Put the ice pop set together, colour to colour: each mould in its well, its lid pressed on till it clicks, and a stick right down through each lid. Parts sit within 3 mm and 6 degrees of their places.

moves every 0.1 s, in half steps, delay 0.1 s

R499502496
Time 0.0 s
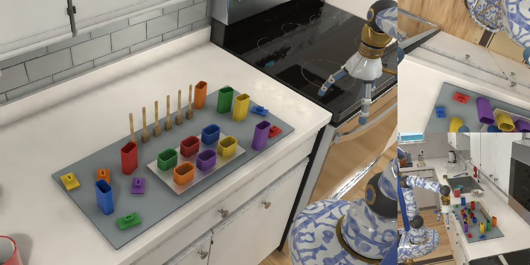C541 R615669480500600500418500443142t500418647i571541647m429541647e621598395

B502504502
B508514508
B515528516
B521540523
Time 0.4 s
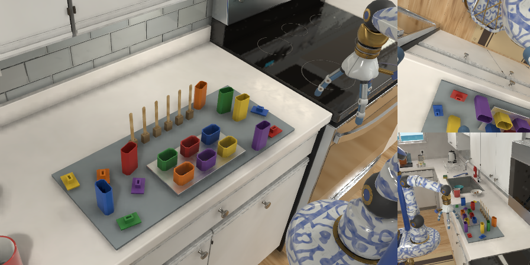C541 R606669479500600500419500441142t500418647i571541647m429541647e614598394

B525548527
B526551529
B525549528
B522542524
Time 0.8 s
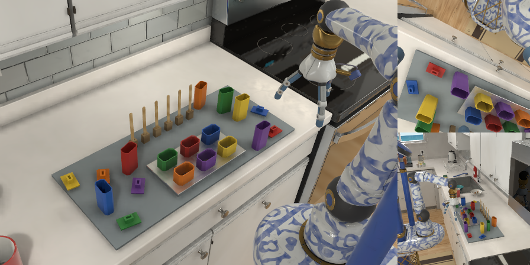C541 R575669473500600500424500435142t500418647i571541647m429541647e591598390

B517531517
B509519511
hold
hold
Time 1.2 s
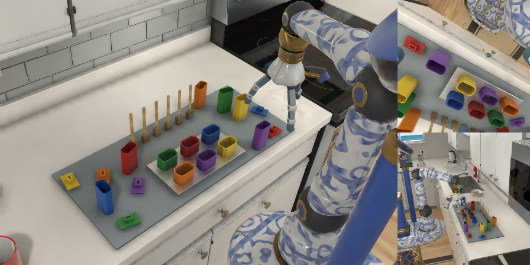C541 R563669470500600499427500432142t500418647i571541647m429541647e581598391

hold
hold
hold
hold
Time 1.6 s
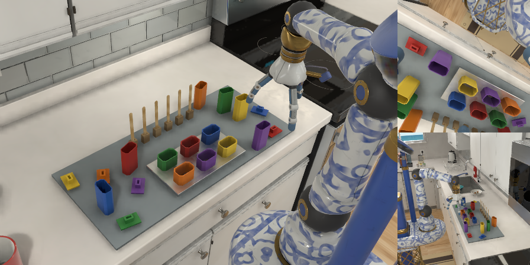C541 R563669470500600500426500432142t500418647i571541647m429541647e581598391

hold
hold
R486504498500502500500t500503500i498499500m502499500
R467506496500506500500t500508500i493496500m507496500
R442510492500512500500t500512500i490494500m510494500
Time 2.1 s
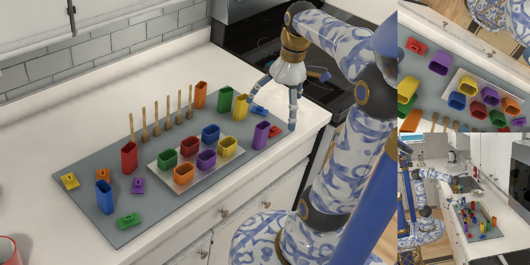C541 R561669470500600500426500433142t500420647i569540647m431540647e581598391

R423512487500516500500t500511500i491495500m509495500
R408514484500518500500t500508500i491495500m509495500
R398514483500520502500t500506500i491495500m509495500
R394516484500522502500t500505500i491495500m509495500
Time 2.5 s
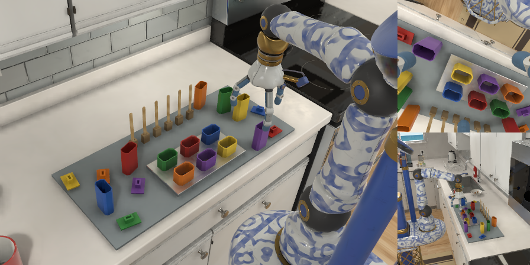C541 R544671467501600500418501443117t500433647i557533647m443533647e579598395

R394516484500522502500t500505500i491495500m509495500
R394516484500520502500t500506500i491495500m509495500
R394516484500520502500t500507500i491494500m509494500
R394516484498522502500t500508500i491494500m510494500
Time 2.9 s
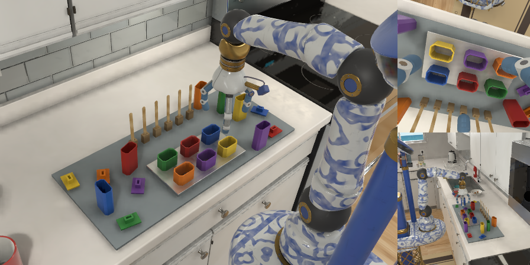C541 R522674463501600500410501456095t500440647i547527647m453527647e573598405

R394516484498522502500t500508500i490494500m510494500
R394518484500520502500t500508500i490494500m510494500
R394518484500520502500t500508500i490494500m510494500
R394518484500522502500t500510500i495497500m505497500
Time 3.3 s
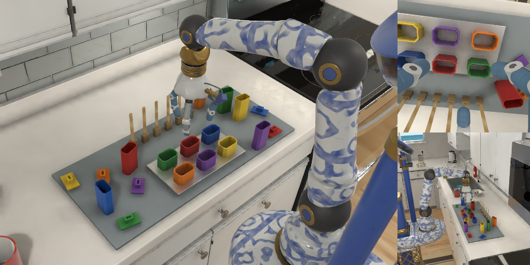C541 R499677459501600500404501471071t500450647i535520647m465520647e563601416

R394518486500522502500t500512499i495498499m504498499
R394522488500524502500i498499499
R399526489500524502500t500502499i493496498m507496498
R411532491500524502500t500501500i499500500m501500500
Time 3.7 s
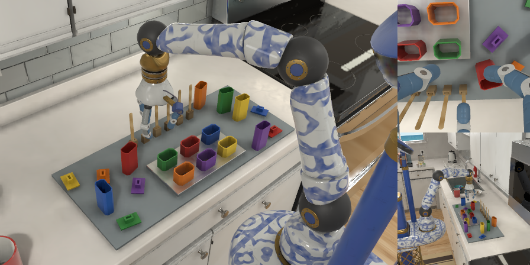C541 R476681456501600499401501487055t500462646i530517646m470517646e548609425

R428536496502524502500t500501500i499500500m501500500
R455538500502518502500t500505499i497498499m503498499
R480534501500508502500t500503501i502501501m499501501
R496520501t500501500i498499500m502499500
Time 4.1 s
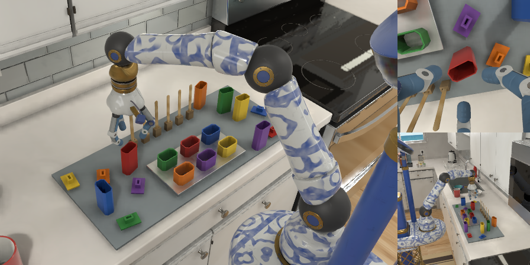C541 R463688455501600500400501502049t500465646i527516646m473515646e539615428

Rt500501501i503502501m497502501
Ri502501500
hold
hold
hold
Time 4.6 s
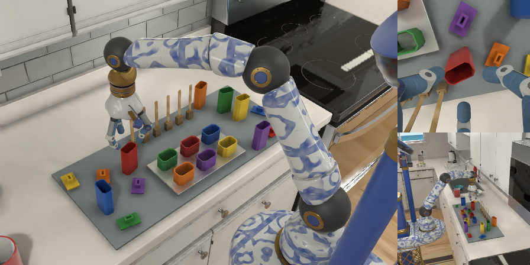C541 R463689455500600500400500502052t500466647i529517646m471517647e539615428

hold
R500504502
hold
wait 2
R502516500
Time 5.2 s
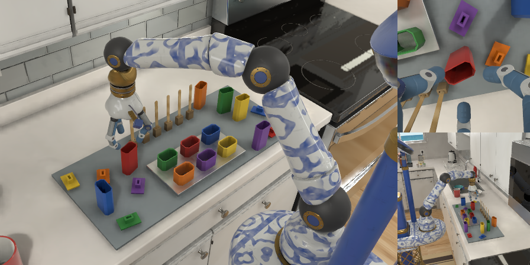C541 R463689455500600500400500502052t500466647i529517646m471517647e539615428

R502530500
R502538500
R502534500
R502522498498500502500
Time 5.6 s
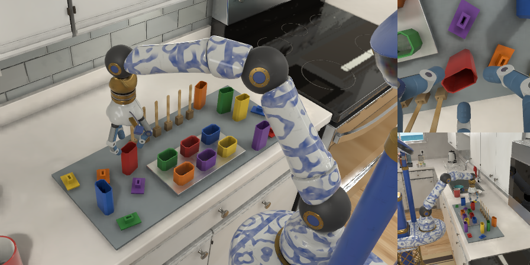C541 R463696455500600500400500502052t500466647i529517646m471517647e538616429

hold
R500502500
hold
R500504500t500503500i498499500m502498500
R502514500t500505500i496498500m504497500
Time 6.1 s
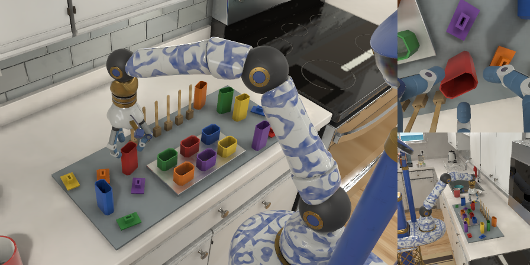C541 R463697455499600499400499502051t500467647i529517646m471517647e538616429

R500524500t500505500
R500522502t500505500i496498500m504498500
R500514500t500505500i496498500m504498500
Rt500505500i496498500m504498500
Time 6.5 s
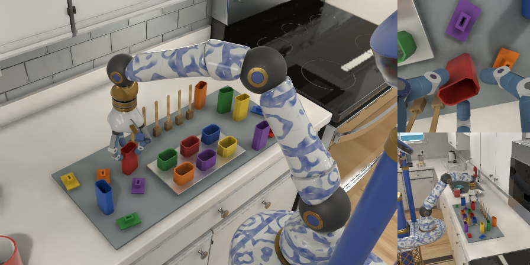C541 R463701455499600499400499502039t500474647i525515646m476514647e538616430

Rt500505500i496498500m504498500
R500502500t500505500i496498500m504498500
Rt500501500i496497500m502499500
Ri499499500m500500499
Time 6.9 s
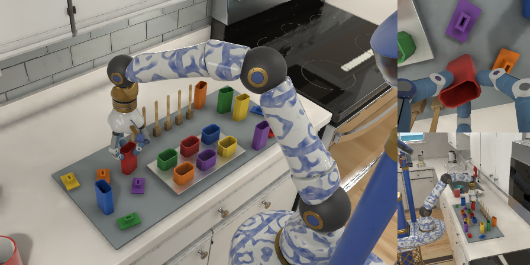C541 R463701455499600499400499502032t500477647i521513647m478513647e538616430

R500500500t500505498i497498498m505497498
R502490502500502498500t500509497i493496497m509494496
R507476503
R520462513500504500500
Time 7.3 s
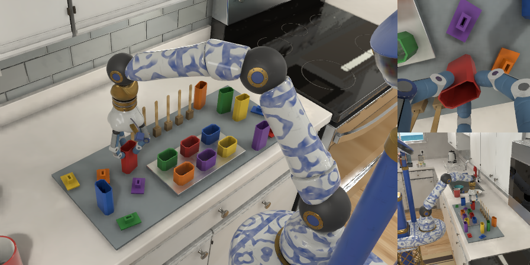C541 R464698455500600499400500503030t500479647i520512646m479513646e538616430

R539450524500508502500
R559448534500514502500
R572450540500516500500
R583460542500518498500
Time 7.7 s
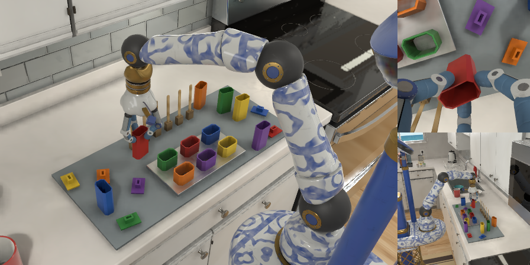C541 R475687462499600499401499512029t500479647i520512646m479513646e548610427

R590468541500518498500t500507497i493496497m509493496
R594478538500516498500t500508497i492495497m510492496
R593488532500516498500t500509496i491495496m511492495
R582502526500514498500m510492495
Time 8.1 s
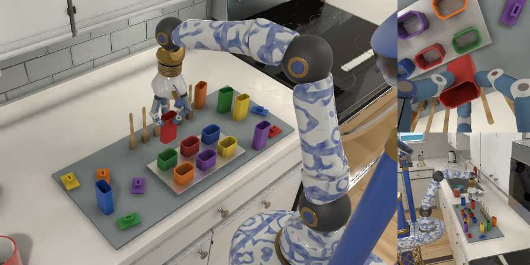C541 R495682470499600499403499524029t500479647i519512646m480512646e559604423

R565512521500510498500i491495496
R541520515500506498500
R520522509
R507516503
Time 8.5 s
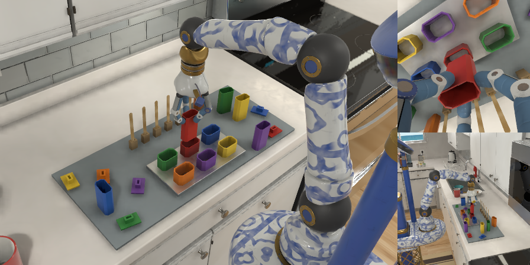C541 R504685473499600499404500529029t500479646i519512646m480512646e563603421

R502508500
hold
hold
R502510500
R504518497
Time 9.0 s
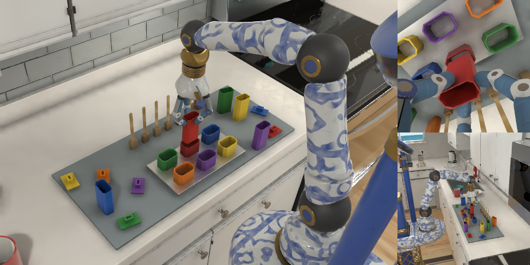C541 R505686473500600499404500529029t500479646i519512646m480512646e563603421

R502522498
R500524500
R500530500
R500534498502502500500
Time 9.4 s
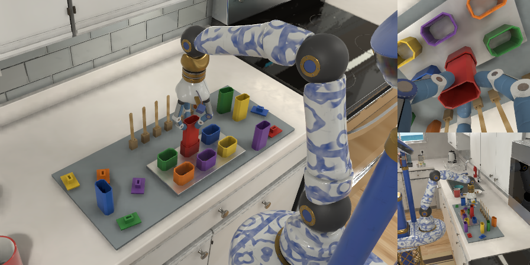C541 R505691473500600499404500529029t500479646i519512646m480512646e562603422

R500534498
R500532498502500500500m510491495
R500524500
R500514500
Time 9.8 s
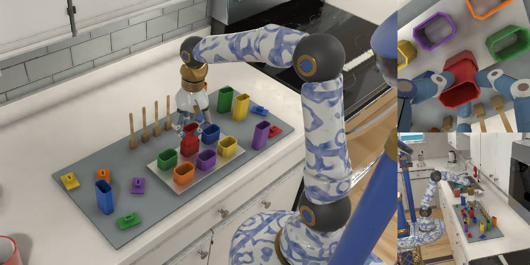C541 R505697473500600500405500530029t500479647i519512646m479512646e561604423

R500508500
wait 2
R500502500t500507498i494496498m507494497
Rt500502499i498499499m503498499
Rt500499500i501500500m499500500
Rt500499500i501501500m499501500
R500502500t500498500i502501500m499501500
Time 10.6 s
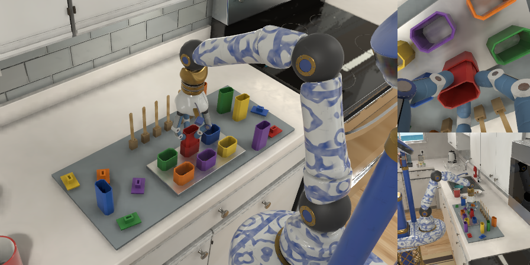C541 R505698473500600500405500530032t500477647i520512646m478513647e561604423

R500498500t500498500i502501500m498501500
R500486500t500493500i505503500m495502500
R502474500t500490500i508504501m492504500
R514466502m494503500
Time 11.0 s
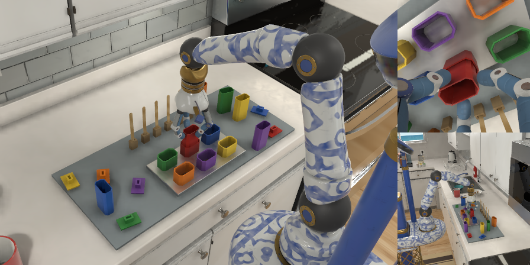C541 R505695473500600500405500530043t500471647i525515646m474515647e562603422

R529464505m497502500
R553472513i502501500
R574482517
R591492521
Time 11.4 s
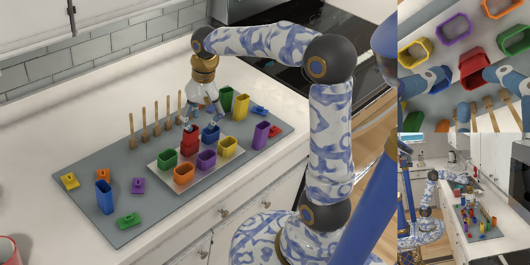C541 R516688475500600500405500530051t500466647i529517647m471517647e567601417

R601498523
R602502525
R602504525
R602508525
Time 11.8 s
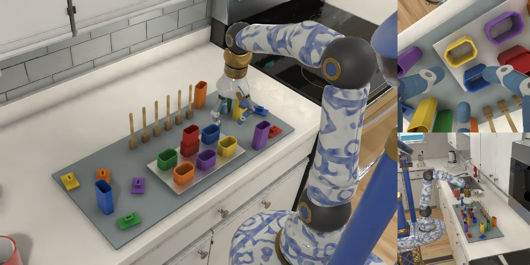C541 R537688480499600500405499530052t500466647i529517647m471517647e573599412

R600510523498500498500
R587518521
R568524516
R543528511
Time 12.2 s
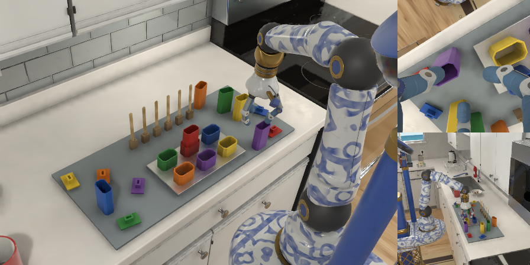C541 R556691485499600499405500530052t500466647i529517647m471517647e576599412

R521528504
R506520501
hold
hold
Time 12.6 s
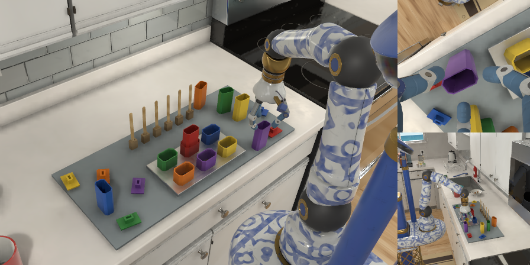C541 R558695485500600499405500530052t500466647i529517647m471517647e576599414

hold
R498516500t500506500i496497500m504497500
R500530498
R500532498t500506500i496497500m504497500
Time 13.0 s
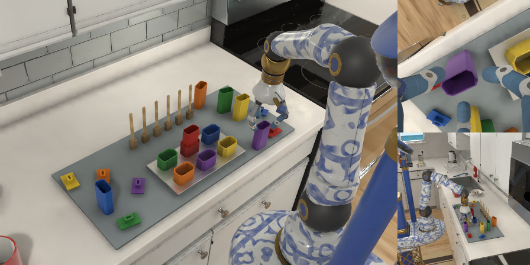C541 R558698485500600499405500530045t500470647i527515647m473515647e576599415

R500524500t500506500i496498500m505498500
R500514500t500506500i496498500m505498500
Rt500506500i495498500m505498500
Rt500506500i496498500m504497500
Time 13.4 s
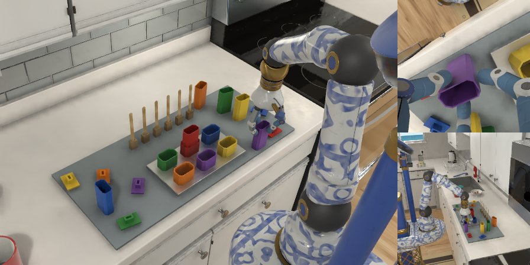C541 R558701485500600499405500530033t500477647i522513647m478513647e576600416

Rt500501500i496498500m500499500
Rt500503499i497498499m503498499
Rt500506497i494496497m508495496
R498490498t500510495i490494495m512493494
R495474495t500509496i492495496m511494495
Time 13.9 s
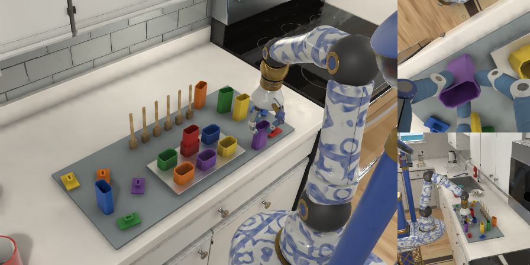C541 R558700485500600499405500530030t500478647i520512646m479513647e576600416

R483454483t500508497
R466440469m509493496
R448438458i491495496m510493496
R432446451t500509496i490495495m511492495
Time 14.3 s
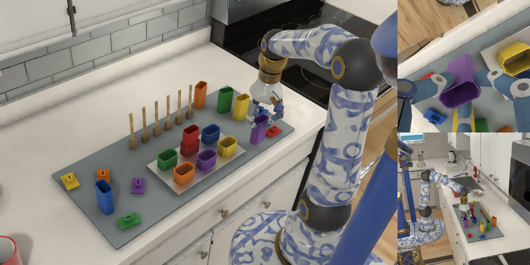C541 R553689481500600500405500530029t500479647i520511646m480513646e577598407

R418462447i490495496
R408476449
R404488450
R404496452
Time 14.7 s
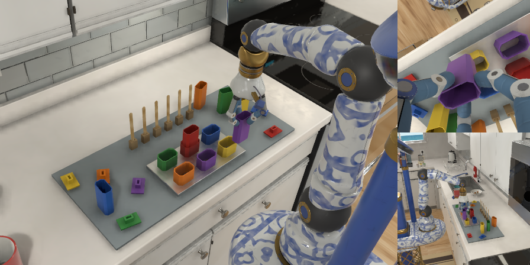C541 R535682470501600500405501530029t500479646i519512646m480513646e576598403

R415506458
R429516466
R453524478
R476526488
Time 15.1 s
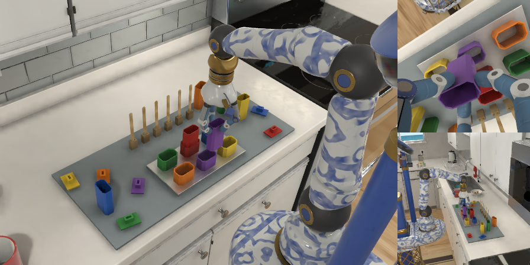C541 R518683461501600500405501530029t500479646i520512646m480513646e572598406

R491518495
hold
hold
hold
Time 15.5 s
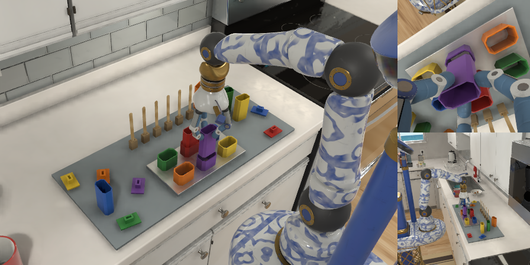C541 R517686460500600499405500530029t500479646i519512646m480513646e572598407

R502510502500502500500
R502518502
R502522502
R500524500
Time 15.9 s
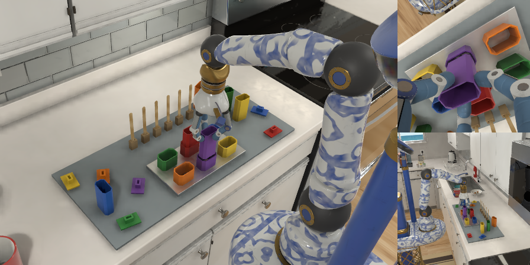C541 R517688460500600499405500531029t500479646i519512646m480513646e572598407

R500530500
R500534500502500502500
R502534500
R502530498502500502500
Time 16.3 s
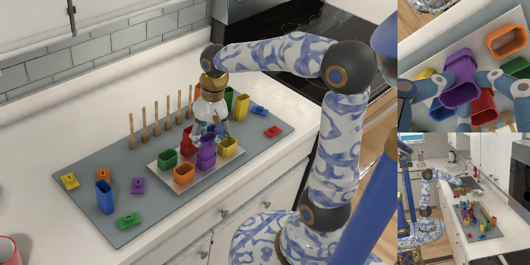C541 R517695460500600500405500531029t500479646i519512646m480513646e571599409

R500524498
R500516498
R500508500
hold
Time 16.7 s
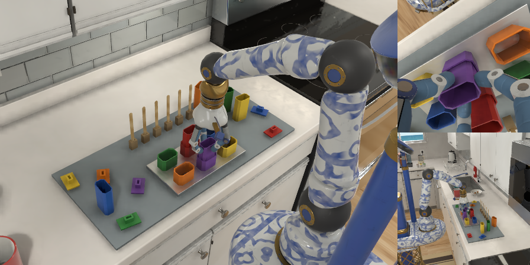C541 R517698460499600501405499531030t500478647i520512646m479513647e570599410

hold
Rt500504499i495497498m505496498
R500502500t500500501i499500500m501500500
Rt500499500i501501500m499500500
Rt500499499i501501500m499501500
R500502500t500498499i502501500m498501500
R500498500t500497500i502501500m498501500
R500482500t500490500i508504500m492504500
R503468504t500490500m493503500
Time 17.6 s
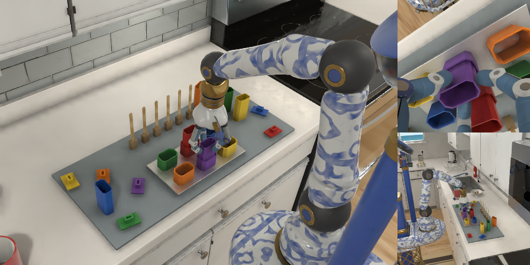C541 R517696460499600501405499531039t500473647i523514646m476515647e571599409

R509462519m495502500
R519464537500502500500
R531474564500504498500
R544486586500506498500
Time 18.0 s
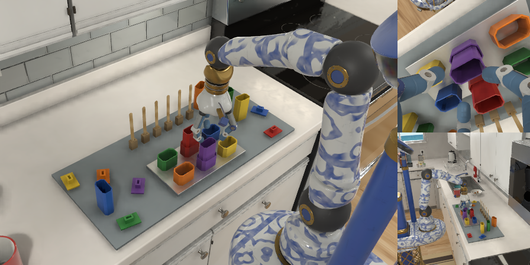C541 R521689468499600501405499532051t500466646i529517646m471517647e571599410

R548496601
R553500604500504500500e499514561
R553504604500506500500
R553506606500506500500
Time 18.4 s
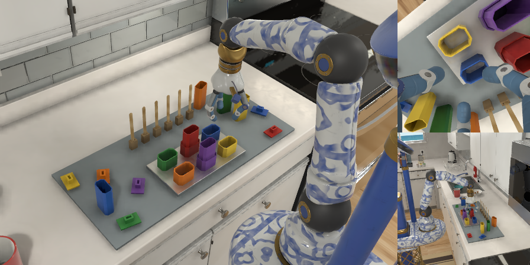C541 R531688489499600499406500535051t500466646i529517646m471517647e571602422

R551508607502506500500
R551510603502506498500
R547516593
R538524577500504500500
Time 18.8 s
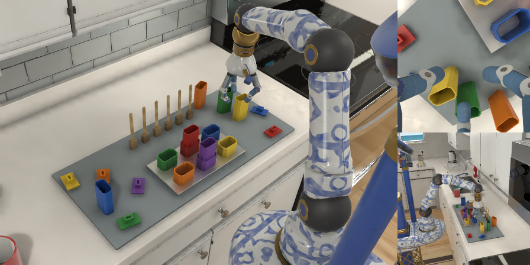C541 R542690511500600499408501539051t500466646i529517646m471517647e570608438

R525530550
R513530526502502500500
R504520510
hold
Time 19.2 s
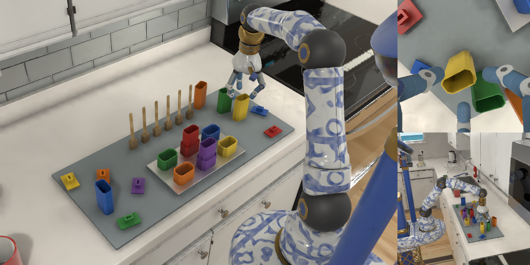C541 R546695519500600499408501540051t500466646i529517646m471517647e570612445

hold
hold
hold
R500516498t500502500i498499500m503498500
R500530500500500502500t500504500i496498500m505497500
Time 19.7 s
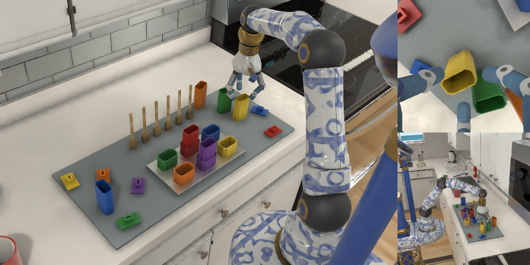C541 R546695519500600499409500540051t500466646i529517646m471517647e570612445

R500530500t500504500
R502522500t500504500i496498500m505497500
R502514500t500504500i496498500m505497500
R500508500t500504500i496498500m505497500
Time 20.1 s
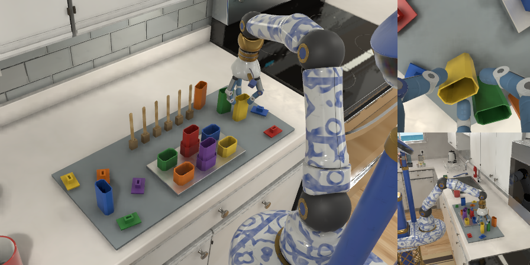C541 R546700519499600499408500540041t500471646i525514646m476514647e570613446

Rt500504500i496498500m505497500
Rt500504500i496498500m505497499
Rt500504500i496498500m502499499
R500500500t500501500i500499500
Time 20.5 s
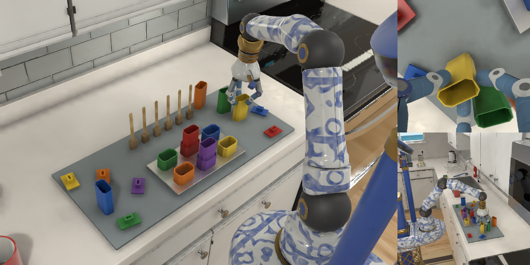C541 R546701519499600499409500540032t500475647i521512647m481511647e570613446

R500490498t500503499i496497499m506496498
R499478492t500506497i492495496m510493496
R493466473500498500500m509494496
R486458454500496500500i493497497m507495497
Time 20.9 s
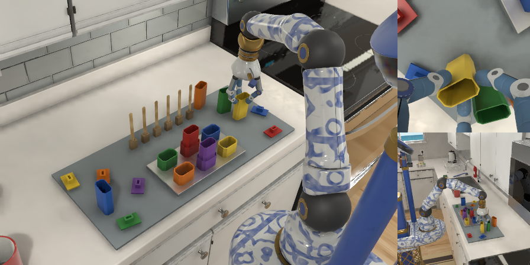C541 R545697517499600500408500540030t500475646i520511646m482511647e570611443

R478456433500494500500
R473460415500494500500
R472466408498494498500t500507498i493496497m509494496
R471468406498494498500t500508497i492496496m510494495
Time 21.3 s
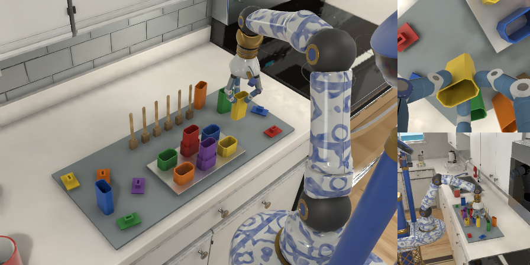C541 R541688502499600500407499537029t500476646i519511646m482511647e571603428

R471474406498494500500i491495496m511493495
R472480408498492500500
R474492419t500508497
R479504437498496500500m510493495
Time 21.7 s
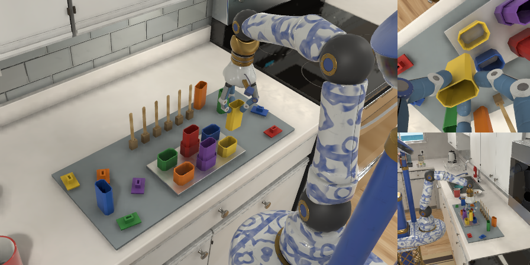C541 R535683482500600500405500532029t500476646i519511646m482511646e573599413

R487516460498496500500
R494520477t500507497i493496497m508494496
R497516492t500506498i495497498m507495497
hold
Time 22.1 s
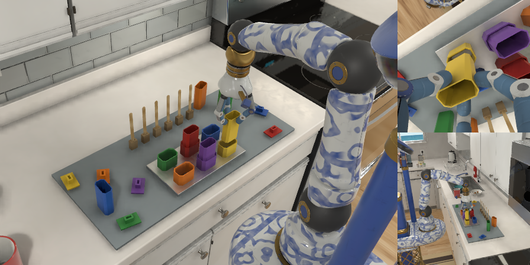C541 R532685474500600499405500530029t500476646i519511646m482511646e574599409

Rm507494497
hold
R500504500
R500510502500502500500
R500516502500504500500
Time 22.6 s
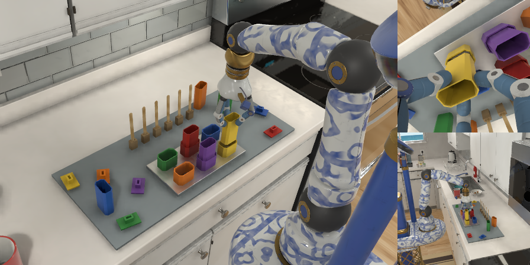C541 R532686474500600499405500530029t500475646i519511646m482511647e574599410

R498520502
R498524500
R500530500
R500534500502500500500
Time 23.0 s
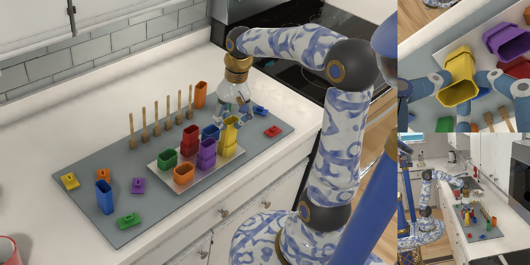C541 R532690475500600499405500532029t500475646i519511646m482511647e573599412

R500534500502500498500
R498532500
R498524500
R500516500
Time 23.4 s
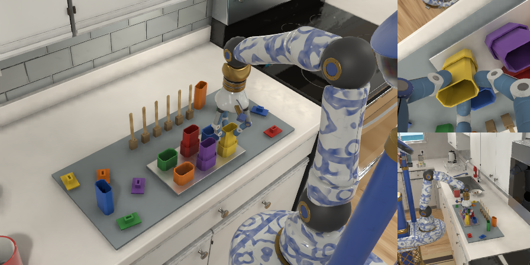C541 R532697475501600500405501532029t500475646i519511646m482511647e572600414

hold
R500504500
Rt500507498i493497498m508493496
Rt500508497i492496497m509492495
Rt500506498i494497498m507494497
Rt500502499i498499499m502498499
R500502500t500499500i501500500m499500500
Rt500499500i501501500m499501500
Rt500498500i502501500m498501500
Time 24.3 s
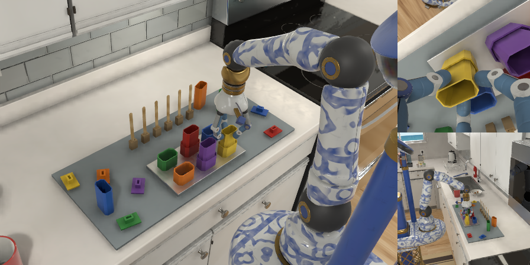C541 R532698475501600500405501532032t500474646i520512646m480511647e572600414

Rt500498500i502501500m498501500
R500498500t500494500i505503500m494504500
R500482500t500493500i507504500m491505500
R501468504t500495500i507504501
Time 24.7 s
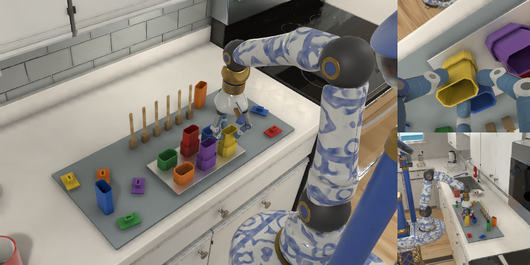C541 R532696475501600500405501532043t500468646i525514646m475514647e572599413

R501464518500504500500
R501466540500506500500
R503476573500510500500
R503486599500514500500
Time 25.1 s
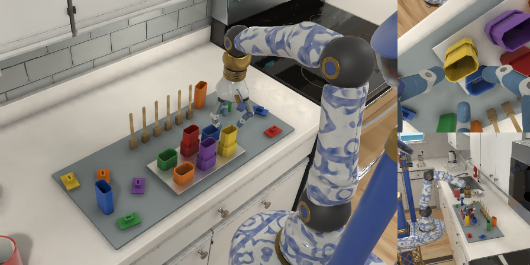C541 R532689483501600500407501536051t500466646i529517647m471517647e571600418

R504496613500514500500
R504502615500514500500
R504506615502516502500
R504510615502516502500
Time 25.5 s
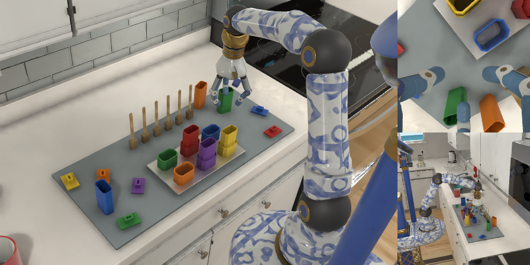C541 R533688508500600499411501546051t500466646i529517647m471517647e567608437

R504516605502514502500e490554583
R503524587502510502500
R502530557502506502500
R499532529502504500500
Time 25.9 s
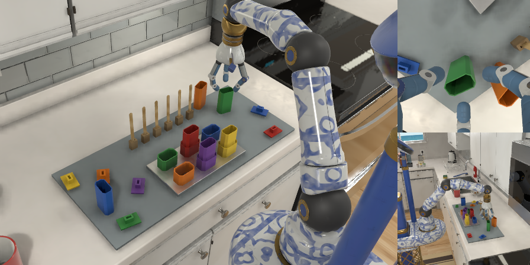C541 R533692526500600499415500553051t500466646i529517647m471517647e564619452

R500520510
hold
hold
hold
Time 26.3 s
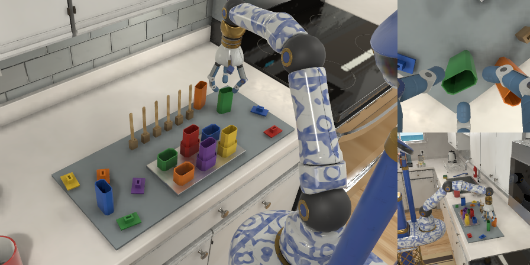C541 R533695527500600499415500553051t500466646i529517647m471517647e564620453

R498518500t500502500i497498500m503498500
R500532500t500505500i495497500m505497500
R500532500
R500524500t500505500i495497500m505497500
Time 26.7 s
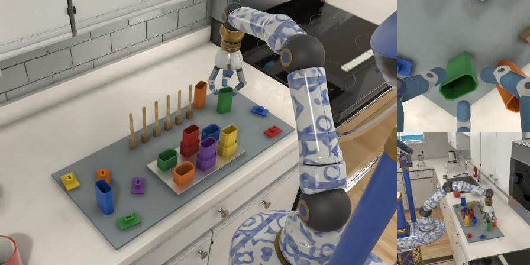C541 R533699527500600499415500553043t500470646i525514647m474515647e564621454

R500514500t500505500i495497500m505497500
Rt500505500i495497500m505497500
Rt500505500i495497500m505497500
Rt500505500i495497500m505497500
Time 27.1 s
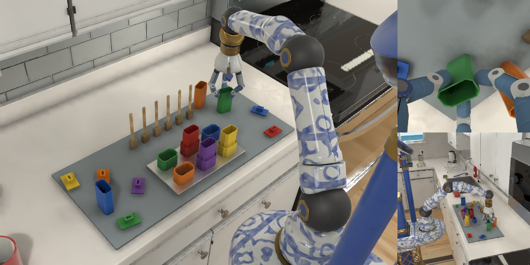C541 R533701527500600500415500553031t500476647i520512647m479512647e564621454

Rt500502499i496498498m504498498
R500500500t500505498i492496496m508496496
R500490498t500508496i488494494m512493494
R494474491t500509496i490494495
R479458473500498502500m510493495
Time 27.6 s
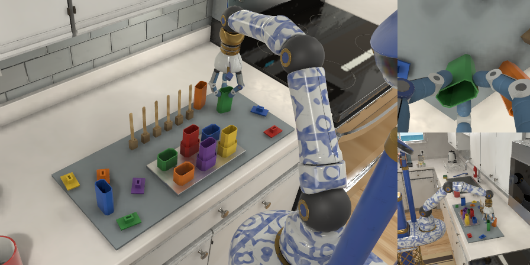C541 R533699527500600499415500553028t500477646i518510646m481511646e564620453

R465450451500494500500
R451448431500492500500
R441452421500492500500
R438456415498492500500
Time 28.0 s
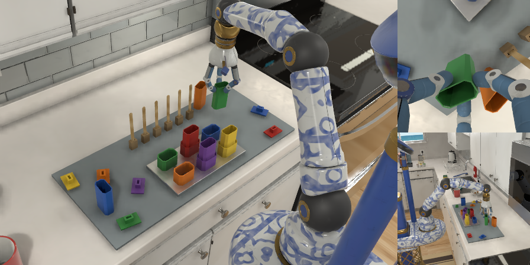C541 R525688516499600500413499550028t500477646i518510646m481511646e562613443

R436458414498492500500
R436460414500492500500
R436462414500492498500
R437464409498490498500
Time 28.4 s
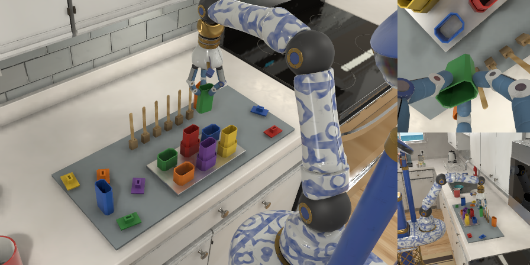C541 R511679497500600501410499544028t500477646i518510646m481511646e561607432

R437466409498490500500m509492495
R441474407498492500500
R443484406498492500500
R450502413498492500500
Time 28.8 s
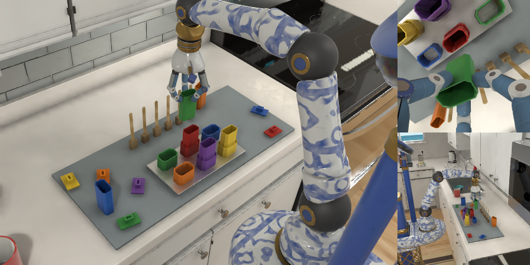C541 R498672478500600500408500539028t500477646i518510646m481511646e559604424

R462522423498492500500
R470546436498492502500
R479562449498490502500
R486560468
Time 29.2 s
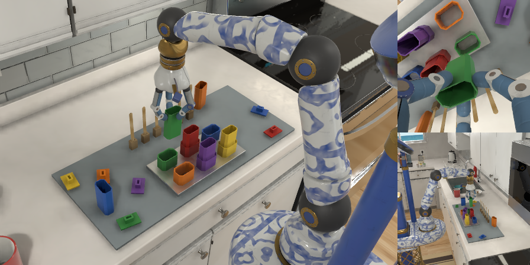C541 R490678462500600500405500533028t500477646i518510646m481511646e558603420

R493544485500496500500
R499524494i492495497
hold
hold
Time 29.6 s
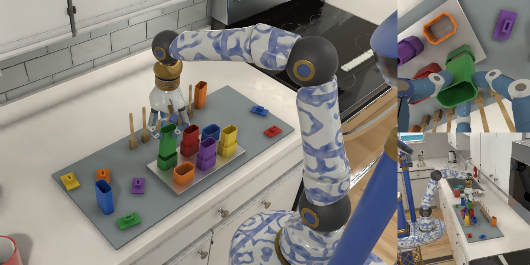C541 R489686459500600499405500530028t500477646i518510646m481511646e558604420

hold
R500510500500498500500
R498518500m509491495
R498522500500498500500
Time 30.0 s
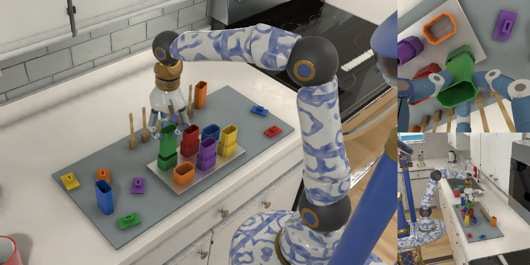C541 R489687459500600499404500529028t500477646i518510646m481511646e557604420

R500524500
R500528500
R498534500502500498500
R498536500
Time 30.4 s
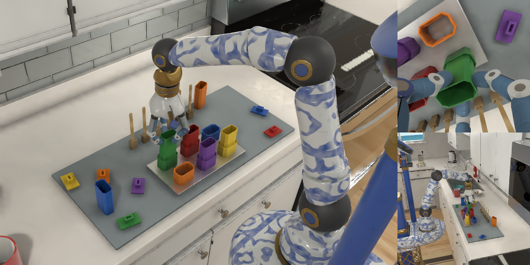C541 R489692459500600499404500529028t500476646i518510646m481510646e556605422

R498532500502500498500
R500522500i493495496m509492495
R500516500
R500510500
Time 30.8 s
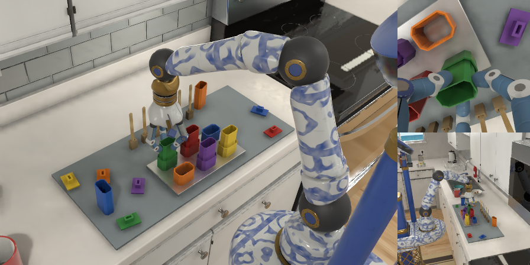C541 R489698459502600500404502529028t500476646i518510646m481510646e554606423

hold
R500504500
hold
Rt500507498i495496498m507494497
R500502500t500502499i498499499m502498499
Rt500499500i501500500m499500500
Rt500499500i501501500m499501500
Rt500498500i502501500m499501500
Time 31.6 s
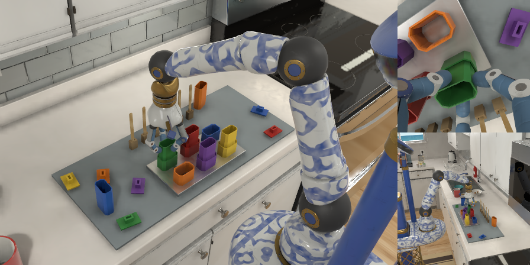C541 R488698459502600500404501529031t500475646i519510646m479511646e554606423

R502500500t500498500i502501500m498501500
R500496500t500494500i506504500m494503500
R500486500t500492500i509506500m492505500
R500474502t500494500
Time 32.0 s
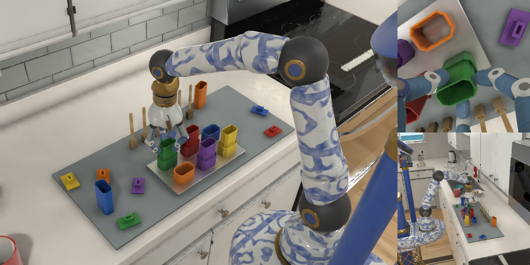C541 R489696459502600500404501529042t500469646i524514646m474514646e554605422

R507462515500506500500
R511458530502512502500
R520464557503518504500
R526470581505526505500
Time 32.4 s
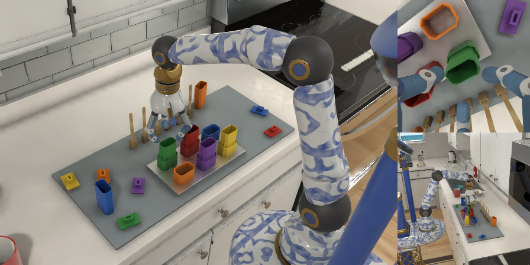C541 R491688465500600502407500536051t500466646i529517646m471516646e557604422

R531478596505530507500
R534482600506532509500
R536484601506532509500
R536486601506532509500
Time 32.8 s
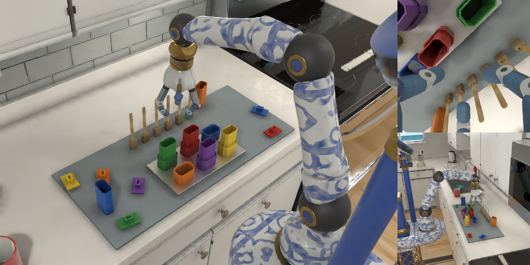C541 R497683486495600505418493556051t500466646i529517646m471516646e558606428

R536488603506532509500
R536492603506530509500
R536500603506530511500
R538512601506528511500e511524549
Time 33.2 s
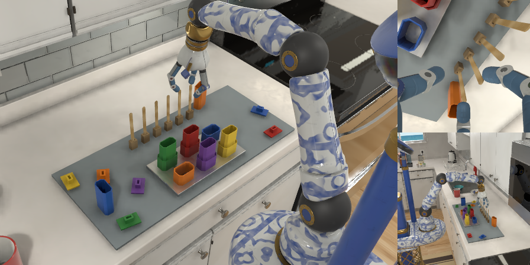C541 R505681509490599510434486573051t500466646i529517646m471516646e558610437

R541526596506524511500
R541538592506518509500
R533546584503514506500
R525548571501510504500
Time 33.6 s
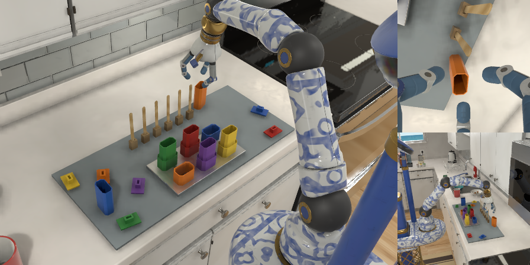C541 R513688529485598514446480582051t500466646i529517646m471516646e560617448

R516542546500506502500
R508534523
R501520508
hold
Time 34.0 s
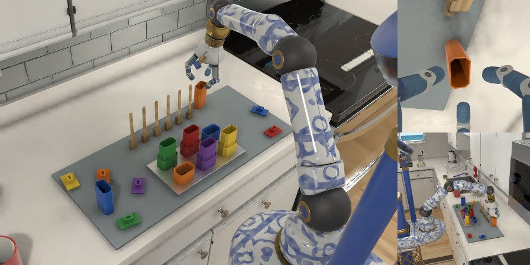C541 R515695535485598514448480583051t500466646i529517646m471516646e559622454

hold
hold
hold
hold
R498516502483500485500t500505500i497498500m504498500
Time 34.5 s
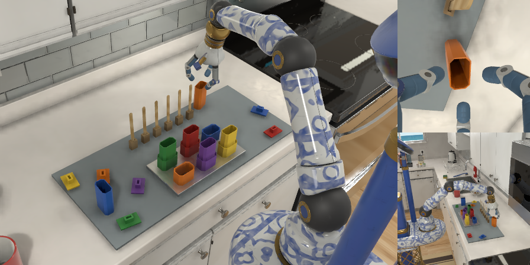C541 R515695535485598515448480583051t500466646i529517646m471516646e559622454

R496530503469500471500
R494536503473502476500m504498500
R500526498t500505500i497498500m504498500
R503512495i497498500m504498500
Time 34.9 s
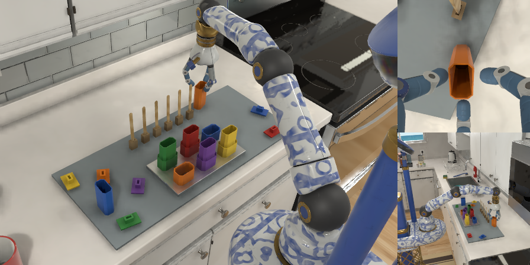C541 R515700536499600499448501585042t500472646i526515646m475514646e551637463

Rt500504500m504498500
Rt500504500i497498500m504498500
R500504500t500504500i497498500m504498500
Rt500504500i497498500m504498500
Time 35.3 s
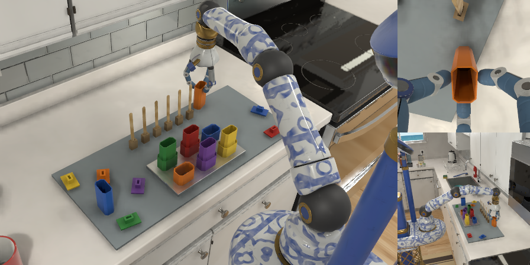C541 R515701535499600499448501585033t500477647i522513646m479512647e551637463

R500500500t500501500i501500500m501500500
R503492495t500503499i496498499m504498498
R508482486502502502500t500506497i492495497m508495496
R517474469505508503500t500507497i490494496m509494496
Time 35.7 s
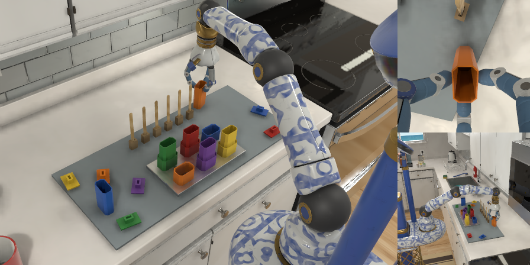C541 R516699534499600500448500585030t500478646i522512646m481511646e552634462

R525466447503516506500t500508497i490494496m509494496
R528452428501522504500t500508497i490494495
R522442419498524500500i489494495m509495496
R505440412498518498500
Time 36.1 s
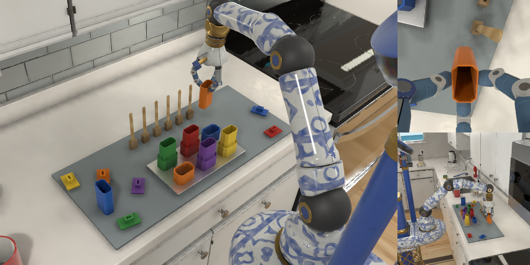C541 R521689521496600502461497592028t500479646i521512646m482510646e559617447

R492442408495514497500i490494496
R481446406495508497500
R473452405495506497500
R469458404
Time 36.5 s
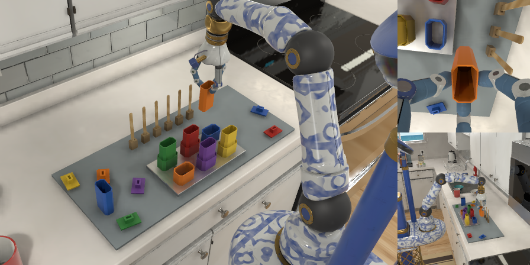C541 R517677501498600500468499595028t500479646i520512646m482510646e561607432

R469464402498504498500t500508497i491493496
R466474398498504498500
R466484396498504498500
R466494396496506499500
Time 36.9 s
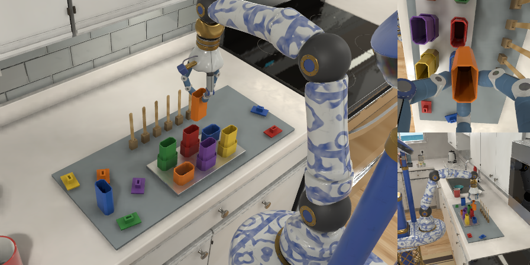C541 R511671479499600500471500596028t500479646i521512646m482510646e564601418

R466504398496506501500
R468520400498506500500
R475534407500508500500
R486548419
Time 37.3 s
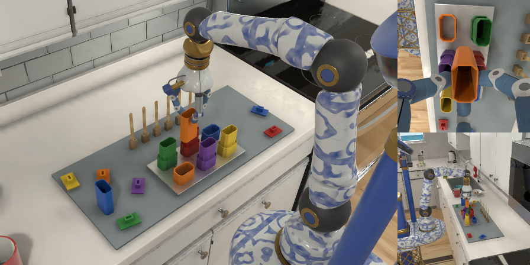C541 R504675458499600500476500597028t500479646i521512646m482510646e568599409

R493556436498504498500
R497552462498504498500i491492496
R499540484
R501522494
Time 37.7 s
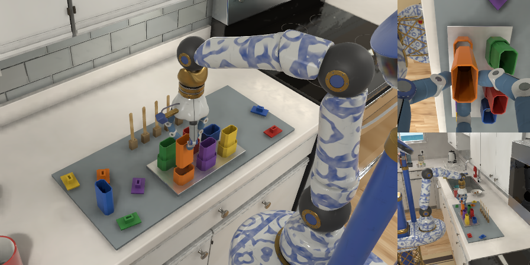C541 R504685448500600499478501598028t500478646i521512646m482510646e568599407

hold
R500502500
hold
R500504502m507495497
R500510500500504500500
R500516500500506500500
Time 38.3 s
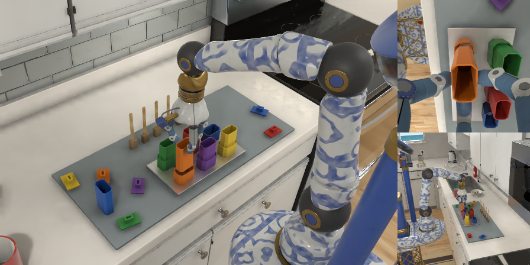C541 R504686448500600499479501598028t500478646i521511646m482510646e568599407

R500520500
R500524500
R502530500498500502500
R502534502499500504500
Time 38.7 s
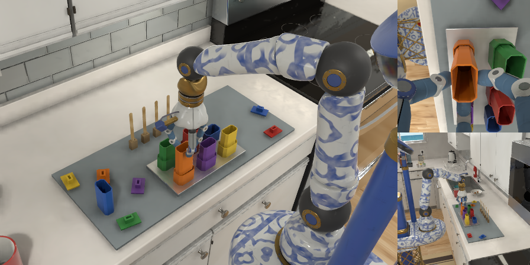C541 R504690448500600499481501598028t500478646i521511646m482510646e567599408

R505534503497500505500
R505532503497500505500
R502524502
R500516500
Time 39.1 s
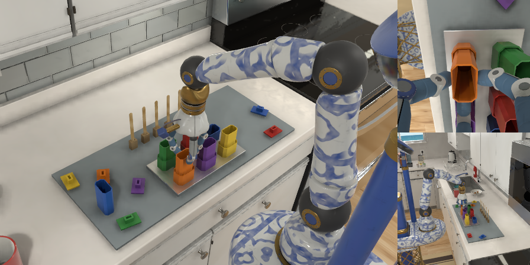C541 R504697449497600497481503598028t500478646i521511646m482510646e566599409

hold
R500504500
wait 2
Rt500505498i495496498m503498499
R500502500t500499500i499500500m501500500
Ri501500500m499500500
Rt500499500i501501500m498501500
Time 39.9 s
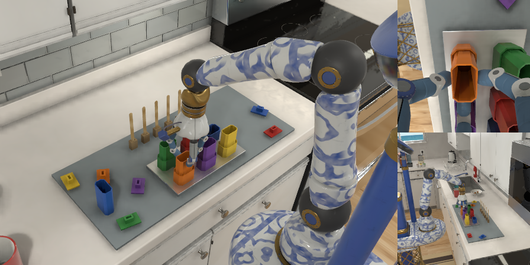C541 R504698449497600497481503598031t500477646i522512646m481511646e566599409

R500502500t500498500i502501500m498501500
R500498500t500497500i502501500m497502500
R500484500t500491500i508504500m492505500
R498470498t500491500i507504500m491505500
R489462494500504500500i504503500
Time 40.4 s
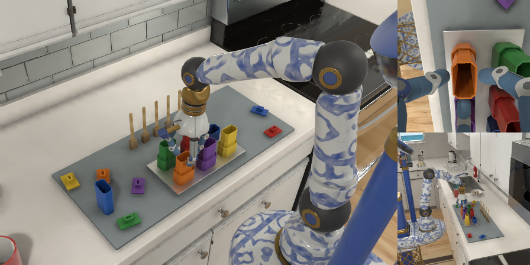C541 R504694449497600497481502598046t500469647i528516646m475515646e567599408

R473462486500508500500
R447472475500516498500
R425482464500522498500
R409492457502526498500
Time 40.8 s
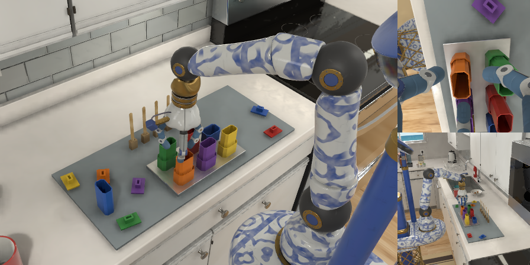C541 R494688444497600497492503600051t500466646i529517646m471517646e564600409

R405500454502528500500
R402504452500530500500
R400506451500530500500
R400510451500528500500
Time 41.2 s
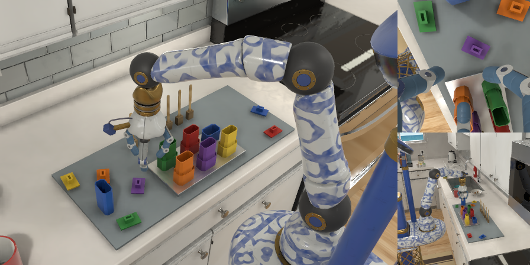C541 R473687433499600498513502599051t500466646i529517646m471517646e550605414

R404512452502528500500
R415518458502526500500
R431526465500520502500
R456530479500512502500
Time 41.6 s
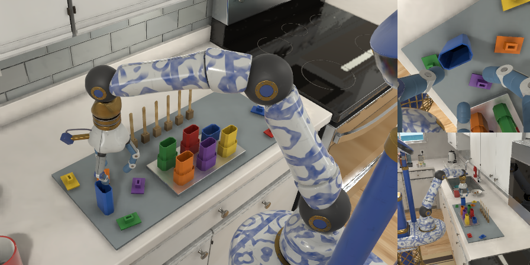C541 R455691424500600499531501595051t500466646i529517646m471517646e534613414

R478530490500506502500
R493520497
R500508500
hold
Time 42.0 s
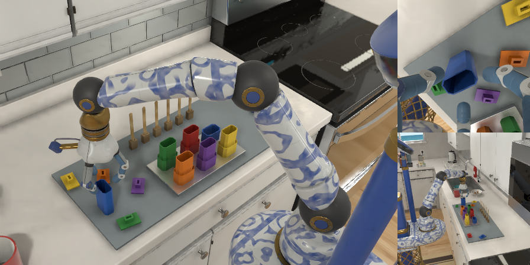C541 R452695423499600500534501594051t500466646i529517646m471517646e531615414

R500502500500500500500
R500504500t500503500i498499500m501499500
R500516502t500505500i496498500m503498500
R500530502
R500530502t500505500i496498500m503498500e495506509
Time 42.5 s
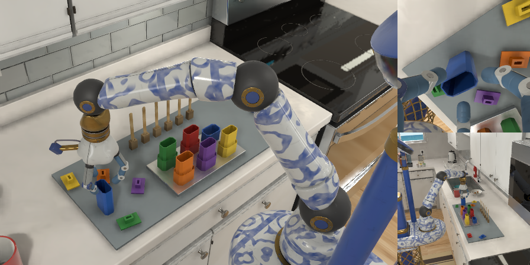C541 R452698423499600500534501594045t500470646i526515646m473515646e530615414

R500524500502502500500t500505500i496498500m503498500
R500514500t500505500i496498500m503498500
R500506498500500500500t500505500i496498500m503498500
Rt500505500i496498500m503498500
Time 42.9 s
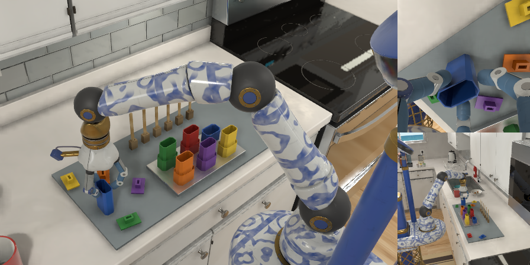C541 R452701423500600500534500594035t500476646i522513646m476513646e530616415

R500502502t500505500i496498500m503498500
Rt500499500i496497500m499501500
R500500500t500502499i498498499m503499499
R502488502500498500500t500506497i494496497m507496497
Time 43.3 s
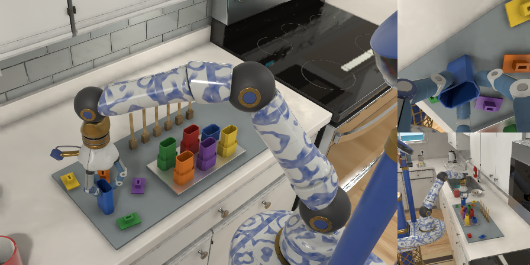C541 R452701423499600500534500594031t500478647i519511647m477513646e530616415

R509472506500494500500t500508497i492495496m510494497
R526454522500484500500
R545442537500472500500t500507498
R564438552500462500500t500508497i492496496m509494496
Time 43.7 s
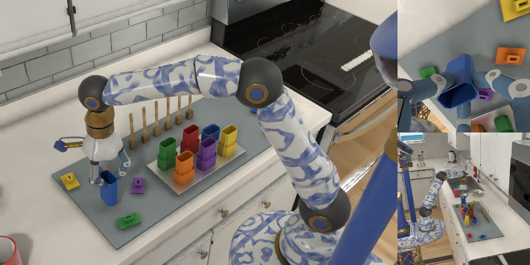C541 R457691427499600500523500597028t500479646i518510646m479513646e536612416

R574440562500454500500m510494496
R577444566500450498500
R579448567500450498500
R581452567500450498500
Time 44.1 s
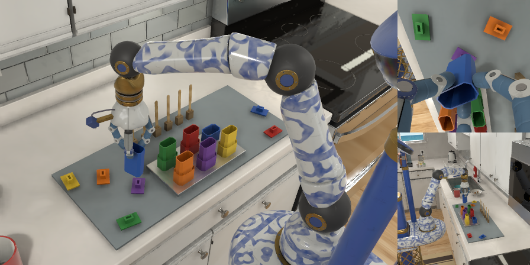C541 R473679441499600500488500599027t500480646i517510645m479513646e550605416

R581454569500448498500
R584466573500446498500
R585480577502446498500
R585490578502446498500m509493495
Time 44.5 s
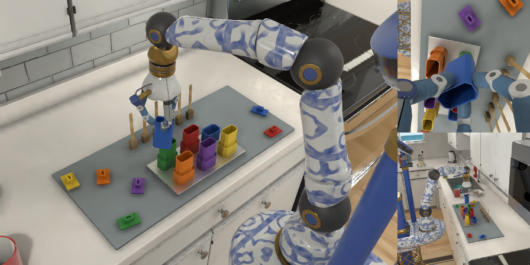C541 R490671456499600499451500587027t500480646i517510645m479513646e561602416

R585496578500448498500
R585502578500446498500
R585506580502444498500
R574516574502448498500
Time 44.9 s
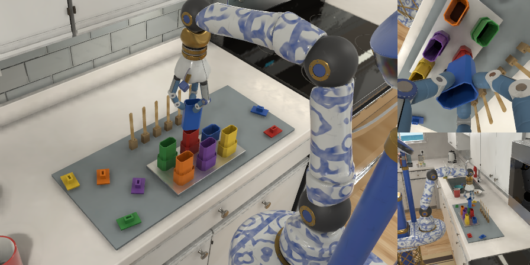C541 R508671473500600499421500561027t500479646i517510645m479513646e566601417

R564530566500452498500
R549550556500460498500
R534564545502468500500
R519560529502478500500
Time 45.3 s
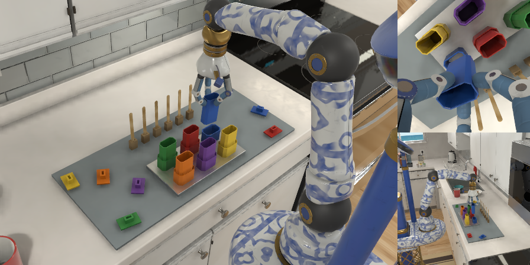C541 R519680486500600499406501535027t500479646i517510645m479513646e567602422

R508546513
R503526504500496500500
Ri493496498m509493496
hold
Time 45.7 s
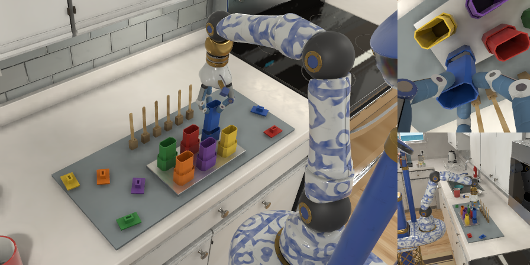C541 R520686487500600499404501530027t500479646i517510645m479513646e567603425

hold
hold
R500508500500502500500
R502516498
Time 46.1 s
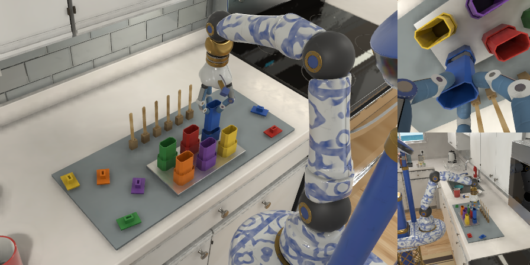C541 R520686487500600499405501530027t500479646i517510646m479512646e567603425

R502520498
R500524500
R500530500502500500500
R498534498
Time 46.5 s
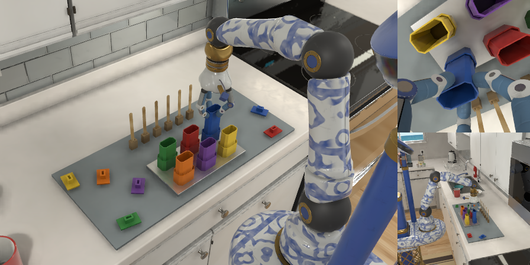C541 R521691487500600499405501530027t500479646i517510646m479513646e566603425

R499534496502500500500
R500532498502500500500
R500524500502500500500
R498514500
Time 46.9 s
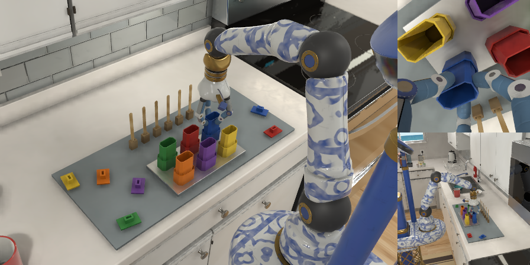C541 R520697487501600500405501531027t500479646i517510646m479512646e565604427

R500508500
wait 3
R500502500t500504498i497498498m505496498
Rt500501500i499500500m501500500
Rt500499500i501500500m499500500
Rt500498500i501501500m499501500
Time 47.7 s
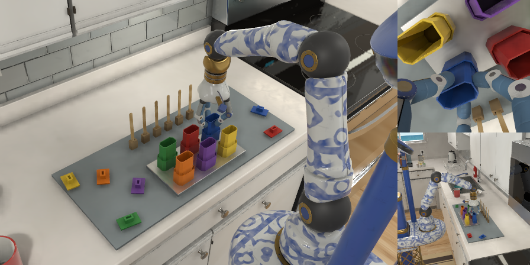C541 R520698487501600501405500530030t500478647i518511646m478513646e565604427

R500500500t500498500i502501500m498501500
R500498500t500497500i503502500m498501500
R500486500t500493500i507504500m494503500
R502472500m495502500
R513466502m498501500
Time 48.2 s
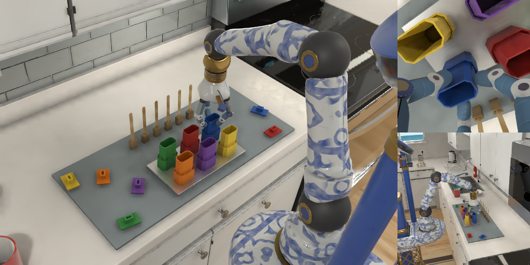C541 R520696487501600501405500530040t500473647i523513646m474515646e566604425

R527468505m501499500
R551482511t500499500
R572498518
R588516525498500500500i501500500
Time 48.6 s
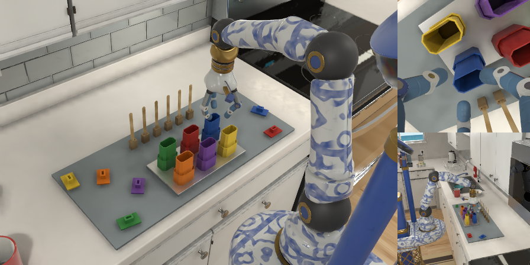C541 R528690488501600501405500530044t500470647i526515646m474515646e570602422

R597528530
R601536529
R601538529500502500500
R597538530
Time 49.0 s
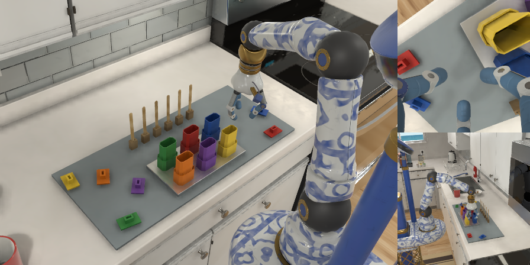C541 R549696494500600500405500531045t500469647i526515646m474515646e574602424

R597542530500502500500e527508526
R586546528
R573548522
R543544513
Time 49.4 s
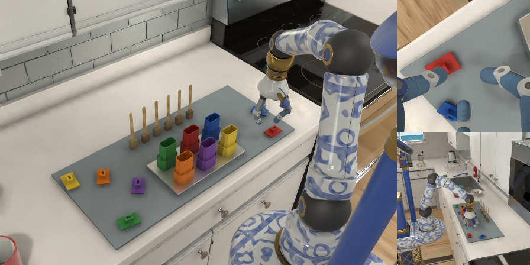C541 R568704500499600499405499532045t500469647i527515646m474515646e579604431

R521536506
R507522503
hold
hold
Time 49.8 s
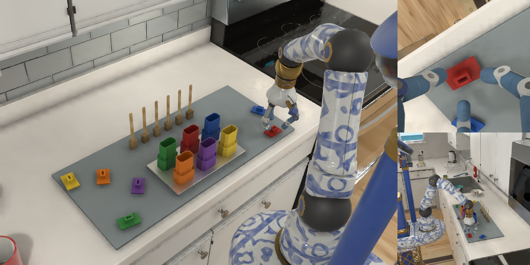C541 R572710502499600500405500532045t500469647i527515646m474515646e580605433

hold
R500510498498500500500t500505500i496498500m503498500
R500520498
R500524500t500505500m503498500
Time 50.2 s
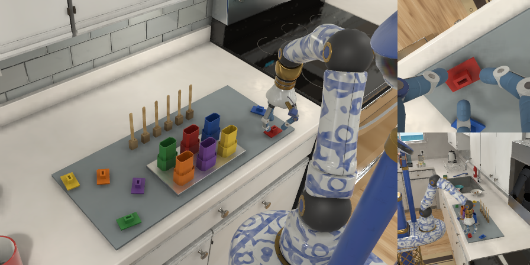C541 R572712502499600499405500532039t500473647i524514646m476514646e580606434

R500520500t500505500i496498500m503498500
R500514500t500505500i496498500m503498500
Rt500505500m503498500
Rt500505500i496498500m503498500
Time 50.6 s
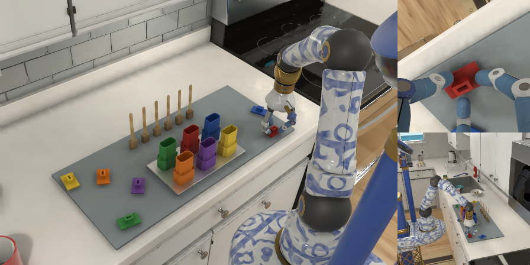C541 R572715502499600499405500532029t500479647i520512646m479512646e580607436

Rt500505500i496498500m503498500
Rt500505500i496498500m503498500
R500504500t500505500i496498500m503498500
Rt500505500i496498500m504498500
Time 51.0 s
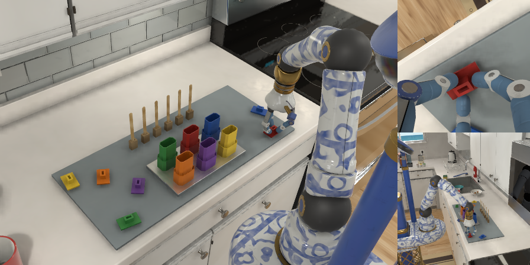C541 R572715502499600499405500532020t500485647i516509646m482510646e579607436

R498500500t500505500i496498500
R498488498t500501500i499499500m500501500
R491474497t500506497i493495496m507496497
R472456491t500511493i486491491m514491492
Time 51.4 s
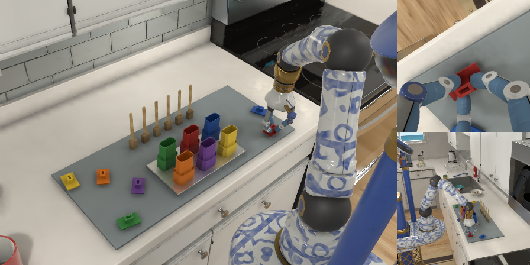C541 R572712501499600499405500532016t500487647i514509647m483510646e579606434

R451442484t500510494i487492492
R429440478t500509495m512493493
R416442474t500510495i488493493m513492493
R410444471t500512494i486492492m515491492
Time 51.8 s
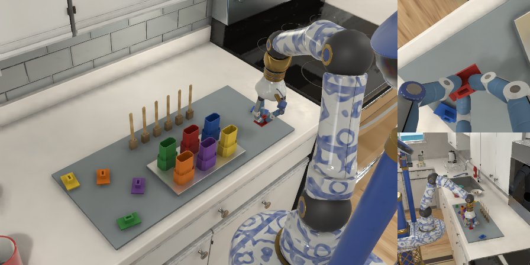C541 R558699497500600499405500532013t500488646i512508645m485509646e576603426

R408446472t500513493i484491491m517490490
R405454468
R404460464
R403470458498498500500
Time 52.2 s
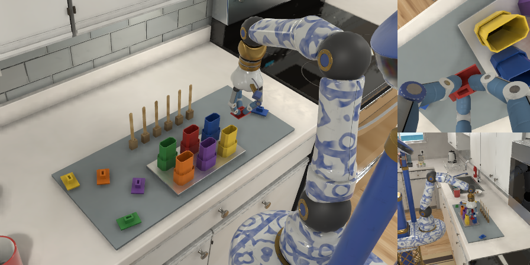C541 R538689490500600499405500532012t500489646i512508645m485508645e572601421

R403480454
R402488450
R404494450500498502500
R415502456
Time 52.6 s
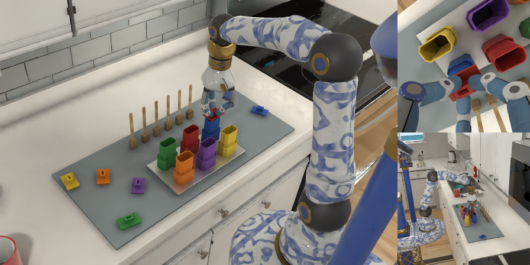C541 R517685480500600499405500531012t500489646i512508645m485508645e567602420

R431514463
R455522477
R476526488
R491518495
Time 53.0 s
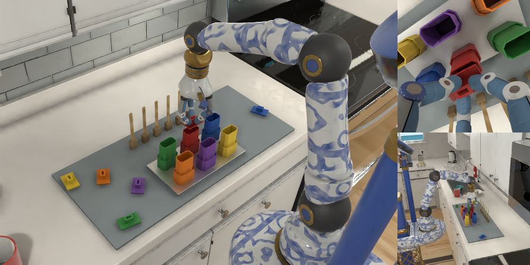C541 R506688474500600499405500530012t500489646i512508645m485508645e563603422

hold
hold
Ri486490491m516489490
R500504500
R502508498502502498500
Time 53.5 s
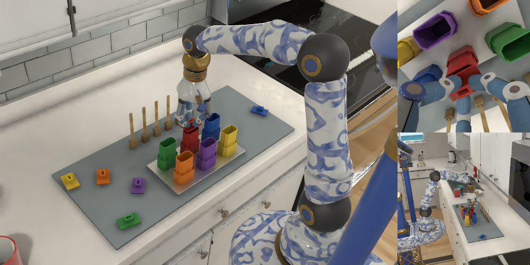C541 R506689474499600499405500530012t500488646i512507645m485508645e563603422

R502512498505502495500
R502514498
R502512500
R502512500
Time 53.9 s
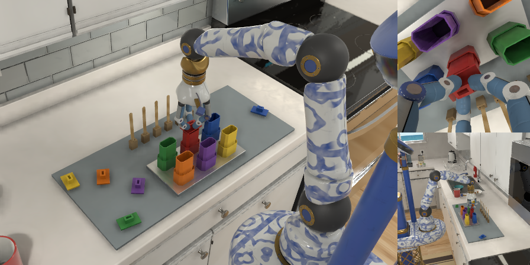C541 R506691474502600501405501531012t500488646i512507645m485508645e563603422

R500514500
R500514500
R500518500
R498524500
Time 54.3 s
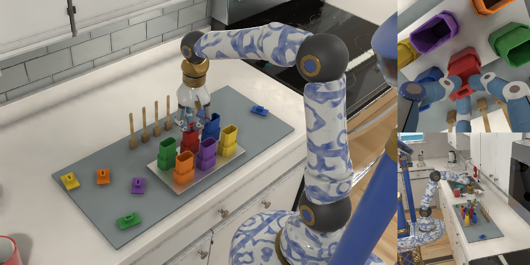C541 R506692474501600501405501531012t500489645i512507645m485508645e563603422

R498528500i484490490m517491490
hold
R500526502
hold
hold
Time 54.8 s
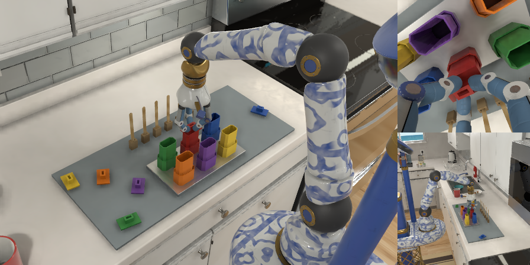C541 R506693473501600502405501531012t500489645i512508645m485509645e563603423

R498518502t500509496i488492494m513493494
R498512502t500503498i496497498m504497498
R498508500t500499500i501500500m499500500
R500504500t500499500i501501500m499501500
R500500500t500498500i502501500m499501500
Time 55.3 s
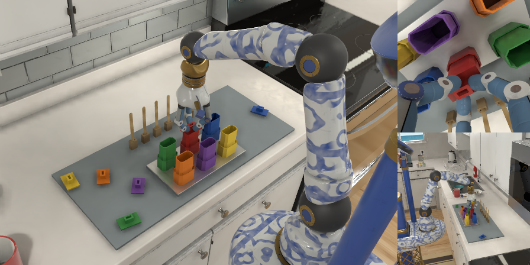C541 R506693474502600501405501531015t500487645i513508645m484509645e563603422

R500496500t500498500i502501500m498501500
R500484500t500492500i505503500m495503500
R499472496t500490501i507504501m493504501
R491470483500502500500t500491501
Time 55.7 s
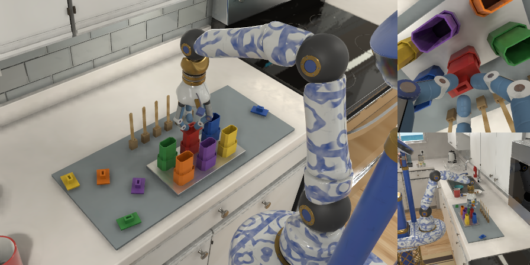C541 R506689473502600501405501531027t500480645i517511645m480512645e563603421

R477474463500504500500t500495501i505502501m498501501
R463490439500508500500t500497501i503501501
R452506421498510500500
R443518408498510500500
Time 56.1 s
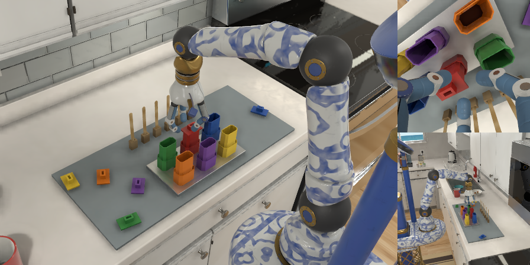C541 R499686462502600501407501536035t500474647i522513646m477513646e562602417

R441526405498510502500
R443530404498510502500
R443532406498508502500
R445536406498508502500
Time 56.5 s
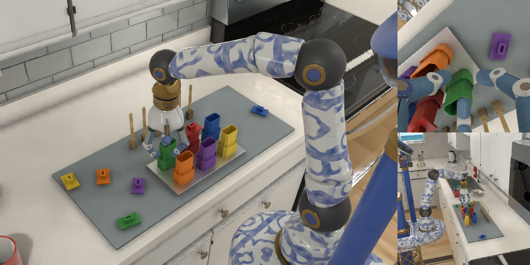C541 R487692441501600501409501543035t500474647i522513646m477513646e558602415

R445540404498508502500
R445542406498510502500
R445544408498508502500
R449548418498508502500
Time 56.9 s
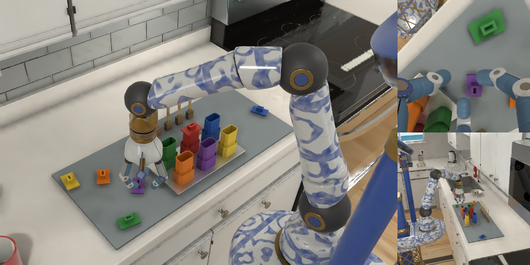C541 R475700421500600500412500548035t500474647i522513646m477513646e549605414

R460550432498506502500
R472548456498504502500e465518506
R486538480
R497522494
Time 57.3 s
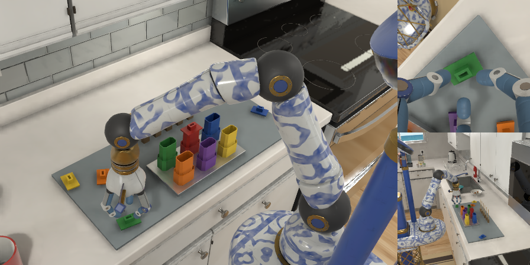C541 R469709411500600500414500551035t500474647i522513646m477513646e540609414

hold
hold
hold
R500512500t500503500i498499500m502499500
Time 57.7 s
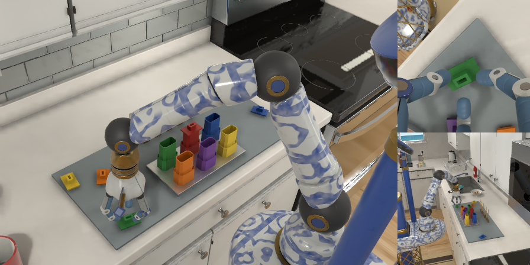C541 R469710410499600499414500551035t500474647i522513646m477513646e540609414

R500522500t500506500i496498500m504498500
R500524502500500498500
R502520502t500506500i496498500m504498500
R502514500t500506500i496498500m504498500
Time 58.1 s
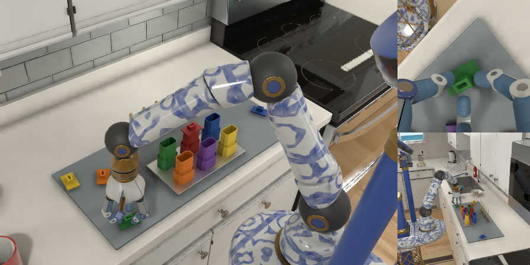C541 R469714411500600499414501551026t500480647i518511646m481511646e538611415

R500508500t500505500i496498500m504498500
Rt500506500i496498500m504497500
Rt500506500i496497500m504497500
Rt500501500i496497500m504497500
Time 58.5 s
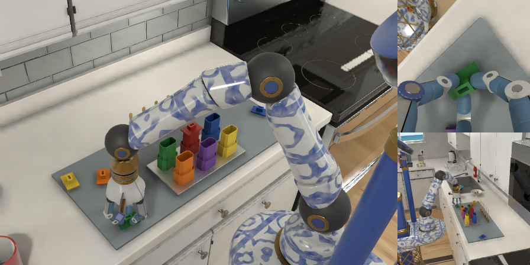C541 R469715410500600499414501551016t500486648i515509647m485509647e538611415

R500502500t500504498i496497498m504497498
R500492502t500510494i489493493m511493493
R503476506t500515492i484491490m516491490
R512460522500498500500t500512494i488493493m513493492
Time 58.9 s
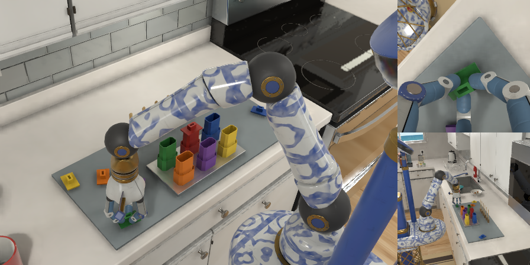C541 R469712411500600499414500551013t500487646i513508646m486508646e539610415

R519450541500494500500t500511495
R527446560500492500500m512492493
R533446573500490500500i488493493m513491493
R537448581500488500500t500513493i486492491m515490491
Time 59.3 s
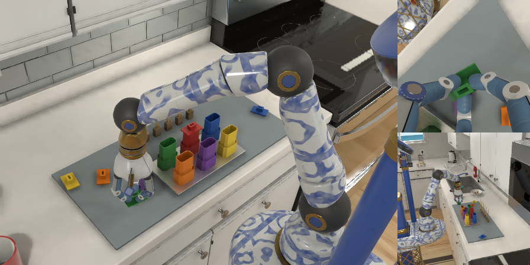C541 R474701423499600499411500546013t500487647i513508646m486508646e548606416

R537450583500488500500t500514492i484491490m516489490
R537454585500488498500t500515492i484490490m517489489
R540456586502488498500
R539464584502488498500
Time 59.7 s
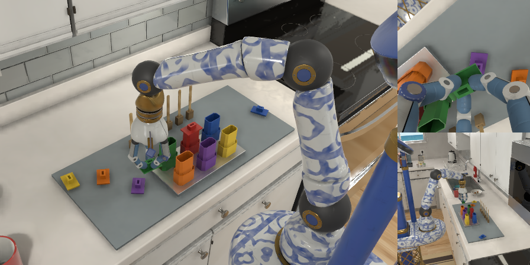C541 R482690441500600499407500538012t500488646i512508645m486508646e556603417

R539472584500490500500
R534488575500492500500
R527502560502492500500t500510495i490493494m512492493
R517514540502494498500
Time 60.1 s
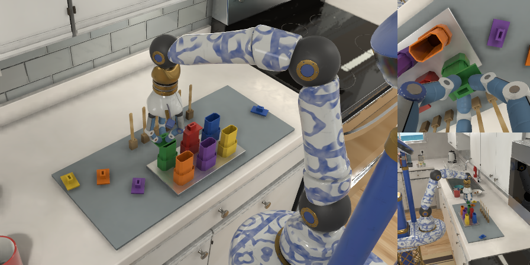C541 R489686457499600499405500531012t500488646i512508646m486508646e558603420

R510522523
hold
R500508500
hold
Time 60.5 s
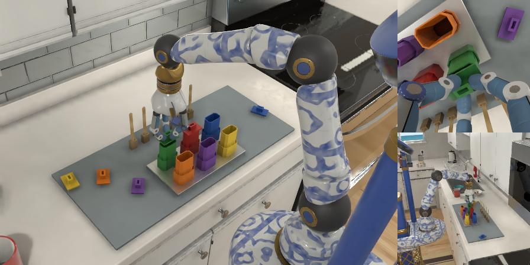C541 R490689460500600499405501530013t500488646i512508646m486508646e558604422

hold
R500508498502502498500
R500512498503506495500
R500514498
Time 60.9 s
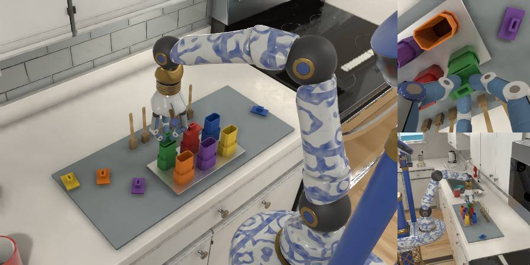C541 R490690460502600500405502532013t500488646i512508646m486508646e557604422

R500514500
R500514500
R500512500
R500514500
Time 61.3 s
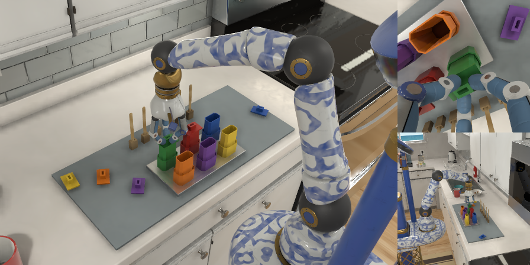C541 R490692459502600501406502533013t500488646i512508646m486508646e557605423

R500520500t500512494i488492493m513490492
R500524500t500513494i486491492m515489491
R500528500t500514493i483490490m517489490
hold
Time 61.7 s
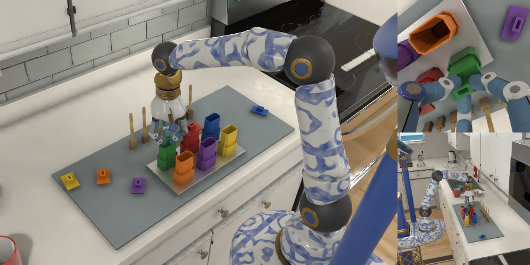C541 R490693459502600501405502533012t500488646i512508645m487509646e556605423

R498528502
Rt500514493
hold
Rt500511495i488492493m513492493
R498520500t500504498i496497498m505497498
R498514500t500499500i501500500m499500500
R498510500t500498500i501501500m499501500
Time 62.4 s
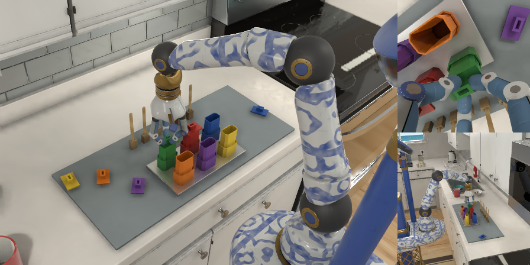C541 R490693459502600501405502533013t500488646i512508645m486509645e556605423

R500504500t500498500i502501500m498501500
R500502500t500497500i502502500m498501500
R500498500t500492501i506503501m495503501
R500484500t500487501i510505501m490505501
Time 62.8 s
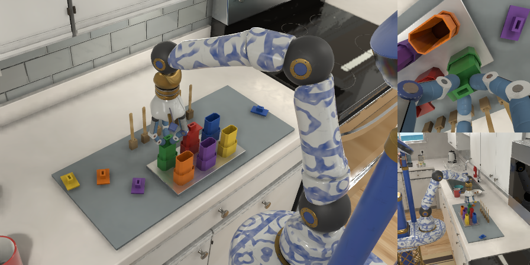C541 R490692459503600500406502533018t500485646i514509645m484510645e557605422

R498472498t500490501i507503501m492504501
R488474490t500495500m497501501
R474482480500502500500
R457504465500504500500m501499500
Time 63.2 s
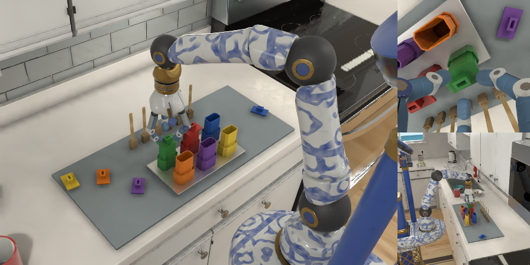C541 R488687458502600501406502533036t500474646i522513646m477514647e556604421

R447528452498508502500
R446556445499514504500
R450574444499518504500
R459580450498516502500
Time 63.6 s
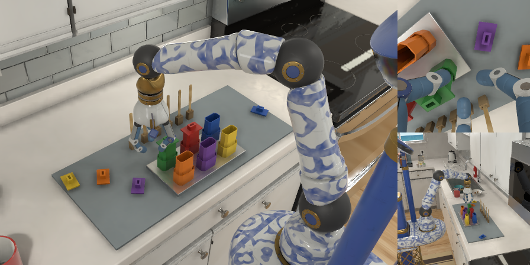C541 R478694448501600500408501540036t500474646i522513646m478513647e549608422

R469578463498514502500
R482562477498510502500
R492544489
R499524496500502502500
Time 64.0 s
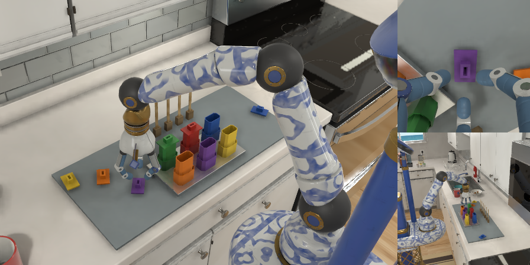C541 R472709440500600499412501548036t500474646i522513646m478513647e542611424

hold
hold
hold
R500510500t500502500i499499500m502499500e501502508
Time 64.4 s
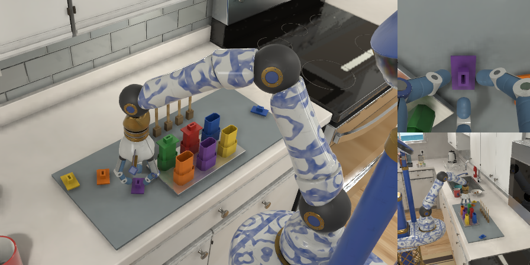C541 R472710440500600499413500549036t500474646i522513646m478513647e542611424

R500520500t500504500i497498500m504498500
R500522500t500504500
R500520500t500504500i497498500m504498500
R502514500t500504500i497498500m504497500
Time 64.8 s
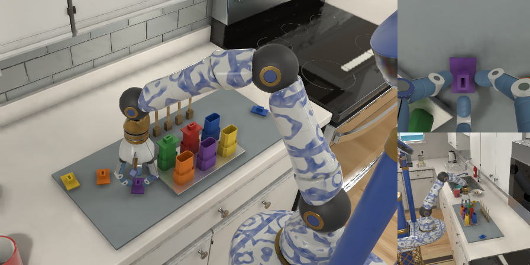C541 R472714440500600499413500549029t500478646i520511646m481511647e541612425

R500510500t500504500i497498500m504497500
Rt500504500i497498500m504497500
R500502500t500504500i497498500m505498500
Rt500504500i496498500m505498500
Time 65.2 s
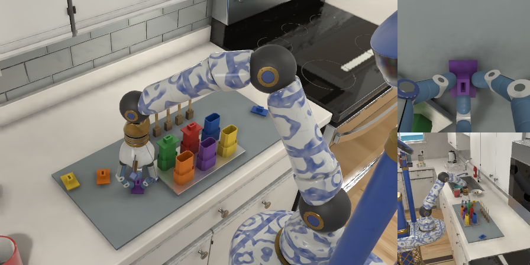C541 R472715440500600499413500549019t500483646i516509646m485508647e541612426

R502500500t500504500m505498500
R502488500t500502500i499499500m501499499
R506472499500502500500t500504498i494497497m506496496
R518450501500508500500t500509495i488493493m512492492
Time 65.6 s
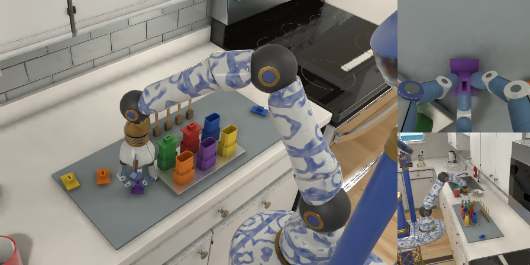C541 R472713440499600499413500549015t500485647i515508647m488507647e543611425

R533432502500514498500t500513493i483490490m517490490
R550420505500522500500t500513493i483490490m517490490
R560418508500528500500t500513493i483490490m517490490
R569426512500532498500m516491490
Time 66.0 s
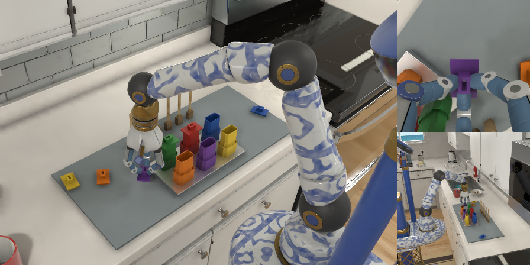C541 R480698441499600499420499559011t500487646i513507646m490506646e554604417

R573438520500536498500
R581456534500542498500
R588472550500548498500
R589488557498550498500
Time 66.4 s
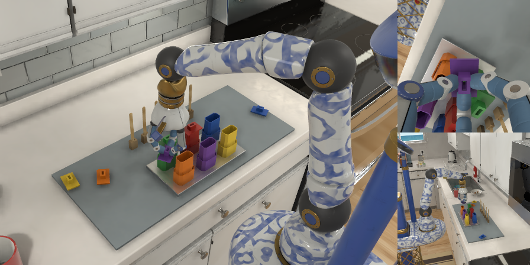C541 R496685447499600500439500580010t500487646i513507646m490506646e566599409

R588498560498550498500
R579508555500544498500
R565516545502536498500
R542524529502524498500
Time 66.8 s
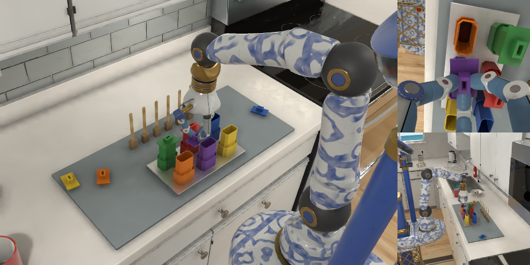C541 R514685459499600499470501595010t500487646i513507646m490506646e572598407

R523526514500512500500
R507518507500504500500
R502508502
hold
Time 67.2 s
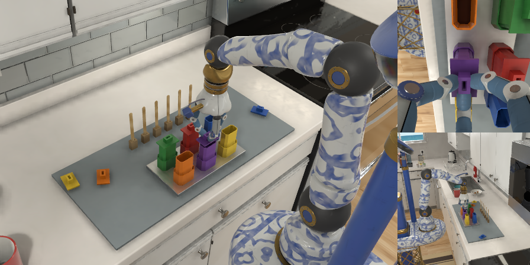C541 R518689462499600499478501598010t500487646i513507646m490506646e572599407

hold
R502508502498500502500
R505514503496498503500
R505514503
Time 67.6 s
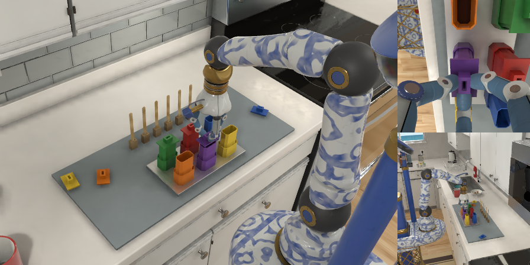C541 R519690462498600498478501598010t500487646i513507646m490506646e571599408

R500512502
R500512500i484489490
R500514500
R500514500
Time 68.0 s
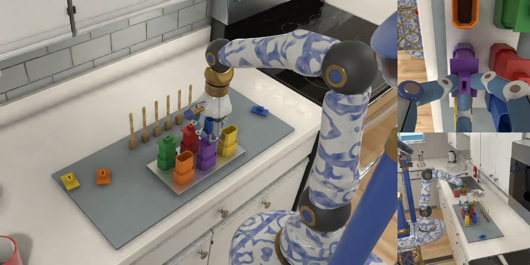C541 R519692462498600498477502597010t500487646i513507646m490506646e571599409

R500518500
R500524500
R500526500i483491490m516490489
hold
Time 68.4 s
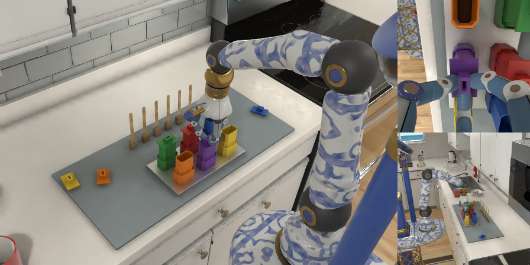C541 R519693462498600498477501597010t500487645i513507645m491506645e571599409

hold
R498526500
hold
R500524500t500509496i487493493m512493493
R500518500t500503499i495497498m504497498
R500512500t500499500i501500500m499500500
R500508500t500498500i501501500m499501500
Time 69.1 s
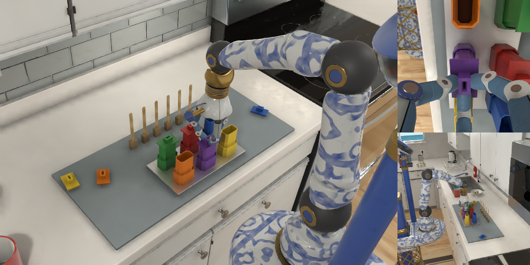C541 R519693462498600498477502597011t500486645i514507645m490506645e571599409

R500504498t500498500i502501500m498501500
R500500498t500497500i502501500m498501500
R500496500t500494501i505503501m493504501
R500484500t500491501i508505501m489506501
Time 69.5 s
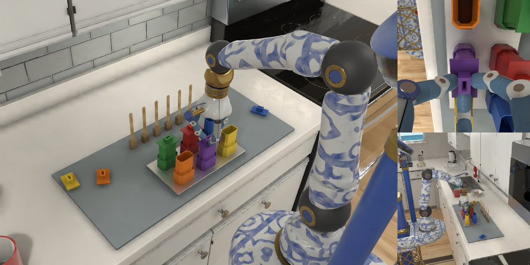C541 R519692462498600498477502597016t500483645i516509645m488507645e571599408

R502474502i506504501m491505501
R511472514t500495501i503502501m494503501
R522476531500502500500
R536490553500504500500
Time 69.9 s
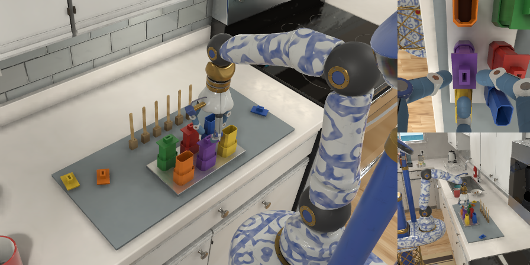C541 R520687464498600498477502597034t500475646i522513646m479512646e572598408

R549506569500504500500
R557516581500504500500
R560522587500504498500
R562526587502504498500
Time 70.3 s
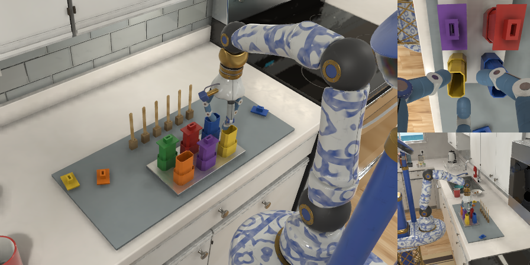C541 R531687479498600497480502598035t500474647i522513646m478513646e571600416

R562530589502504500500
R562532587502504500500
R560534587502504500500
R560534587504504497500
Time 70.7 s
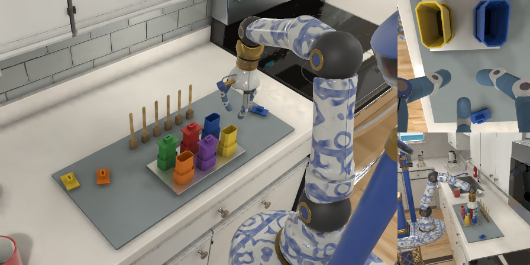C541 R544693498498600497483503599035t500474647i522513646m478513646e570604429

R562534587504504497500
R558536585502504500500
R557538583502506500500e516538568
R552542574
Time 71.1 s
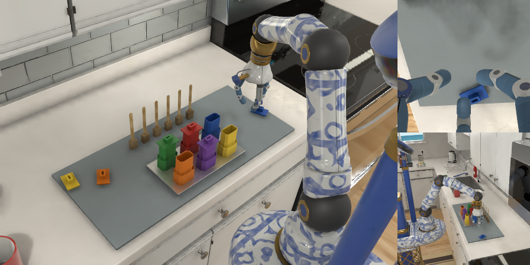C541 R557700516499600498486502599035t500474647i522513646m478513646e571612444

R541544562504504499500
R525542538
R511536518
R503520506
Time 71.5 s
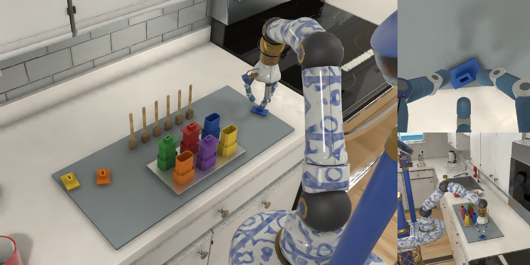C541 R564709528499600499489501599035t500474647i522513646m478513646e573618453

hold
hold
hold
hold
R500512500t500503500i498499500m501499500
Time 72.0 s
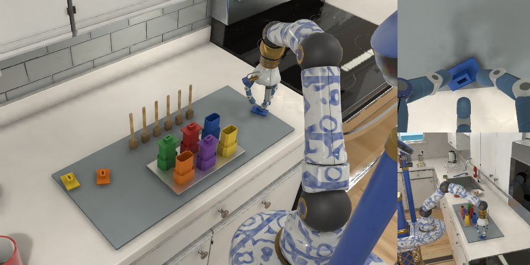C541 R565710528499600499489501599035t500474647i522513646m478513646e572618453

R500520500t500505500i496498500m503498500
R500522500t500505500i496498500
R500520500t500505500i496498500m503498500
R500514500t500505500i496498500m503498500
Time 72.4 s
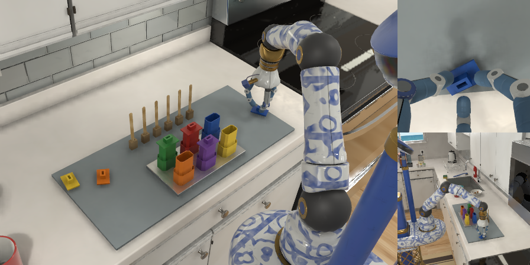C541 R565714528499600499489501599027t500479647i519511647m481511646e572620454

R500508500t500505500i496497500m503498500
Rt500505500i496497500m503498500
Rt500505500i496497500m504498500
Rt500505500i495498500
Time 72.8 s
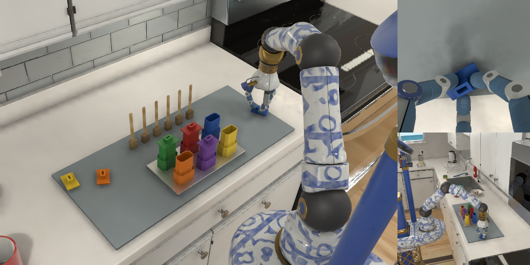C541 R565715528499600499489501599017t500485647i515508647m484509646e572620455

R500500498t500501499i498499499m501500499
R500490498t500506497i492495495m508495496
R495476495500496500500t500511493i485491490m515491491
R478460479500482500500t500515492i482489488m518489489
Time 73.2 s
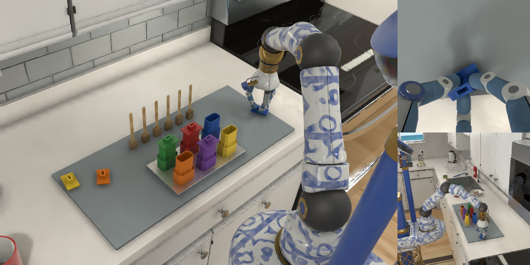C541 R564713528499600499488501599013t500487646i512507646m485509646e572619453

R461448464500470500500i484490490m517490490
R444444449500458500500t500513493
R435448440500448500500
R430452435500444500500
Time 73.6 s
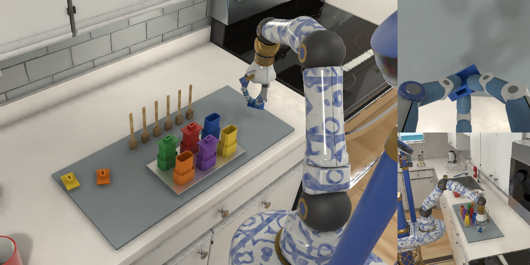C541 R555702519499600500464500593011t500488646i511506645m486508645e571611443

R427454434498444500500
R427456434498444500500
R425458434498444500500
R425462432498444500500
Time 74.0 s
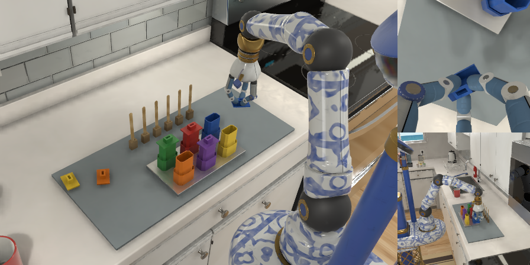C541 R540692505500600500429500570011t500488646i511506645m486508645e569605432

R427468434498446500500
R435482440498452500500
R447498452500462502500i485491491m516489490
R464514468498474502500
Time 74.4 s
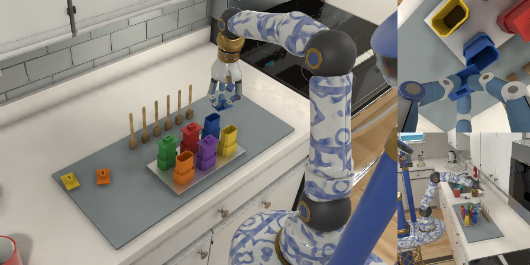C541 R525686492500600499408500539011t500488646i511506645m486508645e568603426

R481522483498486500500
R493518495
hold
hold
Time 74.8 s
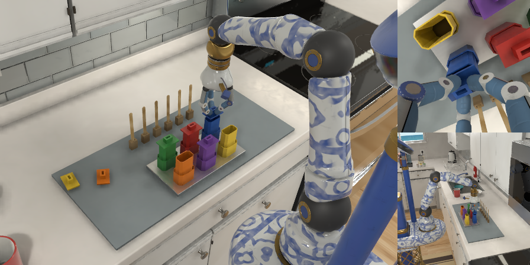C541 R521689488500600499405500530011t500488646i511506645m486508645e567603426

R500502500
hold
R498508498503500495500
R498512498505502493500
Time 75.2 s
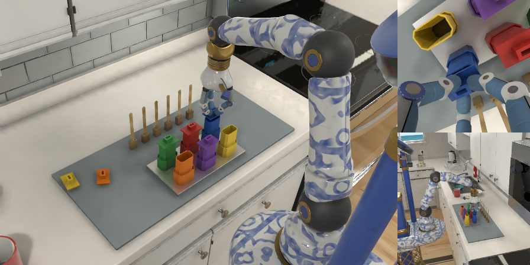C541 R521690488501600499405501531011t500488646i511506645m486508645e567603426

R498514498505502493500
R500512500
R502512500
R502514500
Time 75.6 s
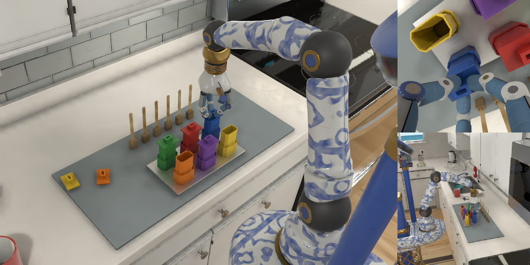C541 R521691488504600502405503531011t500488646i511506645m486508645e566603426

R500518500
R500524500t500514492i486491492m515489491
R500524502498500500500
R500526500t500513493i484491490m516491491
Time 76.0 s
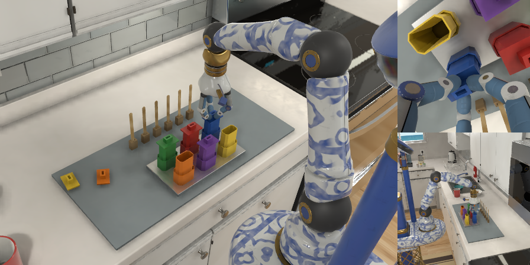C541 R521693488504600502405503531011t500488645i511506645m487508645e566604426

R500526502
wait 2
R500518500t500507497i492495496m508495496
R500512500t500499500i499500500m501500500
R500508502i501500500m499500500
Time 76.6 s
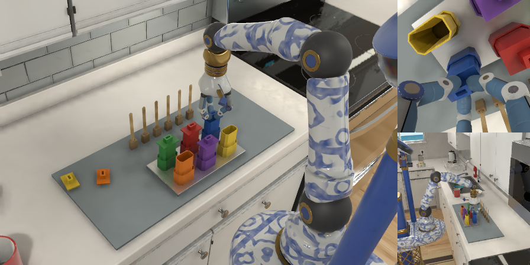C541 R521693488504600501405503531011t500488645i511506644m486508645e566604426

R500502502t500498500i501501500m499501500
R500500500t500498500i502501500m498501500
R500496500t500498500i502501500m498501500
R500484500t500490501i509505501m492504501
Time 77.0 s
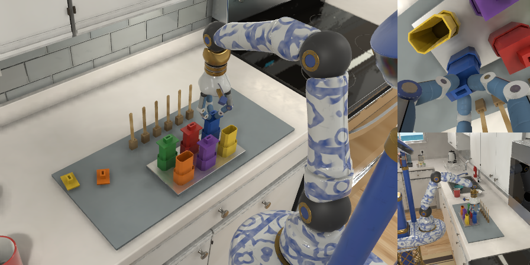C541 R521692488504600501405503531016t500485645i513507645m484510645e566604426

R498470498
R482466491m495502501
R462472482t500497500i504502501
R434484471500498500500
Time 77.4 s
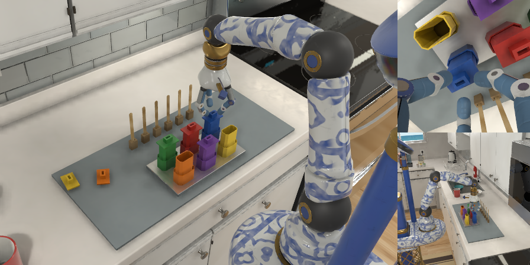C541 R519686487503600501405503531033t500475646i521512646m478513646e565603425

R414496460498496500500
R401504455498496502500
R396510451
R396516451500498502500
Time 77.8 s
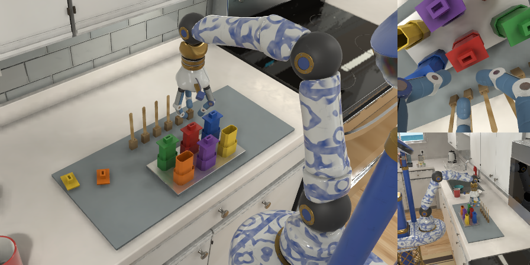C541 R500685478503600501404503529035t500475646i522512646m478513646e558606427

R398522449
R402526448499500504500
R405528446
R407534443499502504500
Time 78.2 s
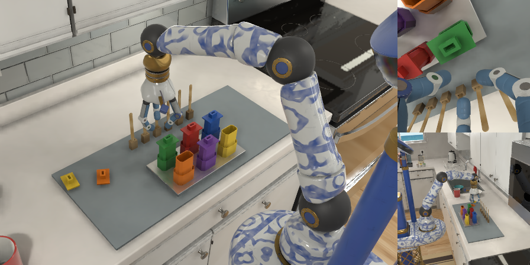C541 R479689467502600500404502529035t500475646i522512646m478513646e546611429

R408542441
R413548442499504504500
R415552446499506504500
R423556453e443546502
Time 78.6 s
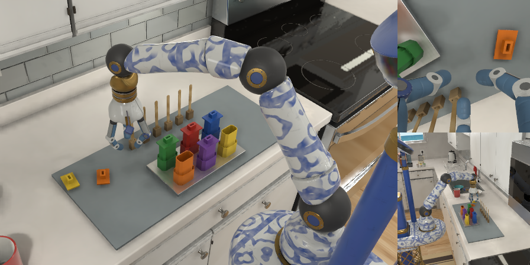C541 R459698455501600499405501531035t500475646i522512646m478513646e532620429

R434558461500504502500e450544503
R459550477e467530500
R481540487
R495524497
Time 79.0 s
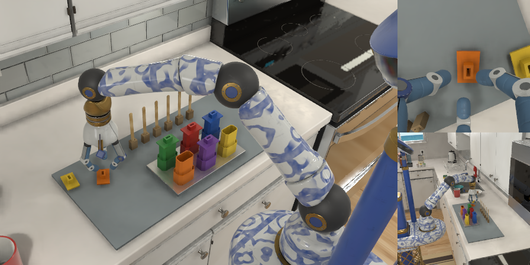C541 R448709447500600499406501533035t500475646i522512646m478513646e524627429

hold
R500502502
hold
R500502500t500502500i498499500m501499500
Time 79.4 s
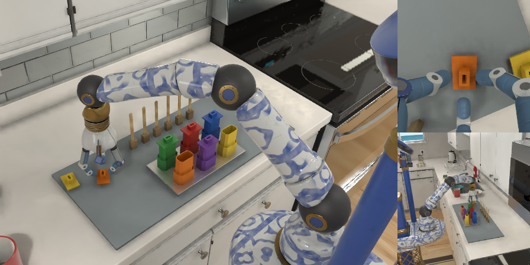C541 R447710447500600499406500533035t500475646i522512646m478513646e524627429

R500510500t500504500i496498500m503498500
R500520500
R500522500t500504500i496498500m503498500
R500520500t500504500i496498500m504498500
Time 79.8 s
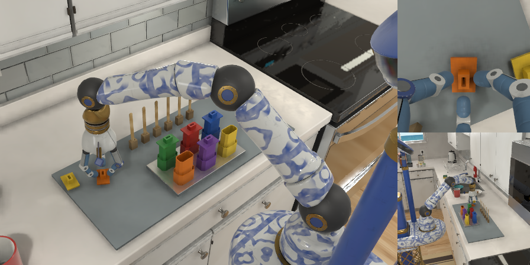C541 R447713447500600499406500533027t500479646i518511646m480511646e523628430

R500514500i496498500
R500508500t500504500i496498500m504498500
R500504500t500504500i496498500m504498500
Ri496498500
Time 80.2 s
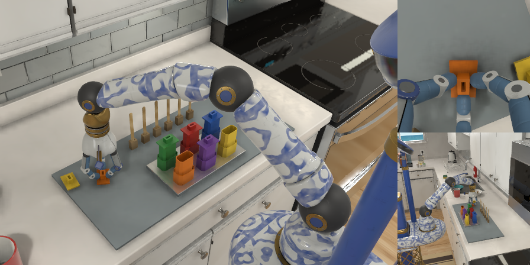C541 R447715447500600499406500533018t500483646i514508647m485509646e523629430

Rt500499500i498499500m504498500
R500500500i501500500m504498500
R502490500t500505498i493496496m506497497
R508476499498504500500t500512495i486492492m512493493
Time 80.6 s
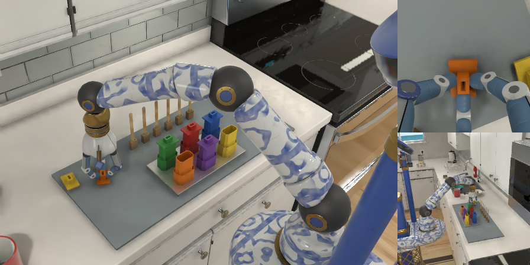C541 R447714447500600499406500533015t500483646i513508647m488507646e523628430

R526458497498514500500t500514494i483490490m514492491
R546446498500524500500t500509496i488492493m510494494
R568438496500536500500m510495494
R582440494500544500500t500510496i488491493m511494494
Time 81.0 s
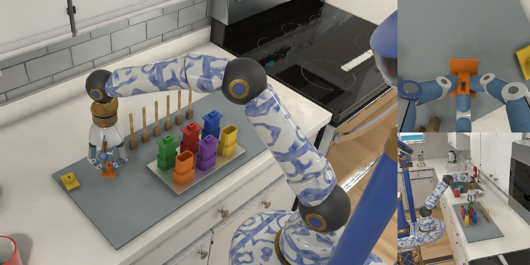C541 R456703447499600499413499549011t500485646i511508646m489506645e532619427

R590444494500548498500t500511494i486490491m513494492
R592446494500550498500t500513494i484489490m514493491
R595448496500552498500t500513493i484488489m515492490
R597454497500552498500m514492491
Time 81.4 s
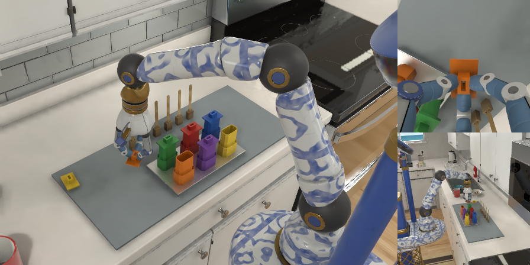C541 R475691446499600500436499577010t500486646i511508646m490506645e549606418

R600464503498552498500
R599476507498550498500
R589492507498544498500
R570508508500536498500
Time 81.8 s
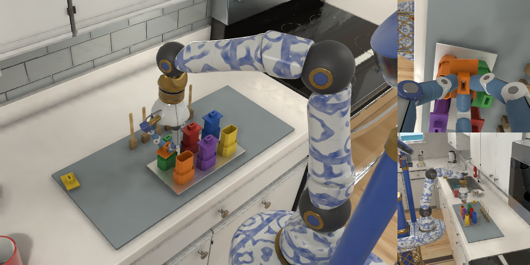C541 R496685447498600500467500595010t500486646i511508646m490506645e565600409

R546520506500522498500t500511494i486489491m511495493
R525524504500512498500t500510495i488490492m509496495
R511518502t500509496i489491493m509496496
hold
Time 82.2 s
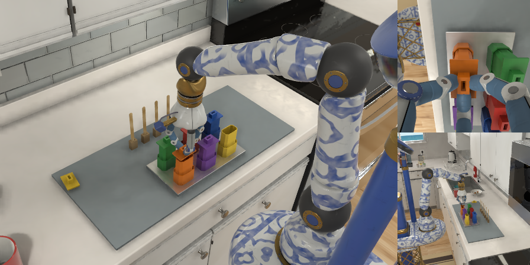C541 R503689448499600500479500598011t500486646i511508646m489506645e568599407

hold
hold
R500506502494500503500
R503510504489500504500
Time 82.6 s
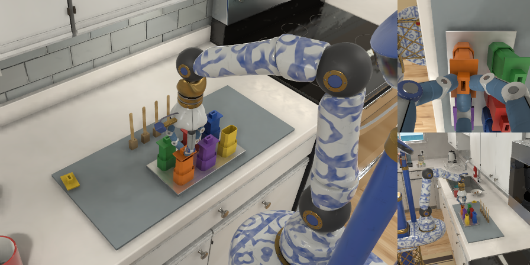C541 R503689448498600498478501598011t500485646i511508646m489506645e568599407

R503514506490500504500
R500514502
R500512500
R500512500
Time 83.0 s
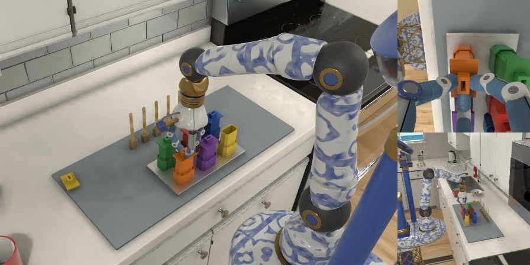C541 R503692448497600494478505598011t500485646i511508646m489506645e567599409

R500514500
R500516500t500511495i488490493m510496495
R500522500t500512494i486489492m511495494
R500526500t500513493i485488490m513494493
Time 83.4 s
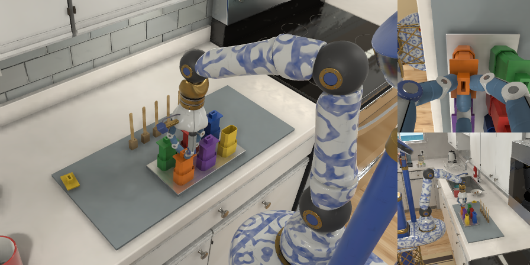C541 R503693448496600494478505598010t500486646i511507645m490506645e566599409

Ri483489489m514492490
Rm514492491
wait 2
R500516500t500507497i491494496m507496496
R500510500t500500501i499500500m501500500
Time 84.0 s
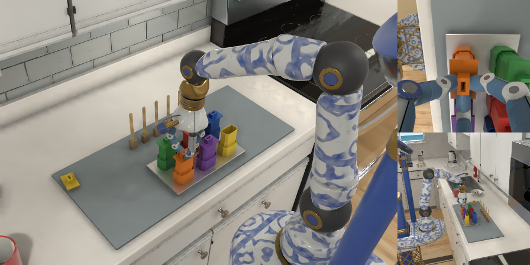C541 R503693448496600494478505597010t500486645i511507645m490506644e567599409

R500504500t500499500i501500500m499500500
R500500500t500498500i501501500m499501500
R500498500t500498500i502501500m498501500
R500494500t500498500i502501500m498501500
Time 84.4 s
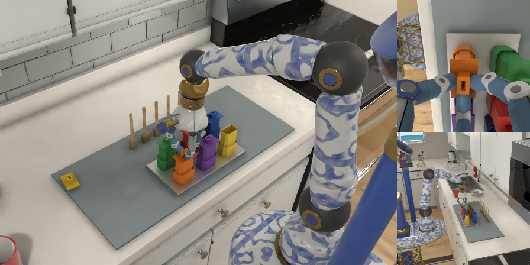C541 R503692448497600494478505598015t500483646i513509645m488507644e567599409

R500484500t500492500i508504500m492505501
R498474498500502500500i508504501m492505502
R486470498500504500500t500494501i507503501m493505502
R467474498500508500500m496503501
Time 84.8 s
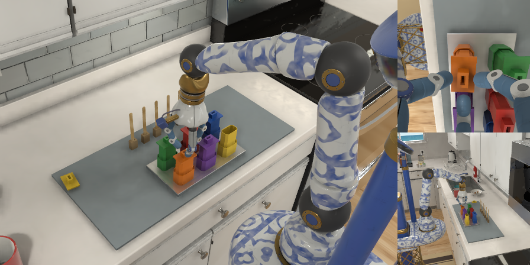C541 R502687448496600494480505598031t500475646i520512646m480511646e567599408

R443490498502514500500m497502501
R424506495502520500500
R408520494502524500500
R399526491502526502500
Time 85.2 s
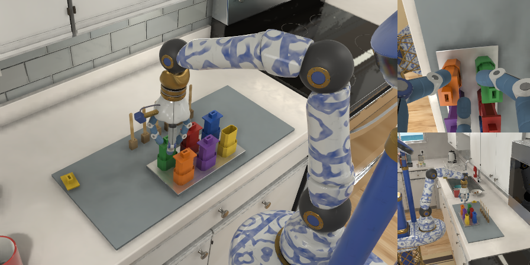C541 R487687447497600496493504600035t500474647i522513646m478513647e558602413

R395530490502526502500
R397532492502524502500
R395534492502524502500
R395534492503526504500
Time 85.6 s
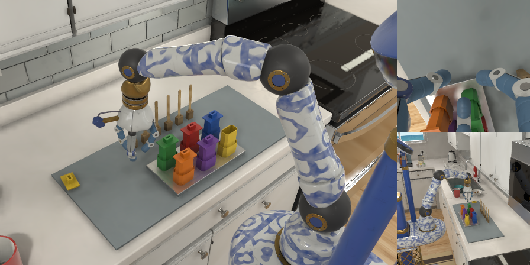C541 R464693445497600498512503599035t500474647i522513646m478513647e540611419

R397532492501526504500
R397532492501524504500
R397536492502524502500
R399540491502526502500
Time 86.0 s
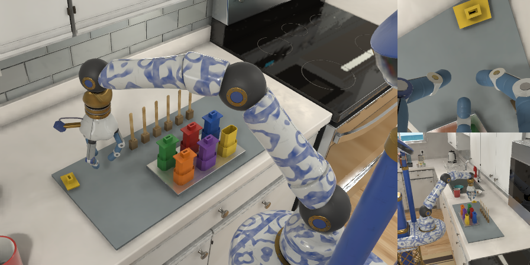C541 R442699443496600499530502595035t500474647i522513646m478513647e522625421

R411542493503524504500
R428544494503518504500
R455542496503512504500
R477536498
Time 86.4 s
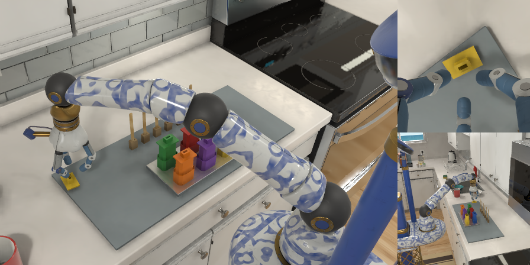C541 R427708442495600501543501590035t500474647i522513646m478513647e508642420

R494520499500502502500
hold
hold
hold
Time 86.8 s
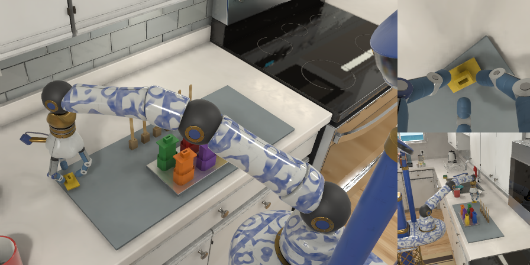C541 R426710442494600501544501590035t500474647i522513646m478513647e508644420

R500510502t500503500i499499501m503498500
R498520502500500498500t500505500i497498501m505497500
R500524502t500505500i496498500
R500520502500500498500t500505500i495497500m505497500
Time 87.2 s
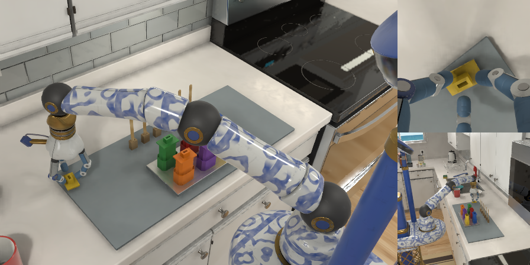C541 R425713442495600501544501590027t500479647i520511647m482511647e507645420

R502512502t500505500i495497500m505497500
R500508500t500505500i495497500m505497500
Rt500505500i495497500m505497500
Rt500505500i495497500m505497500
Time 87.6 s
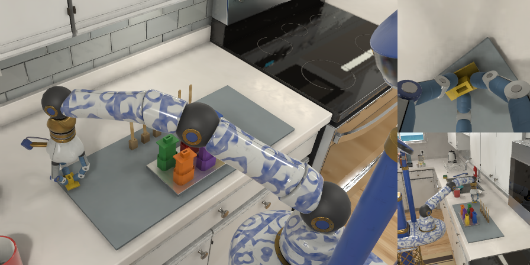C541 R426715442496600501544501590016t500484647i514508647m486508647e507646420

Rt500500499i497498500m500499500
R500502500t500506497i492495496m508495495
R504490501t500512494i486492491m515491491
R511472502500496500500t500516492i481489487m520488487
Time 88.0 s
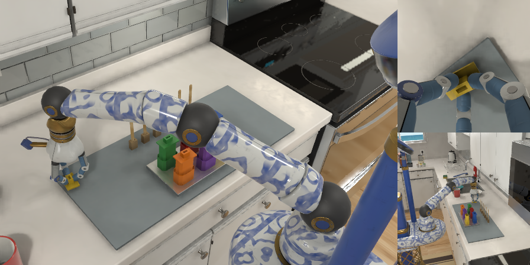C541 R426714442496600501544501590013t500485646i512507647m488507647e507646420

R532456511500484500500t500511495i488493492m514492492
R556446519500472500500i489494493
R579444525500462498500
R592446526500456498500t500512494i487493492m515490491
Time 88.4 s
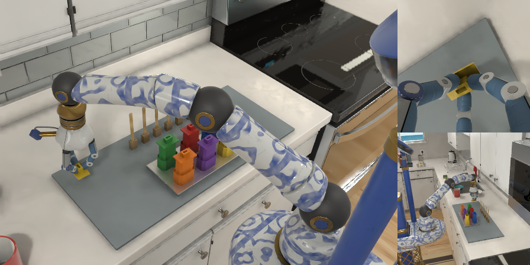C541 R437703446496600501527501596012t500486646i512507646m488508647e517631422

R599450529500452498500t500513493i485491491m516489489
R601450531500450498500t500515492i483490489m518488487
R601452533500450498500m518488488
R603454533499450496500
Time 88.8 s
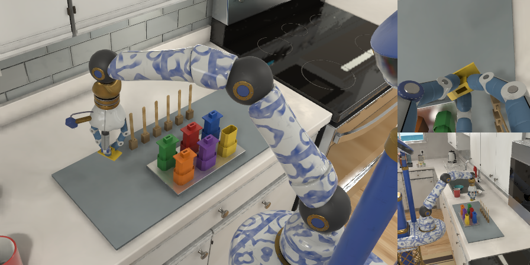C541 R458692452496600500491500600011t500486646i512506646m489508646e535615424

R603454531499450496500i483491490
R603458533500450498500
R605468532500450498500
R609478534500450498500
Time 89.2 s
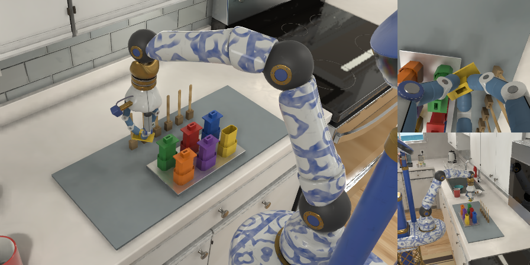C541 R480684459497600499456500590011t500486646i511506646m489508646e552606421

R609488534498452498500
R610496536498452498500
R610502536500450498500m517487488
R610504536500452498500
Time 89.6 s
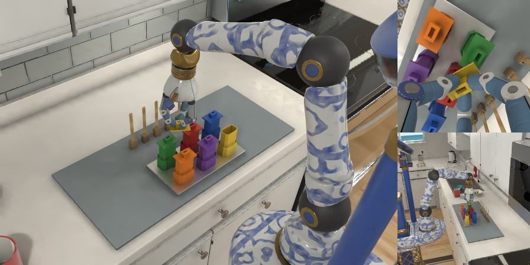C541 R503682466497600497427500568011t500486646i511506646m489507646e564601416

R610506536500452498500
R610510536498454498500
R599518529498458498500
R581524524500466498500
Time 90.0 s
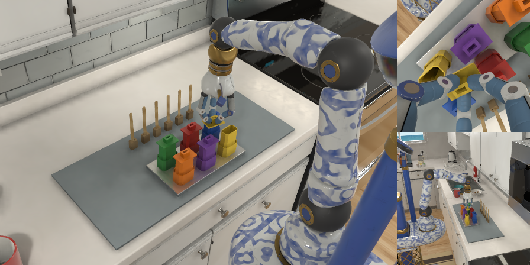C541 R526684473498600495409500541011t500486646i511506646m488507646e571599412

R554530517500478498500
R528530511500488500500
R509520506
R502508502
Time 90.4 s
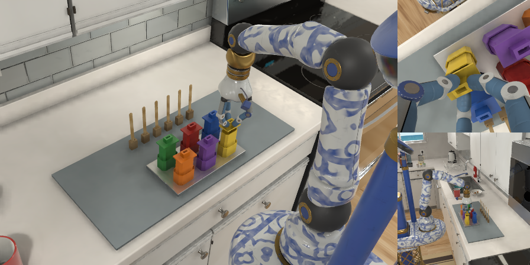C541 R533689476499600495405500530011t500486646i511506646m488507646e572599413

hold
hold
R498506498505502495500
R497512496508502490500
R497514496
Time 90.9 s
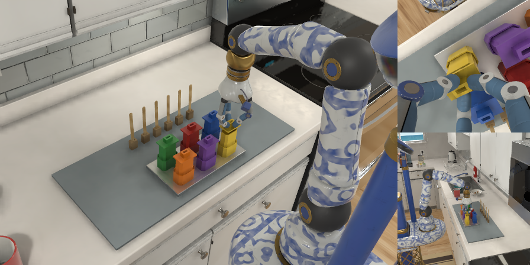C541 R533690475501600498405502531011t500486646i511506646m488507646e572599412

R498512500i484492490m517486488
R500512500
R500512500
R500514500
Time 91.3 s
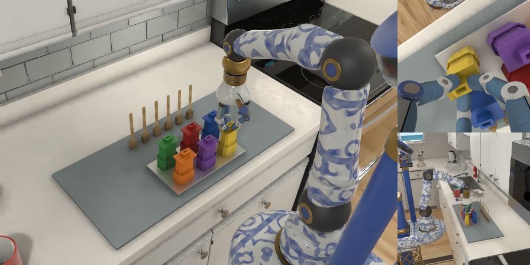C541 R533692475503600499405503531011t500486646i511507646m488507646e572599413

R500518500
R500522500
R500526500t500514493i483490490m518489489
R500526500
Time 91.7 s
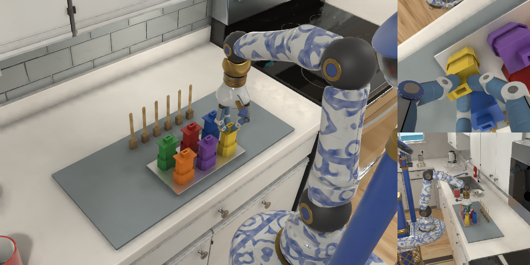C541 R533692475503600500405503531011t500486646i511506645m488507646e572599413

hold
hold
R500518500t500507497i491495495m510494495
R500512500t500499500i499500500m501500500
R500506500i501500500m499500500
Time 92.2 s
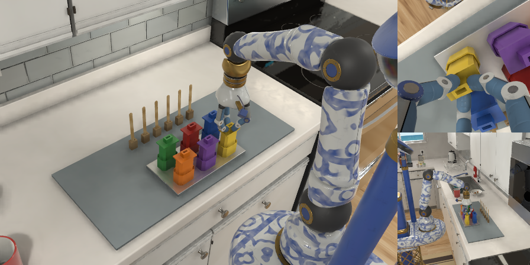C541 R533693475503600500405503531012t500485646i511507645m488507646e572599413

R500502500t500499500i501501500m499501500
R500500500t500499500i502501500m498501500
R500496500t500498500i502501500m498501500
R500484500t500494500i506503500m494503500
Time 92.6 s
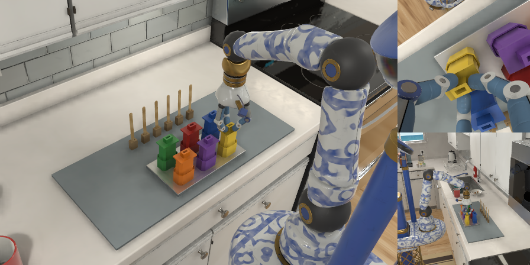C541 R533692475503600499405503531017t500483646i513508645m486509646e572599412

R499470504t500494500i506503501
R491464518502488502500i505503501m496502501
R478466536503474504500
R463472557505456505500
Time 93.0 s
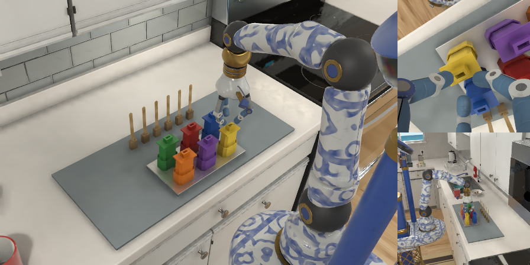C541 R531684479502600500403502523029t500477646i519511646m481511646e571599413

R452480575507444507500
R447488582510438508500e483520564
R446492585512436508500e484524570
R446496587513436506500
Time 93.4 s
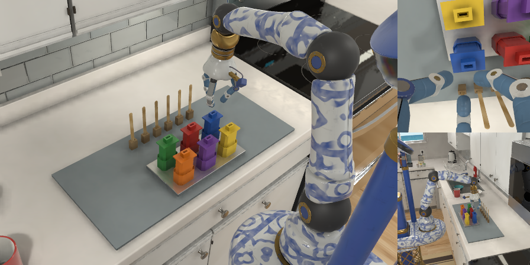C541 R519681496495600505402497479029t500477646i519511646m480511647e567604427

R446500585513436506500
R451506580513440504500
R459516568513448504500
R471534546511464502500
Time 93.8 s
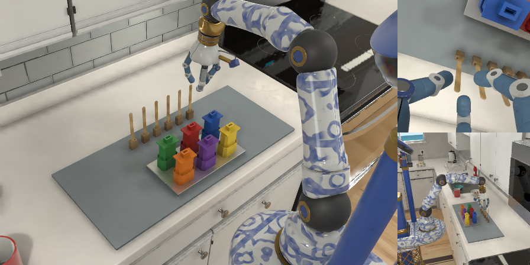C541 R509681513489599510421498439029t500477646i519511646m480511647e563611441

R482546525504480499500
R492546512497492494500
R497542505490498490500
R498526500
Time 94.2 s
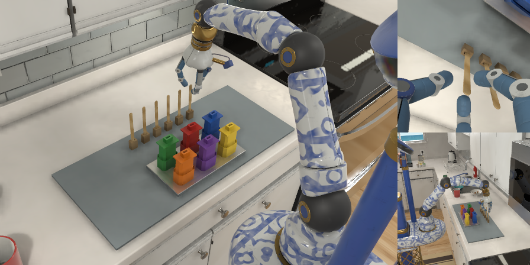C541 R506690516492599507427499432029t500477646i519511646m480511647e559617447

hold
hold
R502502500
hold
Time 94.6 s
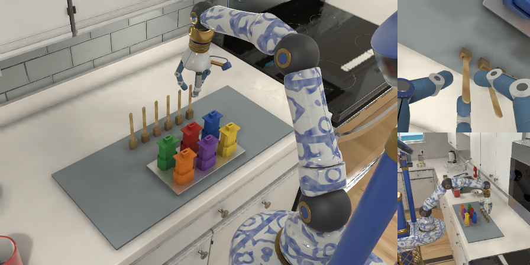C541 R506691516493600506427499432029t500477646i519511646m480511647e559617448

Ri497499500m503498500
Ri494497498m506497498
Rm506497498
Ri494497497m506497497
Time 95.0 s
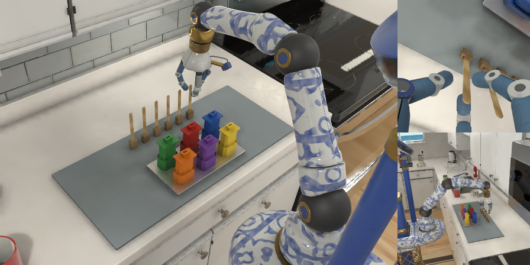C541 R506691516493600506426499432022t500477646i515509645m485509645e559617448

Ri495497498m505497498
Ri496497498m505497497
Ri496497498m504497498
Ri496498498m504497498
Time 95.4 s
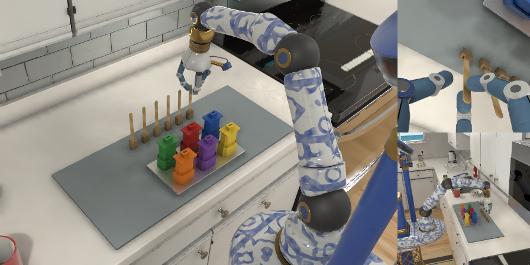C541 R506691516493600506426499432014t500477646i510506643m491506643e559617448

Ri496498499m504498499
Ri496498499m504498499
hold
Ri496498499m505498498
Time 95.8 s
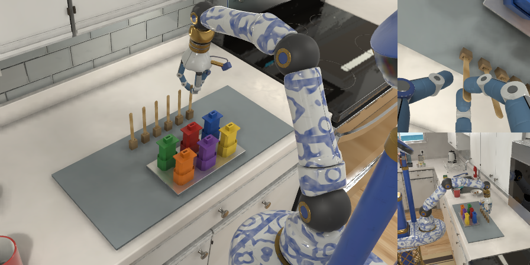C541 R506691516493600506426499432010t500477646i508504642m493504642e559617448

Ri496499498
R500494500m504499498
R502482498502500502500
R505468493505500503500m504500498
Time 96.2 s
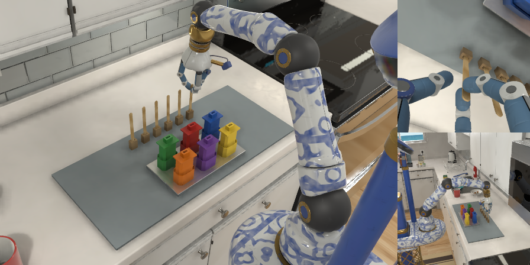C541 R506689516493600507426499432010t500477646i508503642m493503642e559617447

R510460488507500507500
R517448479507500507500
R524434465503500504500
R532428452498498500500
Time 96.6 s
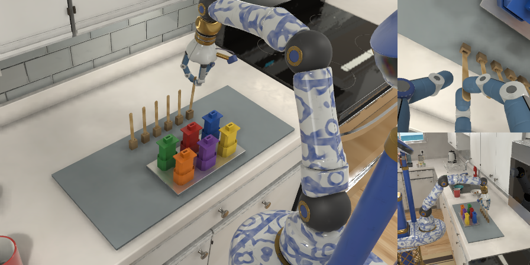C541 R510678512489599511426499432010t500477646i508503642m493503642e564610439

R540430438496498499500
R547432431495498497500
R549436422493498497500
R555448419493496495500
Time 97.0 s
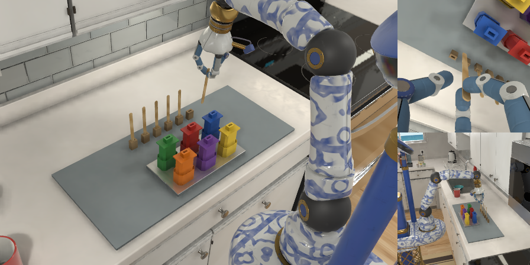C541 R519663498490599509427498431010t500477646i508503642m493503642e570602424

R558462415493496495500
R557480419493498495500
R550498428493498495500
R537514447493498495500
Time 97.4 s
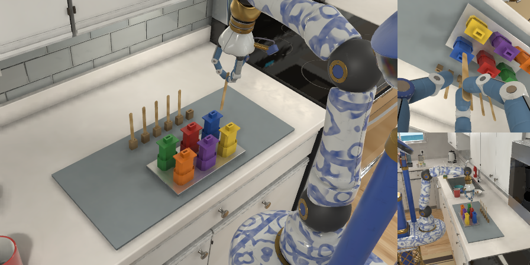C541 R531658481492600505429498430010t500477646i508503642m493503642e575598406

R523524470
R512522488
R503512495
hold
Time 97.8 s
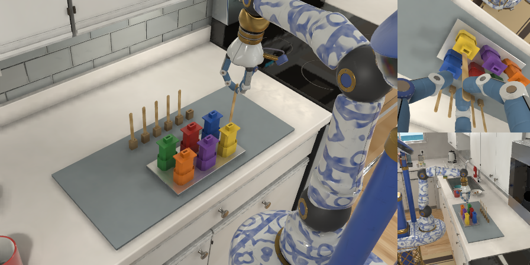C541 R534661477493600503429498430010t500477646i508503642m493503642e576598402

R500504500
hold
R500504500498502498500
R498506502493506497500
R497510505493506497500
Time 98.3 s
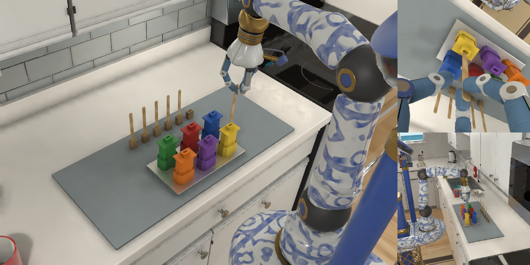C541 R534661476494600502428497431010t500477646i508503642m493503642e576598404

R498514502
R500520500
R500528498
R500540500
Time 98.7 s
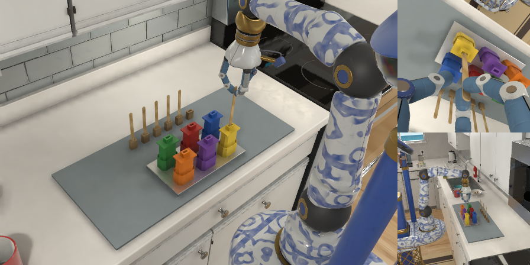C541 R534664477495600500427496432010t500477646i508503642m493503642e576598406

R500558500
R500570500
R500574500
R500566500
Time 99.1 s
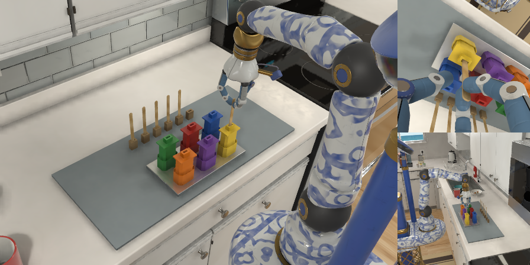C541 R534677477495600500427496432010t500477646i508503642m493503642e575598408

R500552500
R500536500
R500524500
R500514500
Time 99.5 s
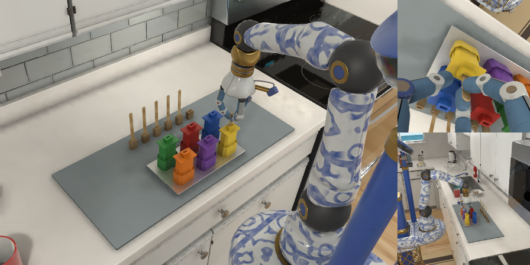C541 R534687477495600500427496432010t500477646i508503642m493503642e575599410

hold
hold
hold
Rt500504501i503501500m497501500
hold
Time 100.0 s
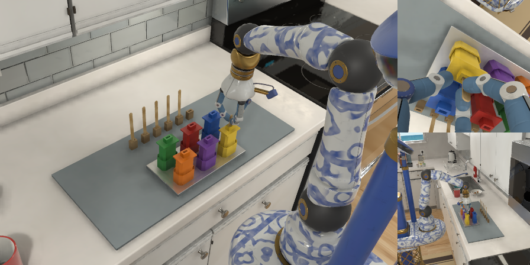C541 R534687477495600500427496432010t500478646i508503642m493503642e575599410

Rt500503500i502502500m498502500
Ri502502500m498502500
Ri504503502m496503502
Ri505504503m495504503
Rm495504502
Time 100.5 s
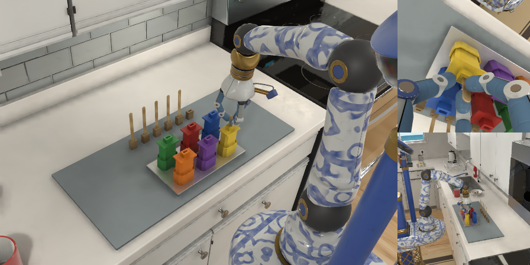C541 R534687477495600500427496432014t500481646i512506643m489506643e575599410

Ri503502502m497503502
hold
Ri501501501
Ri501501501m499500501
Ri501501501m499500501
R500500500
R500486500
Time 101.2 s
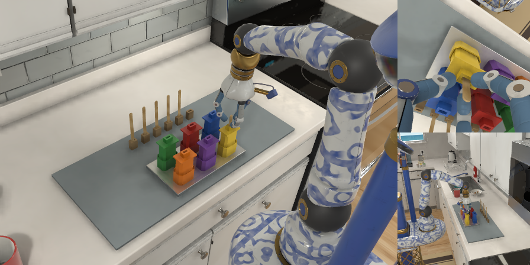C541 R534687477495600500427496432022t500481646i516509646m484509646e575599410

R498470500
R495456505
R484450513502500502500
R466462528504500501500
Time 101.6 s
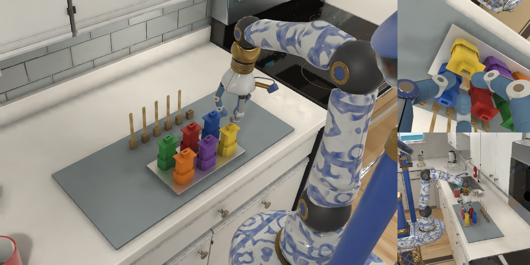C541 R533680478495600500427497432022t500481646i516509646m483509646e575598409

R447478546505500503500
R430496563507500503500
R421508573509500505500
R416516576509502506500
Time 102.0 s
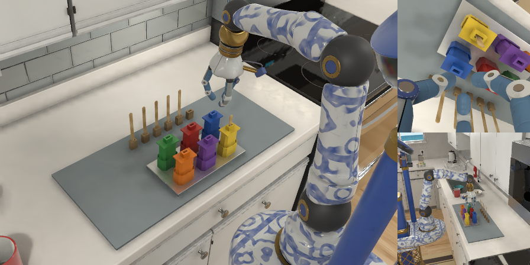C541 R521676488494600504427498432022t500481646i516509646m483509646e570602422

R416520576509502506500
R423526570509500505500
R432532563509500505500
R453544545
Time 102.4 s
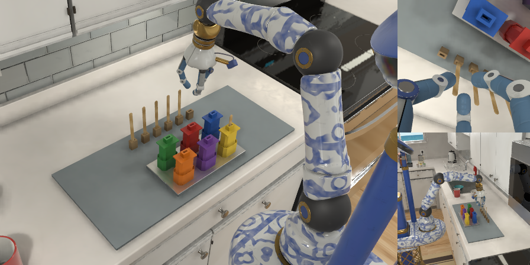C541 R503680504491599509427499432022t500481646i516509646m483509646e561610438

R472552525502500502500
R488550512495500497500
R497542505490500492500
R500526502493500493500
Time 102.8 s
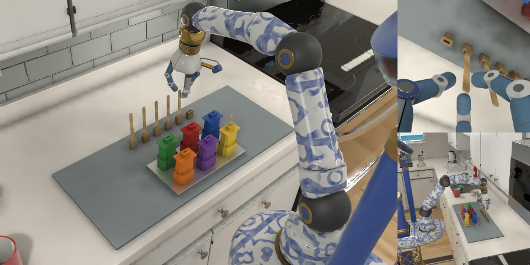C541 R498689509492599508427499432022t500481646i516509646m483509646e556616444

hold
hold
hold
Ri497499500m503499500
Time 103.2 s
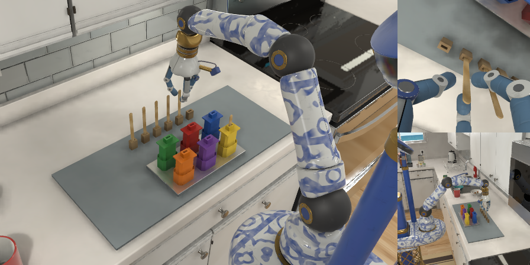C541 R498691509494600506426499432022t500481646i516509646m484509646e555616445

Ri494497497m506497497
hold
Ri495497497m505497497
Ri495497497m505497497
hold
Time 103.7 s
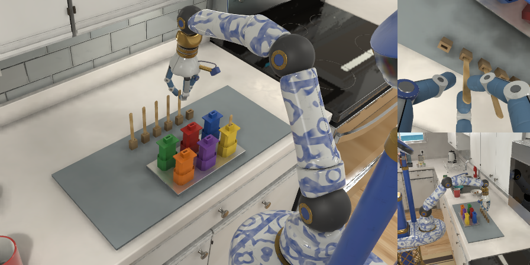C541 R498691509494600506426499432013t500481646i510506643m490506643e555616445

Ri496497498m504497498
Ri496498499m504498499
hold
hold
hold
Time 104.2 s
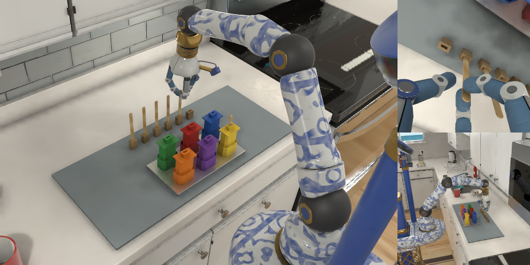C541 R498691509494600506427499432008t500481646i508504642m492504643e555616445

R502488498502500502500
R503474495503500504500
R510462488507500507500
R515456483510500508500
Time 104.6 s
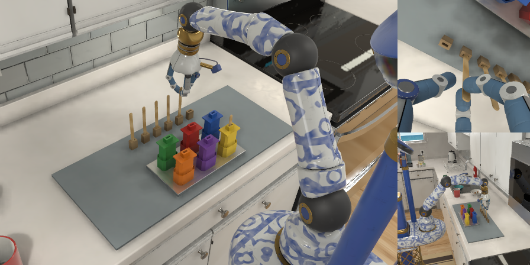C541 R499686508491599508427499432008t500481646i508504643m492504643e558613442

R519444468
R522436453500498500500
R529434436497498496500
R537438420495498495500
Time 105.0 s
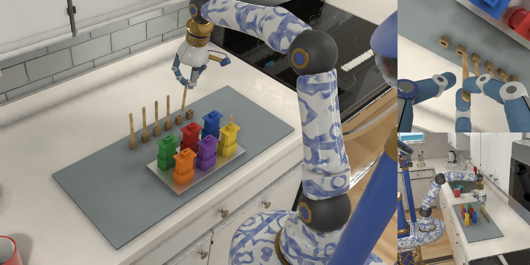C541 R504673498490599511427500432008t500481646i508504643m492504643e564606430

R539444412493496495500
R541448410493496495500
R538456406493498495500
R536466402493498495500
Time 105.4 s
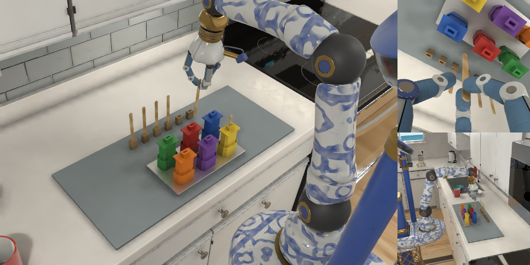C541 R512661479492599507428500430008t500481646i508504643m492504643e571599413

R529480412491498495500
R526494426
R516512451493500497500
R507522472495500497500
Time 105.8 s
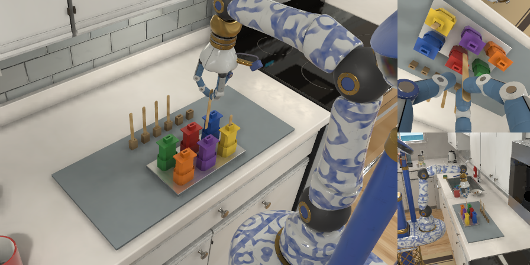C541 R518659464494600504429498430008t500481646i508504643m492504643e575598400

R503518491
R502508498
hold
hold
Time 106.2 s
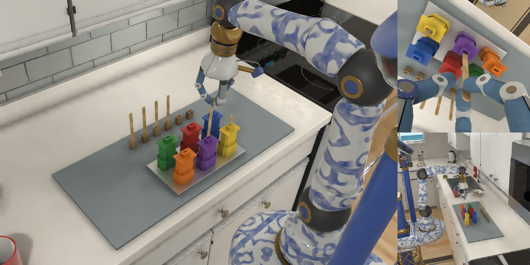C541 R518661462495600503429498430008t500481646i508504643m492504643e575598400

R500504502498504500500
R502506502496508499500
R502510502
R500514500
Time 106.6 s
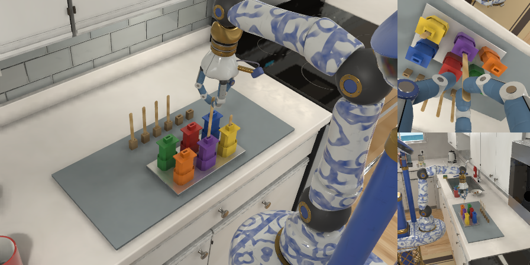C541 R519662462496600501426497433008t500481646i508504643m492504643e575598401

R500524500
R500534500
R500550500
R500564500
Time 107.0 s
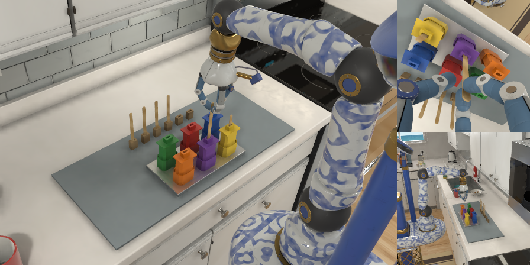C541 R519669462496600501426497433008t500481646i508504643m492504643e575598402

R500572500
R500570500
R500560500
R500546500
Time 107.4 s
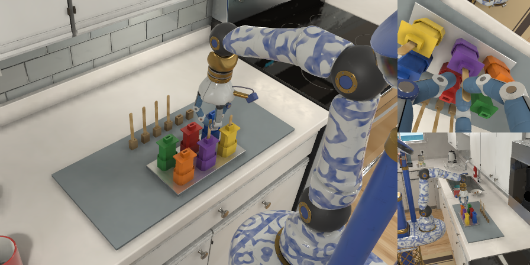C541 R519683462496600501426497432008t500481646i508504643m492504643e574598404

R500530500
R500518500
hold
hold
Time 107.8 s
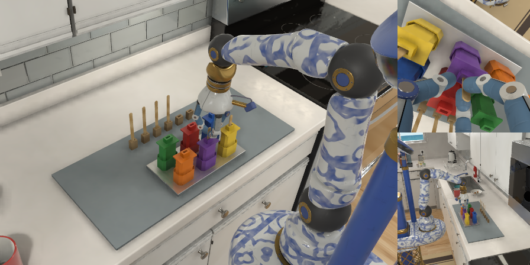C541 R519687462496600501426497432008t500481646i507503642m492504643e573598406

hold
Ri503501500m497501500
hold
Ri502502500m498502500
Ri502502500m498502500
Ri504503502m496503502
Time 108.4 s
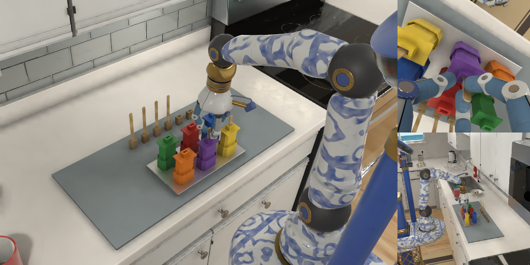C541 R519687462496600501426497432011t500481646i510505642m490505642e573598405

Ri505504503m495504503
Ri505503502m495503502
Ri503502502m497502502
hold
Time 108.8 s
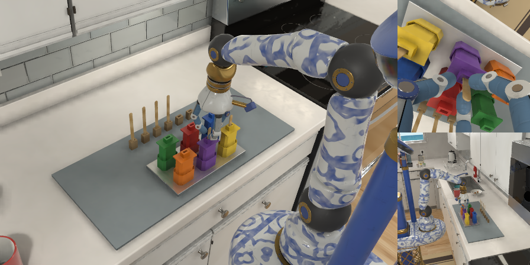C541 R519687462496600501426497432019t500481646i515508645m485508645e573598405

hold
R500486500i501501501m499501501
R500468500
R495454507
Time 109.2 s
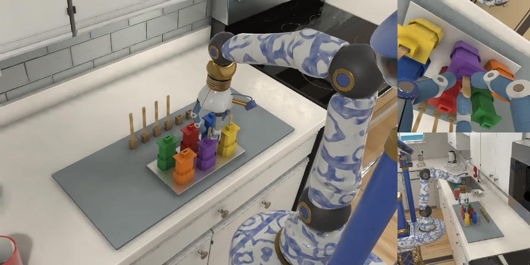C541 R518684462496600501426497432022t500481646i516509646m484510646e574598404

R489450516502500502500
R474464537
R459480556505500503500
R444498577507500505500
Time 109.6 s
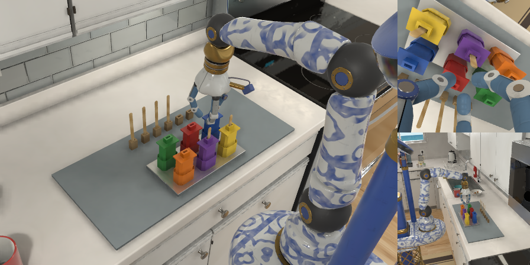C541 R513675470494600503426498432022t500481646i517510646m483510647e571599410

R436508586509500505500e468522585
R433514593509500505500
R435520593509500506500
R438526584509500506500
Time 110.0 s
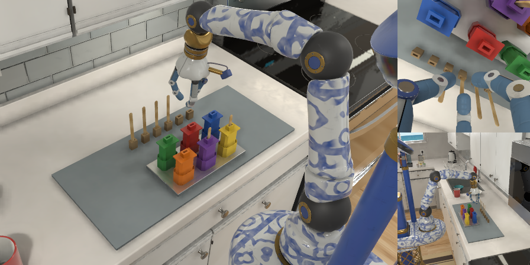C541 R499677489491599508427499432022t500481646i517510647m483510647e563605429

R444532575509500505500
R461544554
R479552530502500502500
R490550512495502497500
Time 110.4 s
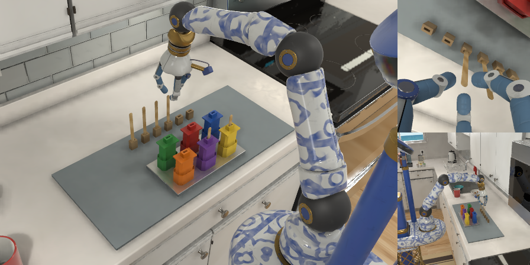C541 R490686501490599511427500432022t500481646i517510647m483510647e556612439

R496542503490502492500
R498526502493500493500
hold
hold
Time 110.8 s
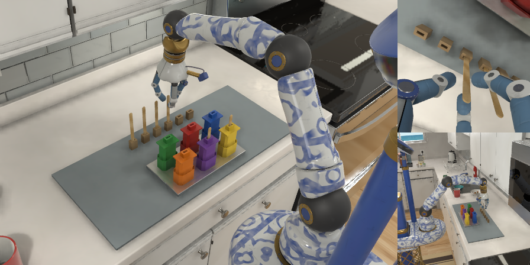C541 R490691501494600506426500432022t500481646i517510647m483510647e553616443

hold
Ri498498500m502498500
Ri494497497m506497497
hold
Ri494497497m506497497
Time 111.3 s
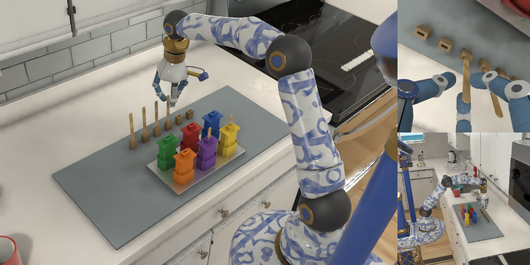C541 R490691501494600506426500432016t500481646i512507645m488507645e553616443

Ri495497497m505497497
Ri495497498m505497498
Ri496497498m504497498
Ri496497498m504497498
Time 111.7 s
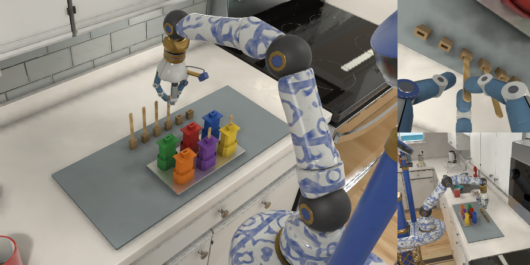C541 R490691501494600506426500432009t500481646i508504642m492504642e553616443

Ri495498497m505498497
Ri496499498m504499498
hold
hold
R502488498502500502500
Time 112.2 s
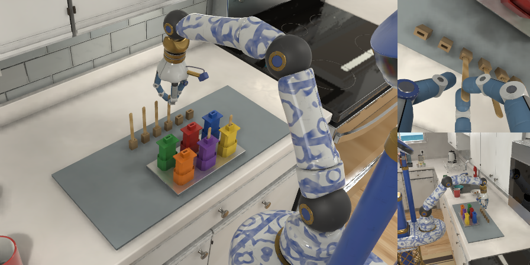C541 R490691501494600506426500432007t500481646i507503642m493503642e553616443

R503472495503500504500
R510458488507500507500
R513452480510500508500
R513444461
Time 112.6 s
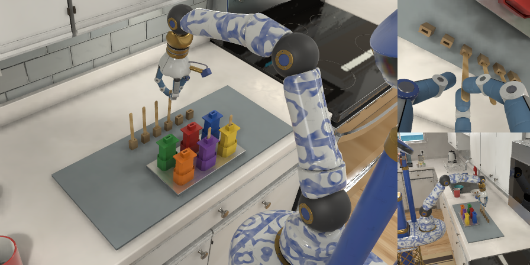C541 R491683499490599511426500432007t500481646i507503642m493503642e557611437

R512440441498500500500
R510442421493500497500
R514444404493500495500
R516448396491498494500
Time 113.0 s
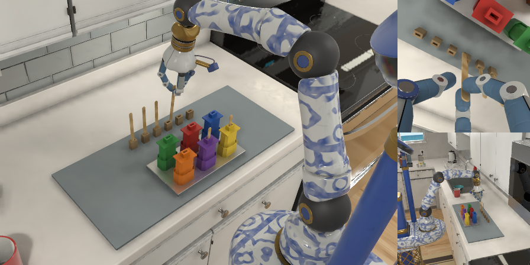C541 R494670483490599509426499433007t500481646i507503642m493503642e562604425

R518454395491498494500
R522460395491498494500
R526464394491498494500
R525476402491498494500
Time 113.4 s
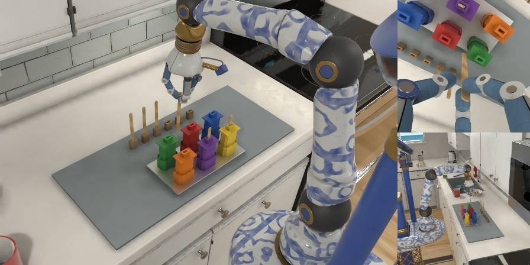C541 R499661461494600504427499432007t500481646i507503642m493503642e569599411

R520490419491500494500
R513506447493500495500
R509518472
R504518487
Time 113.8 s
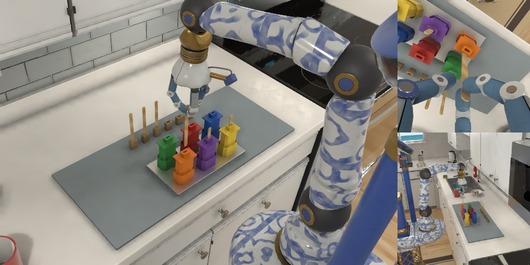C541 R502661448497600500427498432007t500481646i507503642m493503642e572598403

R501508496498500498500
hold
hold
R502504500500502502500
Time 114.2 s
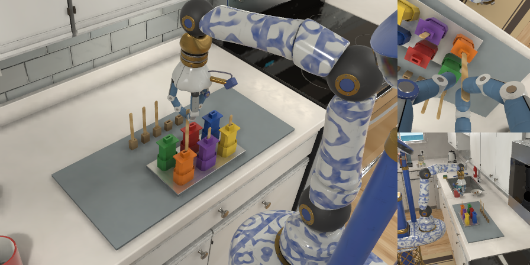C541 R502661448498600499427498432007t500481646i507503642m493503642e572598403

R502504500501506504500
R502504500501508504500
R502506502501508504500
R500510502
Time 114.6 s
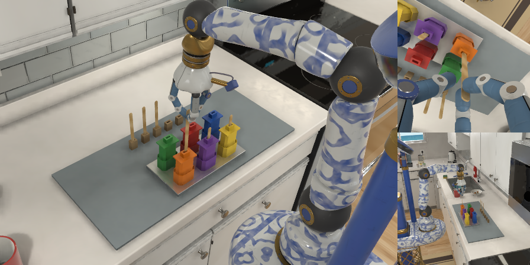C541 R503662448495600500424496435007t500481646i507503642m493503642e573598402

R500514500
R500524500
R500534500
R500550500
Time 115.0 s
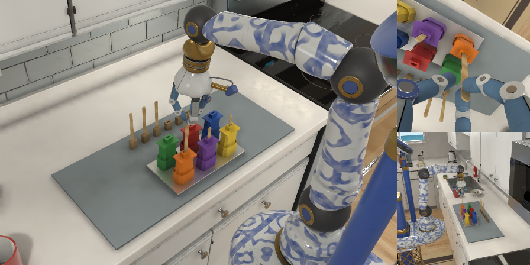C541 R503666448495600500423496436007t500481646i507503642m493503642e573598402

R500564500
R500572500
R500570500
R500558498
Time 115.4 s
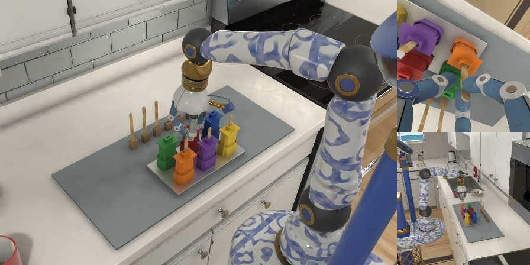C541 R503681448495600500424496436007t500481646i507503642m493503642e572598404

R500546500
R500530500
R500518500
hold
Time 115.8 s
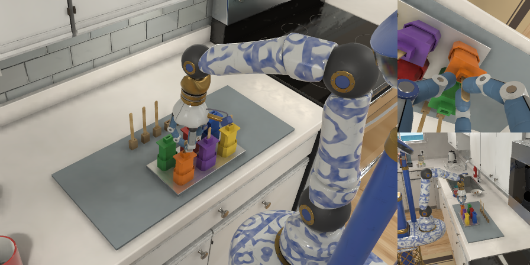C541 R503687448495600500424496436007t500481646i507503642m493503642e570598406

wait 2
Ri503501500m497501500
hold
Ri502502500m498502500
Ri502502500m498502500
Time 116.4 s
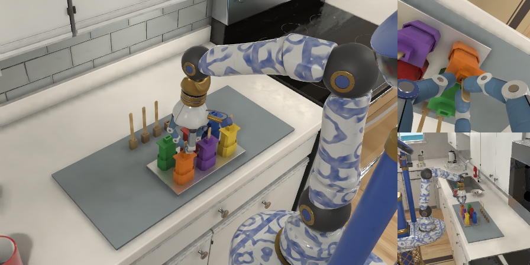C541 R503688448495600500424496436011t500481646i510504642m490504642e571598406

Ri504503502m496503502
Ri505504503m495504503
hold
hold
Ri502501501m498501501
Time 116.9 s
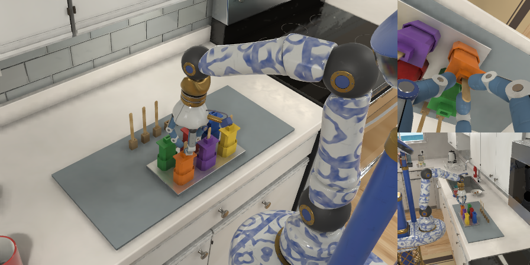C541 R503688448495600500424496436020t500481646i515508645m485508645e571598406

Ri501501501m499501501
Ri501501501m499501501
Ri501501501m499501501
R500500500i501501501m499501501
R500488500
R500474500
R499458504
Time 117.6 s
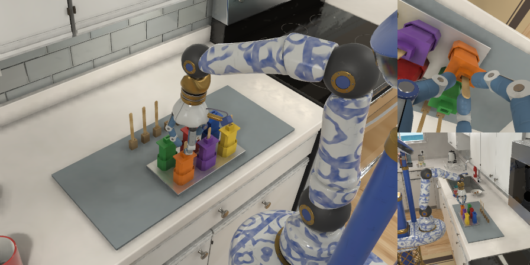C541 R503684448495600500424496436022t500481646i516510646m484510646e571598405

R496452513
R489460530502498502500
R480474548504498501500
R469488568507498503500
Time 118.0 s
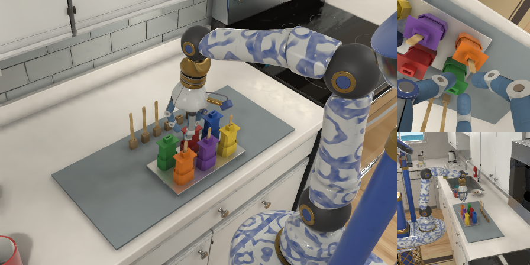C541 R500676454494600502424497435022t500481646i516510646m484510646e570599407

R460500586507498503500
R457510593507498503500
R456516595509498505500
R456518595509498505500
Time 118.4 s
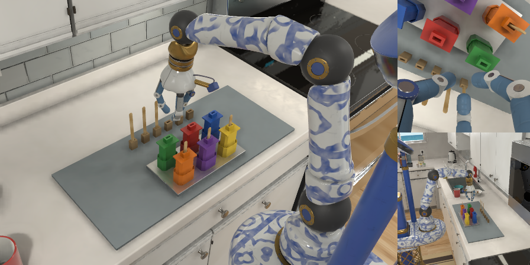C541 R491676473492599506425498433022t500481646i516510646m484510646e562603422

R457520593509498505500e467534569
R462526584509498505500e472534560
R469532568507500505500
R479542542504500501500
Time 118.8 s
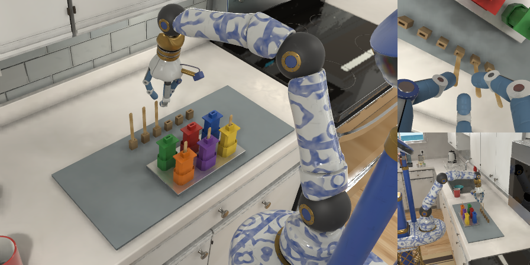C541 R483681490489599510426499433022t500481646i516510646m484510646e554611436

R490550522500500498500
R495546509495500495500
R499538504490500492500
R498522500
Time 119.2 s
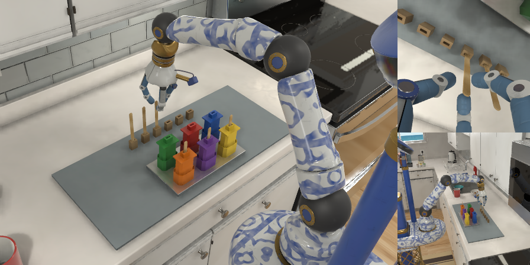C541 R481690493493600507426500432022t500481646i516510646m484510646e550616441

R500508500
R502502498
hold
Ri498498500m502498500
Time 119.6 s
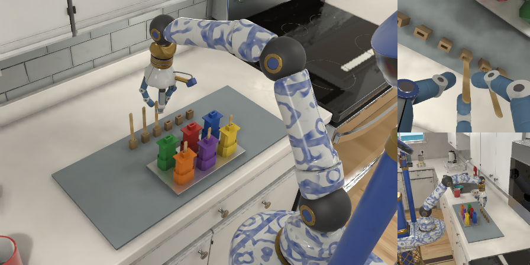C541 R481691493494600506426500432022t500481646i516510646m484510646e550616442

Ri494497497m506497497
Ri494497497m506497497
Ri494497497m506497497
Ri495497498m505497498
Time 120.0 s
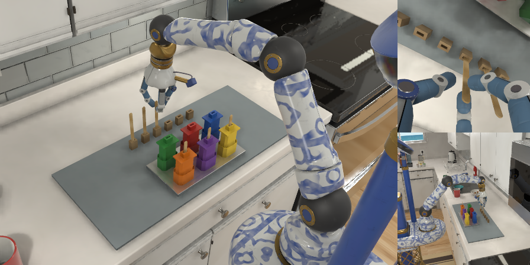C541 R481691493494600506426500432013t500481646i511507644m489507644e550616442

Ri496497498m504497498
Ri496497498m504497498
Ri495497497m505497497
hold
hold
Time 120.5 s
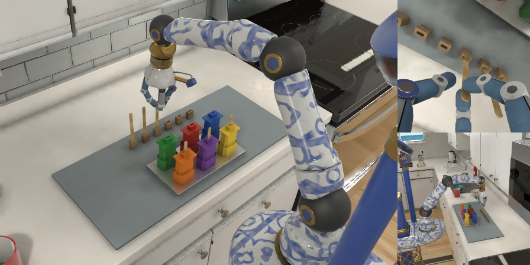C541 R481691493494600506426500432007t500481646i507503642m492503642e550616442

R502490500i496500498
R504476497503500504500m504500498
R506466491507500507500
R513458483510500508500
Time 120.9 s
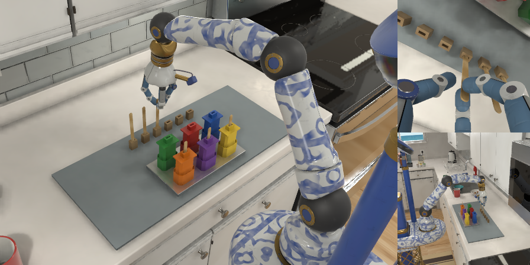C541 R482688493492599508426500432007t500481646i507503642m493503642e552614439

R521446480
R530434476500498500500
R545430468495498497500
R558430459493498497500
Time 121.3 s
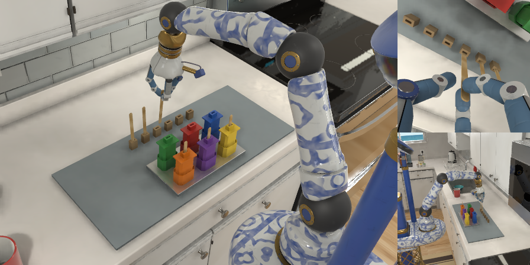C541 R487675489490599511427500432007t500481646i507503642m493503642e559607431

R565434456493498495500
R565444456493496495500
R556460460493496495500
R547476467493498495500
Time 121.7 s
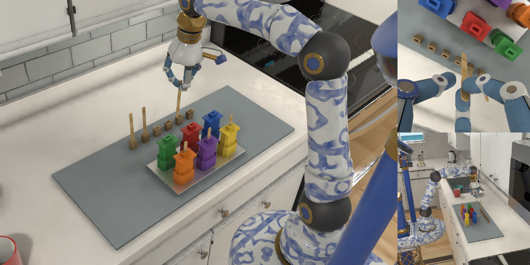C541 R500662479492599507428499430007t500481646i507503642m493503642e567601420

R531498478493500495500
R518514489
R509514494
hold
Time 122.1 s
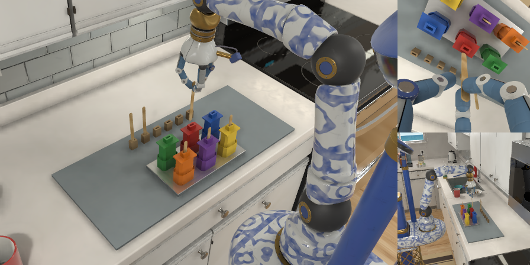C541 R506661475494600503428498430007t500481646i507503642m493503642e569600416

hold
hold
R500504500498502500500
R502506500
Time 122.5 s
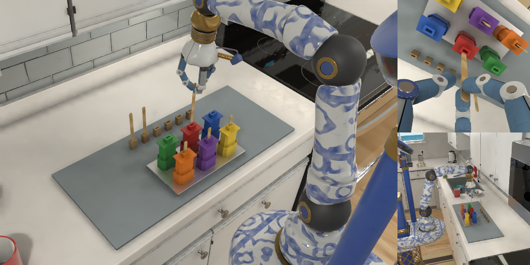C541 R507661475494600503428498431007t500481646i507503642m493503642e569600417

R502506502496504499500
R502506502496504499500
R500512500
R500516500
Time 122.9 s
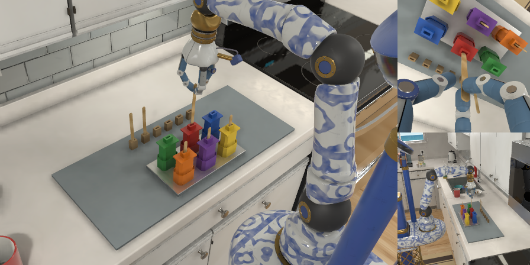C541 R507663475495600500426496432007t500481646i507503642m493503642e568601418

R500516500
R500516500
R500512500
hold
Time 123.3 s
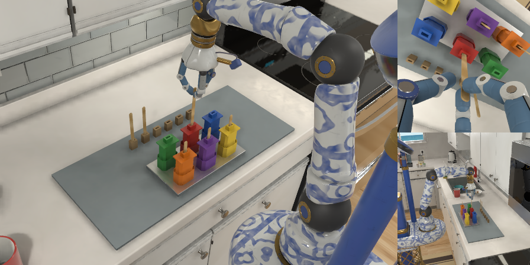C541 R507665475495600500426496432007t500481646i507503642m493503642e568601418

hold
hold
R500516500
R500532500
R500550500
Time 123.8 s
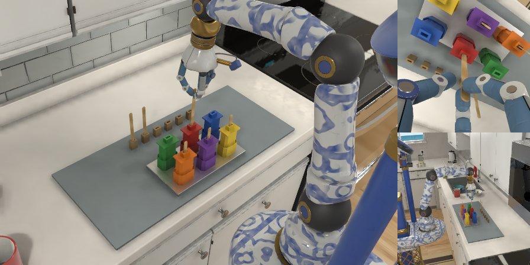C541 R507667475495600500426496432007t500481646i507503642m493503642e568601418

R500560500
R500564500
R500564500
R500554498
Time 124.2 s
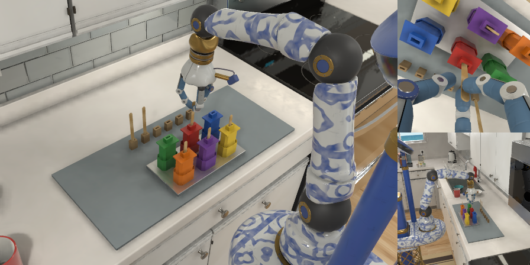C541 R507680475495600500426496432007t500481646i507503642m493503642e567601420

R500540498
R500526500
R500516500
R500510500
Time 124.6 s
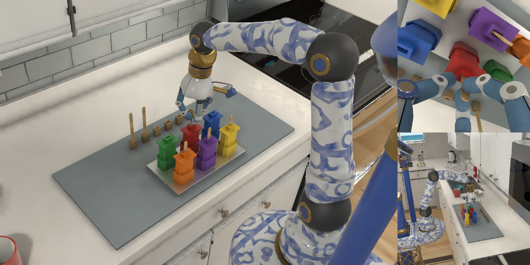C541 R507687475495600500426496432007t500481646i507503642m493503642e567602421

hold
hold
Ri503501500m497501500
hold
Ri502502500m498502500
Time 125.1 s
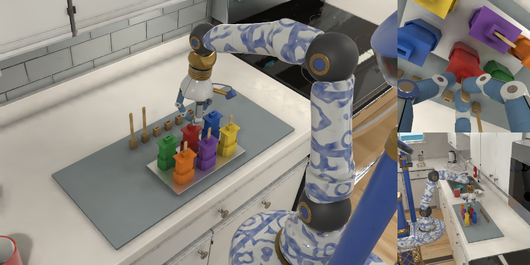C541 R507688475495600500426496432009t500481646i509503641m491503641e567602421

Ri502502500m498502500
Ri504503502m496503502
Ri505504503m495504503
hold
hold
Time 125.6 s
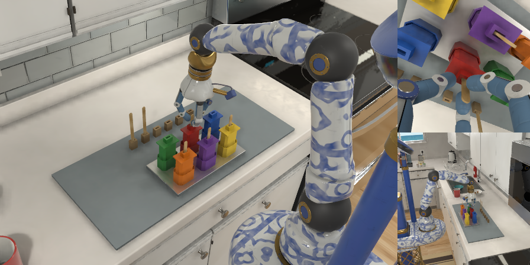C541 R507688475495600500426496432017t500481646i513507643m487507644e567602421

Ri502501501m499501501
Ri501501501m499501501
hold
Ri501500501m499501501
R500498500i501500501
R500486500m499500501
R500472500i501501501m499500501
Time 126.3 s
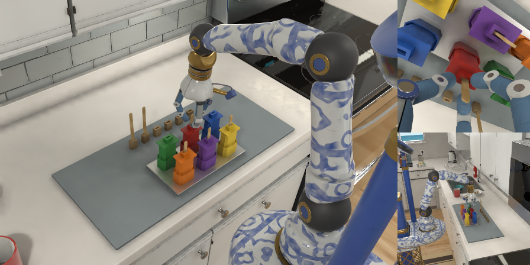C541 R507687475495600500426496432021t500481646i516509646m484509646e567602421

R492458501
R481452505502500502500
R457464512505500503500
R434482520507500503500
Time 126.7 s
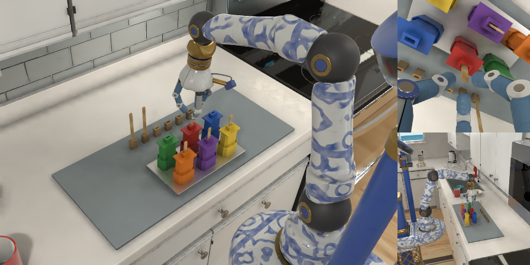C541 R504678476494600502426497432022t500481646i517510646m483509646e566602421

R412500530509500505500
R400514534509500506500
R402524533511500506500
R412534530511500506500
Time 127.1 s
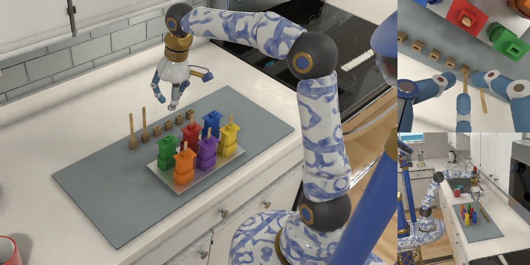C541 R485678482491599507427498432022t500481646i517510646m483509646e555609432

R439544521
R466552512502500500500
R485550507495500495500
R494544503490502492500
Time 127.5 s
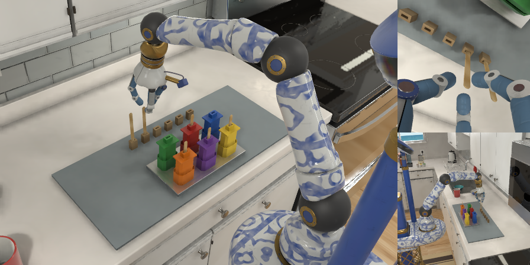C541 R473687486491599510427500432022t500481646i517510646m483509646e547615438

R500526502493500493500
R502510500
R502502500500500500500
hold
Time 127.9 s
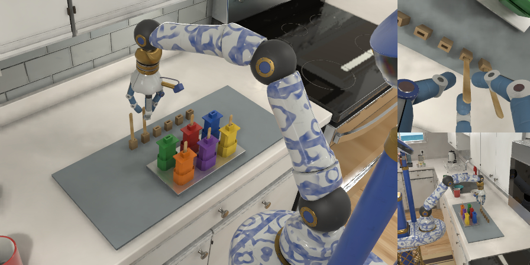C541 R473691486495600506427500432022t500481646i517510646m483509646e545617440

R500502500i497498500m503499500
Ri494497497m506497497
hold
Ri494497497m506497497
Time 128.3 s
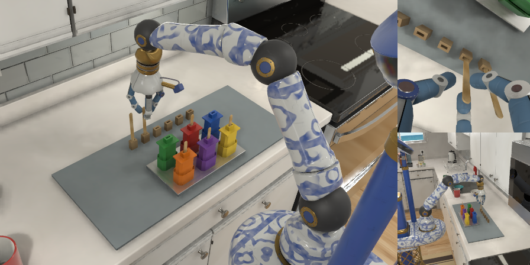C541 R473691486494600506427500432016t500481646i512507644m488507644e545617440

Ri495497497m505497497
Ri496497498m505497498
Ri496497498m504497498
Ri496498498m504498498
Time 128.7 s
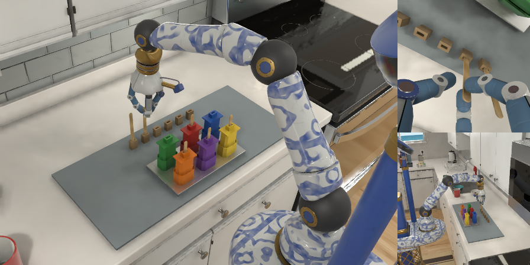C541 R473691486494600506427500432009t500481646i508504642m492504642e545617440

Rm504498498
hold
Ri497499499
hold
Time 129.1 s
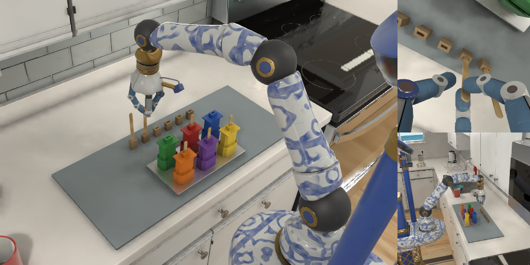C541 R473691486494600506427500432007t500481646i508503642m493503642e545617440

hold
R502490500500500502500
R504476497503500504500
R508466490507500507500
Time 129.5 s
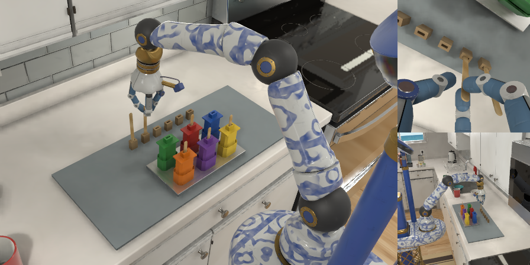C541 R473689486493600507427500432007t500481646i508503642m493503642e546616439

R513460483510500508500
R518446476
R523436470500498502500
R531432456495496497500
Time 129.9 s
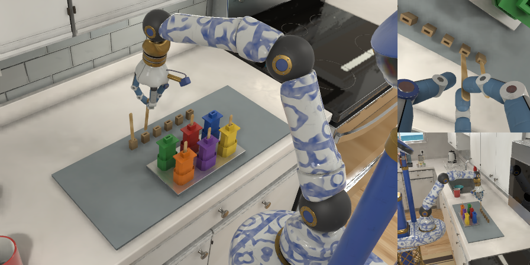C541 R477677481489599511427499432007t500481646i508503642m493503642e553609431

R539430442493494495500
R542434436493494493500
R542442438493494493500
R537458445493494493500
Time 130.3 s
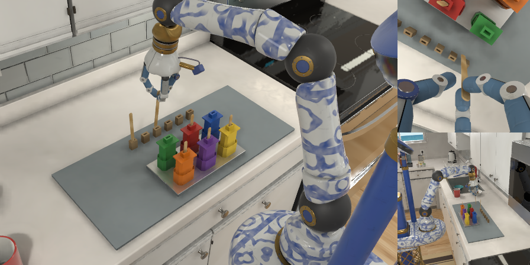C541 R485663469492599507430499429007t500481646i508503642m493503642e560604422

R532476452493496495500
R521498468493498497500
R513514481495498497500
hold
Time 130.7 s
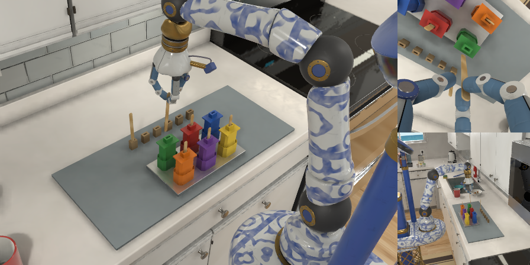C541 R490661461494600503431498428007t500481646i508503642m493503642e563601417

R502506498
hold
hold
R500504502493504497500
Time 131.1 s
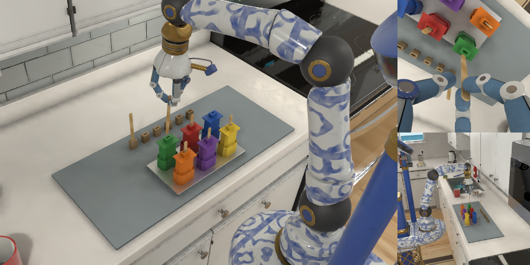C541 R491661461495600502431498427007t500481646i508503642m493503642e563601417

R500502502489508496500
hold
R500502500498502498500
hold
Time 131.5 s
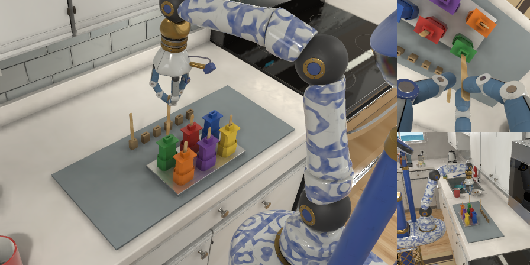C541 R491661461497600498429496430007t500481646i508503642m493503642e562602419

hold
R500506500
R500508500
R500512500
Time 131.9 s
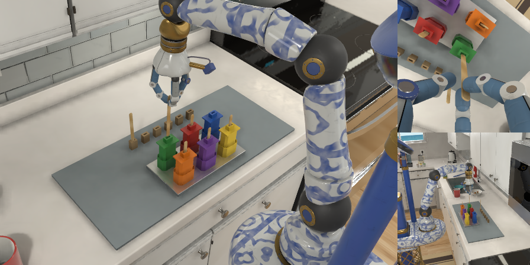C541 R491662461497600497429496430007t500481646i508503642m493503642e561602420

R500516500
R500524500
R500532500
R500548500
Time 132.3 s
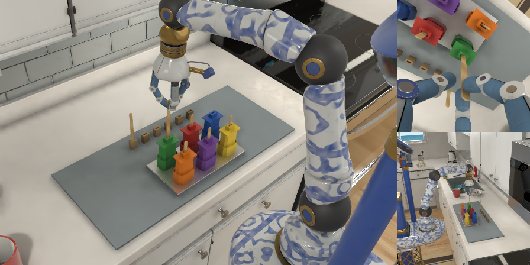C541 R491667461497600497429496430007t500481646i508503642m493503642e561602420

R500564500
R500572500
R500572500
R500558500
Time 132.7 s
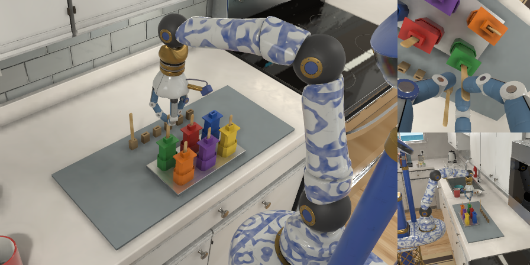C541 R491681461498600497429496430007t500481646i508503642m493503642e561603421

R500546500
R500530500
R500518500
R500508500
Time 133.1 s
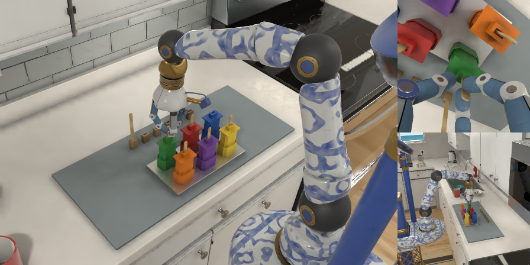C541 R491688461497600497429496430007t500481646i508503642m493503642e560604423

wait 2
Ri503501500m497501500
hold
Ri502502500m498502500
Ri502502500m498502500
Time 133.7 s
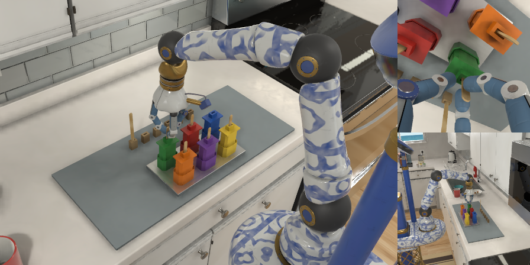C541 R491688461497600497429496430010t500481646i510504642m491503642e560604423

Ri504504502m496504502
Ri505504503m495504503
hold
Rm497502502
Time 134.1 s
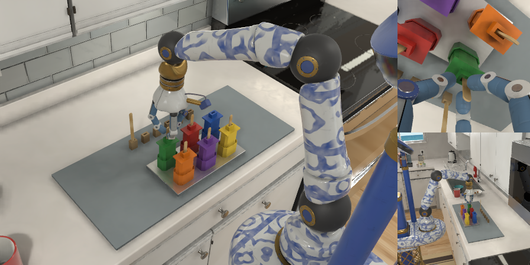C541 R491688461497600497429496430017t500481646i514508644m487507644e560604423

Ri502501501
Ri501501501m498501501
Ri501501501m499501501
Ri501501501m499501501
R500500500m499501501
R500488500
R500472500
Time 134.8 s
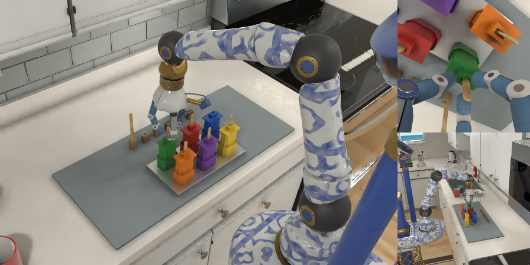C541 R491686461497600497429496430022t500481646i517509646m484509646e560604422

R494458503
R487454506502502502500
R469464518505502503500
R451480531509502505500
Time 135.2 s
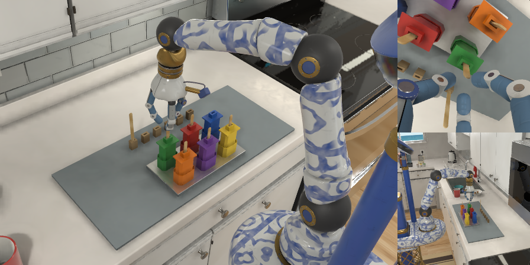C541 R487677463496600499428497431022t500481646i517509646m484509646e559604422

R433500546511502506500
R422514554514504508500e453534547
R424526554514504510500
R433536548512502508500
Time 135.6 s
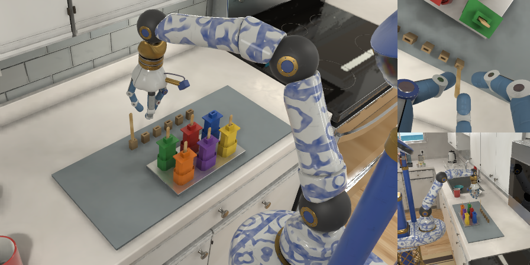C541 R472679473491599508427499432022t500481646i517509646m484509646e549611431

R453546533
R473554519502500502500
R489550508497500496500
R498538502492500491500
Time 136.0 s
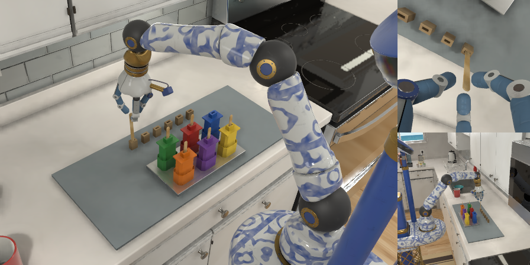C541 R465688478491599509427500432022t500481646i517509646m484509646e542617437

R500524502493500493500
hold
hold
hold
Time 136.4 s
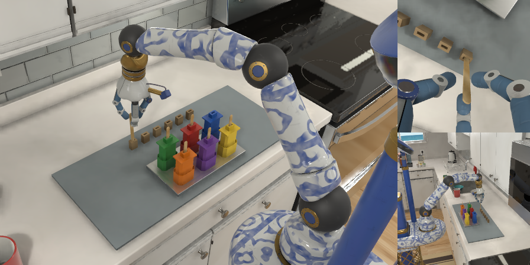C541 R465691478494600506427500432022t500481646i517509646m484509646e540619438

Ri497499500m503499500
Ri494497497m506497497
hold
Ri495497497m505497497
Ri495497497m505497497
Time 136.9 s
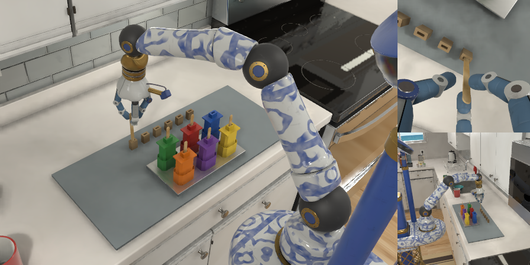C541 R465691478494600506427500432015t500481646i512507644m489507644e541619438

hold
Ri496497498m504497498
Ri497498499m503498499
hold
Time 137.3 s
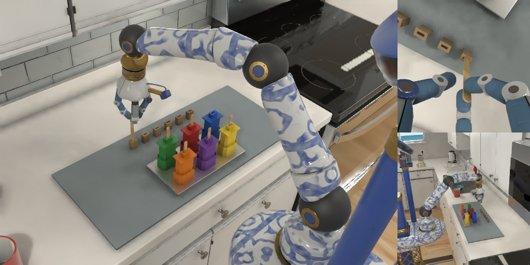C541 R465691478494600506427500432008t500481646i508504642m492504642e541619438

hold
R502488498500500502500
R503474495503500504500
R508464490507500507500
R516460487512500508500
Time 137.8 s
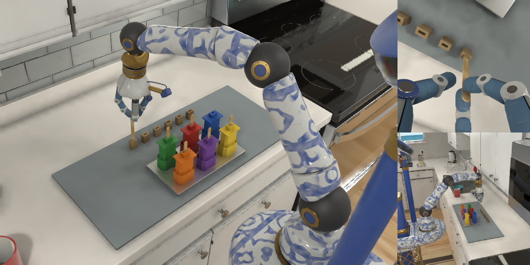C541 R465687478492599508427500432008t500481646i508504642m492504642e543616436

R529452493
R543448503500500500500
R564450515495500497500
R583454520493498495500
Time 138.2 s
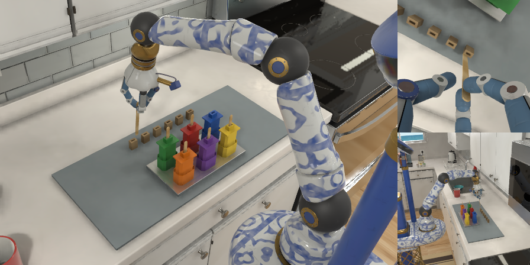C541 R472677477490599511426500432008t500481646i508504642m492503642e552610431

R595458522491498494500
R598460525491498494500
R600462525493498493500
R602462525493498493500
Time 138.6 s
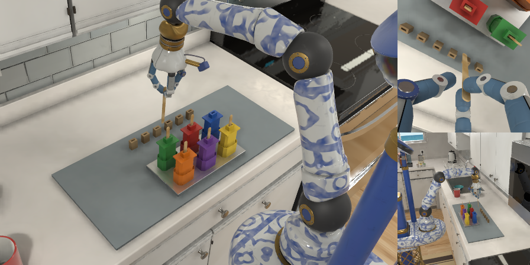C541 R492667483493600506427499431008t500481646i508504642m492503642e562605427

R600464525493498493500
R596470526493498493500
R585480522493498493500
R570492516
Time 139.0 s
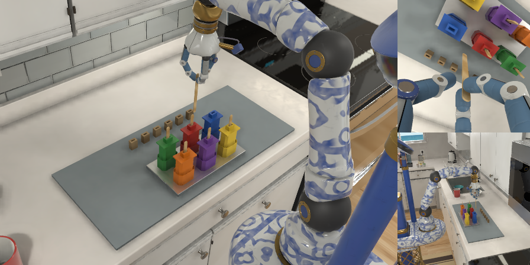C541 R513660488497600501428498430008t500481646i508504642m492503642e568603425

R547508512497500496500
R525520506497500496500
R509518503
hold
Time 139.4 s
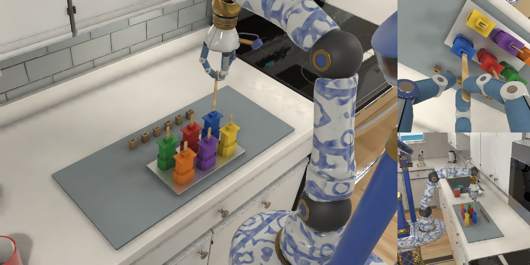C541 R522661490499600498429498430008t500481646i508504642m492503642e570602424

hold
R500502500502502502500
R502504500503504504500
R504504497503504506500
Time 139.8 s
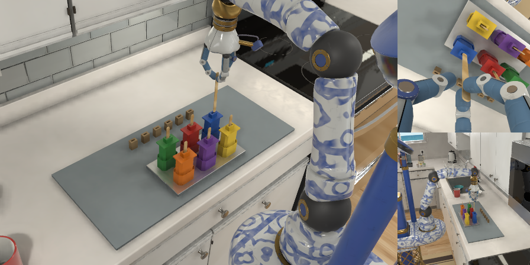C541 R522661490498600499428498431008t500481646i508504642m492503642e570602424

R502506500503504506500
R500508500
R500514500
R500516500
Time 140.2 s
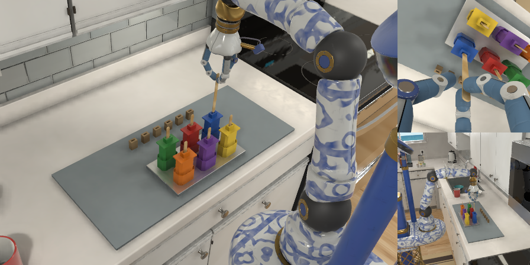C541 R522663490496600501426497432008t500481646i508504642m492503642e571601422

R500516500
R500512500
hold
hold
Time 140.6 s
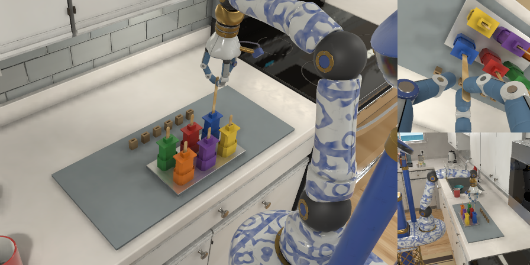C541 R522665490496600501426497432008t500481646i508504642m492503642e571601422

hold
R500516500
R500534500
R500550500
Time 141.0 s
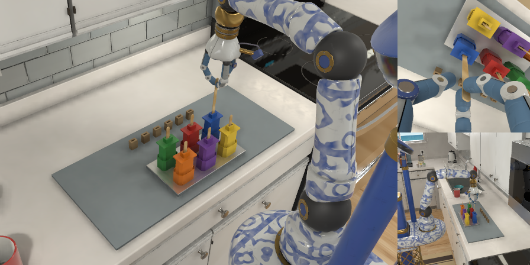C541 R522668490496600501426497432008t500481646i508504642m492503642e571601422

R500560500
R500564500
R500562500
R500554500
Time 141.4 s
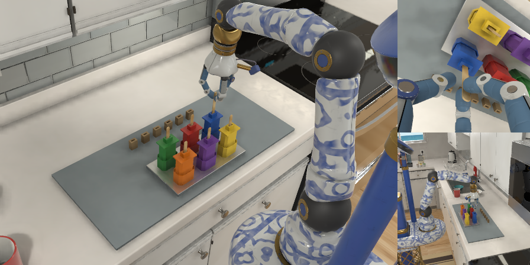C541 R522681490496600500426497432008t500481646i508504642m492503642e571602424

R500542500
R500526500
R500516498
hold
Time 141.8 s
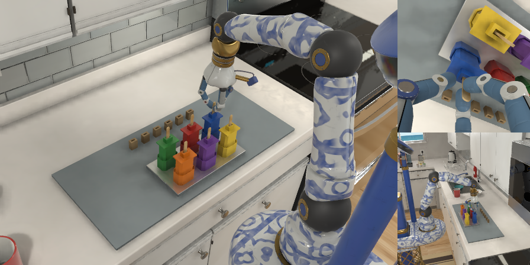C541 R522687489496600501426497432008t500481646i508504642m492503642e570603425

R500504500
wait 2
Ri503501500m497501500
hold
Ri502502500m498502500
Ri502502500m498502500
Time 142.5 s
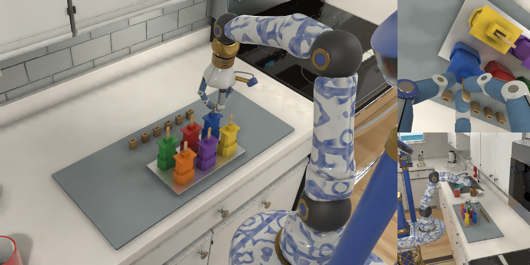C541 R522688489496600501426497432011t500481646i510504642m490504642e570603425

Ri504504502m496504502
Ri505504503m495504503
hold
hold
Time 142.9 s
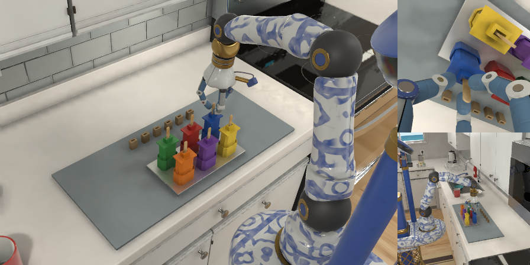C541 R522688489496600501426497432019t500481646i515509645m485509645e570603425

Ri502501501m498501501
Ri501501501m499501501
hold
Ri501500501m499500501
R500500500t500496500i504502501m496502501
R500486500t500491500i509505501m491505501
R502470500t500490500i509505500m491505500
R508452499m493504500
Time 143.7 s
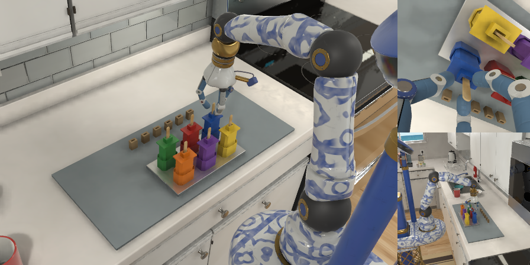C541 R522685489496600501426497432033t500475646i521512647m479512647e571602424

R518440499i503502500
R543436501
R567440502
R582448502
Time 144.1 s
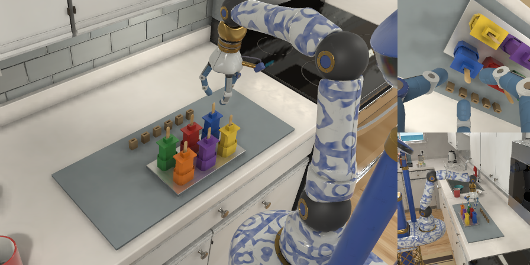C541 R529672490495600501426497432043t500470646i525515646m474515646e573600418

R580456502
R563468503
R541482503
R520492500
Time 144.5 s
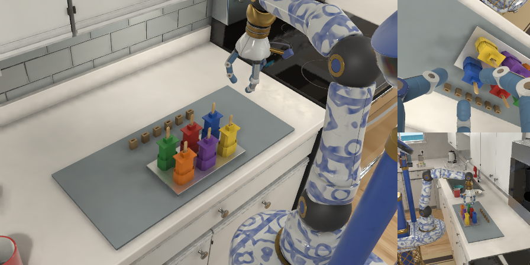C541 R544663490495600501426497432043t500470646i525515646m474515646e576599414

hold
hold
hold
hold
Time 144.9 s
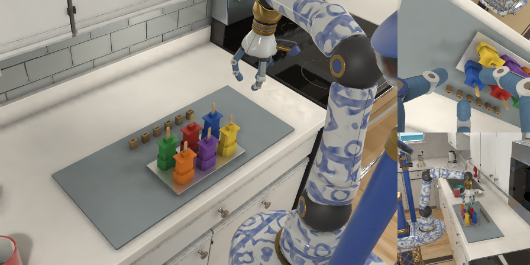C541 R545663490495600501426497432044t500470646i525515646m474515646e576599413

hold
hold
hold
hold
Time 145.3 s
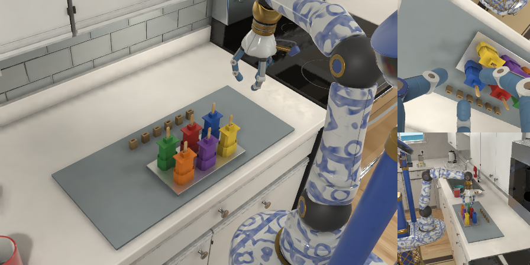C541 R545663490496600501426497432044t500470646i525515646m474515646e576599413

R502502500
hold
hold
hold
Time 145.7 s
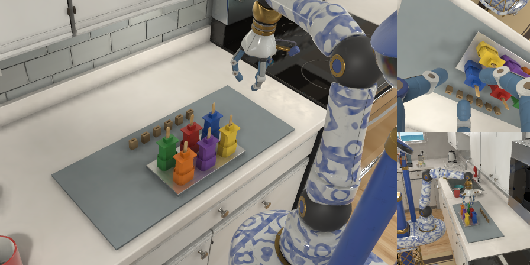C541 R545663490496600501426497432044t500470646i525515646m474515646e576599413

done
